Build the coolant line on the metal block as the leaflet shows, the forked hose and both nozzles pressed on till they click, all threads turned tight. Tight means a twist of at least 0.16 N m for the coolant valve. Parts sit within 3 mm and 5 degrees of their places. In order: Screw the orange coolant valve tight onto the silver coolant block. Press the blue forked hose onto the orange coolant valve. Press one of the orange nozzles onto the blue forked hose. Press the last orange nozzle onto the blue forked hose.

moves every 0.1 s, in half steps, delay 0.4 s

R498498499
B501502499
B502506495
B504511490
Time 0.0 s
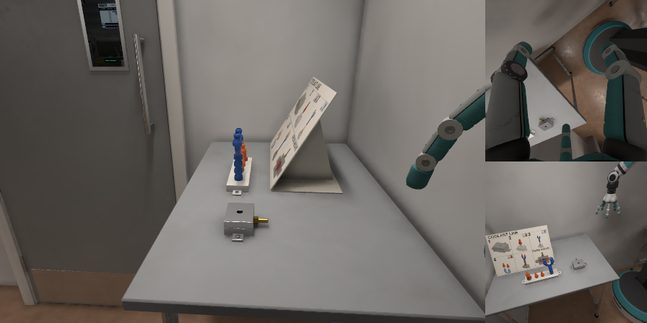C521 R556530299500600500400500506158t500410647i585472647m553573647r447573647l415472647e496402249

B506516486
R496498499 B509522482
B511527477
B513532472
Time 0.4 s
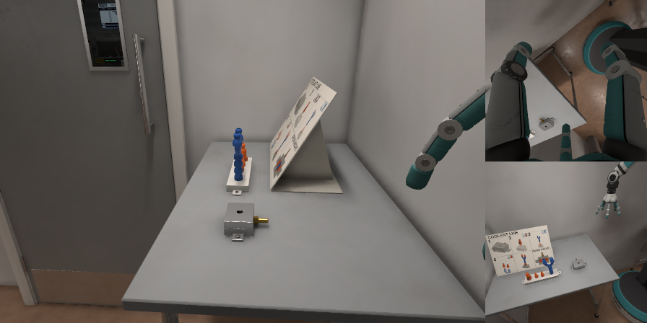C521 R556530299500600500400500507158t500410647i585472647m553573647r447573647l415472647e496402249

B515537469
B517542465
B519545461
B521549458
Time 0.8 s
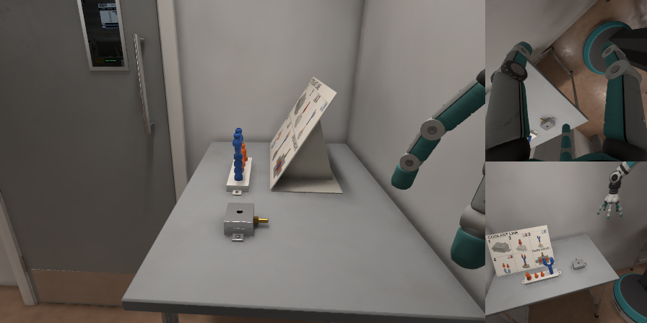C521 R551530298500600500401500513158t500410647i585472647m553573647r447573647l415472647e489402252

B523553455
B524556452
B525558449
B526561447
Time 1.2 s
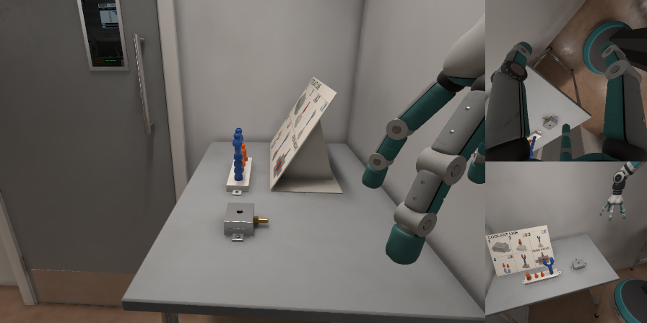C521 R542530297500600500403500524158t500410647i585472647m553573647r447573647l415472647e476402258

B527563446
B528564445
B529565444
B529565443
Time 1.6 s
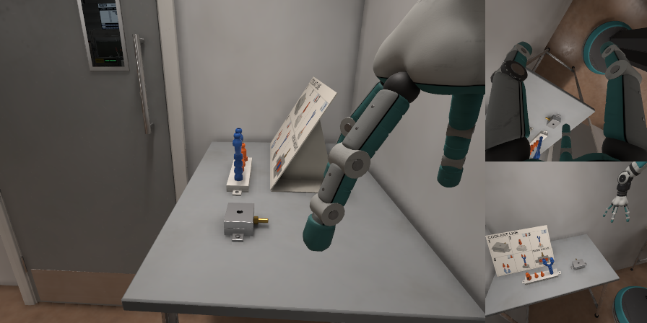C521 R532530297500600500407500537158t500410647i585472647m553573647r447573647l415472647e460402268

B529566443
B528566443
B528565443
B528563445
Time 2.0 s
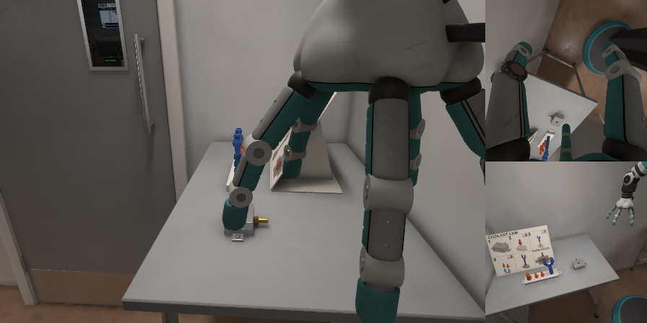C521 R518530300500600500416500554158t500410647i585472647m553573647r447573647l415472647e443402283

B527562447
B526560448
B525557450
B523554453
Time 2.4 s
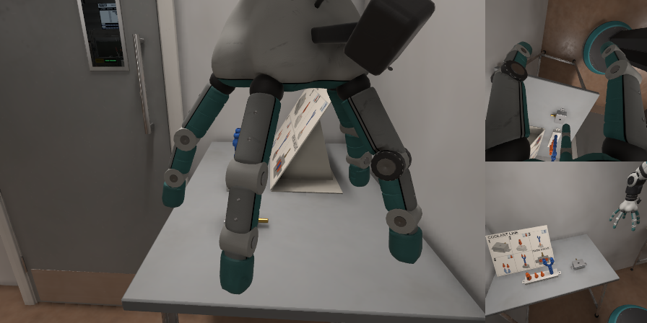C521 R505530304500600500427500568158t500410647i585472647m553573647r447573647l415472647e428402301

B522551456
B520548459
B518544462
B516540466
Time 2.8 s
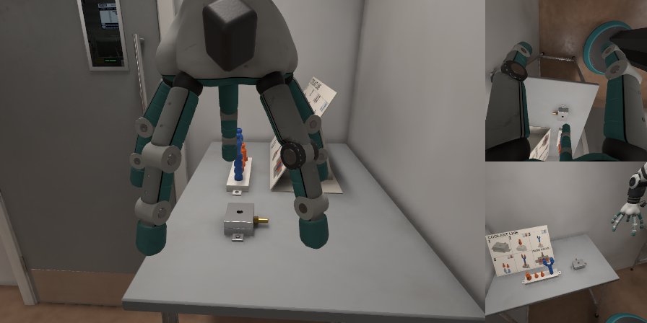C521 R494530310500600500438500579158t500410647i585472647m553573647r447573647l415472647e418402320

B515535470
B513530474
B510525478
B507520483
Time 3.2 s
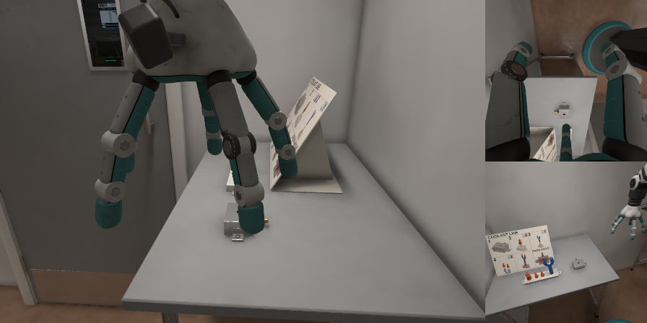C521 R487530316500600500449500586158t500410647i585472647m553573647r447573647l415472647e412402336

B505515487
B504510492
hold
hold
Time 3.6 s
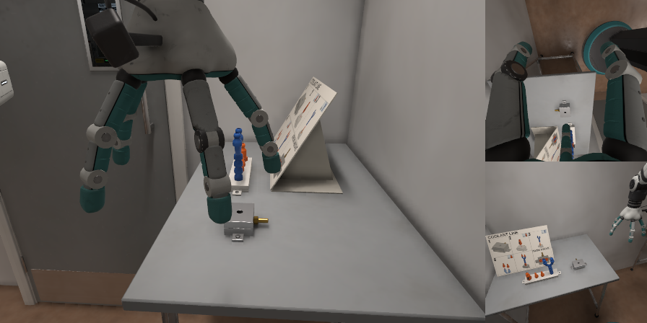C521 R484530320500600500455500589158t500410647i585472647m553573647r447573647l415472647e410402346

hold
hold
hold
hold
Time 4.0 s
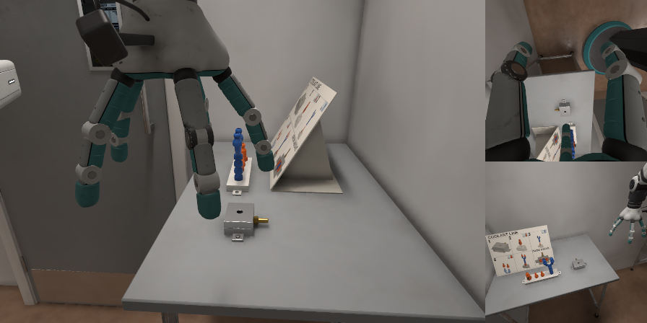C521 R482530322500600500457500590158t500410647i585472647m553573647r447573647l415472647e409402350

R500496514500494500500t500503500i497501500m498498500r502498500l503501500
R502496533500488500500t500506500i494502500m496495500r504495500l506502500
R505494554500486500500t500509500i491503500m495492500r505492500l509503500
R505492571500486500500t500510500i490503500m494491500r506491500l510503500
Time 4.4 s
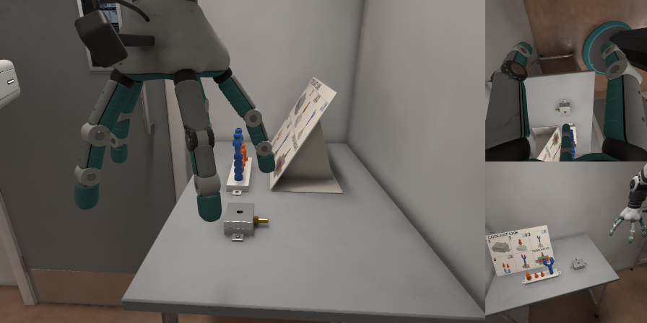C521 R482530321500600500457500590158t500410647i585472647m553573647r447573647l415472647e409402350

R506492581500486500500t500509500i490503500m494491500r506491500l510503500
R507492582500486500500t500507500i490503500m494491500r506491500l510503500
R507494582501486498500t500505500i490504500m494491500r506491500l510503500
R507494582503486499500t500505500i490504500m493491500r507491500l510504500
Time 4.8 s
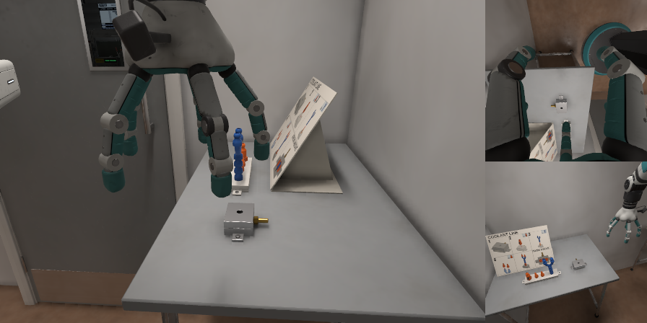C521 R483530328500600500451500587151t500416647i579474647m549568647r451568647l421474647e409402352

R507494582502486501500t500506500i490504500m493491500r507491500l510504500
R507496582500488500500t500508500i489503500m493491500r507491500l510504500
R507496582501488498500t500508500i489503500m493491500r507491500l511503500
R507496582503486499500t500509500i489503500m493491500r507491500l511503500
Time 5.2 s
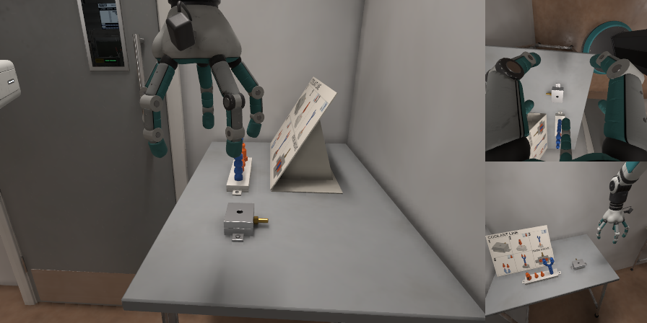C521 R485528346500600499442501581127t500426647i567478647m542557647r458557647l433478647e407400359

R507498582502486501500t500509500i489504500m493491500r507491500l511503500
R508498580500486500500t500509500i489504500m493490500r507490500l511504500
R508500580501486498500t500509500i489504500m493490500r507490500l511504500
R508500580503486499500t500509500i488504500m493490500r507490500l512504500
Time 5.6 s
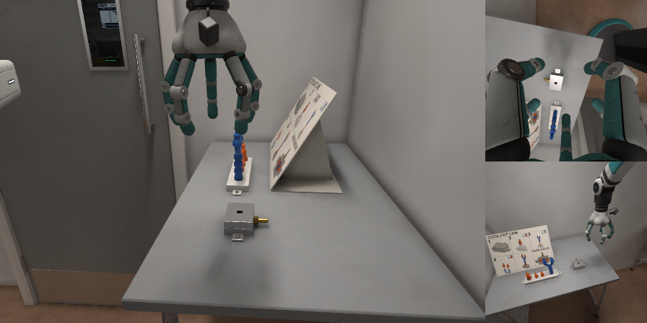C521 R487528368500600499433500574101t500436647i553483647m533545647r467545647l446483647e408400365

R508500580503486499500t500510500i488504500m493490500r507490500l512504500
R506500581502486501500t500511500i488504500m493490500r507490500l512504500
R506502581500486500500t500511499i494502499m496495499r504495499l508502499
R508504580501486498500t500512499i494502499m496495499r504495499l506502499
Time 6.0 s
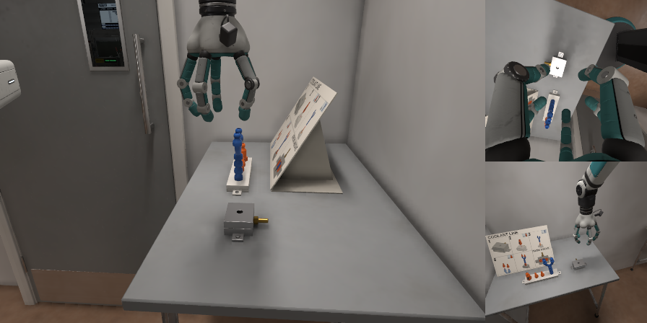C521 R489528386500600499425500566075t500447647i541487647m525534647r475534647l459487647e410402371

R508504580503486499500t500511500i496501500l504501500
R508504580502488501500t500512500l503501500
R507506579500488500500t500507497i488504495m493490495r507490495l512504495
R507510579501486498500t500501500i499500500m500500501r500499501l501500500
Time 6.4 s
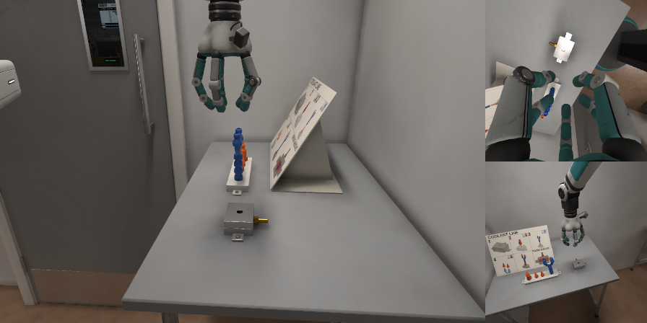C521 R491528405500600499418500557051t500460647i529491647m518524647r482524647l471491647e413404378

R508510578503486499500t500501500m501501501r499501501
R508512578503486499500t500508498i491503496m495493496r505493496l509503496
R508514578500486500500t500521490i474508484m484478484r516478484l526509484
R509516579500486500500t500500501i503499501m502502501r498502501l497499501
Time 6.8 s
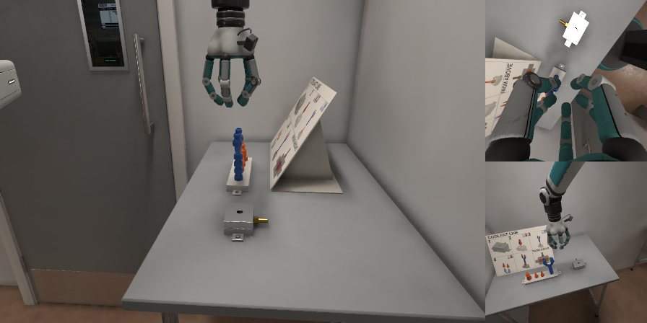C521 R492530421500600499413500550036t500472646i524492646m515521646r485521646l476492646e417408386

R508518578503486499500
R507522575503486499500
R507526575501486498500i508498503l492498503
R508532573501486498500
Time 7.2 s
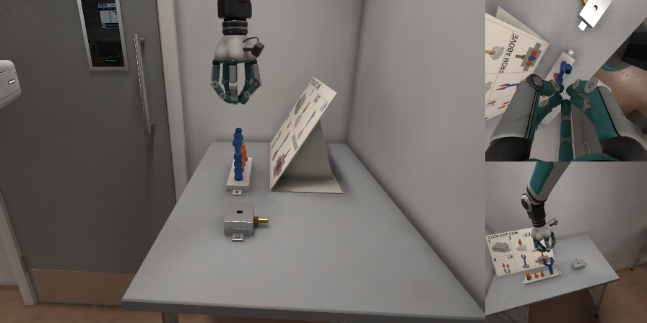C521 R495533442500600499408500539008t500485641i509496639m506509639r494508639l491496639e421414395

R506536569503488499500
R507542565502488501500r500501500
R506550559500486500500
R504560551501486498500
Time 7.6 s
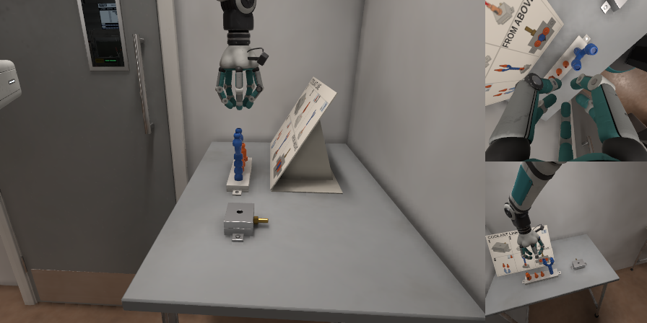C521 R496539459500600499404500528036t500474646i525492646m515521646r484521646l475492646e426424405

R504564537501486498500
R501566523503486499500
R500556510503488499500
R499540502501492498500
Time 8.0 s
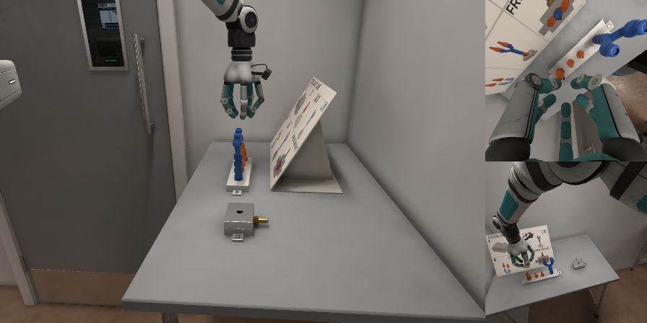C521 R498550474499600499402500518037t500474647i525492646m516521646r484521646l475492646e430437415

R499520497501496498500
R499506497
hold
hold
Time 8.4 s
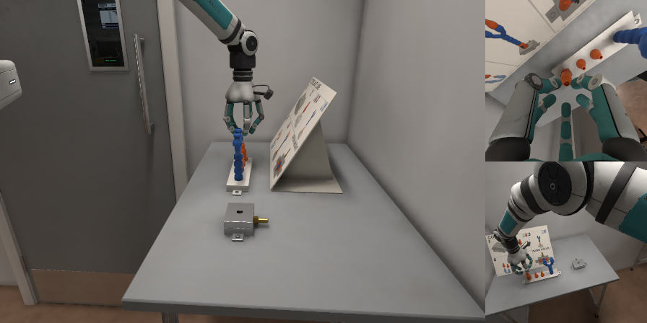C521 R499564479499600499400499509037t500474647i525492646m516521646r484522646l475492646e433449420

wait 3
R497496493
hold
hold
R499496497
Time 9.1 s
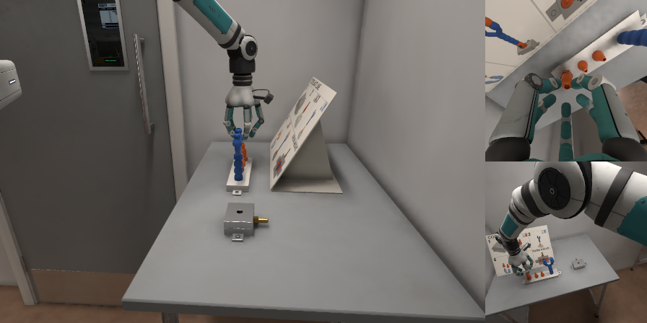C521 R499566479500600500400500508037t500474647i525492646m516521646r484522646l475492646e433450420

hold
R499498497
R497510498
R496526499500498500500
R496544499
R497556498t500501500i499500500m499499500r501499500l501500500
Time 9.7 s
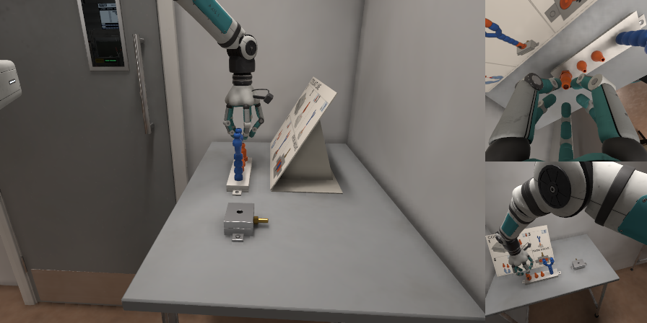C521 R498566479500600500400500508037t500474647i525492646m516521646r484522646l475492646e433450420

R498546496500498500500t500502499i498501499m498498499r501498499l502501499
R498530496t500507497i491503496m494493496r505493496l509503496
R499512497t500501500i499500500m499499500r501499500l501500500
Rt500504499i494502498m497495498r504495498l506502498
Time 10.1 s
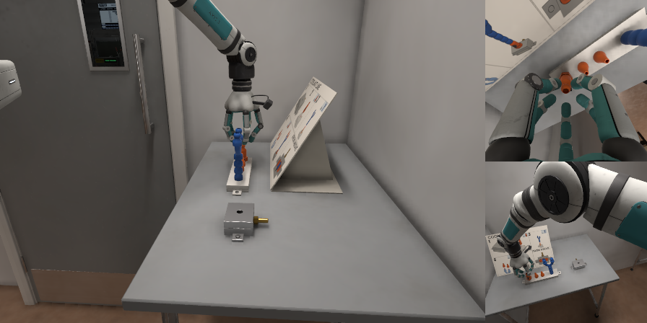C521 R498572479500600500400500507037t500474647i525492646m516521646r484522646l475492646e434454421

Rt500508496i489504494m493490494r507490494l511504494
Rt500500501i501500502m501501502r499501502l499500502
Rt500496501i504499502m503504502l496499502
Rt500502500i497501499m498498499r502498499l503501499
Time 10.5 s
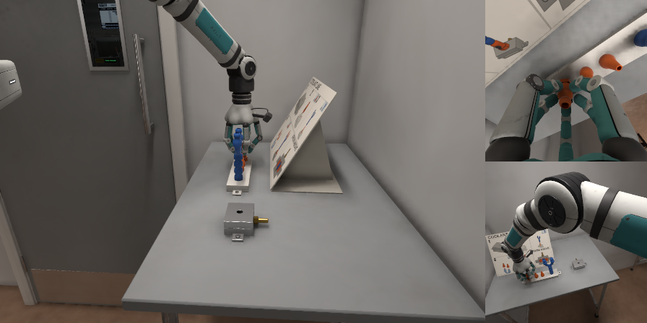C521 R498579479500600499400500506028t500478645i521493645m513518645r487518644l479493645e435459422

Rt500510495i486504492m491488492r509488492l514505492
Rt500515493i480506489m487483489r513483488l520506489
Rm490486490r510486490
hold
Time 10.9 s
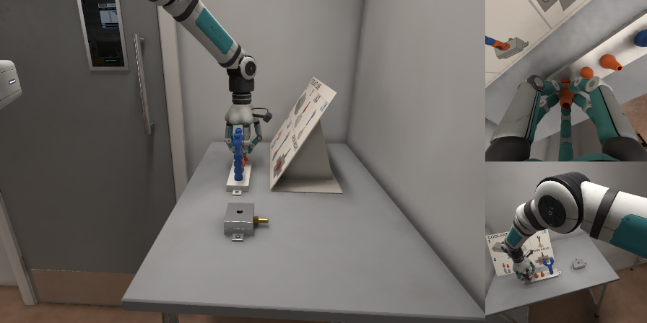C521 R498579479500600499400500506024t500479645i519494645m512516645r488516645l481494645e435459422

Rm490486490
hold
hold
R499484497
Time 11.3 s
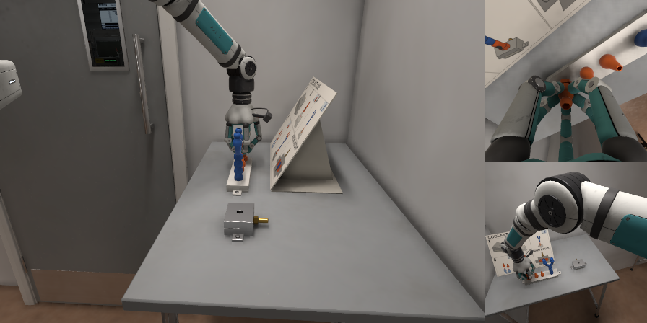C521 R498579479500600499400500506020t500481644i517495644m511514644r489515644l483495644e435459422

R499466497
R499440497
R498420496
R498406489
R498402482
R498402467
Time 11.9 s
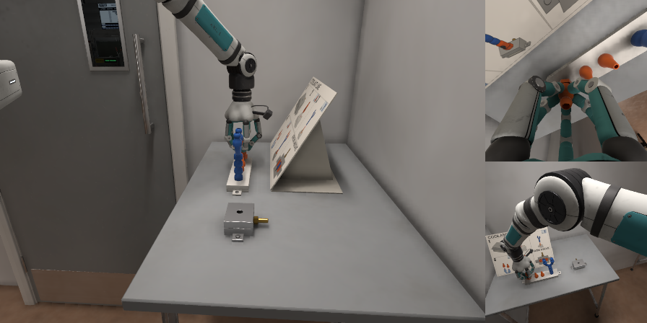C521 R498576479500600499400500506020t500481644i517495644m511514644r489515644l483495644e435457422

R498408453500498500500
R498420436
R497432423
R496446413
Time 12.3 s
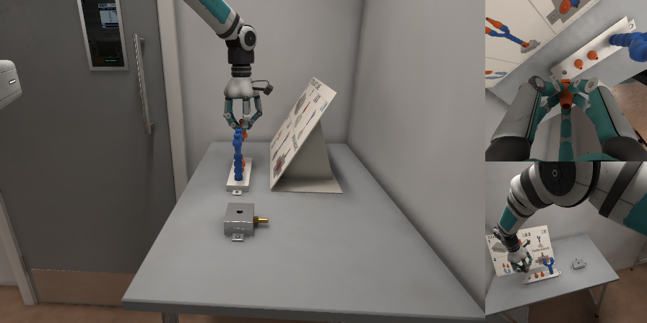C521 R498557477500600500400500506020t500481644i517495644m511514644r489515644l483495644e431443418

R498460407
R497474401
R496484398
R496496398
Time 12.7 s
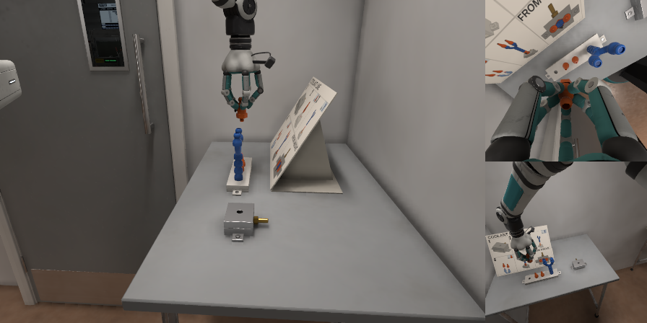C521 R498539464500600500400500505020t500481644i517495644m511514644r489515644l483495644e427427408

R496506398
R496514398
R495522400500498500500
R496532403
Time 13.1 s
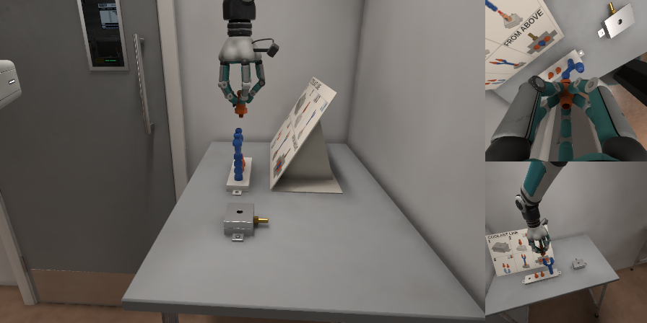C521 R497533443500600500400500505020t500481644i517495644m511514644r489515644l483495644e423417397

R498540407
R498550414i484506490m489487490r511487491
R497560418
R496570427
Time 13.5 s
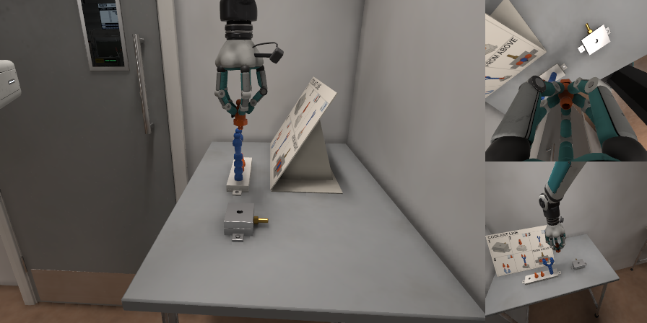C521 R497536421500600500400500505020t500481644i517495644m511514644r489515644l483495644e422412387

R495574439
R496574456
R497570472
R497556486
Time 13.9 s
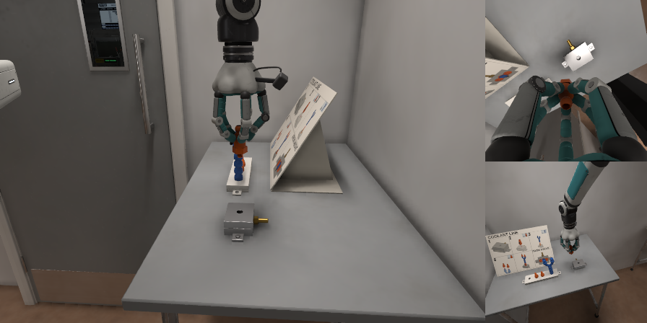C521 R496548401500600500400500504020t500482644i517495644m511515644r489515644l483495644e427414381

R499538494
R499520497
R497506498500498500500
R498500499
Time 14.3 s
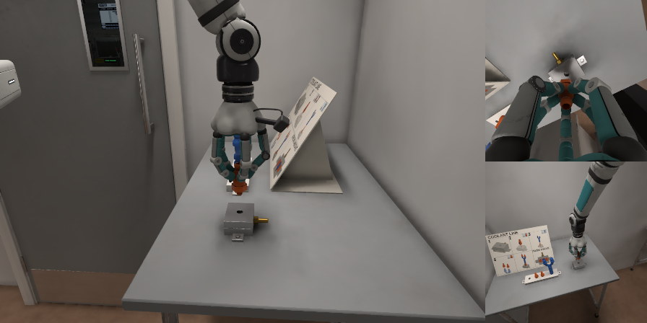C521 R496565391500600500400500504020t500482644i517495644m511515644r489515644l483495644e435421378

hold
hold
hold
hold
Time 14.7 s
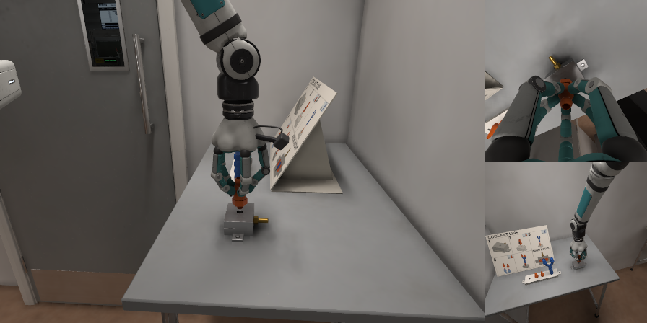C521 R496570391500600500400500504020t500482644i517495644m511515644r489515644l483495644e438425379

hold
hold
R497500501
hold
Ri483504490r512487490l516506490
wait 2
R498500499500502500500
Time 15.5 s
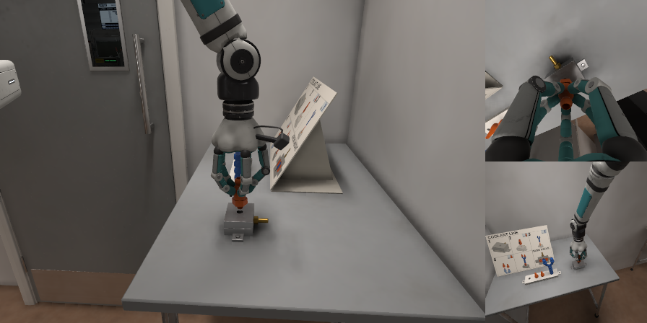C521 R496571391500600500400500503020t500482644i517495644m511515644r489515644l483495644e438425379

R497504501
R497508501
R498508499
R498506499
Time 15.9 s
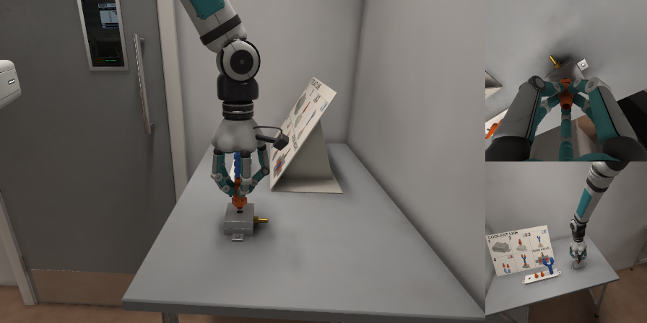C521 R496571391500600500400500503020t500482644i517495644m511514644r489515644l483495644e438425379

R498504499
R498506499
R499506497
R498504496
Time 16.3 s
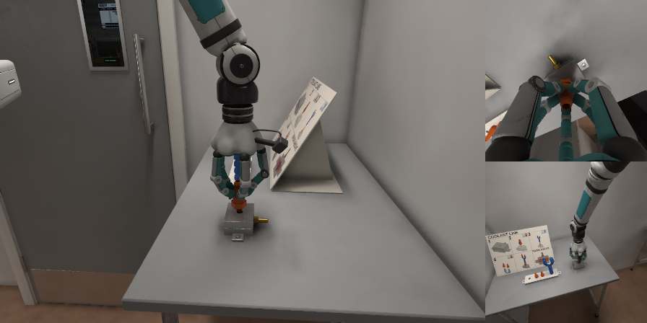C521 R496573391500600500400500504020t500482644i517495644m511514644r489515644l483495644e439426379

R497502498500502500500
R497502498500514500500
R497502498500530500500i484506490m488487490l517505490
R497502498500560500500
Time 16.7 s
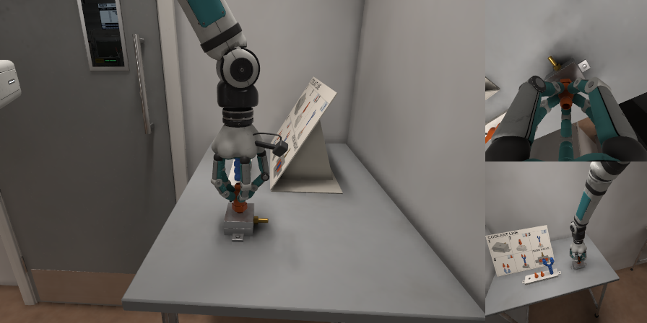C521 R496574391500600500400500504020t500481645i517494644m511514644r490515644l483495644e440427379

R497502498500590500500
R497502498500602500500
R497502498498604499500
R498502496498604499500
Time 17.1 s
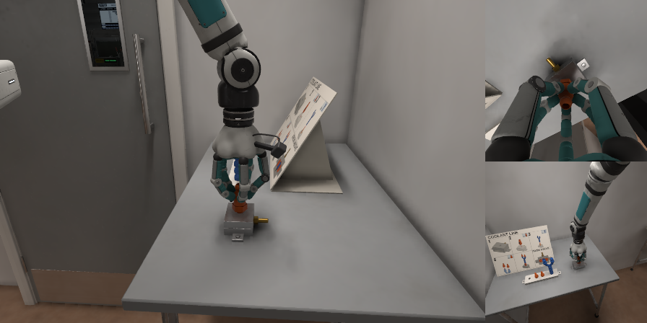C521 R496574391500600500401500516020t500481645i517494644m511514644r490515644l483495644e440427379

R498502496500604500500
R496502495500604500500
R495502497498604499500
R495502497498602499500
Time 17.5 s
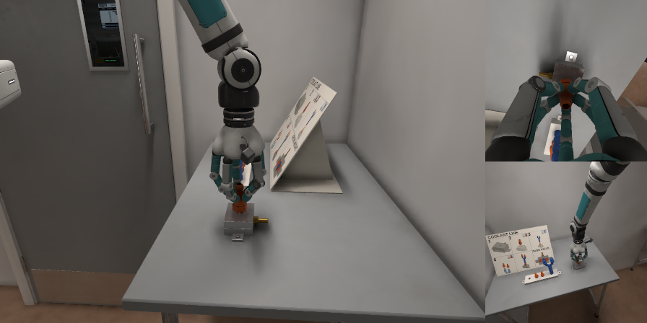C521 R496574391499600500436500577020t500481645i517494644m511514644r490515644l483495644e440427379

R495502497500602500500
R495502497500604500500i484506490r511487490l517504490
R495502497499604502500
R495502497499604502500
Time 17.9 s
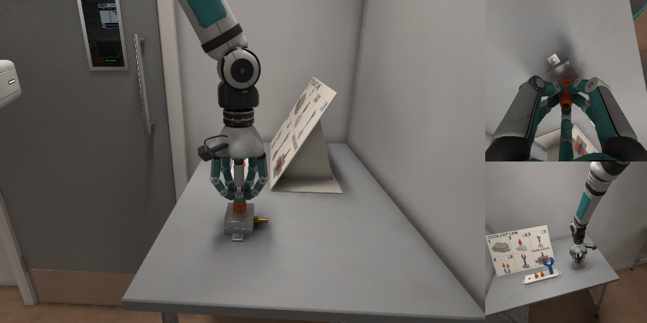C521 R496574391500600500500500600020t500481645i517495644m511515644r490515644l483495644e440427379

R495502497499604502500
R495502497500604500500
R495502497500604500500
R495502497501604503500
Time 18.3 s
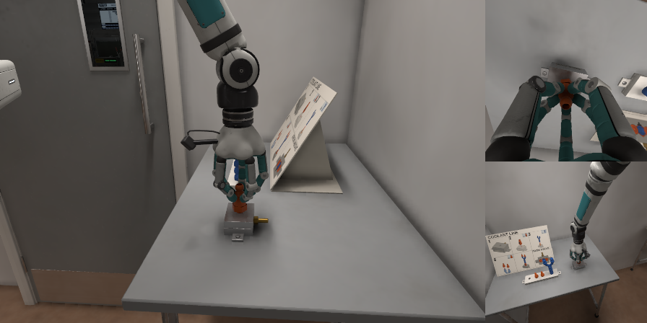C521 R496574391500600500577499563020t500481645i517495644m511515644r490515644l483495644e440427379

R495502497501604503500
R495502497500604500500
R495502497500604500500
R497502498502602501500
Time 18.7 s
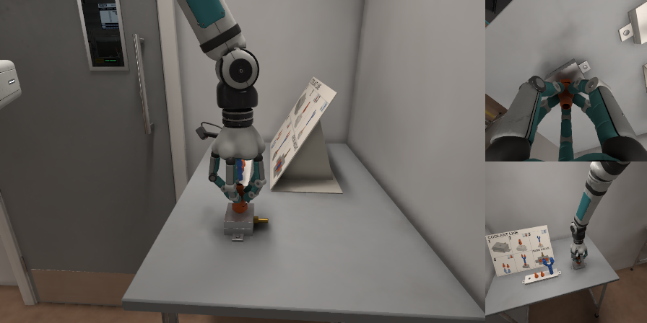C521 R496574391501600500599499490020t500481645i517495644m511515644r490515644l483495644e440427379

R497502498502602501500
R497502498502604501500
R497502498502604501500
R497502498500604500500
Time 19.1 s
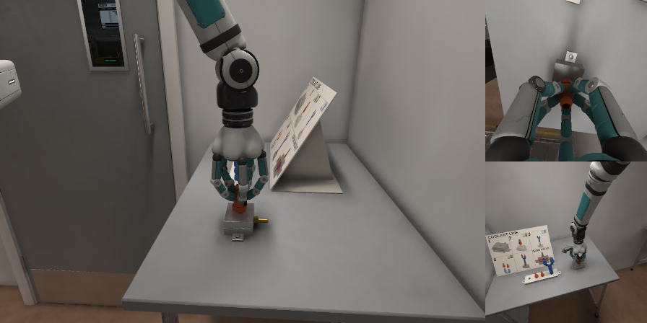C521 R496574391501600500563499422020t500481645i517495644m511515644r490515644l483495644e440427379

R497502498500604500500
R497502498502604501500
R497502498502600501500
R497502498500582500500
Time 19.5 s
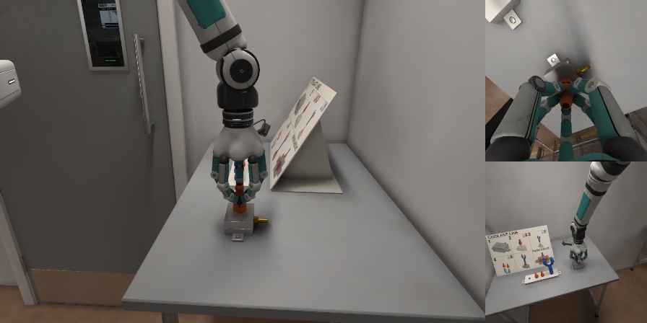C521 R496574391500600500490500401020t500481645i517495644m511514644r490515644l483495644e440427379

R497502498500558500500
R497502498500530500500
R497502498500510500500
hold
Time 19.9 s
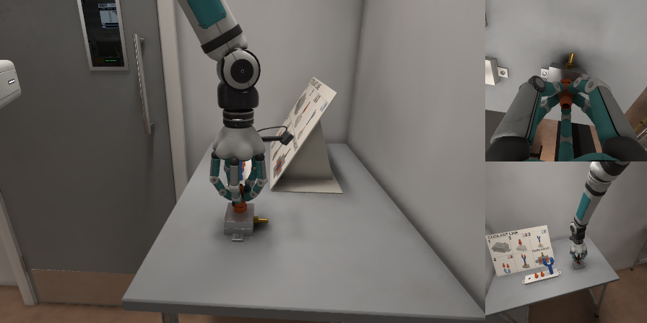C521 R496575391500600500423500436020t500481645i517495644m511514644r490515644l483495644e440427379

hold
Rt500506497i492503495m493493495r505493495l509502495
Rt500499500i499500500m500499500r500499500l501500500
Ri501500500m500501500r500501500l499500500
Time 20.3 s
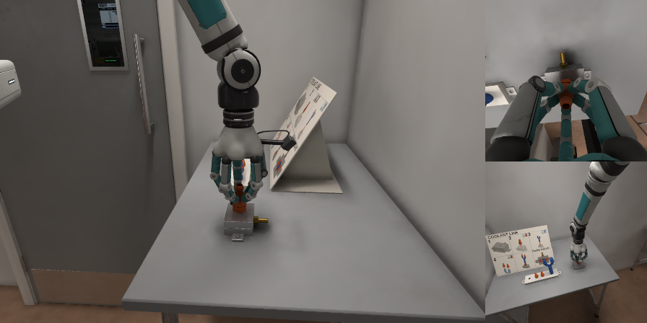C521 R496575391500600499409499459020t500481645i517495644m511514644r490515644l483495644e440427379

Rm501501500r500501500
Rt500499500i501500500r500501500l499500500
Rm501501500r499501500
Rt500498500i502499500m501502500r499502500l498499500
hold
R497492498m500501500
R498480499
R500474500501492498500
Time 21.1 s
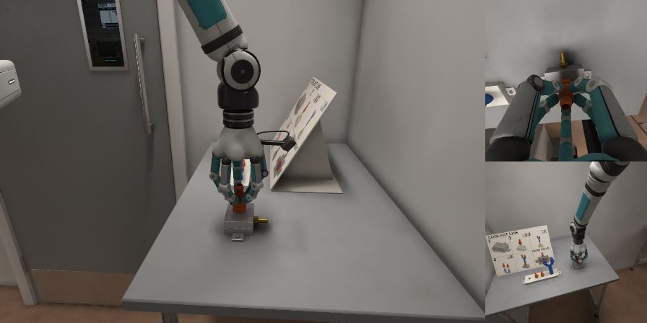C521 R496575391500600500409500459024t500479645i519494645m512516644r488516645l481494645e440428379

R500476500500478500500m501501500r499501500l499500500
R501482498500464500500t500500502i501500502m501501502r499501502l499500502
R499492497500456500500t500501500i498501500m499499500r501498500l502501500
R497498498500440500500t500498501i502499502m502502502r498502502l498499502
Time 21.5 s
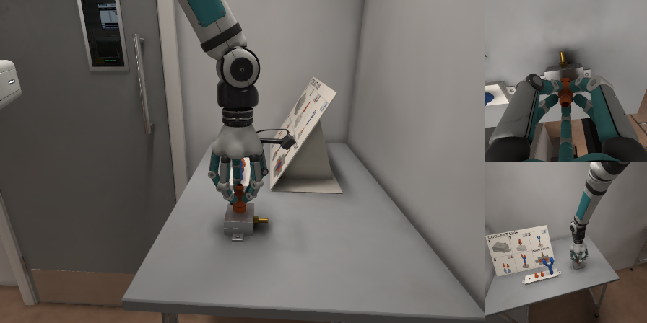C521 R496573391500600500409500460028t500477645i521493645m513517644r487518645l479493645e439426379

R498498499500416500500t500501500i499500500m500500501r500499500l501500500
R498498499500404500500t500499501i501499501r499501501l499499501
R498498499500400500500
R498498499500398500500
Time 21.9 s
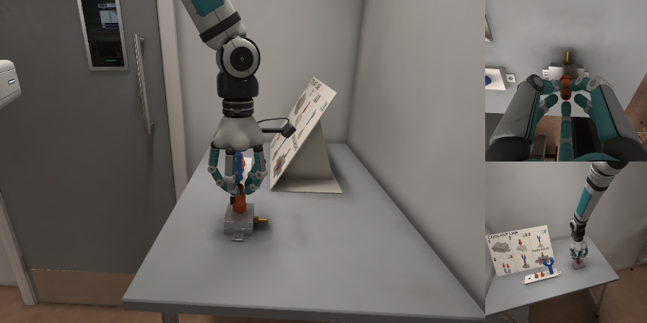C521 R496570391500600500421500438029t500477646i521493646m513518645r487518646l478493646e438424379

R498498499502398501500
R498500499502398501500
R499500497500398500500
R499498497500398500500
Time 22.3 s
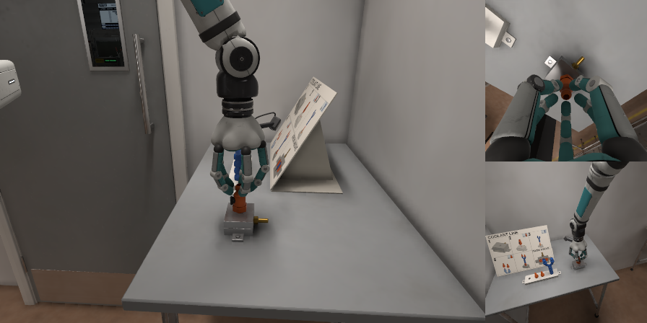C521 R496570391500600500479500402030t500477647i521493646m513518646r486519646l478493646e438424379

R498498499500400500500
R498498499500400500500
R498498499500398500500
R498498499500398500500
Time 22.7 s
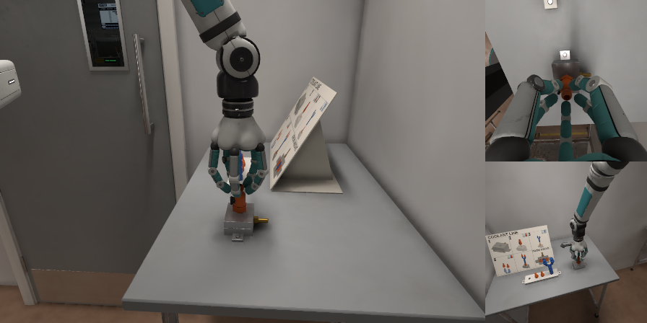C521 R496570391500600500546500411030t500477647i522493647m513518646r486519647l478493647e438424379

R498498499500398500500
R498498499500398500500
R498498499500400500500
R498500499500400500500
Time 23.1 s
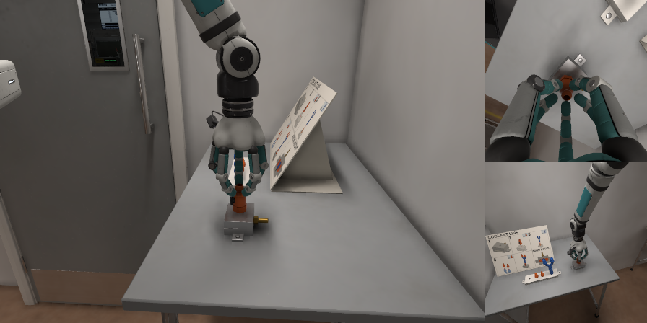C521 R496570391500600500595500470030t500477647i522493647m513518646r486519647l478493647e438424379

R499500497500398500500
R499498497500398500500
R498498499500398500500
R498498499500398500500
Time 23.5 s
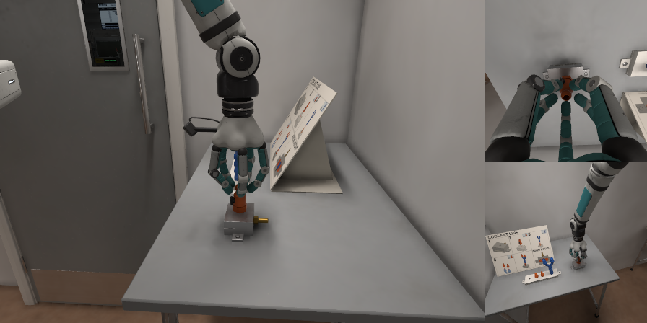C521 R496570391500600500584500554030t500477647i522493647m513518646r486519647l478493647e438424379

R498498499500398500500
R498498499500400500500
R498498499500400500500
R498498499500398500500
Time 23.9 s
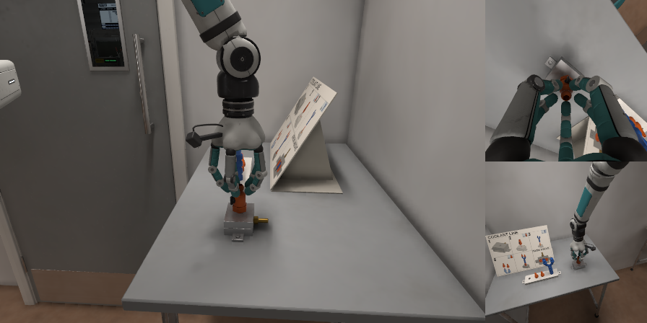C521 R496570391500600500521500598030t500477647i522493647m513518646r486519647l478493647e438424379

R498498499500398500500t500503500i498501500m499498500r502498500l503501500
R498498499500398500500t500505500i496502500m497496500r503496500l505502500
R498498499500406500500t500505500i495502500r503496500
R498500499500426500500t500505500i495502500m497496500r503496500l505502500
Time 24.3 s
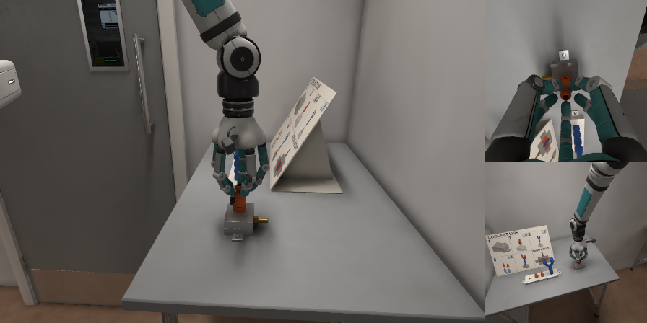C521 R496570391500600500447500585030t500477647i522493647m513518646r486519647l478493647e438424379

R498500499501450498500t500505500i495502500m497496500r503496500l505502500
R499498497501484498500t500505500i495502500m497496500r503496500l505502500
R498498496500520500500t500500499i495502500m497496500r503496500l506502500
R497498498500562500500t500503498i497501498m498497498r502497498l504501498
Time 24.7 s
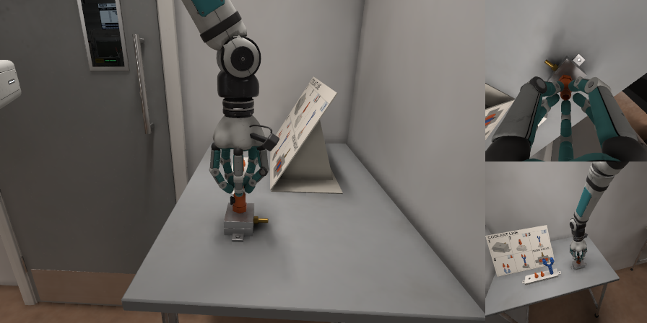C521 R496570391500600500403500524023t500481647i519494647m511515647r488516647l482494647e438424379

R497500498500592500500t500509495i489504493m493491493r507490493l513503492
R498500499500602500500t500515492i482507487m488485487r511484487l521505486
R498498499500604500500t500517490i479508485m486483485r513481485l524506483
R498498499500604500500t500516491l524505484
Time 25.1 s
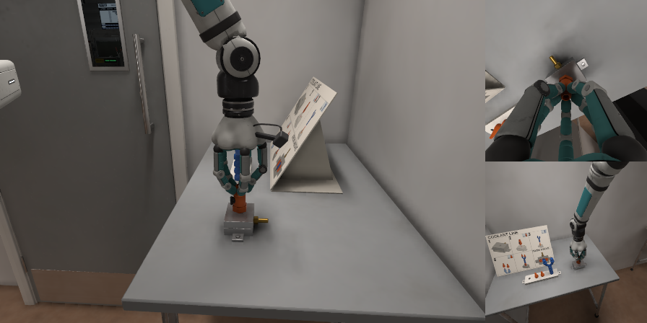C521 R496570391500600500400500510016t500484648i515495648m509513648r490513648l485496648e438424379

R498498499500604500500i480508486l524504484
R498496499500604500500m485484486r512481486
R498496499500604500500l524503484
R497498498500604500500
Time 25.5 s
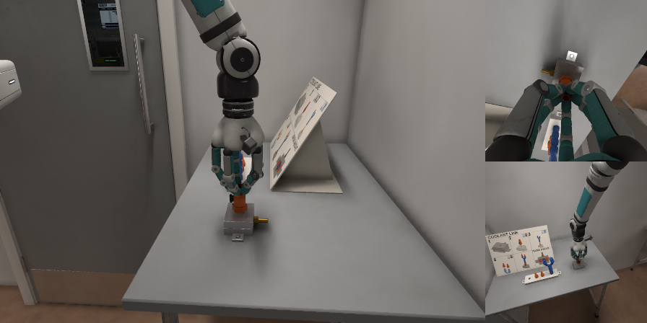C521 R496570391500600500426500568013t500485646i513495646m509511646r492512646l485497647e438424379

R497498498500604500500
R498498496500604500500
R498498496500604500500i481509486m485485486l524502484
R497498498501604498500
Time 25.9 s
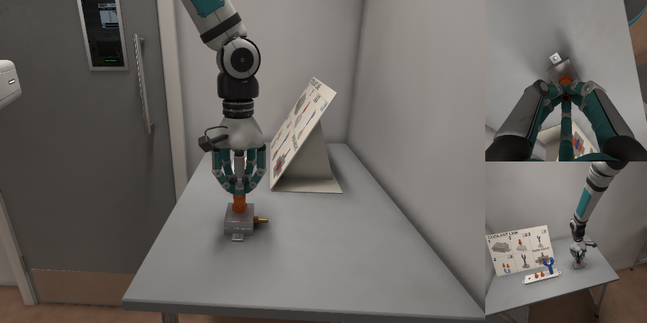C521 R496570391500600500507500600012t500486646i513495646m509511646r492512646l486497647e438424379

R497498498501604498500
R498498496502604501500
R498498496502604501500i481508487m484484486r511480485
R497498498500606500500
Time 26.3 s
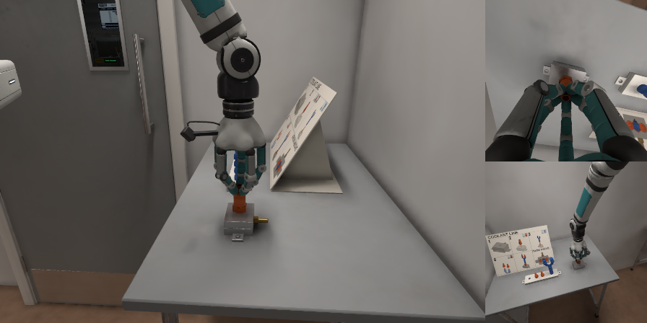C521 R496570391500600500577500564013t500486646i513495646m509511646r492512646l486497647e438424379

R497498498500604500500
R497498498500604500500i481509487m484485486l524501484
R497498498500604500500
R497498498500604500500
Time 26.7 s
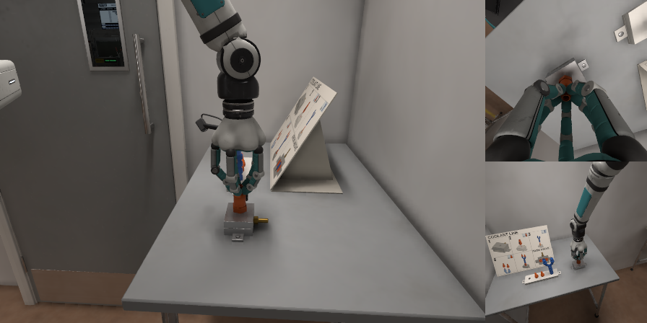C521 R496570391500600500599500490013t500486646i513496646m509511646r492512646l486497647e438424379

R497498498500604500500
R497498498500604500500
R497498498500604500500
R497498498500604500500
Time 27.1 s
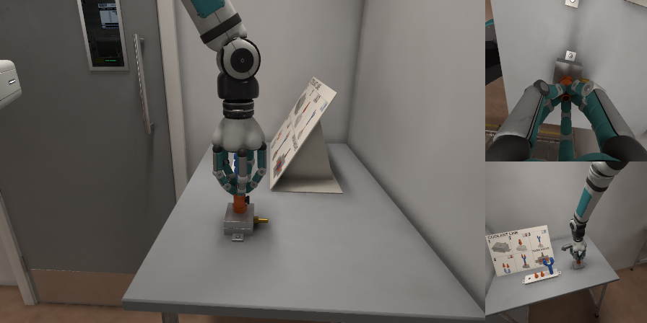C521 R496570391500600500562500421013t500486646i513496646m509511646r491512646l486496647e438424379

R497498498500604500500
R497498498500604500500
R497498498500598500500t500510495i487506492m489490492r508487491l517501491
R497498498500578500500t500502499i497501498m497498498r502497498l504500498
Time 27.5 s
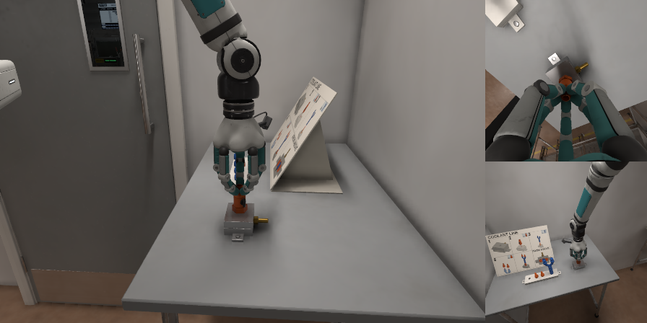C521 R496570391500600500487500401013t500486646i513496646m509511646r491512646l486496647e438425379

R496498499500552500500t500499500i501500500m501500500r500501500l499500500
R496498499500524500500m501501500
R498498499500506500500i501501500r499500500
Rt500500499i500501499m500501499r499500499l500499499
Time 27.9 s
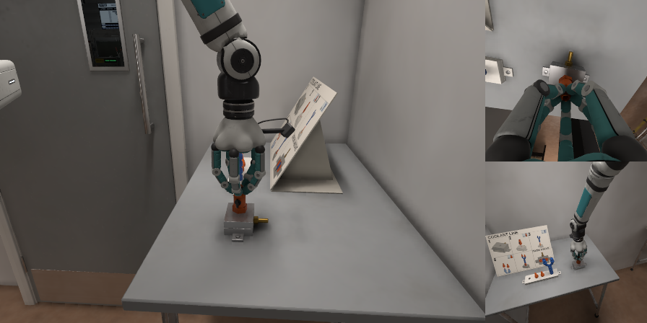C521 R496570391500600500421500439013t500485646i513496646m508511646r491512646l486496647e438425379

Rt500497499i503500499m501503499r497503499l497498499
Rt500493499i507498499m503507499r496505499l493497499
Rt500493500i507498500m503506501r497505501
Rt500496501i505498501m502504501l496498501
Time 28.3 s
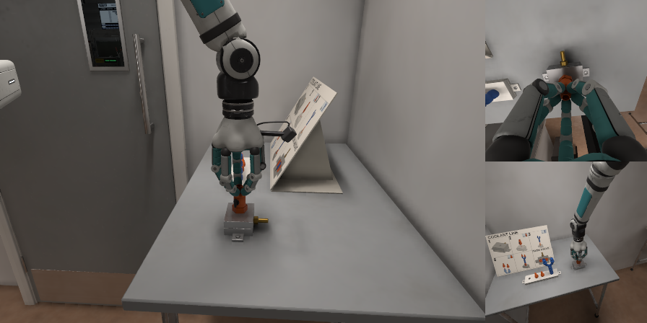C521 R496570391500600500408500460017t500483647i515495647m510513646r490513647l484496647e438424379

R498498499500490500500i502499501m501501501l499499501
R498498499500468500500
R498498499500442500500t500501500
R498498499500418500500
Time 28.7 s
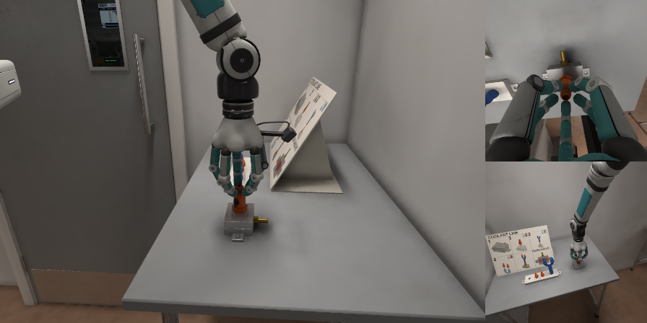C521 R496570391500600500409500459029t500477646i521493646m513518646r487517646l478493646e438424379

R498500499500404500500
R498500499500400500500
R498498499500398500500
R498498499500398500500
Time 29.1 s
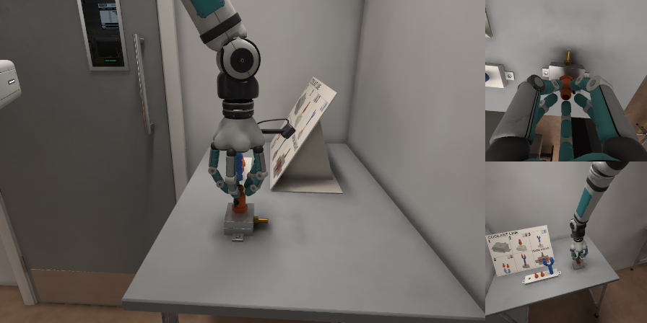C521 R496570391500600500427500432030t500477647i522493647m513518646r487518647l478493647e438424379

R498498499500398500500
R498498499500398500500
R499498497502398501500
R499498497502398501500
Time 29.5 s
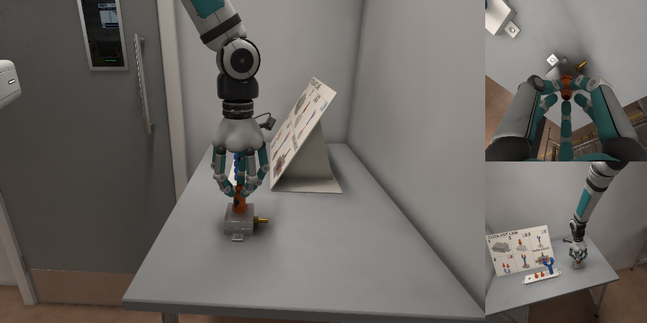C521 R496570391500600500485500401029t500477647i522493647m513518646r487518647l478493647e438425379

R498498499500400500500
R498498499500400500500
R498498499500398500500
R497498498500398500500
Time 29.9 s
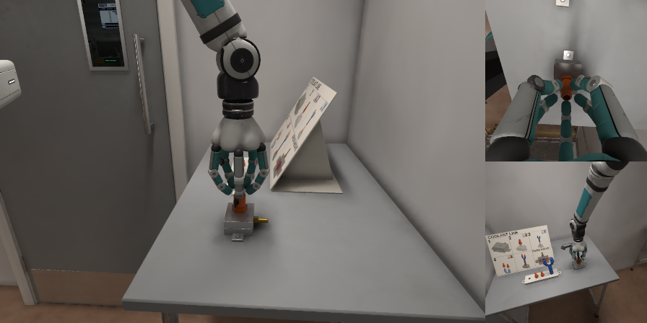C521 R496570391500600500567500426029t500477647i522493647m513518646r487518647l478493647e438425379

R498498499500398500500
R498498499500398500500
R498498499500398500500
R498498499500400500500
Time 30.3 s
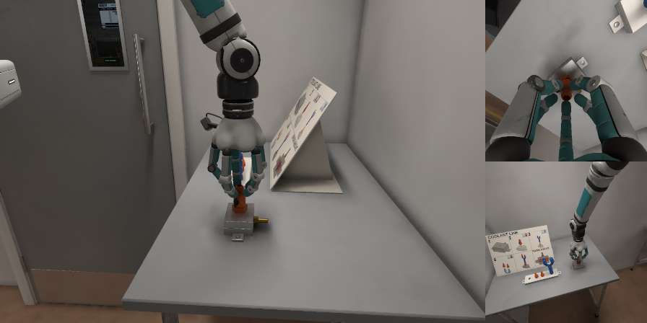C521 R496570391500600500599500485029t500477647i522493647m513518646r487518647l478493647e438424379

R499498497500400500500
R499498497500398500500
R498498499500398500500
R498500499500398500500
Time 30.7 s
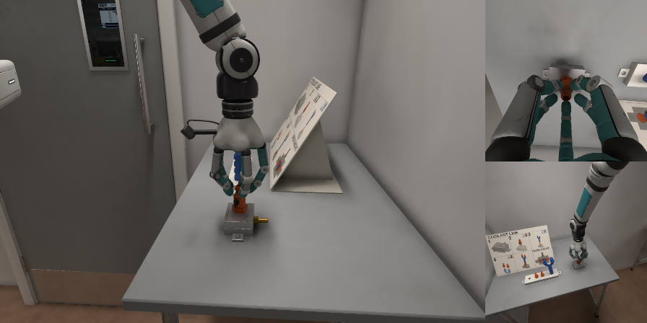C521 R496570391500600500574500567029t500477647i522493647m513518646r487518647l478493647e438424379

R498500499500398500500
R498498499500398500500
R498498499500400500500
R498498499500400500500
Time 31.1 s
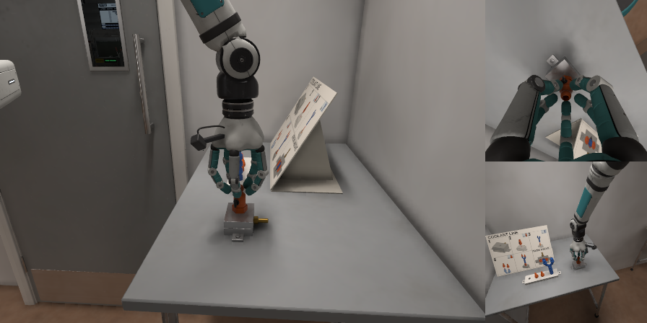C521 R496570391500600500506500600029t500477647i522493647m513518646r487518647l478493647e438424379

R498498499500398500500t500504500i497501500m498497500r502497500l504501500
R498498499500398500500t500505500i495502500m497496500r503495500l505502500
R498498499500410500500t500505500r503495500l505502500
R498498499500432500500t500505500i495502500m497496500r504495500l506502500
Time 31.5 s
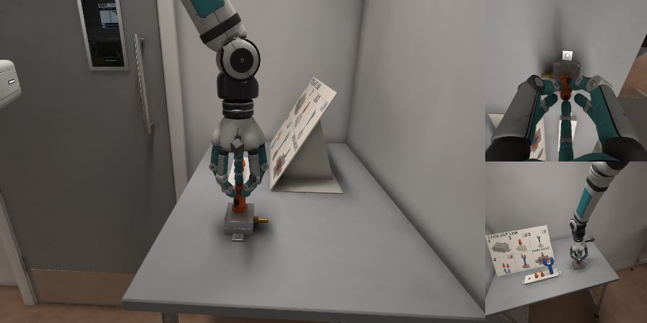C521 R496570391500600500434500575029t500477647i522493647m513518646r487518647l478493647e438424379

R498498499500462500500t500505500i495502500m497496500r504495500l506502500
R497498498500494500500t500501500i495502500m497496500r504495500l506502500
R497498498500532500500i495502500m497496500r501499499l502501499
R497500498500572500500t500506497i495501497m497496497r504494496l507502496
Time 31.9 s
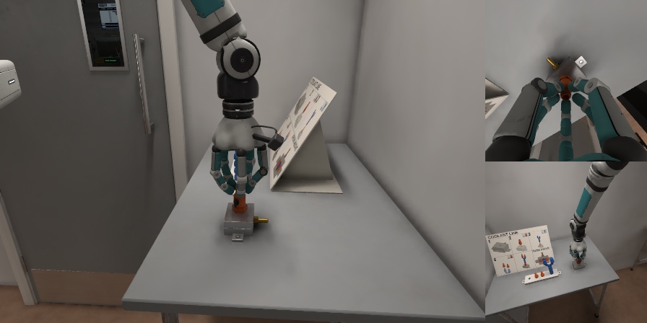C521 R496570391500600500401500514020t500482647i518494647m511515647r489514647l482494647e438425379

R499500497500596500500t500513494i487505492m492490492r509487491l515504491
R499500497500604500500t500518491i480508486m488484487r513481486l524506485
R497498498501604498500t500518490i479509485m487483486r514479484l525506483
R497498498501604498500r513479484l525505484
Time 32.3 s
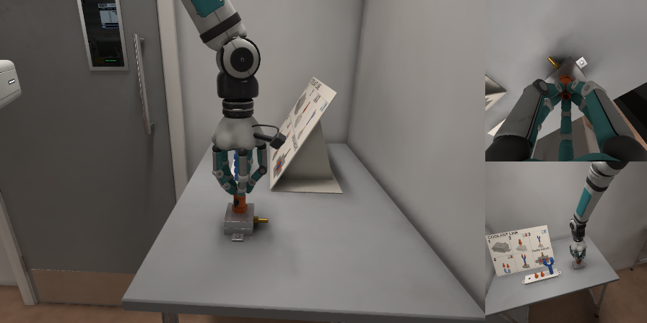C521 R496570391500600500402500521016t500483648i515494648m509512648r491512648l484495648e438424379

R497498498500604500500l525504484
R497498498500604500500t500516490
R497498498500604500500
R497498498502604501500
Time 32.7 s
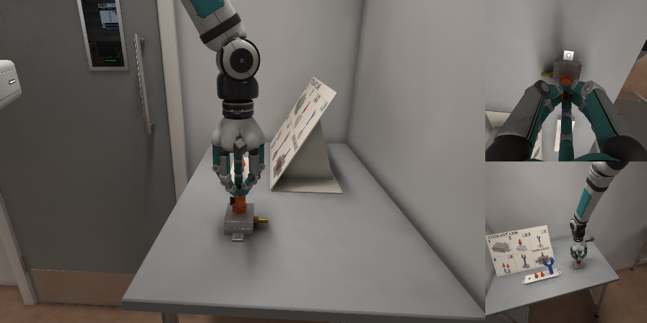C521 R496570391500600500446500584012t500485647i513495646m508511646r493512647l486497647e438424379

R497498498502604501500
R497498498500604500500i480509486r512478484l525503484
R497498498499604502500
R497498498500604500500
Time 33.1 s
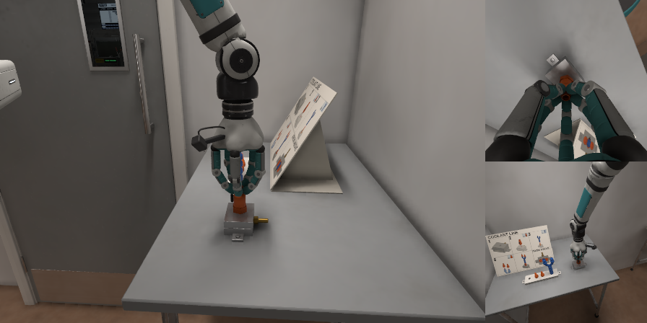C521 R496570391501600500513500599012t500486647i513495646m508512646r492512647l486497647e438424379

R497498498500604500500
R497498498502604501500
R497498498502604501500i480509486l525502484
R497498498500604500500
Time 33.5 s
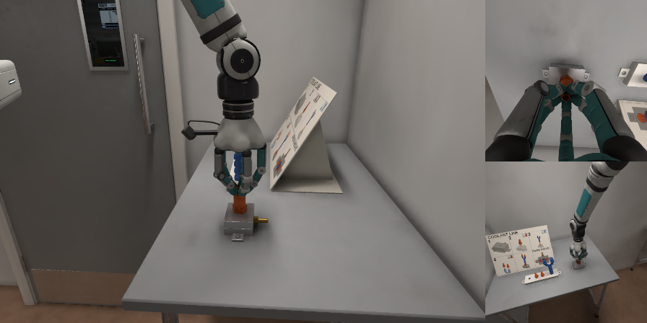C521 R496570391500600500586500551012t500486647i514495646m508512646r492512647l486497647e438425379

R497498498500604500500
R497498498500604500500
R497498498500604500500
R496498499500604500500
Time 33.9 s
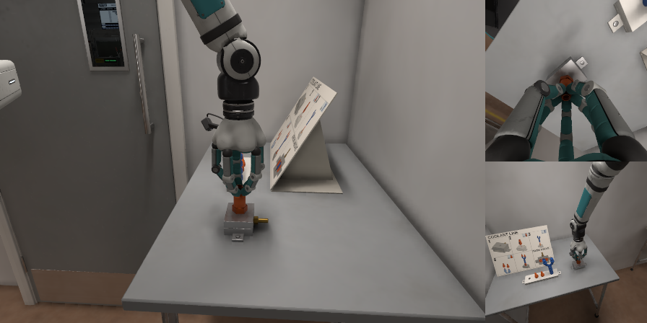C521 R496570391500600500597500474012t500486647i514495646m508512646r492512647l486497647e438425379

R496498499500604500500i480510486m487483486r511478484l525501484
R497498498500604500500
R497498498500604500500
R496498499500604500500
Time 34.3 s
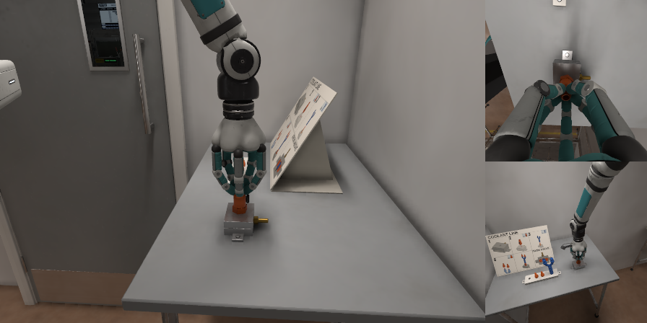C521 R496571391500600500549500413012t500485647i514495646m508512646r492512647l486496647e438425379

R496498499500604500500
R497498498500604500500
R497498498500592500500t500509496i490506494m493491494r506488493l513501493
R497498501500570500500t500501500i500500501m500500501r501500500l500501500
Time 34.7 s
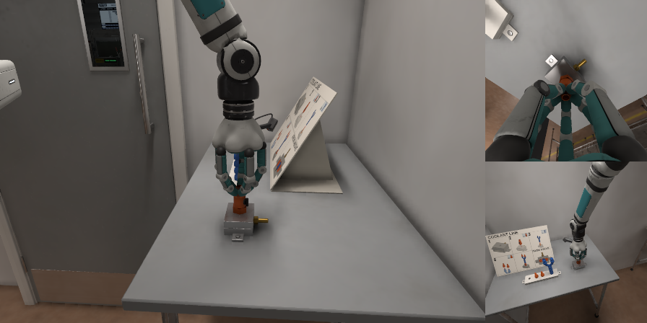C521 R496571391500600500481500402012t500485647i514495646m508511646r492511647l486496647e438425379

R498498499500544500500t500499500i501500500m501500500r500501500l499500500
R498500499500518500500m500501500
Rt500500499i501501499m500501499r499500499l500499499
Rt500499499m500501499r499500499l500499499
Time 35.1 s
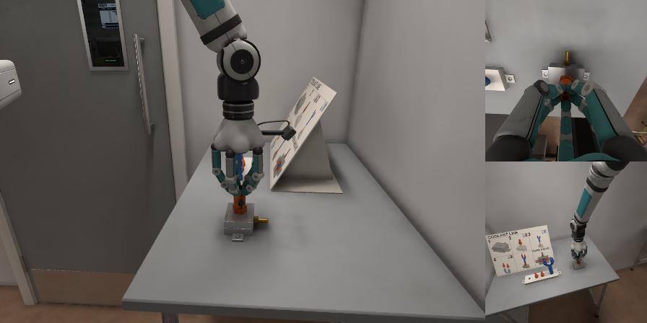C521 R496571391500600500418500442012t500485647i514495646m508511646r492511647l486495647e438425379

Rt500495499i504499499m503504499r496504499l496497499
Rt500492499i508498499m504506500r494507499l492496499
Rt500494500r496506500l494497500
Rt500498501i504499501m502503501r498503501
R498498499500484500500l500500501
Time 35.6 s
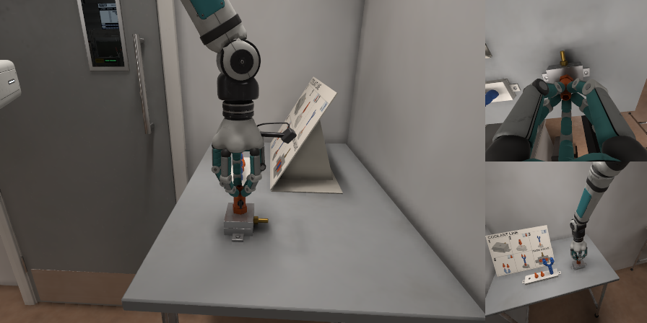C521 R496571391500600500409500460017t500483647i516494647m509513646r491513647l484496647e438425379

R498498499500460500500t500501500
R498498499500434500500i499501500
R498498499500412500500
R498498499501402498500
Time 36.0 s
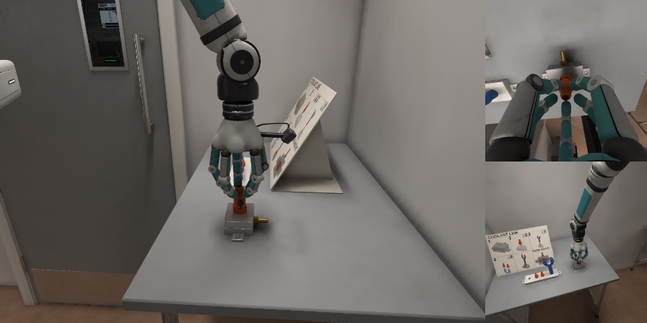C521 R496571391500600500409500459030t500476647i523492646m513518646r487519646l478492646e438425379

R498498499501398498500
R499498497500398500500
R499498497500398500500
R498498499500400500500
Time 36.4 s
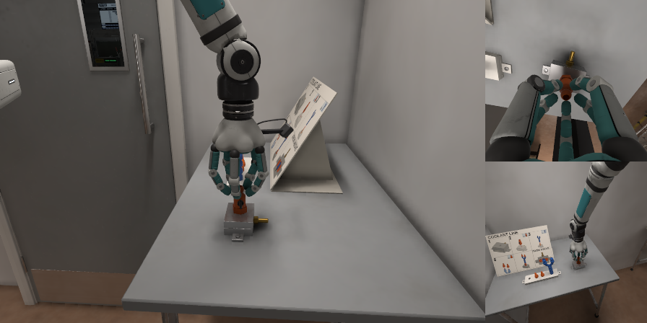C521 R496571391499600500438499422030t500477647i522493647m513519647r487519647l478493647e438425379

R498498499500400500500
R498498499500398500500
R498498499500398500500
R498498499500398500500
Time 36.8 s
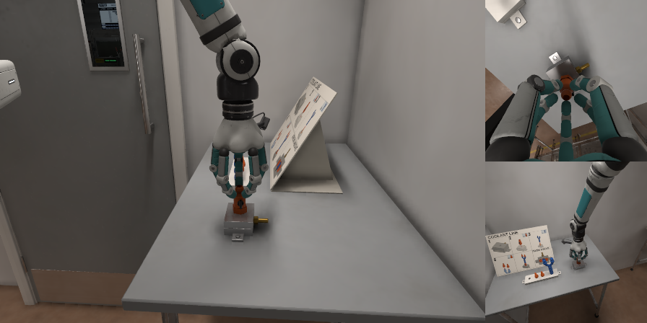C521 R496571391500600500501500400030t500477647i522493647m513519647r487519647l478493647e438425379

R498498499500398500500
R499498497500398500500
R499498497500400500500
R498498499500400500500
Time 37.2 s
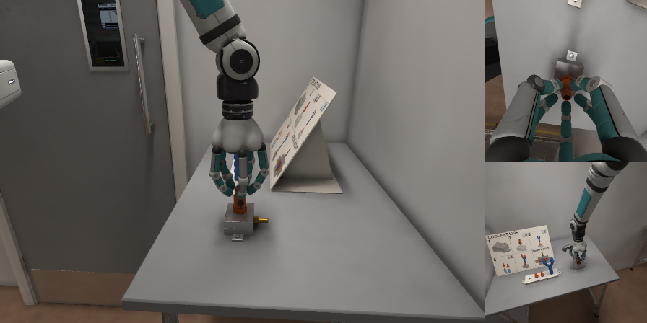C521 R496571391500600500578500437030t500477647i522493647m513519647r487519647l478493647e438425379

R498500499500398500500
R498500499500398500500
R498498499500398500500
R498498499500398500500
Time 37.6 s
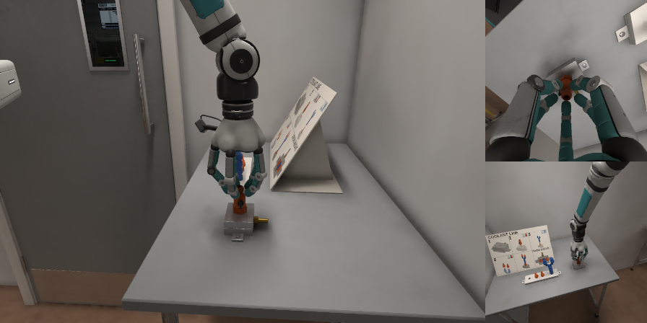C521 R496571391500600500599500510030t500477647i522493647m513519647r487519647l478493647e438425379

R498498499500398500500
R498498499500400500500
R498498499500400500500
R498498499500398500500
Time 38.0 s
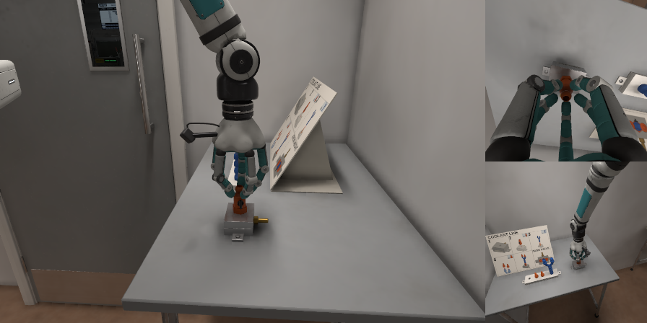C521 R496571391500600500563500577030t500477647i522493647m513519647r487519647l478493647e438425379

R498498499500398500500
R499498497500398500500
R499498497500398500500t500501500i499500500m500499500r501498500l502501500
R498498499500398500500t500505500i495501500m498496500r503495500l505502500
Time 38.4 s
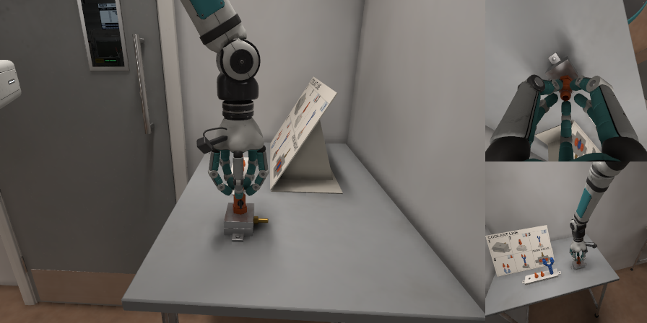C521 R496571391500600500500500600030t500477647i522493647m513519647r487519647l478493647e438425379

R498498499500400500500m497496500l506502500
R497498498501418498500t500505500i495502500m497496500r504495499l506502499
R497498498501440498500t500505500i495502500m497496500r504495499l506502499
R498498499t500505500i495502500m497496500r504495500
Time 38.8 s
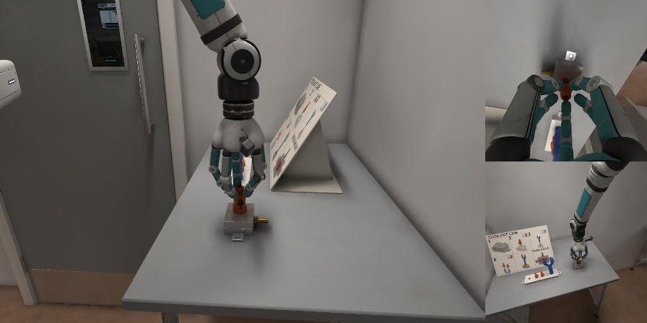C521 R496571391500600500429500571030t500477647i522493647m513519647r487519647l478493647e438425379

R498500499500504500500t500501500i494502500m497496500r500499500l501501500
R498500499500544500500i499500499r500500499l500501499
R498500499500582500500t500507497i491503495m495493496r506492495l510504495
R498500499500602500500t500513493i484506489m490488490r511484489l519505489
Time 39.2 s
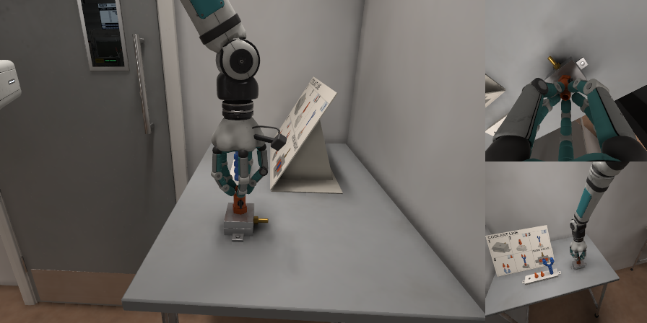C521 R496570391500600500400500506018t500483647i517495647m510514647r491513647l484494647e438425379

R498500499500604500500t500518489i478508485m486483484r514478484l525506484
R498498499500604500500r512479484
R497498498500604500500m486484486
R497498498500604500500t500516490r511479485l523505485
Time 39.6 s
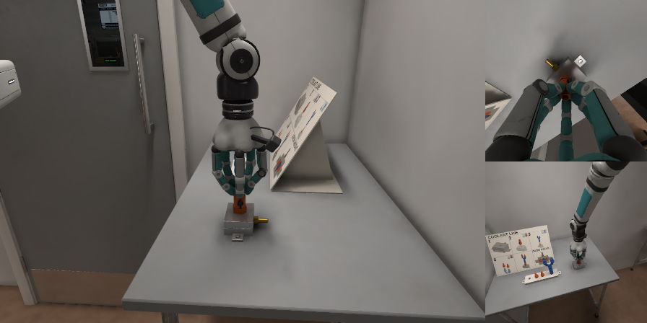C521 R496571391500600500407500536015t500484647i514495647m509511647r492513647l484495647e438425379

R497498498500604500500
R497498498500604500500
R498498496500604500500
R498498496502604501500
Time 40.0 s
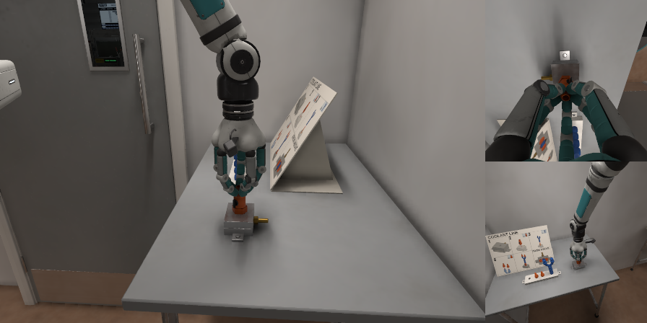C521 R496571391500600500461500592012t500485646i513496646m509511646r493512646l486496647e438425379

R497498498502604501500
R497498498500604500500
R497498498500604500500i479508486m485484486r510478485l524504485
R497498498500604500500
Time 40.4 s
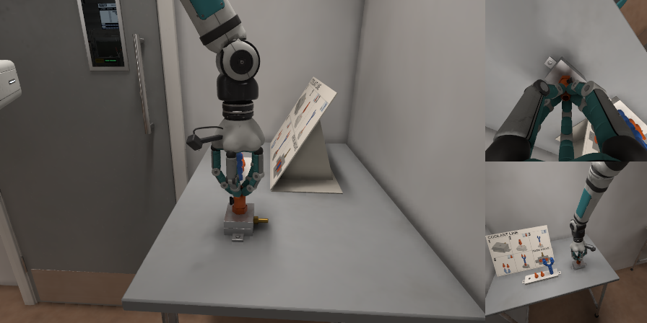C521 R496571391500600500538500592012t500485646i514496646m509511646r493512647l486496647e438425379

R497498498500604500500
R497498498500604500500
R495498497502604501500
R495498497502604501500
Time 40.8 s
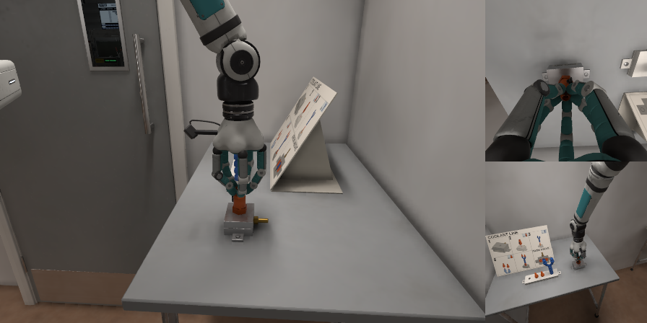C521 R496571391500600500593500537012t500485646i514496646m509511646r493512647l486496647e438425379

R497498498500604500500
R497498498500604500500
R497498498500604500500m485484486r509477485l523504485
R497498498500604500500
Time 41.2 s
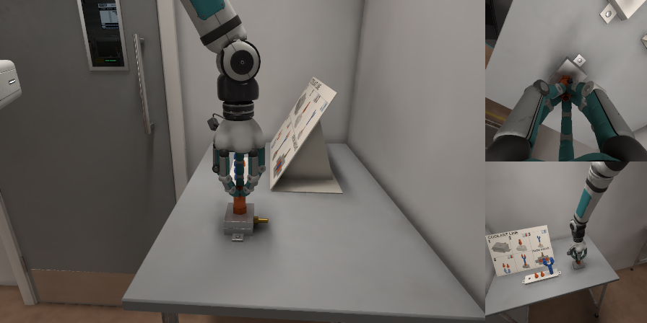C521 R496571391500600500591500459012t500485646i514496646m508511646r493512647l486495647e438425379

R496498499500604500500
R496498499500604500500
R496498499500604500500
R496498499500604500500
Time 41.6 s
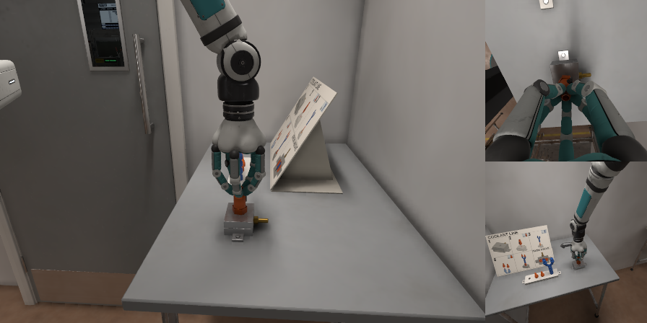C521 R496571391500600500534500406012t500485646i514496646m508511646r493512647l486495647e439425379

R496498499500604500500t500514492i482506489m487487489r510482488l520504488
R496498499500586500500t500506497i492503496m495494496r504492496l509502496
R498498499500562500500t500499500i500501500m500501500r500501500l500501500
R498498499500536500500i501500500l499500500
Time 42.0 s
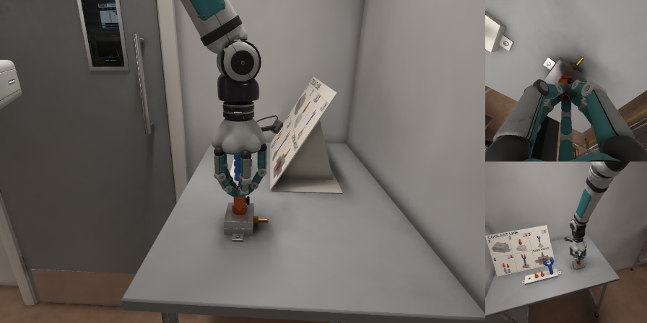C521 R496571391500600500456500410012t500485646i514496646m508511646r492511647l486495647e439425379

Rm500501499r499500499
Rt500500499i501500499r499500499l500499499
Rt500498499i502500499m501502499r498501499l499499499
Rt500494499i506498499m504505500r495505500l494497499
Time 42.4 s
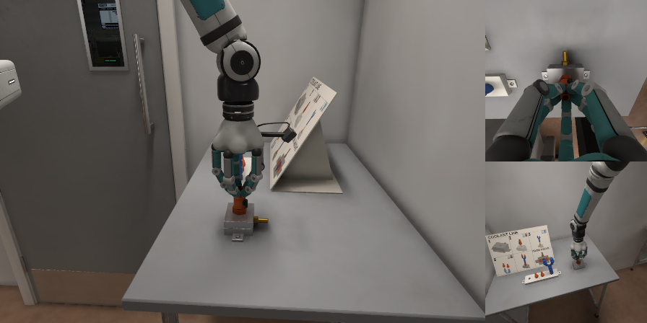C521 R496571391500600500411500455014t500484647i514496647m509511647r492512647l485495647e439425379

Rt500493499i507498499m504506500r495506500l493497499
R498498499t500496500i505498500m503505501r496504500l495499500
R498498499500496500500t500499501i502499501
R498498499500476500500
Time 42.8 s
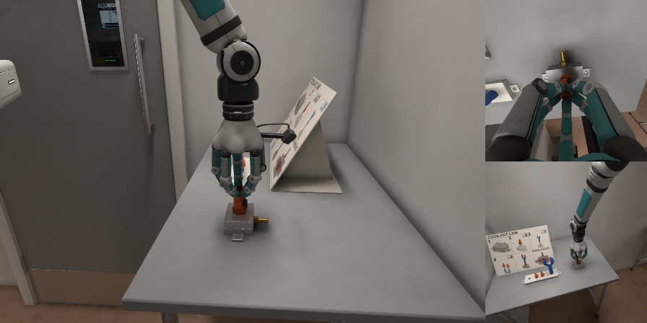C521 R496571391500600500408500460017t500483647i516495647m509513646r491514647l484495647e439425379

R498498499500454500500
R498498499500428500500
R498498499500406500500
R498498499501400498500
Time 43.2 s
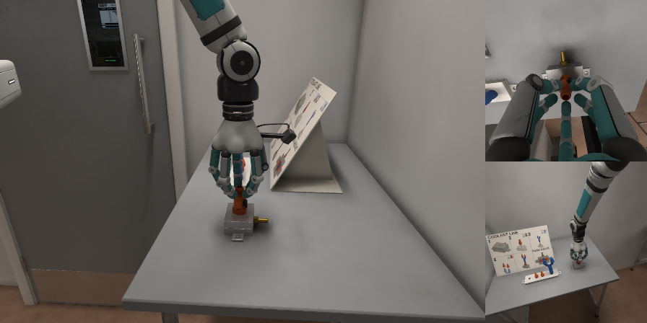C521 R496571391500600500409500459030t500476646i522493646m513518646r487518646l478493646e439425379

R498498499501400498500
R499498497500398500500
R498500499500398500500
R498500499500398500500
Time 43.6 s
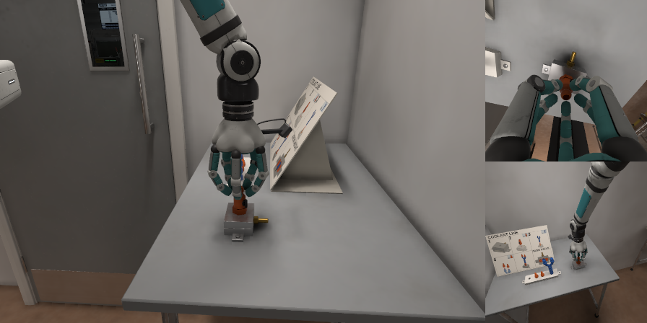C521 R496571391500600500435499424030t500477647i522493647m513519646r486518646l478493646e439425379

R498498499500398500500
R498498499500398500500
R499498497500400500500
R499498497500400500500
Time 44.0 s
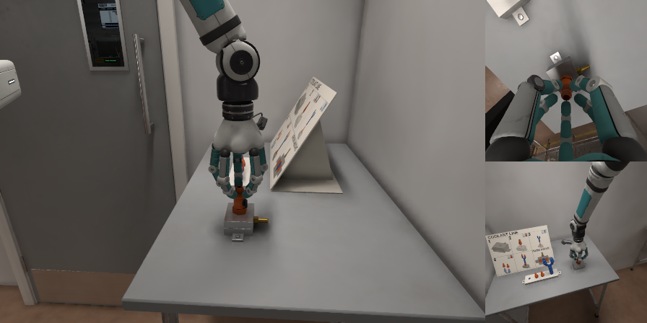C521 R496571391500600500516500401030t500477647i522493647m513519646r486518646l478493646e438425379

R498498499500398500500
R498498499500398500500
R498498499500398500500
R498498499500398500500
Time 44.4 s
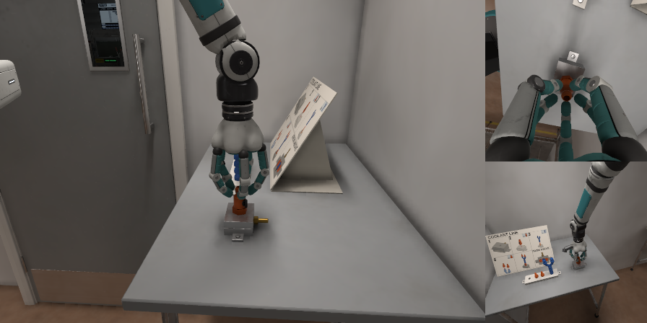C521 R496571391500600500581500442030t500477647i522493647m513519646r486518646l478493646e438425379

R498498499500398500500
R498498499500398500500
R499498497500400500500
R499498497500400500500
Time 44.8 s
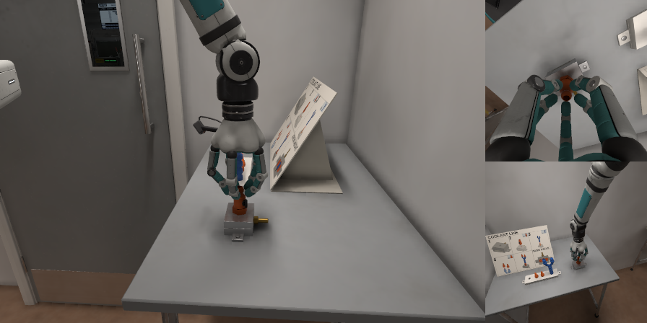C521 R496571391500600500599500516030t500477647i522493647m513519646r486518646l478493646e438425379

R497498498500398500500
R498498499500398500500
R498498499500398500500
R498498499500398500500
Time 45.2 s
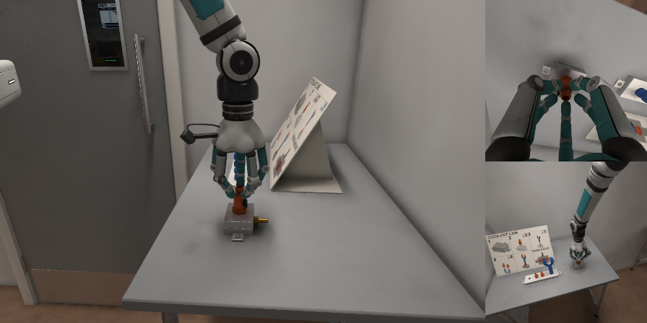C521 R496571391500600500559500581030t500477647i522493647m513519646r486518646l478493646e438425379

R498498499500398500500
R498498499500400500500
R498498499501400498500t500503500i498500500m499498500r501499500l501500500
R498498499501398498500t500506500i495501500m497496500r503497500l504501500
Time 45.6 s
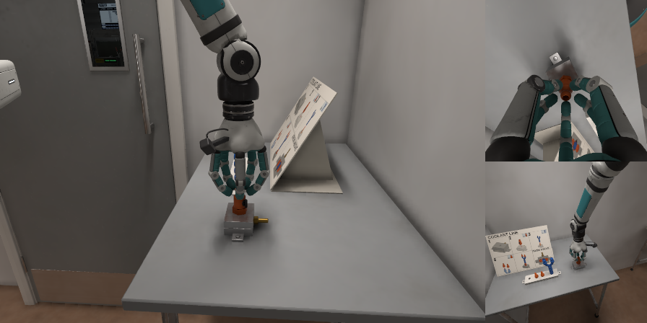C521 R496571391500600500484500599030t500477647i522493647m513519646r486518646l478493646e439425379

R498498499500402500500
R498498499500422500500t500506500i495502500m497496500r503497500l504502500
R498500499500448500500t500506500i495502500m497496500r502496500l504502500
R497500498500482500500t500501499i495502500m497496500r502496500l504502500
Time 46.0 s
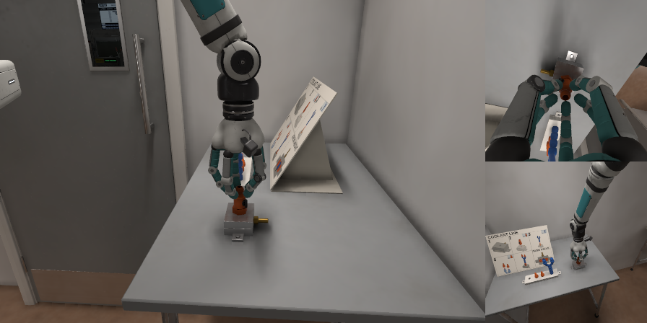C521 R496571391500600500419500559029t500477647i522493647m513518647r486518646l478493646e438425379

R497498498500516500500i494502500m497496500r502496500l505501500
R497498498500556500500t500499499i499500499m500499500r503496500l505501500
R498500499500586500500t500506498i493503496m496495497r503496498l506502497
R498500499500598500500t500515493i483507488m489486489r509487490l517504489
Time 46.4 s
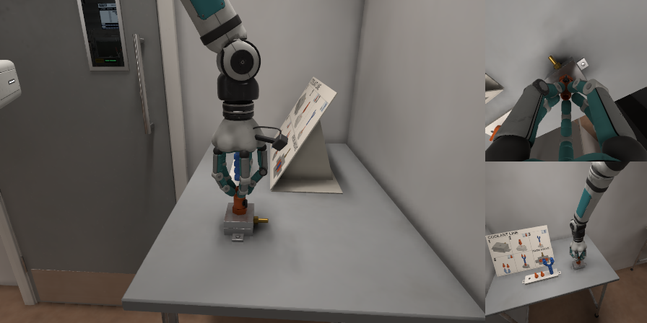C521 R496571391500600500400500504018t500484647i516495647m510514647r489515646l482494647e438425379

R498500499500598500500t500521487i473510480m483479480r514479481l526506480
R498500499500598500500t500522486i472510478m482477478r515477479l528506479
R498498499500598500500m482478480
R498498499500598500500t500520487i473510480r514477481l528505480
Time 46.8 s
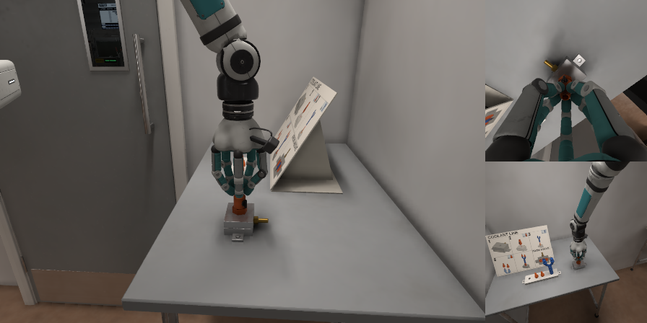C521 R496571391500600500408500540015t500483647i514494647m509512647r491513647l484496648e438425379

R498498499500600500500
R499498497500600500500m482479480l528504480
R499498497500598500500
R498498496500598500500
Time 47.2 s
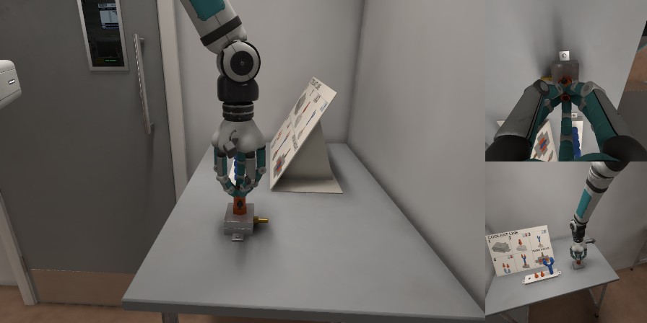C521 R496571391500600500461500592012t500486646i512495646m508510646r492512645l485497646e439425379

R498498496500598500500
R498498496500594500500
R498498496500588500500
R498498496500580500500i474512480m480480480r513476480l529502480
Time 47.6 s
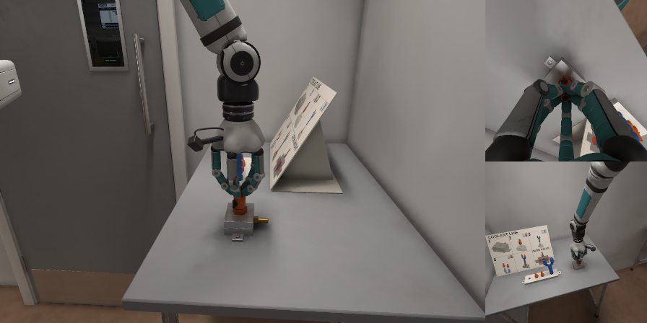C521 R496571391500600500526500597012t500486646i512495646m508510646r492512646l485497646e439425379

R497498498500574500500r511475481l529499481
R497498498500568500500
R497498498500562500500i475516479m476482479r508474481l528496481
R497498498500556500500l529495481
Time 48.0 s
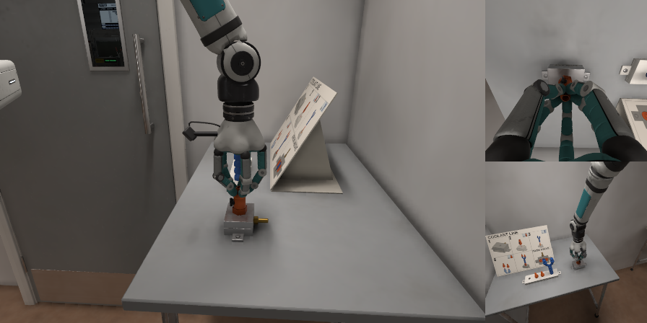C521 R496571391500600500588500548012t500486646i512494646m510509646r494513645l485499645e439425379

R497498498500552500500i476518479r506473481l529492481
R495496497500546500500i477519480m475484480r505472482l530489481
R495496497498538499500t501520487i477520480m474486481r503471482l531487480
R497496498498530499500t501520487i478522480m473487481r501471482l531486480
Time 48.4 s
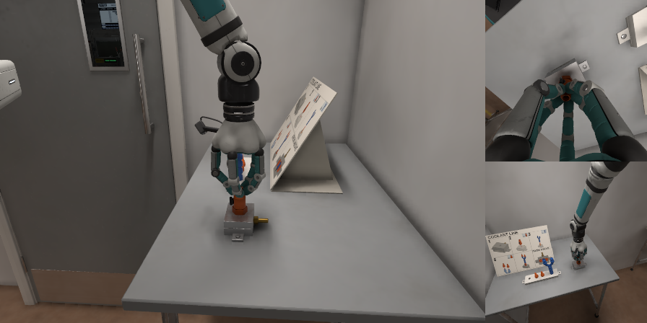C521 R496571391500600500600500504012t500486646i512492646m511508646r496513645l486500645e439425379

R497496498500522500500t501520488i478523480m471488481r500470482l531485480
Rt501520487i480525480m471489481r499469482l531483480
Rt501520488i480526480m470490481r498469482l531482480
Rt501520487i481527480m470491481r497468481
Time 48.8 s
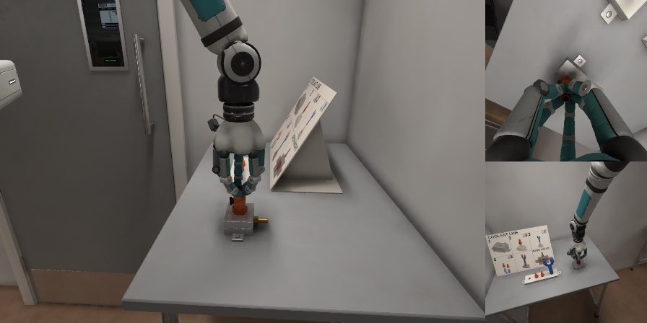C521 R496572391500600500594500465012t500486646i511491646m512506645r499514644l486502645e439425379

Rt502520487m469491481
Rt501514492i483518486m478490487r501476487l525491486
Rt500504498i495505497m494497497r501493497l507498497
Rt500499500i500499500m500501500r500501500l499500500
Rm500501500r499500500
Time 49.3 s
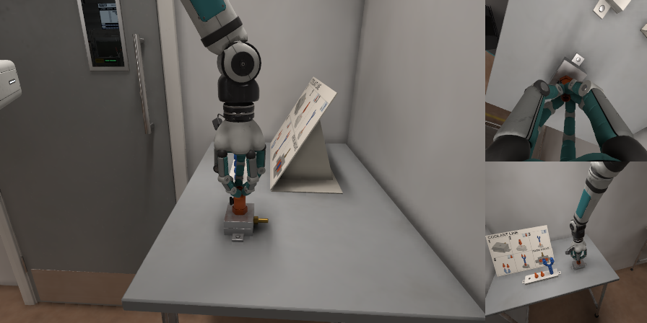C521 R496572391500600500591500458012t500486646i510491645m512505645r499514644l486502645e439425379

Rt500499500i500500499r498500500l499498500
Ri500500499m499501499
Rt500497499i502500499m500503499r496501499l497498499
Rt500496500i506500500m501508500r493503501l495495501
Rt500496500i506501500m501509500r489502501l495493501
Ri506502501m498511501r490501502l498494502
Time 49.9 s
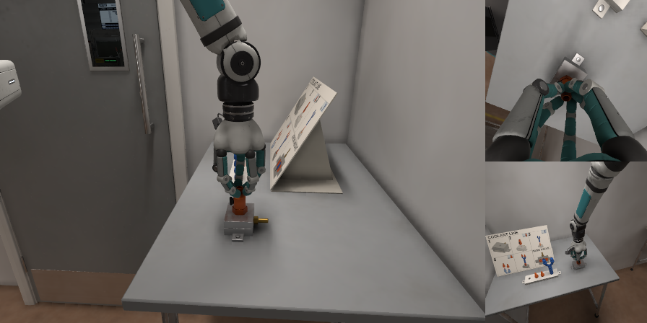C521 R496571391500600500590500456017t500484647i512490646m515506646r500517645l484503645e439425379

R498496499t500498500i504502501m498506501l499496501
R498482499t500495500i506501501m500506501r495503501l496496501
R498466499501498498500t500491500i508499500m504506501r495505501l493496500
R498446506500486500500t500489500i511498500m506508500r494508500l490496500
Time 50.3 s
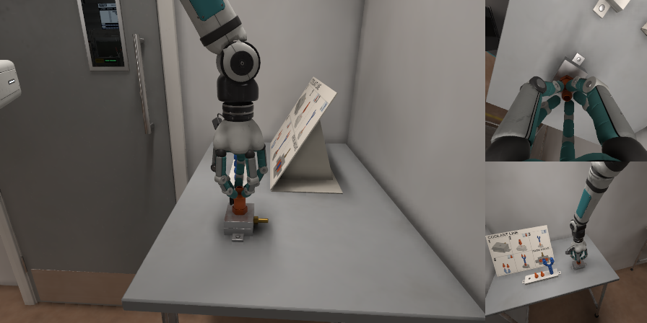C521 R496571391500600500590500456025t500480646i517491646m515514645r492519645l479497646e439425379

R499430516500476500500t500489500i512497500m507509500r493509500l489496500
R499430533500468500500t500489500i512496500m507510500r493510500l488496500
R496438548500466500500t500489500i512496500m507510500r492510500l488496500
R498446559500466500500t500490500i510496500m506509500r493508500l490496500
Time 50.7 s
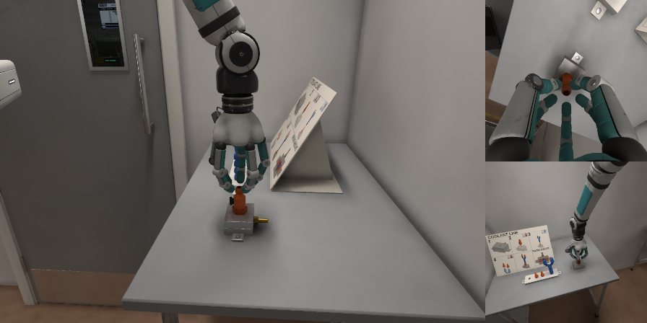C521 R496566391500600500591500458037t500473646i524492646m516521646r485522647l475492646e437423379

R498452564500466500500i507498500
R497458568500466500500r498503500
R498464571502464501500
R498470574502464501500l499500500
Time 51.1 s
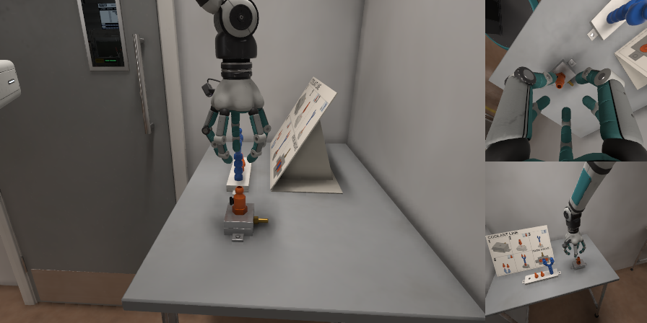C521 R496552400501600500598499481064t500459646i538488646m524532646r477533646l462488646e429415380

R497476575500466500500
R496484577500466500500
R497492575502466501500
R499506572502466501500
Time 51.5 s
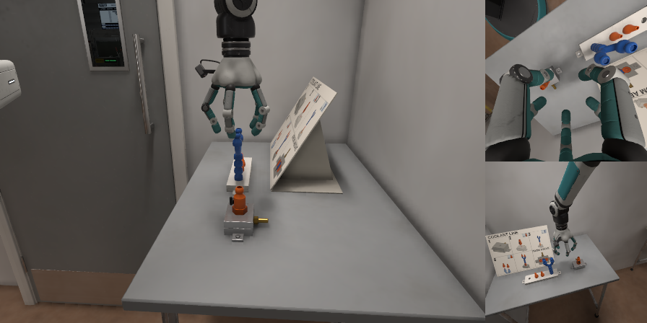C521 R496543416500600500600500509074t500455646i543486646m527537646r473536646l457486646e424413386

R499518562500468500500
R497528539500472500500
R498530518503478499500
R499518502
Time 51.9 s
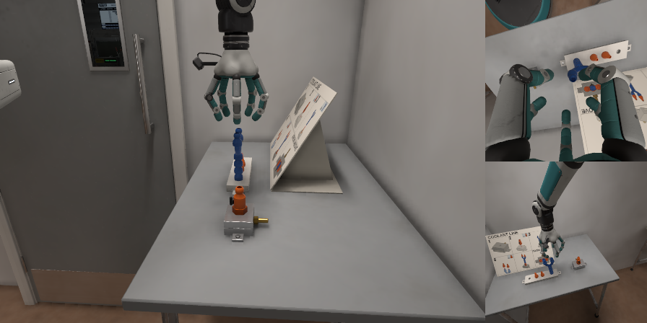C521 R495541434500600500594500535074t500455646i543486646m527537646r473537646l457486646e424416393

R498506496500498500500
hold
hold
R499500497
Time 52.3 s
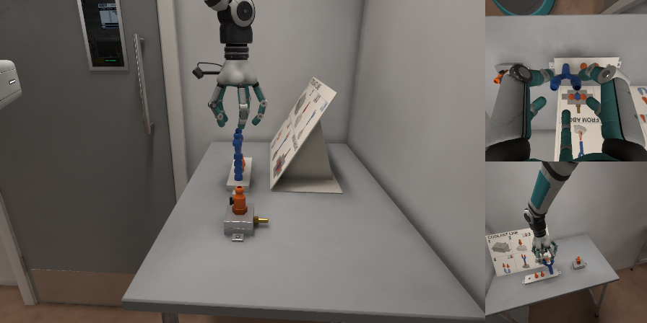C521 R495547442500600500585500552074t500455646i543486646m527537646r473537646l457486646e427421399

R499510497
R499524497
R498542496
R498558496
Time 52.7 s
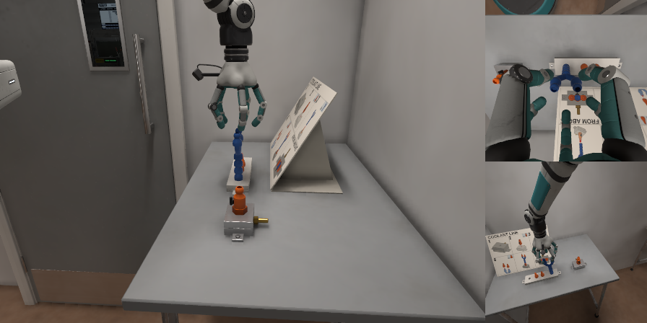C521 R495547442500600500585500552074t500455646i543486646m527537646r473537646l457486646e427421399

R499562497
R499562497t500501500i499500500m499499500r501499500l501501500
R498558496t500505500i495501500m497496500r503496500l505502500
R498552496t500508500i492503500m495493500r505493500l508503500
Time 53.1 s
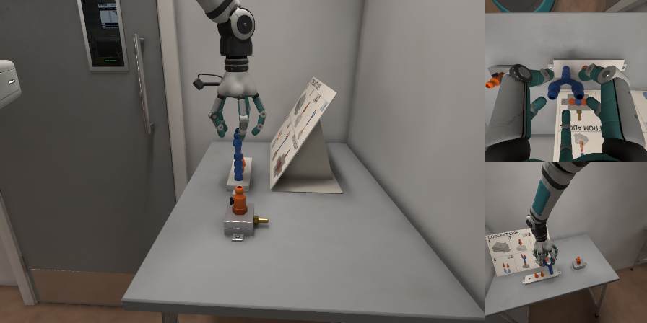C521 R495555442500600500585501552074t500455646i543486646m527537646r473537646l457486646e429424401

R499538497t500510500i490503500m494491500r506491500l510503500
R499524497t500503499i496501499m498497499r502497499l504501499
Rt500509497i486504496m492489496r508489496l513504496
Rt500501500i499501500m499499500r501499500l501500500
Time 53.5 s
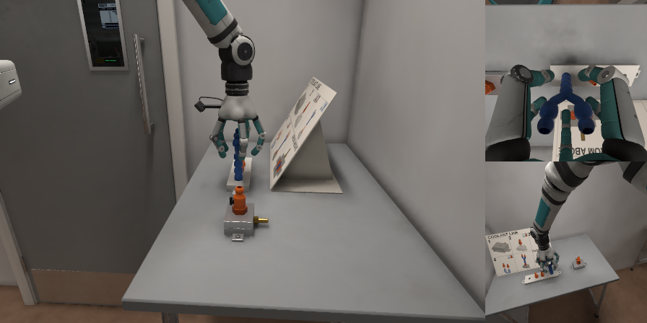C521 R495567442500600500585501552072t500456646i542486646m526536646r474536646l458487646e434432404

Rt500504501i497501501m498497501r502497501l503501501
Rt500505502i500500502r500500502l500500502
Rt500503501i497501501m499498501r502498501l502501501
Rt500504500i496501500m498497500r502497500l504501500
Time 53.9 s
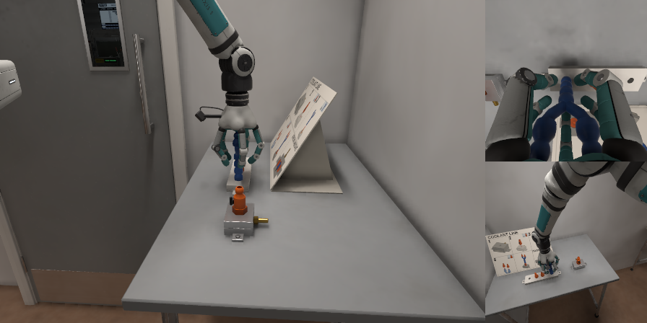C521 R495574442500600500585500552049t500467645i530490645m519526644r481526645l470490645e436436405

Rt500503500i495502500m498497500r503496500l504501500
Rm497497500l504501500
Rt500504498i494502498m497496498r503495498l505502498
Rt500511495i486505493m491488493r509488493l514505493
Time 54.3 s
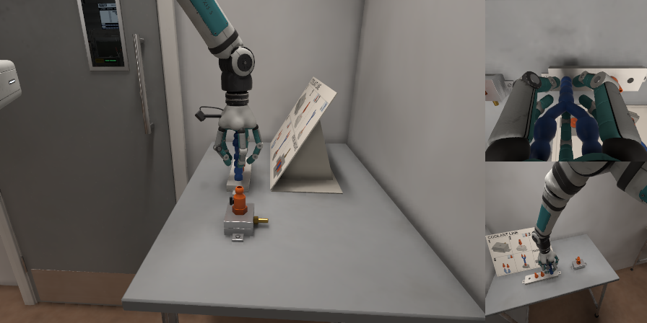C521 R495573441500600500585500552045t500471647i529490647m519526646r482525646l470490646e436436405

Rt500502500i499500500m499499500r501498500l502501500
Rt500501502i499500502m500500502r500500502l500500502
Rt500499503i506498504m502503504r496506504l497499504
Rt500502501m500499502l501500502
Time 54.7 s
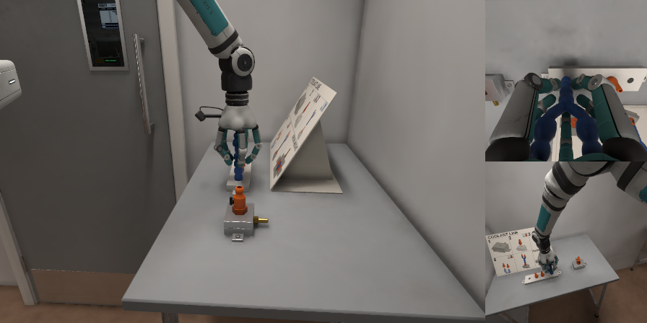C521 R495573441500600500585500552037t500474646i524492646m516522646r485521646l475492646e436436405

Rt500504500i503499500m498497500l504501500
Rt500505500m497496500l505501500
Rt500505500m497496500l505502500
Rt500505500l505502500
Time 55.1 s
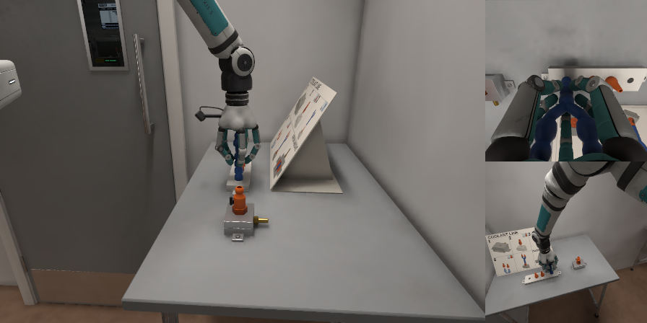C521 R495573441500600500585500552030t500478646i521493646m514519646r487518646l478493646e436436405

Rt500505500m497496500l505502500
R499500497t500504498i495502498m496495497r504495497l506502497
Rt500511493i484505492m489485489r511485491l516505489
Rt500518488i475508485m484477481r516478484l526508481
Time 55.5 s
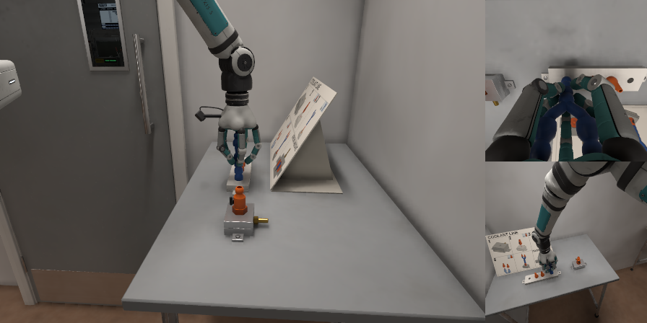C521 R495573441500600500585500552025t500483647i524492646m511516647r485521647l483494647e436436405

Rt500519487i477507485m482475479r514480485l527508480
Ri482506488r513482487l525508481
Rm482477480r513483487
Rl525508482
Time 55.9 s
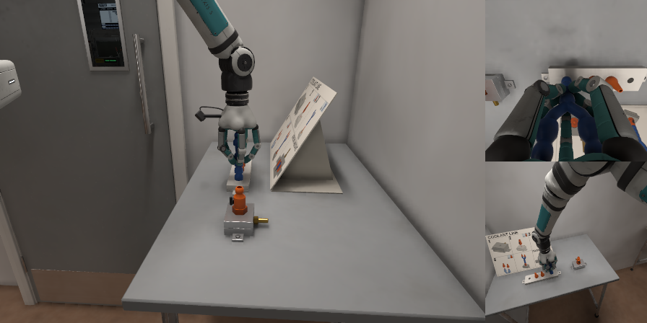C521 R495574441500600500585500552018t500486646i517495643m511514646r489515644l486495646e436436405

hold
R498496499
R498484499
R499470494
R498450484
R499432470
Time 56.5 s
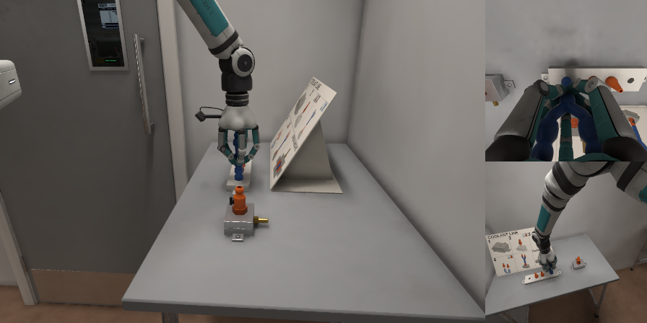C521 R495574441500600500585500552016t500487645i516494643m511514646r490514644l486496645e436436405

R501430448
R501438428
R500446418
R501452413
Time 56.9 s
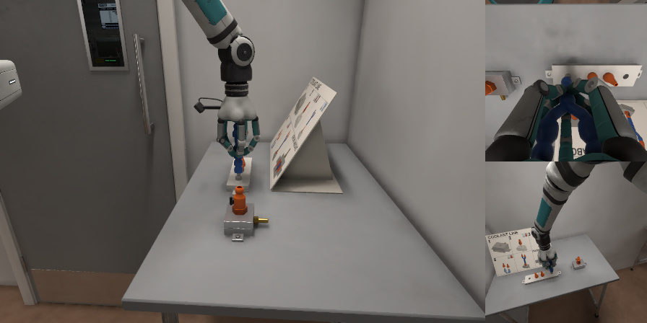C521 R495566440500600500585500552016t500487645i516495643m511514646r490514644l486496645e434432403

R501462409i483507488
R501468406
R502476405
R501486406
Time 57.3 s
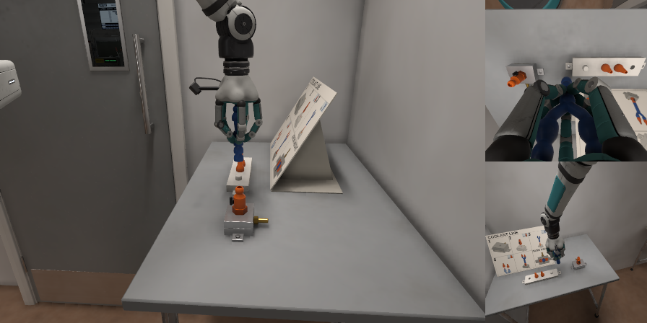C521 R495553424500600500585500552016t500487645i516495643m511514646r490514644l486496645e429420393

R500504418
R500518432
R499526458
R498528482
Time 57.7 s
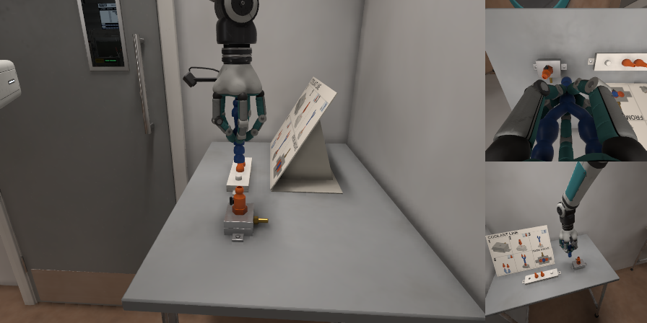C521 R496547403500600500585500552016t500487645i516495643m511514646r490514644l486496645e426413383

R499518494
R498506496
R497500498
Rt500517489r514484487l524507483
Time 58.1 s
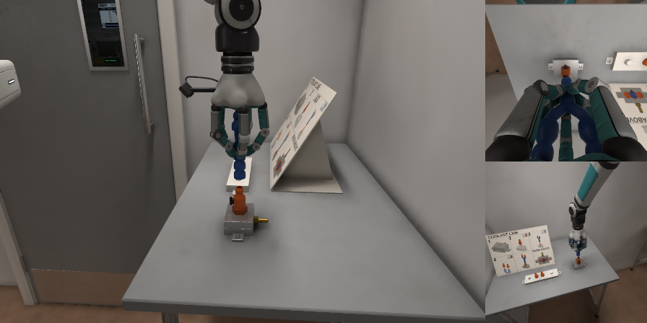C521 R496551391500600500585500552016t500487645i516495643m511514646r490514644l486496645e427414377

hold
hold
R498504499500502500500
R496510499500504500500
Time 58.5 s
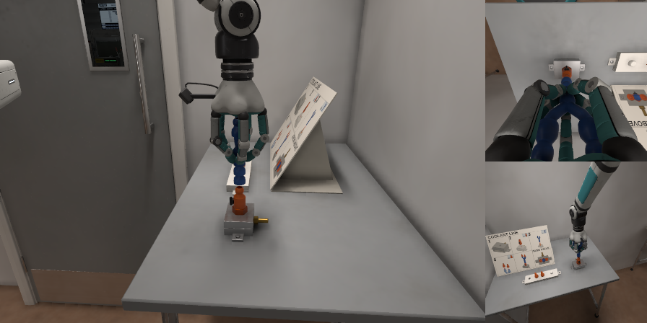C521 R496553391500600500585500552016t500487645i516495643m511514646r490514644l486496645e429415377

R496512499
R498514499
R498514499
R499516497i483508488m481477479
R499518497
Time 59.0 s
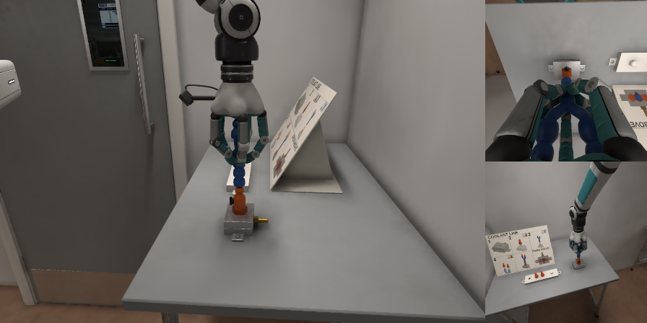C521 R496554391500600500586500551016t500487645i516495643m511514646r490514644l486496645e430415377

R499518497
R498522499
R498528499t500517488i481506487m483477481r513482485l525508481
R498528499
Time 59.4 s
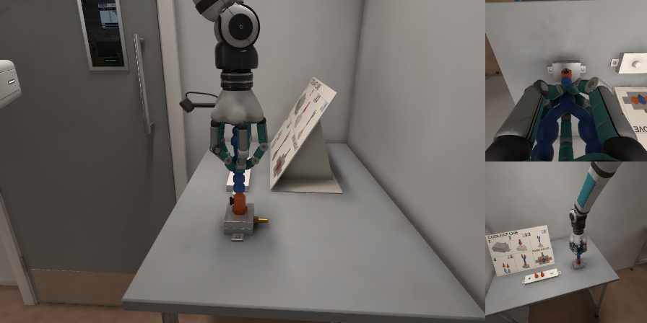C521 R496558391500600500586501551016t500487645i516495643m510514646r490514644l486496645e432417377

hold
R497518501
R496506499
R497498498
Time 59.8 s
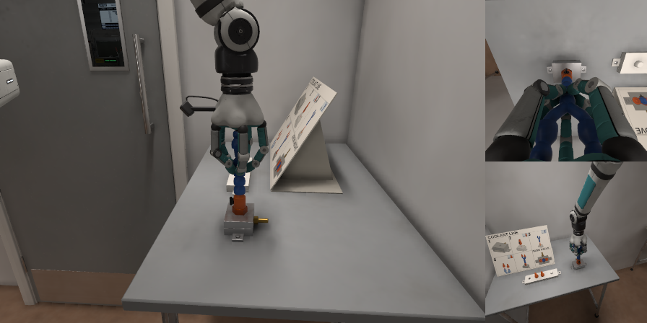C521 R496559391500600500586500551016t500487645i515495642m511514645r490514643l487495645e433418378

R498490499
R498488499
R498490499501500498500
hold
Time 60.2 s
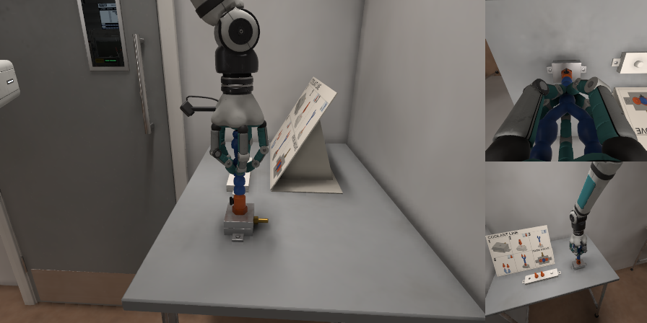C521 R496559391500600500586500551016t500487644i515494642m511514645r490513643l487495644e432418378

hold
Rt500509495i490504494m491488492r507491494l513505492
Rt500499500i499500500m500499500r500499500l501500500
Ri501500500m500501500r500501500l499500500
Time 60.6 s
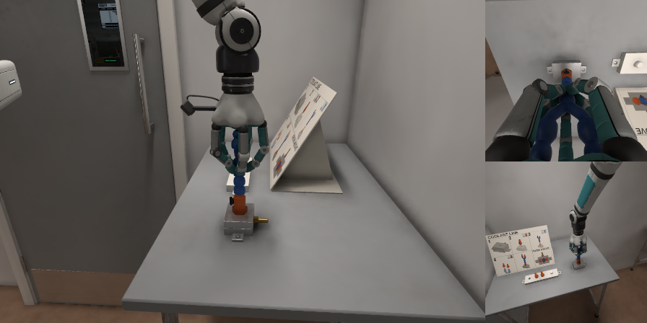C521 R496559391500600500586501551016t500486645i515494643m511514645r490513643l487495645e432418377

Rr500500499
Rt500500499i500500499m500500499r500500499l500500499
Rt500500499i500500499m500500499r500500499l500500499
Rt500496499i504499499m502503499r498503499l496499499
Rt500488501i512497502m505508500r494510501l489497500
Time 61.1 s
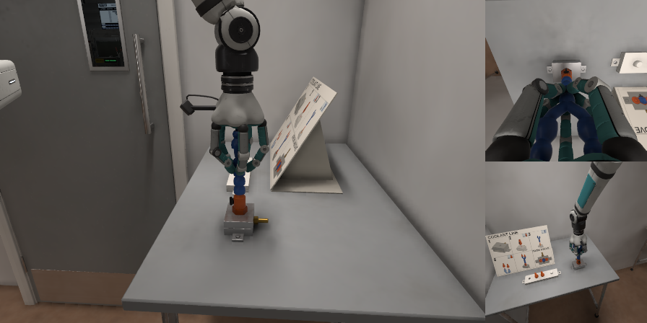C521 R496558391500600500586500551020t500484645i517493644m512515646r488515644l485494646e432417377

Rt500481501i517496503m508512500r491514502l483495500
Ri517495503m508512501r490514502l484495501
Rt500488501i515496502m507511501r491512502l487496501
Rt500491501i512496501m506509501r493510501l489497501
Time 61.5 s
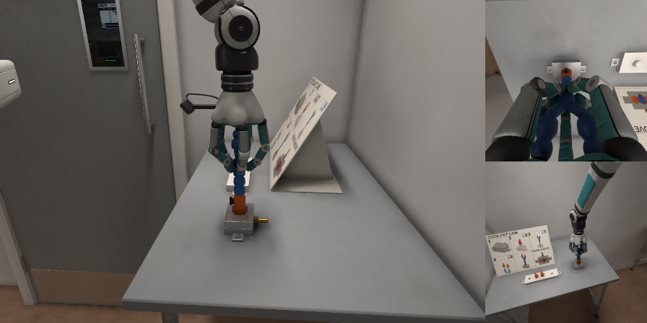C521 R496558391500600500586500551023t500482645i518493643m513516646r487516644l483494645e431417377

R497498498r496506501
Rt500496500i503499500
Rr501500500
Ri498501500r501499500
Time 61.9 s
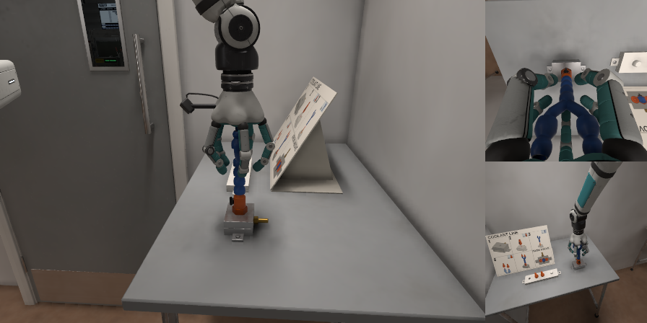C521 R496558391500600500586500551058t500464646i536488646m521529646r477531646l466489646e431417377

R498492499r501498500
R498476499
R498452499
R498428499
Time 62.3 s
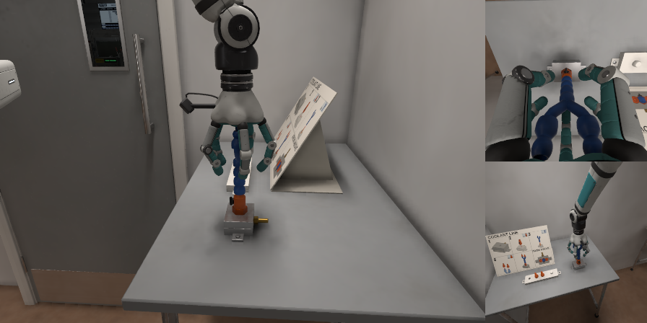C521 R496558391500600500586500551071t500457647i543486647m525534647r474537647l459487646e431417377

R498414499
R498410499
R499420509500502500500t500504500i497501500m498497500r502497500l503501500
R500438529500506500500t500507500i493502500m496494500r504494500l506502500
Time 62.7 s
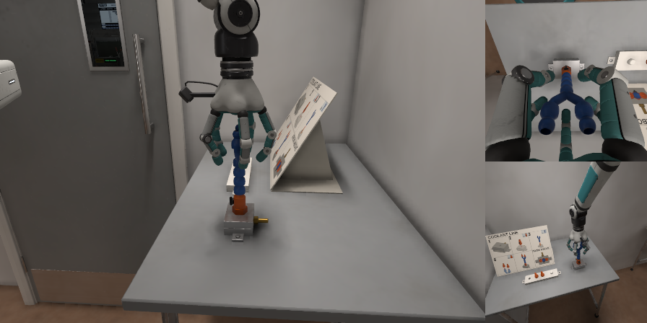C521 R496550391500600500586500551070t500457647i541487647m525535647r475535647l459487646e428414377

R500460558499508502500t500510500i491503500m494492500r506492500l509503500
R499480584499506502500t500511500i489504500m493491500r507491500l511503500
R499498598500506500500t500511500i489504500m493490500r507490500l511503500
R499510601502508501500t500505500i489503500m496494500r506491500l511503500
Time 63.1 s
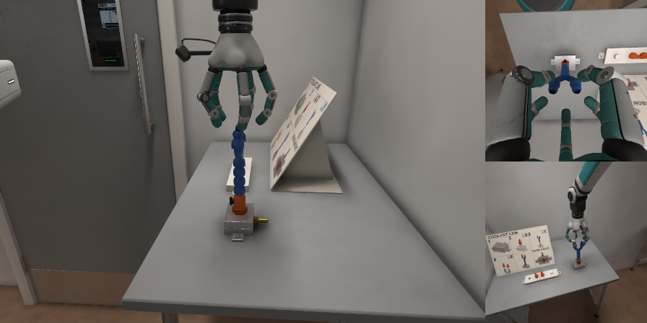C521 R496532393501600500587499549066t500459647i540487647m524533647r475534647l460487646e418407375

R500520599503508499500t500505500i495501500m497495500r503495500l505502500
R500530597501506498500t500502500m499499500r501499500
R499540591500506500500t500507497i493503496m495492496r505494496l507502496
R498548588502508501500t500501500i498501500m499498500r501499500l501500500
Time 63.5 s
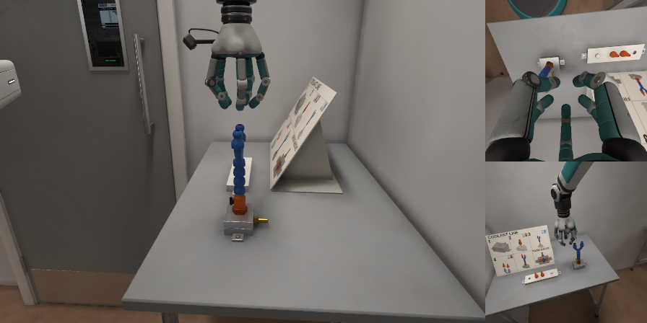C521 R496529412500600499590500544041t500472647i528491647m517523647r483523647l472491647e417407381

R499556584503508499500t500504498i493502497m496494497r505494497l506502497
R499562577503506499500t500510496i486504493m491489493r509488493l514505493
R500572568501506498500t500499501i502499501m501502501r499502501l498500501
R500580558501508498500t500500501i499500500m499499500r500499500l500500501
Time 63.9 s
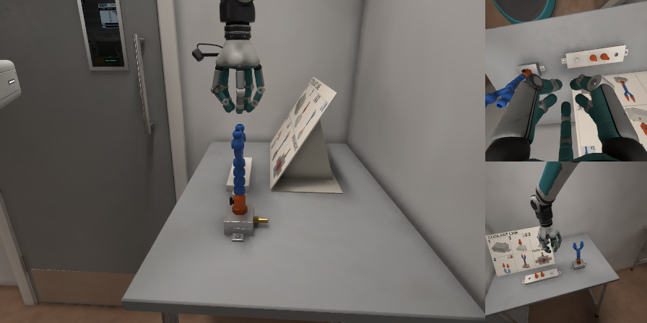C521 R496536431500600499592501540033t500476646i523492646m514520646r485520646l477492646e422414392

R500584543503508499500t500494503i509497505m506508505r494508505l491497505
R499580526503506499500
R499566512501506498500m503504502
R499550504501506498500
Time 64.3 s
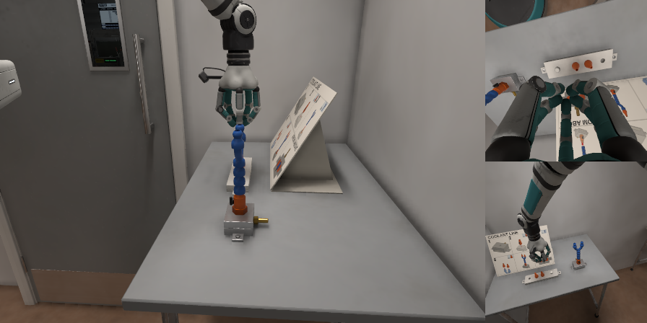C521 R496552451500600499594501534018t500481644i515495643m509513643r491513643l484495643e429426404

R498532499
R499514497
R499502497
hold
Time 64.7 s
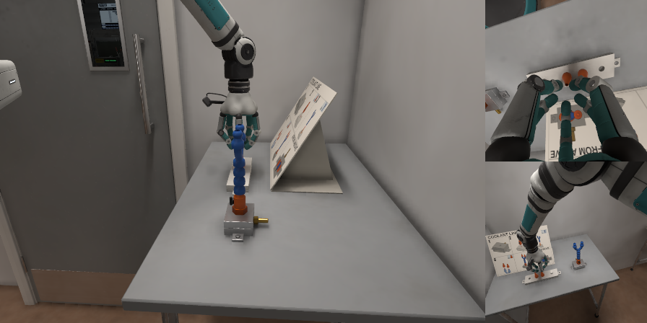C521 R496568457500600499595501530029t500477646i521493646m513519646r487518647l478493646e434438411

hold
R499508497
R499520497
R499532497
R499538497t500501500i499501500m499499500r501499500l501500500
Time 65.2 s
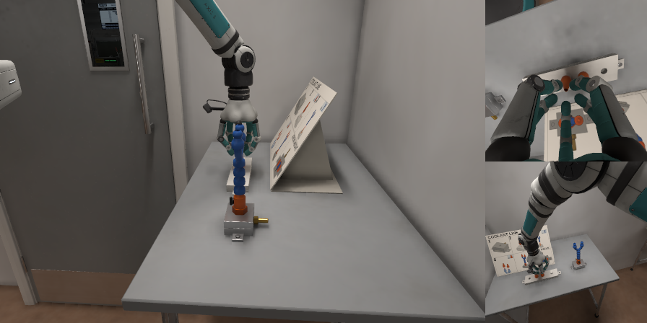C521 R496573457500600500596500528030t500477646i522493647m514519647r486519647l478493646e435441412

R498532496t500502499i496502498m498497498r503496498l504501498
R499520497t500508496i488504494m493490494r508490494l512504494
Rt500501500i499500500m499499500r501499500l501500500
Rt500505498i493502497m496494497r504494497l506502497
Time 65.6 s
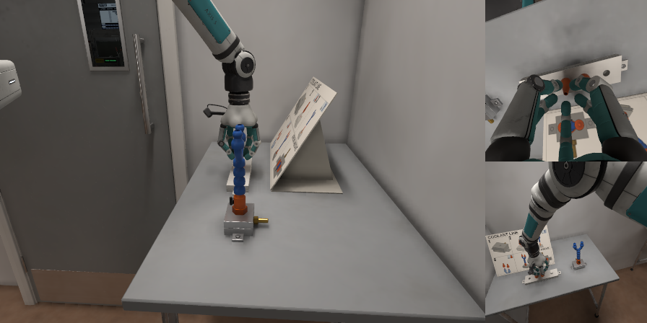C521 R496576457500600500596500528030t500477646i522493647m514519647r486519647l478493646e436444413

Rt500496502i505498503m503504503r497504503l495498503
Rt500500502i500500502m501501502r500500502l499500502
Rt500501502i501500503m500501503r500500503l499500503
Ri498501501m499498501r502498501l502501501
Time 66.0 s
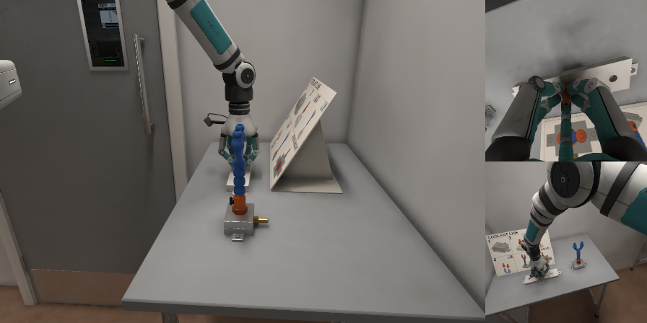C521 R496582457500600500596500528017t500482644i515495643m509513643r491512644l485495643e437448414

Rt500505500i496501500m498497500r503496500l504501500
Rt500505500i495502500m497496500r503495500l505501500
Rt500505500i495502500m497496500r503495500l504501500
Rt500499500i500500499m497496500r500500499l504502500
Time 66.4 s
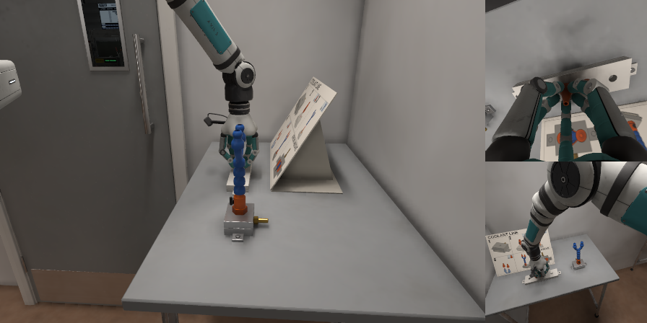C521 R496582457500600500596500528020t500482647i517495647m511515647r490514647l482494646e437448414

Rt500505497i494502496m497496497r505494496l505502497
Rt500513493i483506489m491487490r511484488l516505490
Rt500520488i473509482m485479482r517477481l524508482
Rt500522486i471510479m483477479r518475478l527509479
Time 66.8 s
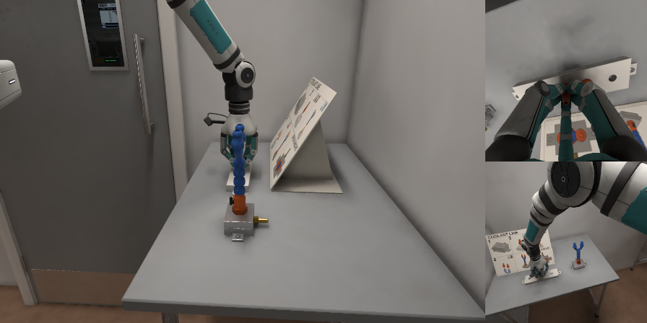C521 R496582457500600500596500528013t500485648i514495648m508512647r492511648l486495647e437448413

Rt500521486i471509478r518475477l527508479
R498500496r519474477
Ri472509479
Rt500520487
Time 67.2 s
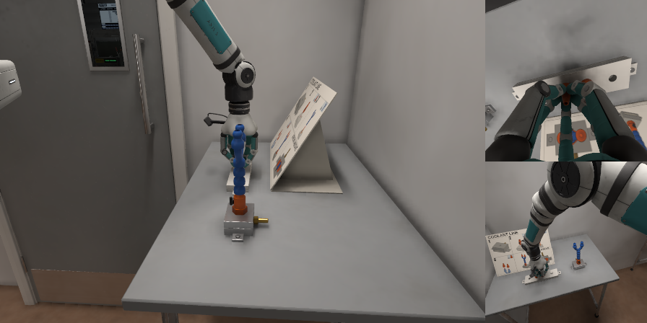C521 R496582457500600500596500528010t500487646i513496647m507511646r492510647l487496646e437448414

hold
R499498497
R499484497
R499466497
R499444497
R497428493
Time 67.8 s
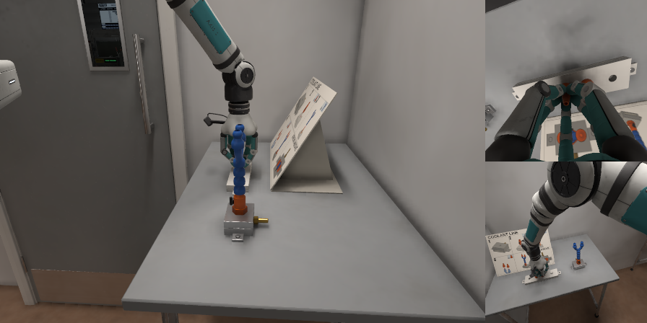C521 R496582457500600500596500528010t500487646i512496646m507511646r492510647l487496646e437448413

R497418476
R499416456
R498418438
R498422428
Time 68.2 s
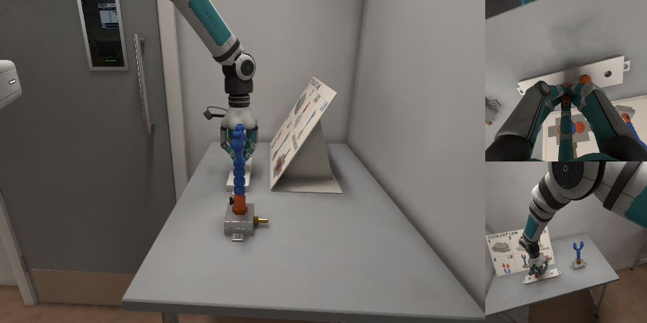C521 R496576457500600500596500528010t500487646i512496646m507511646r492510647l487496646e436443412

R499426422
R499430420
R497432416
R498434414m485477480r519474476
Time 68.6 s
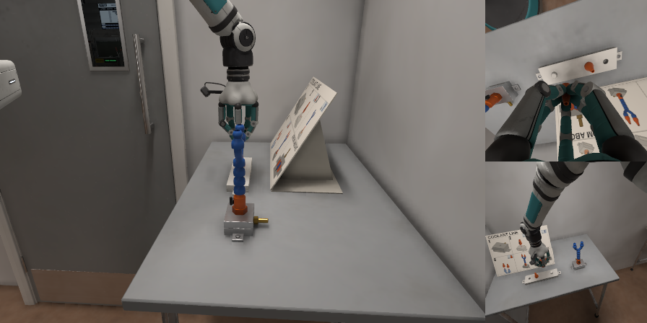C521 R496558448500600500596500528009t500487646i512496646m507511646r492510647l487496646e431429405

R499438412
R498442410
R498446407
R497450404
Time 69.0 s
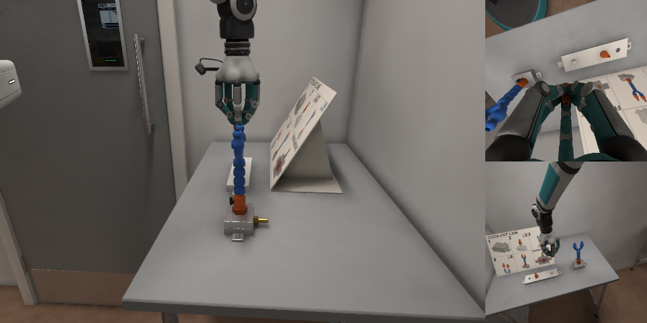C521 R496542431500600500596500528009t500487646i512496646m507511646r492510647l487496646e425416393

R499458402
R497468404
R498492414
R499514430
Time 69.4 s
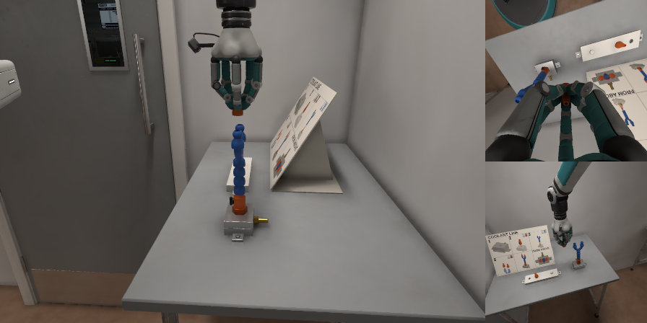C521 R496530414500600500596500529009t500487646i512496646m507511646r492510647l487496646e417407382

R498530457
R498534482
R499522494
R498508499
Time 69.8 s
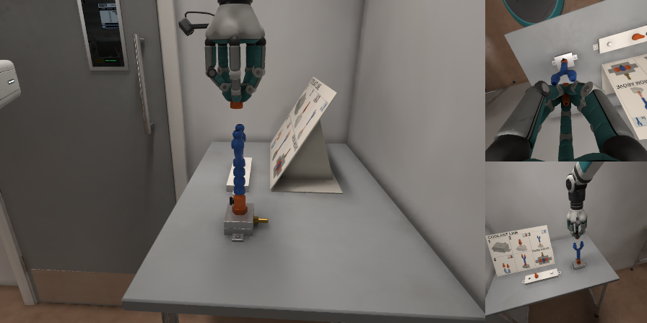C521 R496523393500600501596500528009t500487646i512496646m507511646r492510647l487496646e413403373

hold
hold
hold
R498502499
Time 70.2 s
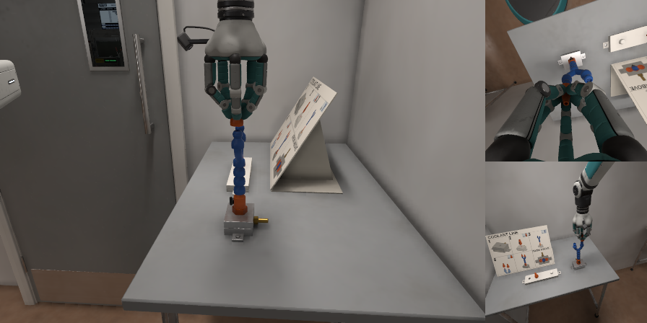C521 R496529385500600500596500529009t500487646i512496646m507511646r492510647l487496646e416405372

R500508500i473509479m485476479r520474475l527507479
R498512499
R498512499
R498514499
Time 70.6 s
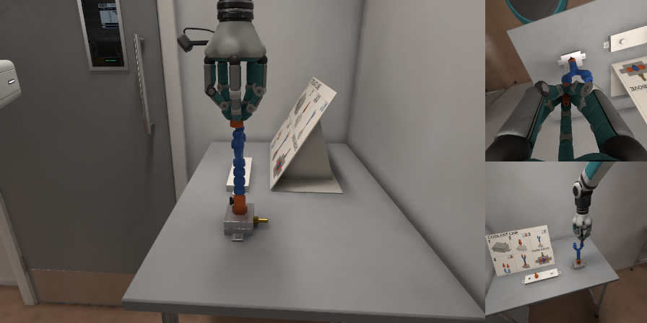C521 R496530385500600500596500528009t500487646i512496646m507511646r492510647l487496646e416405372

R498516499
R497516498
R497516498
R497518498
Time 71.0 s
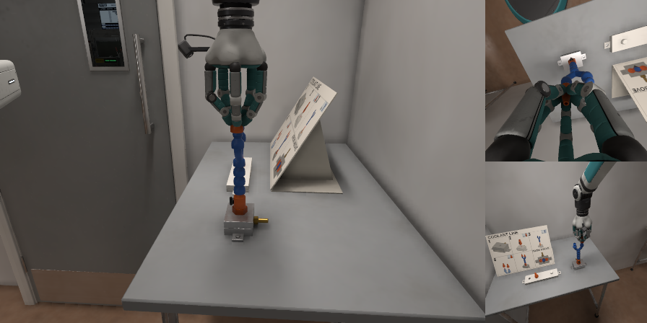C521 R496533386500600500596500528009t500487646i512496646m507510646r492510647l488496646e417406372

R497524498
R497524498i472509479m484477480r519475477l527508480
hold
R496516499
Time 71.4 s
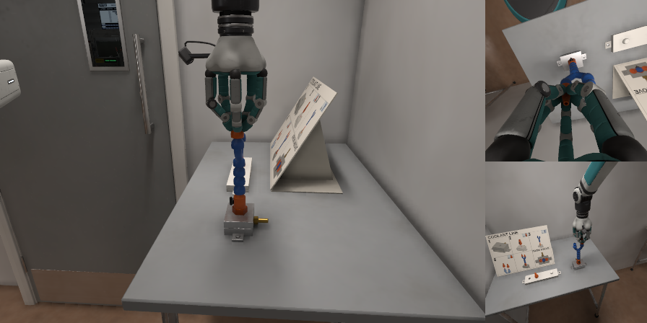C521 R496535386501600500596499528009t500487646i513496646m507510646r492510647l488496646e419407373

R496506499
R497498498
R497492498
R497490498
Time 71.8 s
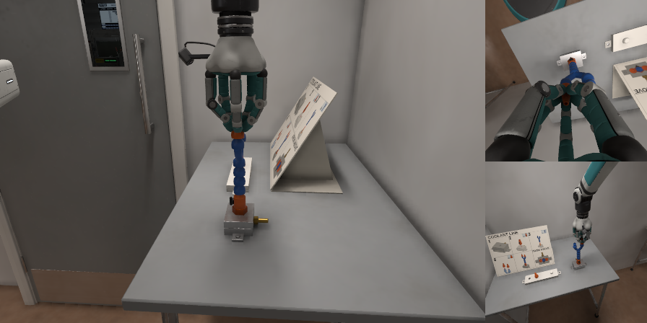C521 R496535385501600500596499528009t500487646i513496646m507510646r492510647l488496646e419407373

hold
hold
Rt500516490i478507485m487482485r515480483l521506485
Rt500505497i492503496m495493496r505493495l507502496
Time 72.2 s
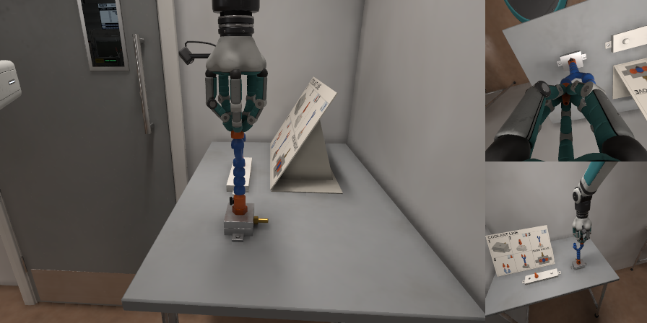C521 R496535386500600500596500528009t500487646i513496646m507510646r492510647l488496646e419407373

Rt500499500i501500500m501500500r499500500l499500500
Rr499501500
Rt500499500m500500499
Ri501500499m500500499r500501499l499499499
Rt500497500i503499500m501502500r499502500l497499500
Rt500497500i504499500m502503499r498503500l496498500
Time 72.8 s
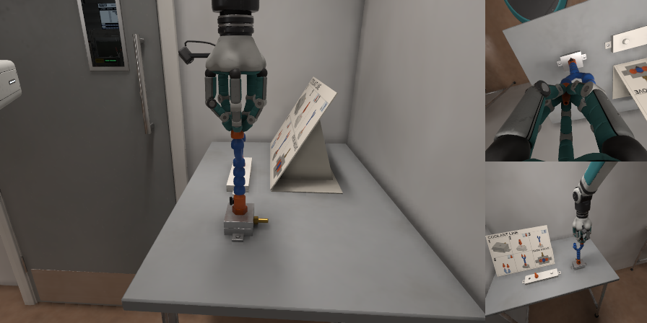C521 R496535386500600500596500528012t500486647i513496647m508512647r492511648l487496646e418406372

Ri503499500l497499500
Rt500498500m502502500r498503500
R497496498l499499501
R497486498t500495500i504498500m503504501r497504499l496498501
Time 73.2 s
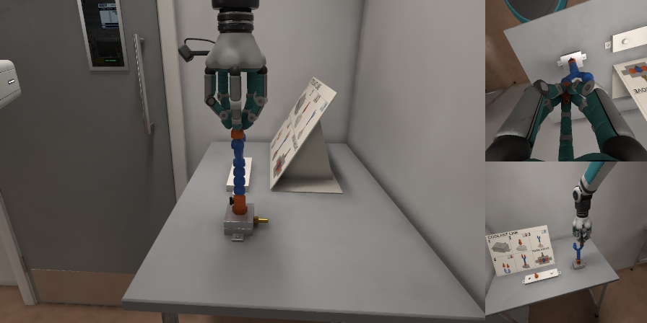C521 R496534385500600500596500528014t500485647i515496646m509512646r491512647l486496646e418406372

R498470499t500495500i505498500l495498500
R499452504l496499500
R499444512
R500458536m501501500
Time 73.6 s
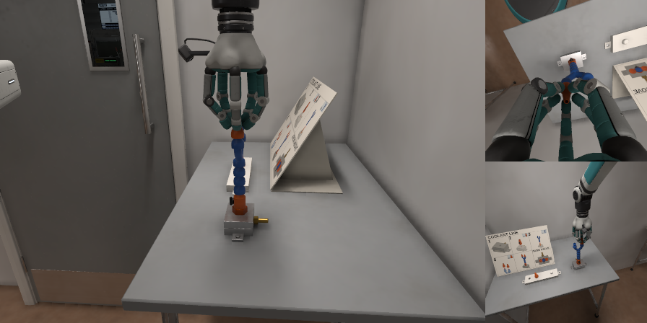C521 R496534385500600500596500528021t500482646i518495646m511515646r489515647l483495646e418406372

R500480565
R500502585
R500520592
R500530592
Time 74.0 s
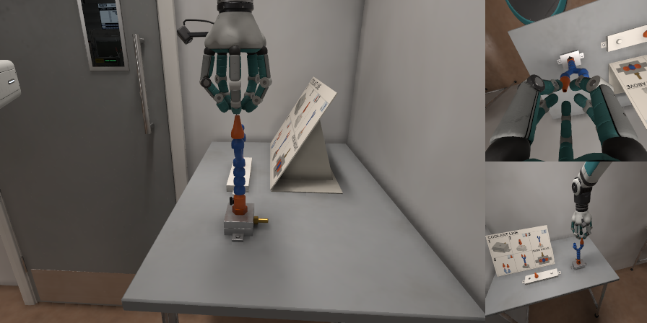C521 R496525387500600500596500528029t500477646i522493646m513518647r487518646l479493646e413403372

R499534591
R500538589
R501542588
R500546585
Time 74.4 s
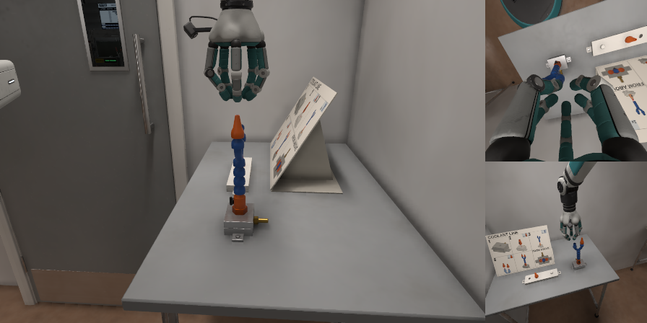C521 R496524404500600499596500528030t500477646i522493646m514519647r487519646l478493646e415405379

R500550582
R500552582
R501552580
R501556578
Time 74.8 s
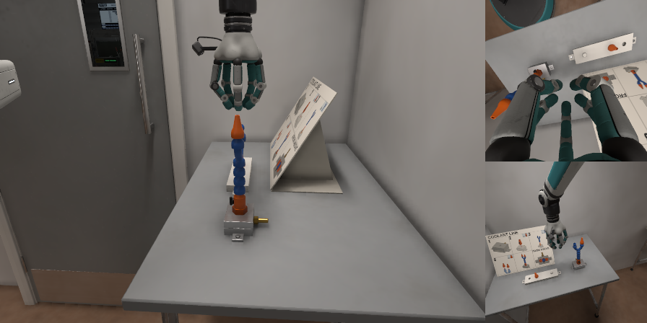C521 R496533425500600499596501528030t500477646i522493646m514519647r487519646l478493646e421412389

R500560575
R501564570
R501566566
R500564553
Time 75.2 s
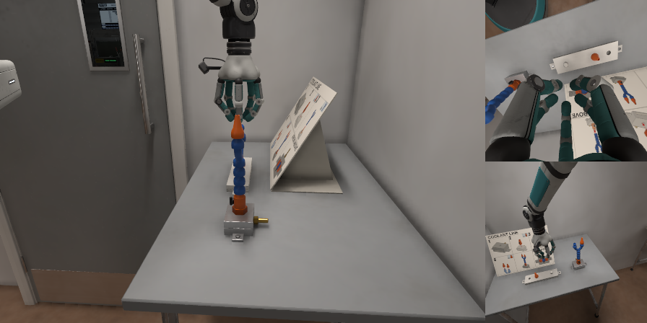C521 R497545444500600499596501528030t500477646i522493646m514519647r487519646l478493646e427422400

R500560539
R500548522
R500536507
R497518501
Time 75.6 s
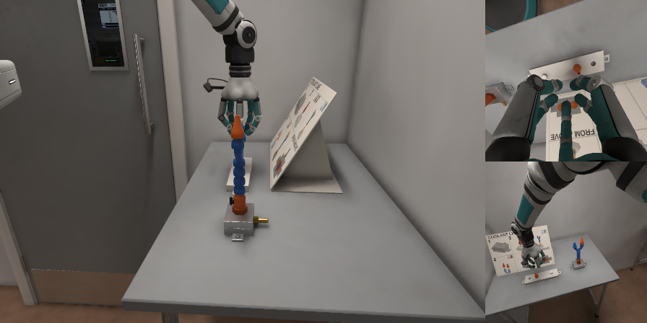C521 R497560461500600499596501528030t500477646i522493646m514519647r487519646l478493646e432436411

R498506499
hold
hold
hold
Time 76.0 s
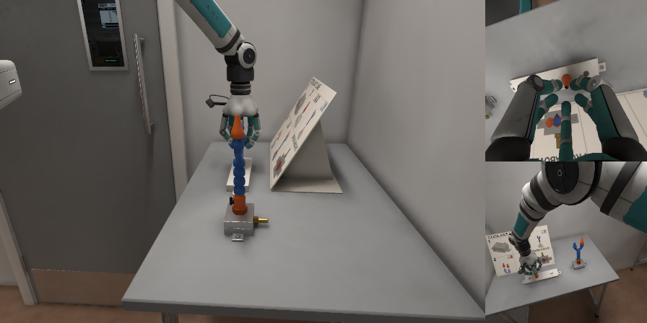C521 R497571467500600499596500528030t500477646i522493646m514519647r487519646l478493646e434446416

hold
hold
R499498494
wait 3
R499508497
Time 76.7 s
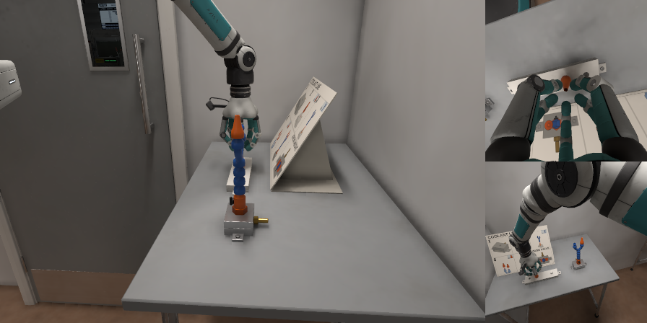C521 R497573467500600500596500528030t500477646i522493646m514519647r487519646l478493646e435447416

R499520497
R499532497
R499536497t500502500i499500500m499498500r501499500l501500500
R497530498t500502499i497501499m498497499r502497499l503501499
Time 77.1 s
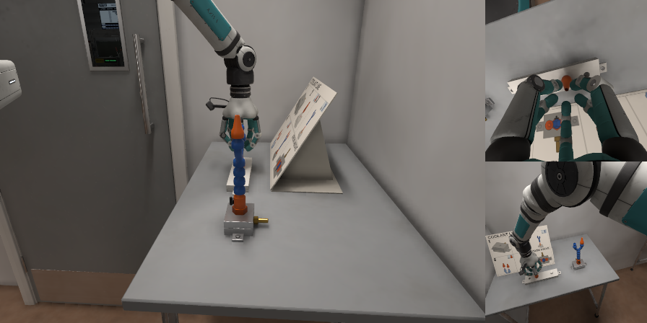C521 R497573467500600500596500528030t500477646i522493646m514519647r487519646l478493646e435446416

R498520499t500509496i488504494m492489494r507490494l512504494
Rt500501500i499500500m499500500r500500501l501500500
R499500497t500504498i494502497m496494496r504495497l506502497
Rt500496502i505498503m503504503r497504503l495498503
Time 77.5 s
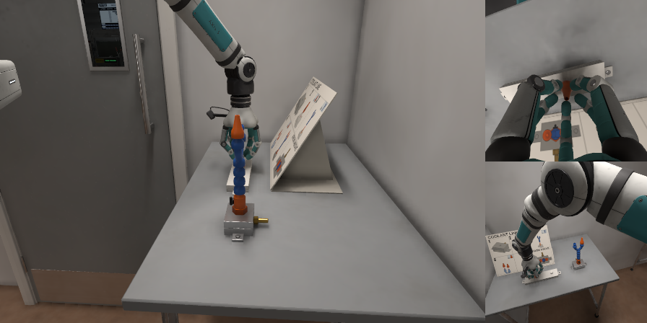C521 R497580467500600500596500528029t500478646i522493646m513518647r487518646l479493646e436451417

Rt500501501i501500502m500500502r500500501l500500502
Rt500501502i501500503r500500502
Rt500503501i498501501m498498501r501498501l502501501
Rt500504500i496501500m497496500r502497500l504501500
Rt500505500i495501500m497496500r502497500l504501500
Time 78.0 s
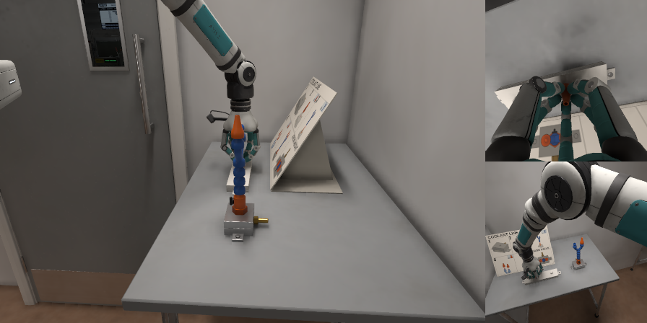C521 R497582467500600500596500528019t500481645i517494644m510514645r490514645l484495644e437453418

Rt500505500i496501500m497496500r503496500l504501500
Rt500499500i496502500m500500499l499500500
Ri495502500m500500499r499500500l499500500
Rt500509495i490503494m493490493r506491494l511504494
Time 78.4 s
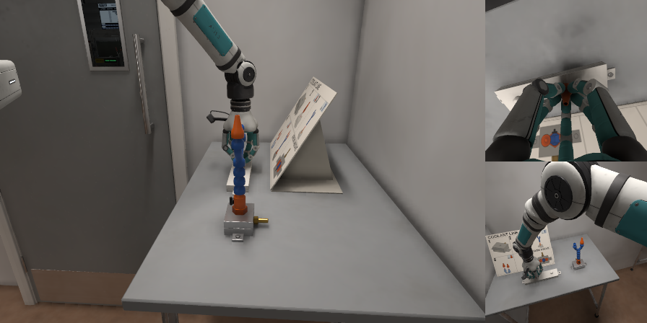C521 R497582467500600500596500528015t500484646i516495646m509512647r491513646l485495646e437453418

Rt500518491i480507486m486481486r513483486l522507486
Rt500520489i476508481m484478482r516479482l526508482
Rt500519489i475508481m484478482r517478481l527508481
Rt500519488m484477481r516478480
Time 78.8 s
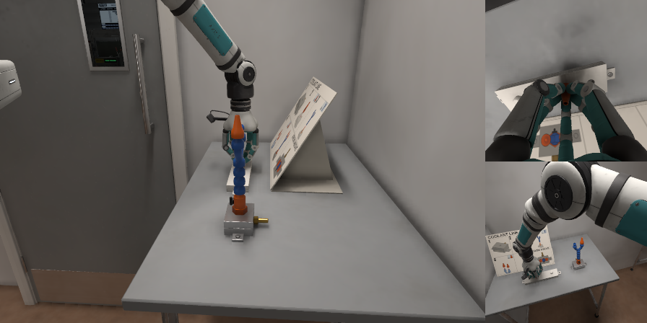C521 R497582467500600500596500528014t500484647i513495647m509512647r491512647l485495647e437453418

Rm484477480r517478480l527508481
Rt500519487i475508481l527508480
Rt500520487i475508480m483476479r517477479
R499496497l528508479
R499486497
R499468494
R498446484500496500500
R499428470500490500500
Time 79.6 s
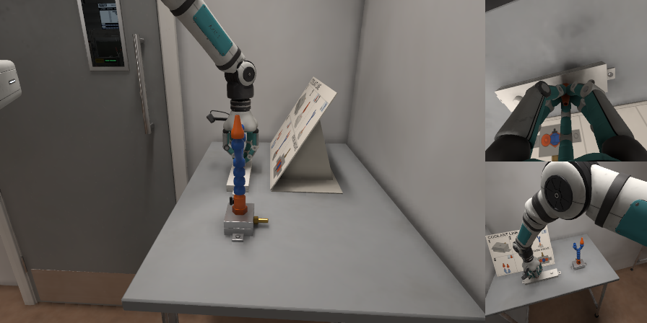C521 R497582467500600500596500528009t500488646i511496646m507510646r492511646l487496646e437453418

R498422453500488500500
R498422438500488500500
R498426431500488500500
R499428427499488502500
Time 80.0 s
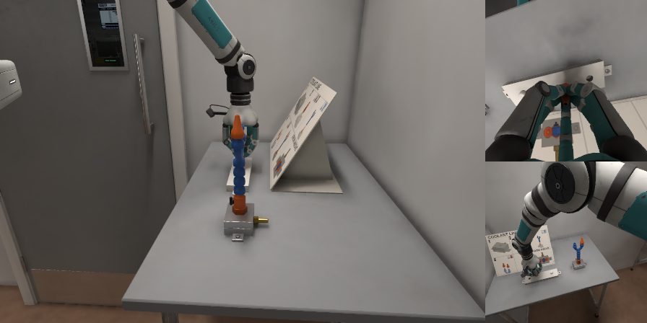C521 R497578466500600500596500529009t500488646i511496646m507510646r492511646l487496646e435448416

R498432424499488502500
R498434421500488500500
R499436420500488500500
R499438420499488502500i476508481m482475478r518477479l528509479
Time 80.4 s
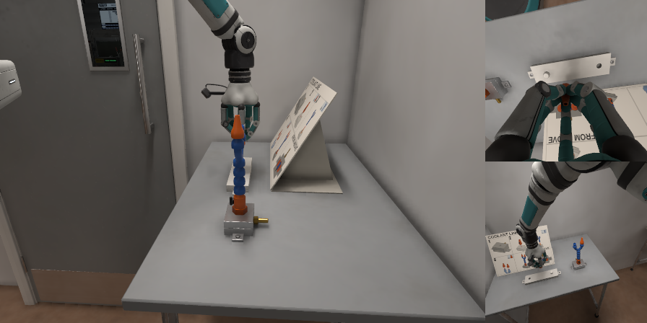C521 R497559454501600500592499538009t500488646i511496646m507510646r492510646l487496646e432432407

R498440417499488502500
R498442414499488502500
R498444414498488499500
R498448414498488499500
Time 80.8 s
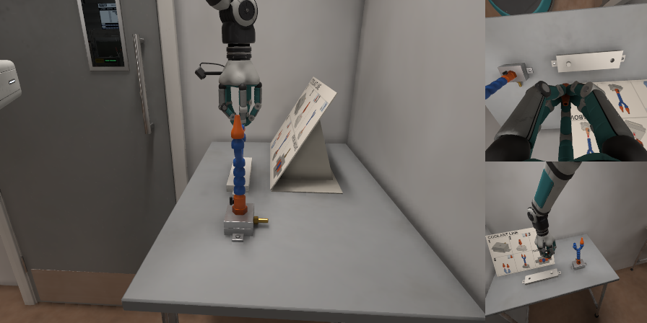C521 R497545437501600501588499547009t500488646i511496646m507510646r492510646l487496646e426419396

R498454414499488502500
R498464417499488502500
R498482428499488502500
R498500446500488500500
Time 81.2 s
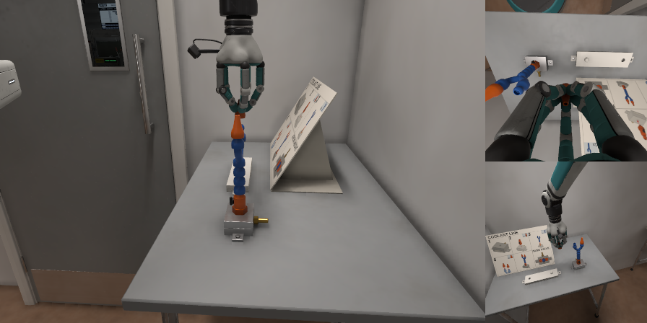C521 R497533421500600501584500554009t500488646i511496646m507510646r492510646l487496646e420410385

R500518468498490499500t500521486i476508482
R499528487498492499500
R498520499
R498508499
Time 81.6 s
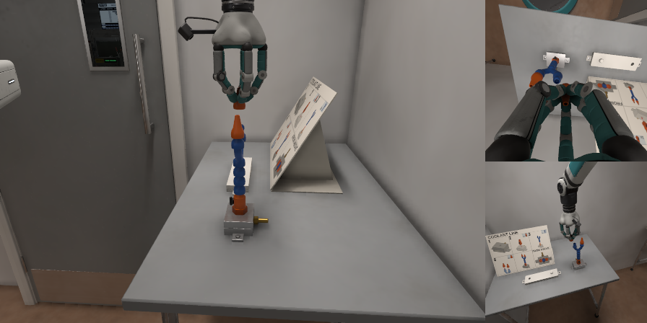C521 R497525401500600501578500563009t500488646i511496646m507510646r492510646l487496646e415405377

hold
hold
hold
Ri477508483m482475477
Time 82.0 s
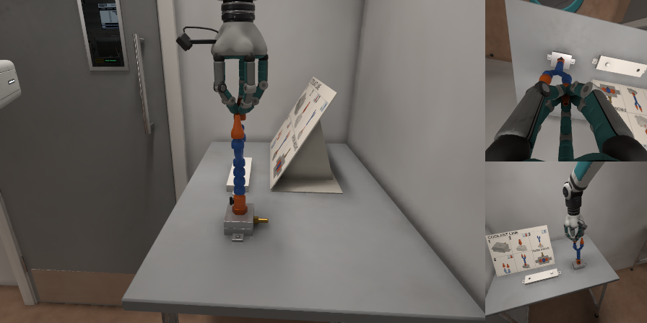C521 R497529397500600500574500567009t500488646i511496646m507510646r492511646l487496646e417406376

hold
R497500501
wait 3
R498502499
R497506501
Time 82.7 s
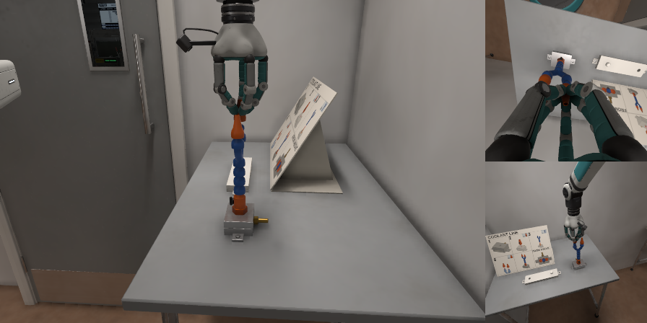C521 R497530397500600500574500567009t500488646i511496646m507510646r492511646l487496646e417406376

R497512501
R498514499
R499514497
R498514496i478508484m482475476
R498516496
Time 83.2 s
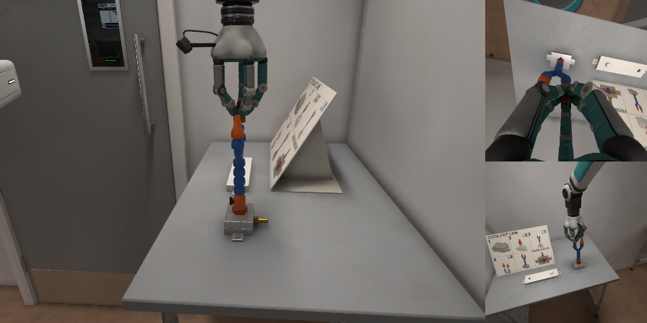C521 R497531397500600500574500567009t500488646i511496646m507510646r492511646l487496646e418406377

R499518497
R497520498
R497524498t500520487i474508480m483476479r517477479
R498524496
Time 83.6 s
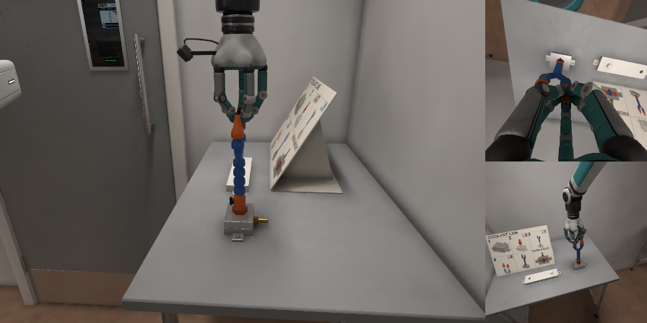C521 R497534397500600500574500567009t500488646i511496646m507510646r492511646l487496646e419408377

hold
R498516496
R496508495
R498500496
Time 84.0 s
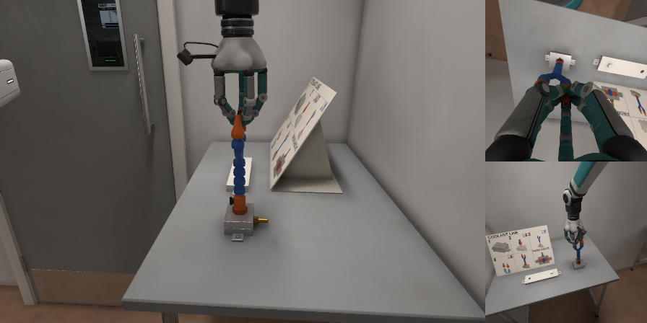C521 R497535397501600500574499567009t500488646i511496646m507510646r492510646l487496646e420408377

R497492498
R497492498
hold
hold
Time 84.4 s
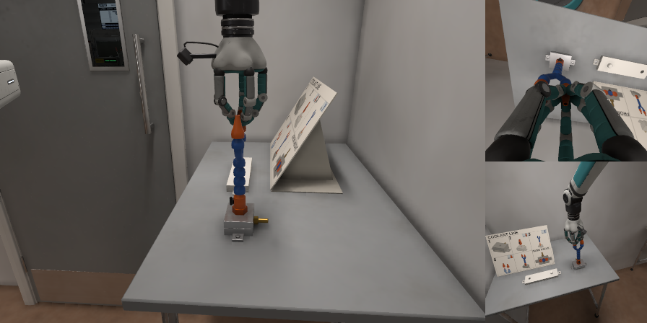C521 R497535397501600500574499567009t500488646i511496646m507510646r492510646l487496646e420408377

hold
Rt500511494i486505491m491487491r509487491l515504491
Rt500499500i499500500m500499500r500499500l501500500
Ri501500500m500501500r500501500l499500500
Rm500501500
Rt500500499i501500499m500500499r500500499l500500499
Rt500499499m501500499r499500499l499500499
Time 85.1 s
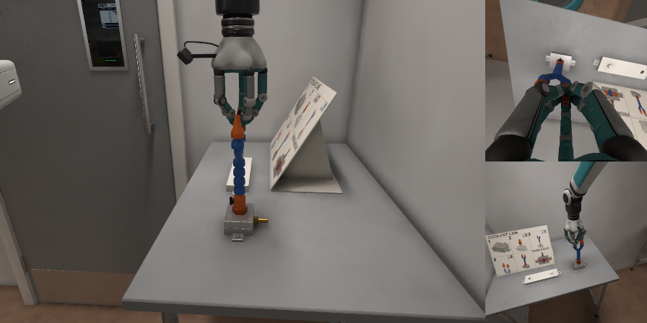C521 R497535397500600500574500567009t500487646i511496646m507510646r492511646l487496646e419408377

Rt500496499i503499499m502503499r498503499l496499499
Rt500497500i503499500l497499500
Rm502503500r499502500
Rt500499501i503499501
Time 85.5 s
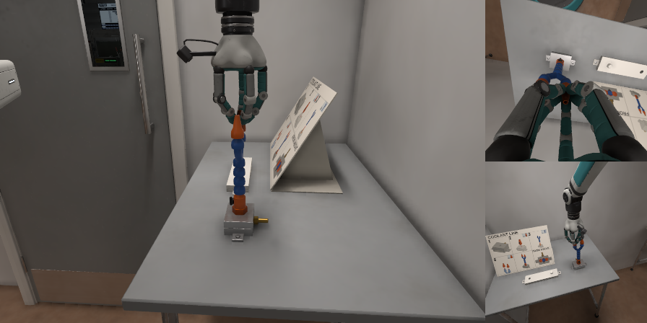C521 R497534397500600500574500567013t500486646i513496646m508512647r491512647l485496647e419407377

R498490496t500495501i505498501m503504501r498503501l497498501
R499478497t500492501i508497501m505506501r496506501l494497501
R498458499t500489500i511497500m507508500r494509500l491496500
R497436498t500489500i512496500m507509500r493510500l489496500
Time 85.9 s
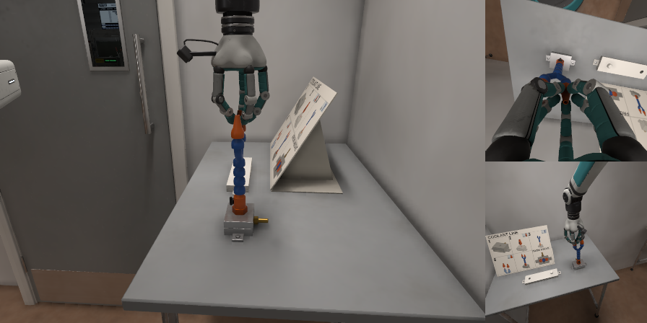C521 R497534397500600500574500567020t500482646i516495646m510515646r489515646l482495646e419408377

R495418497
R492406497
R480410494
R459426489
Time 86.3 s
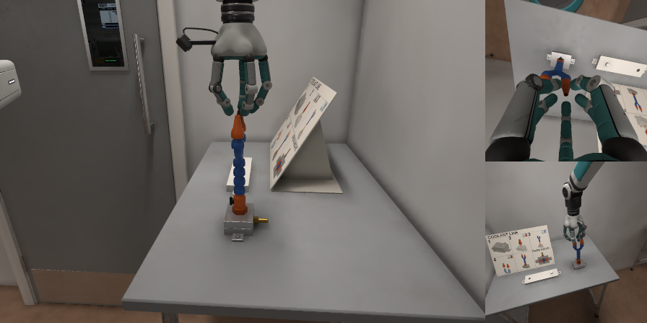C521 R497529397500600500574500567032t500475647i523493646m514520647r486519647l477493647e417406376

R441450484
R433472481
R439488483
R456494487
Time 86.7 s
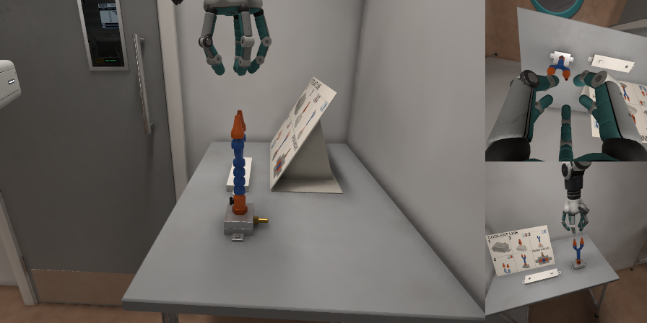C521 R494510397501600500574499567049t500467647i531490646m519526647r481526647l469490647e406400374

R472498491
R485498494
hold
R497498498
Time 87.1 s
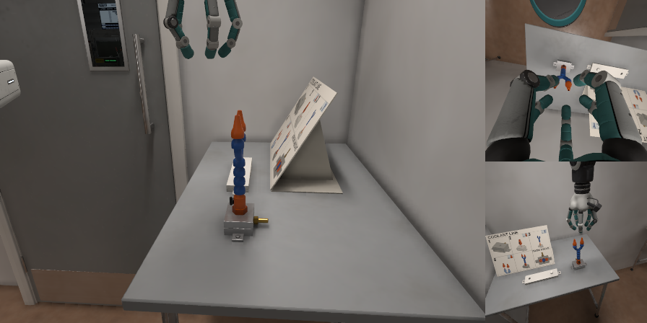C521 R480503393501600500574499567049t500467647i531490646m519526647r481527647l469490647e392395370

hold
hold
hold
hold
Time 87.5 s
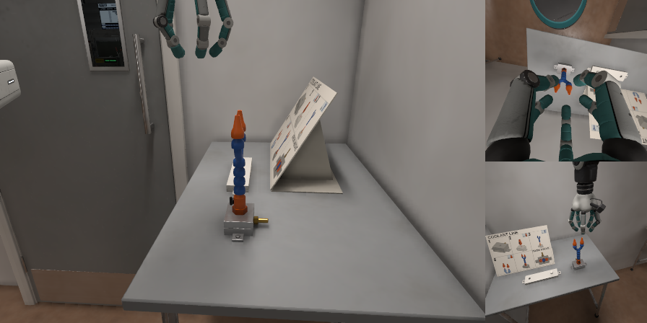C521 R477503392501600500574500567049t500467647i531490646m519526647r481527647l469490647e389394369

hold
hold
hold
hold
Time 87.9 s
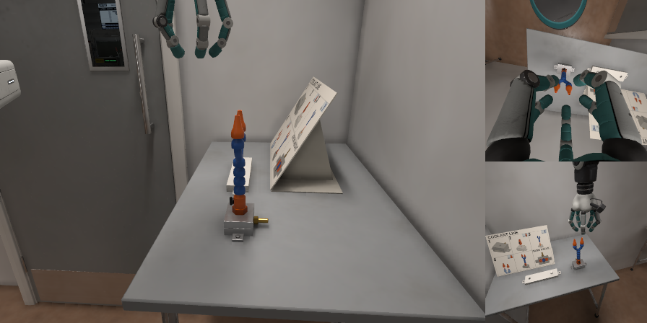C521 R477503392500600500574500567049t500467647i531490646m519526647r481527647l469490647e389394369

hold
hold
hold
hold
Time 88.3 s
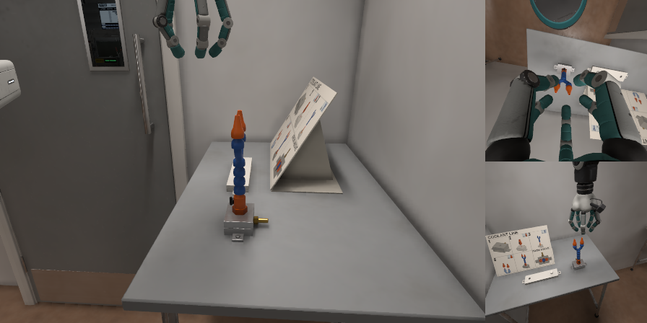C521 R477503392500600500574500567049t500467647i531490646m519526647r481527647l469490647e389394369

done
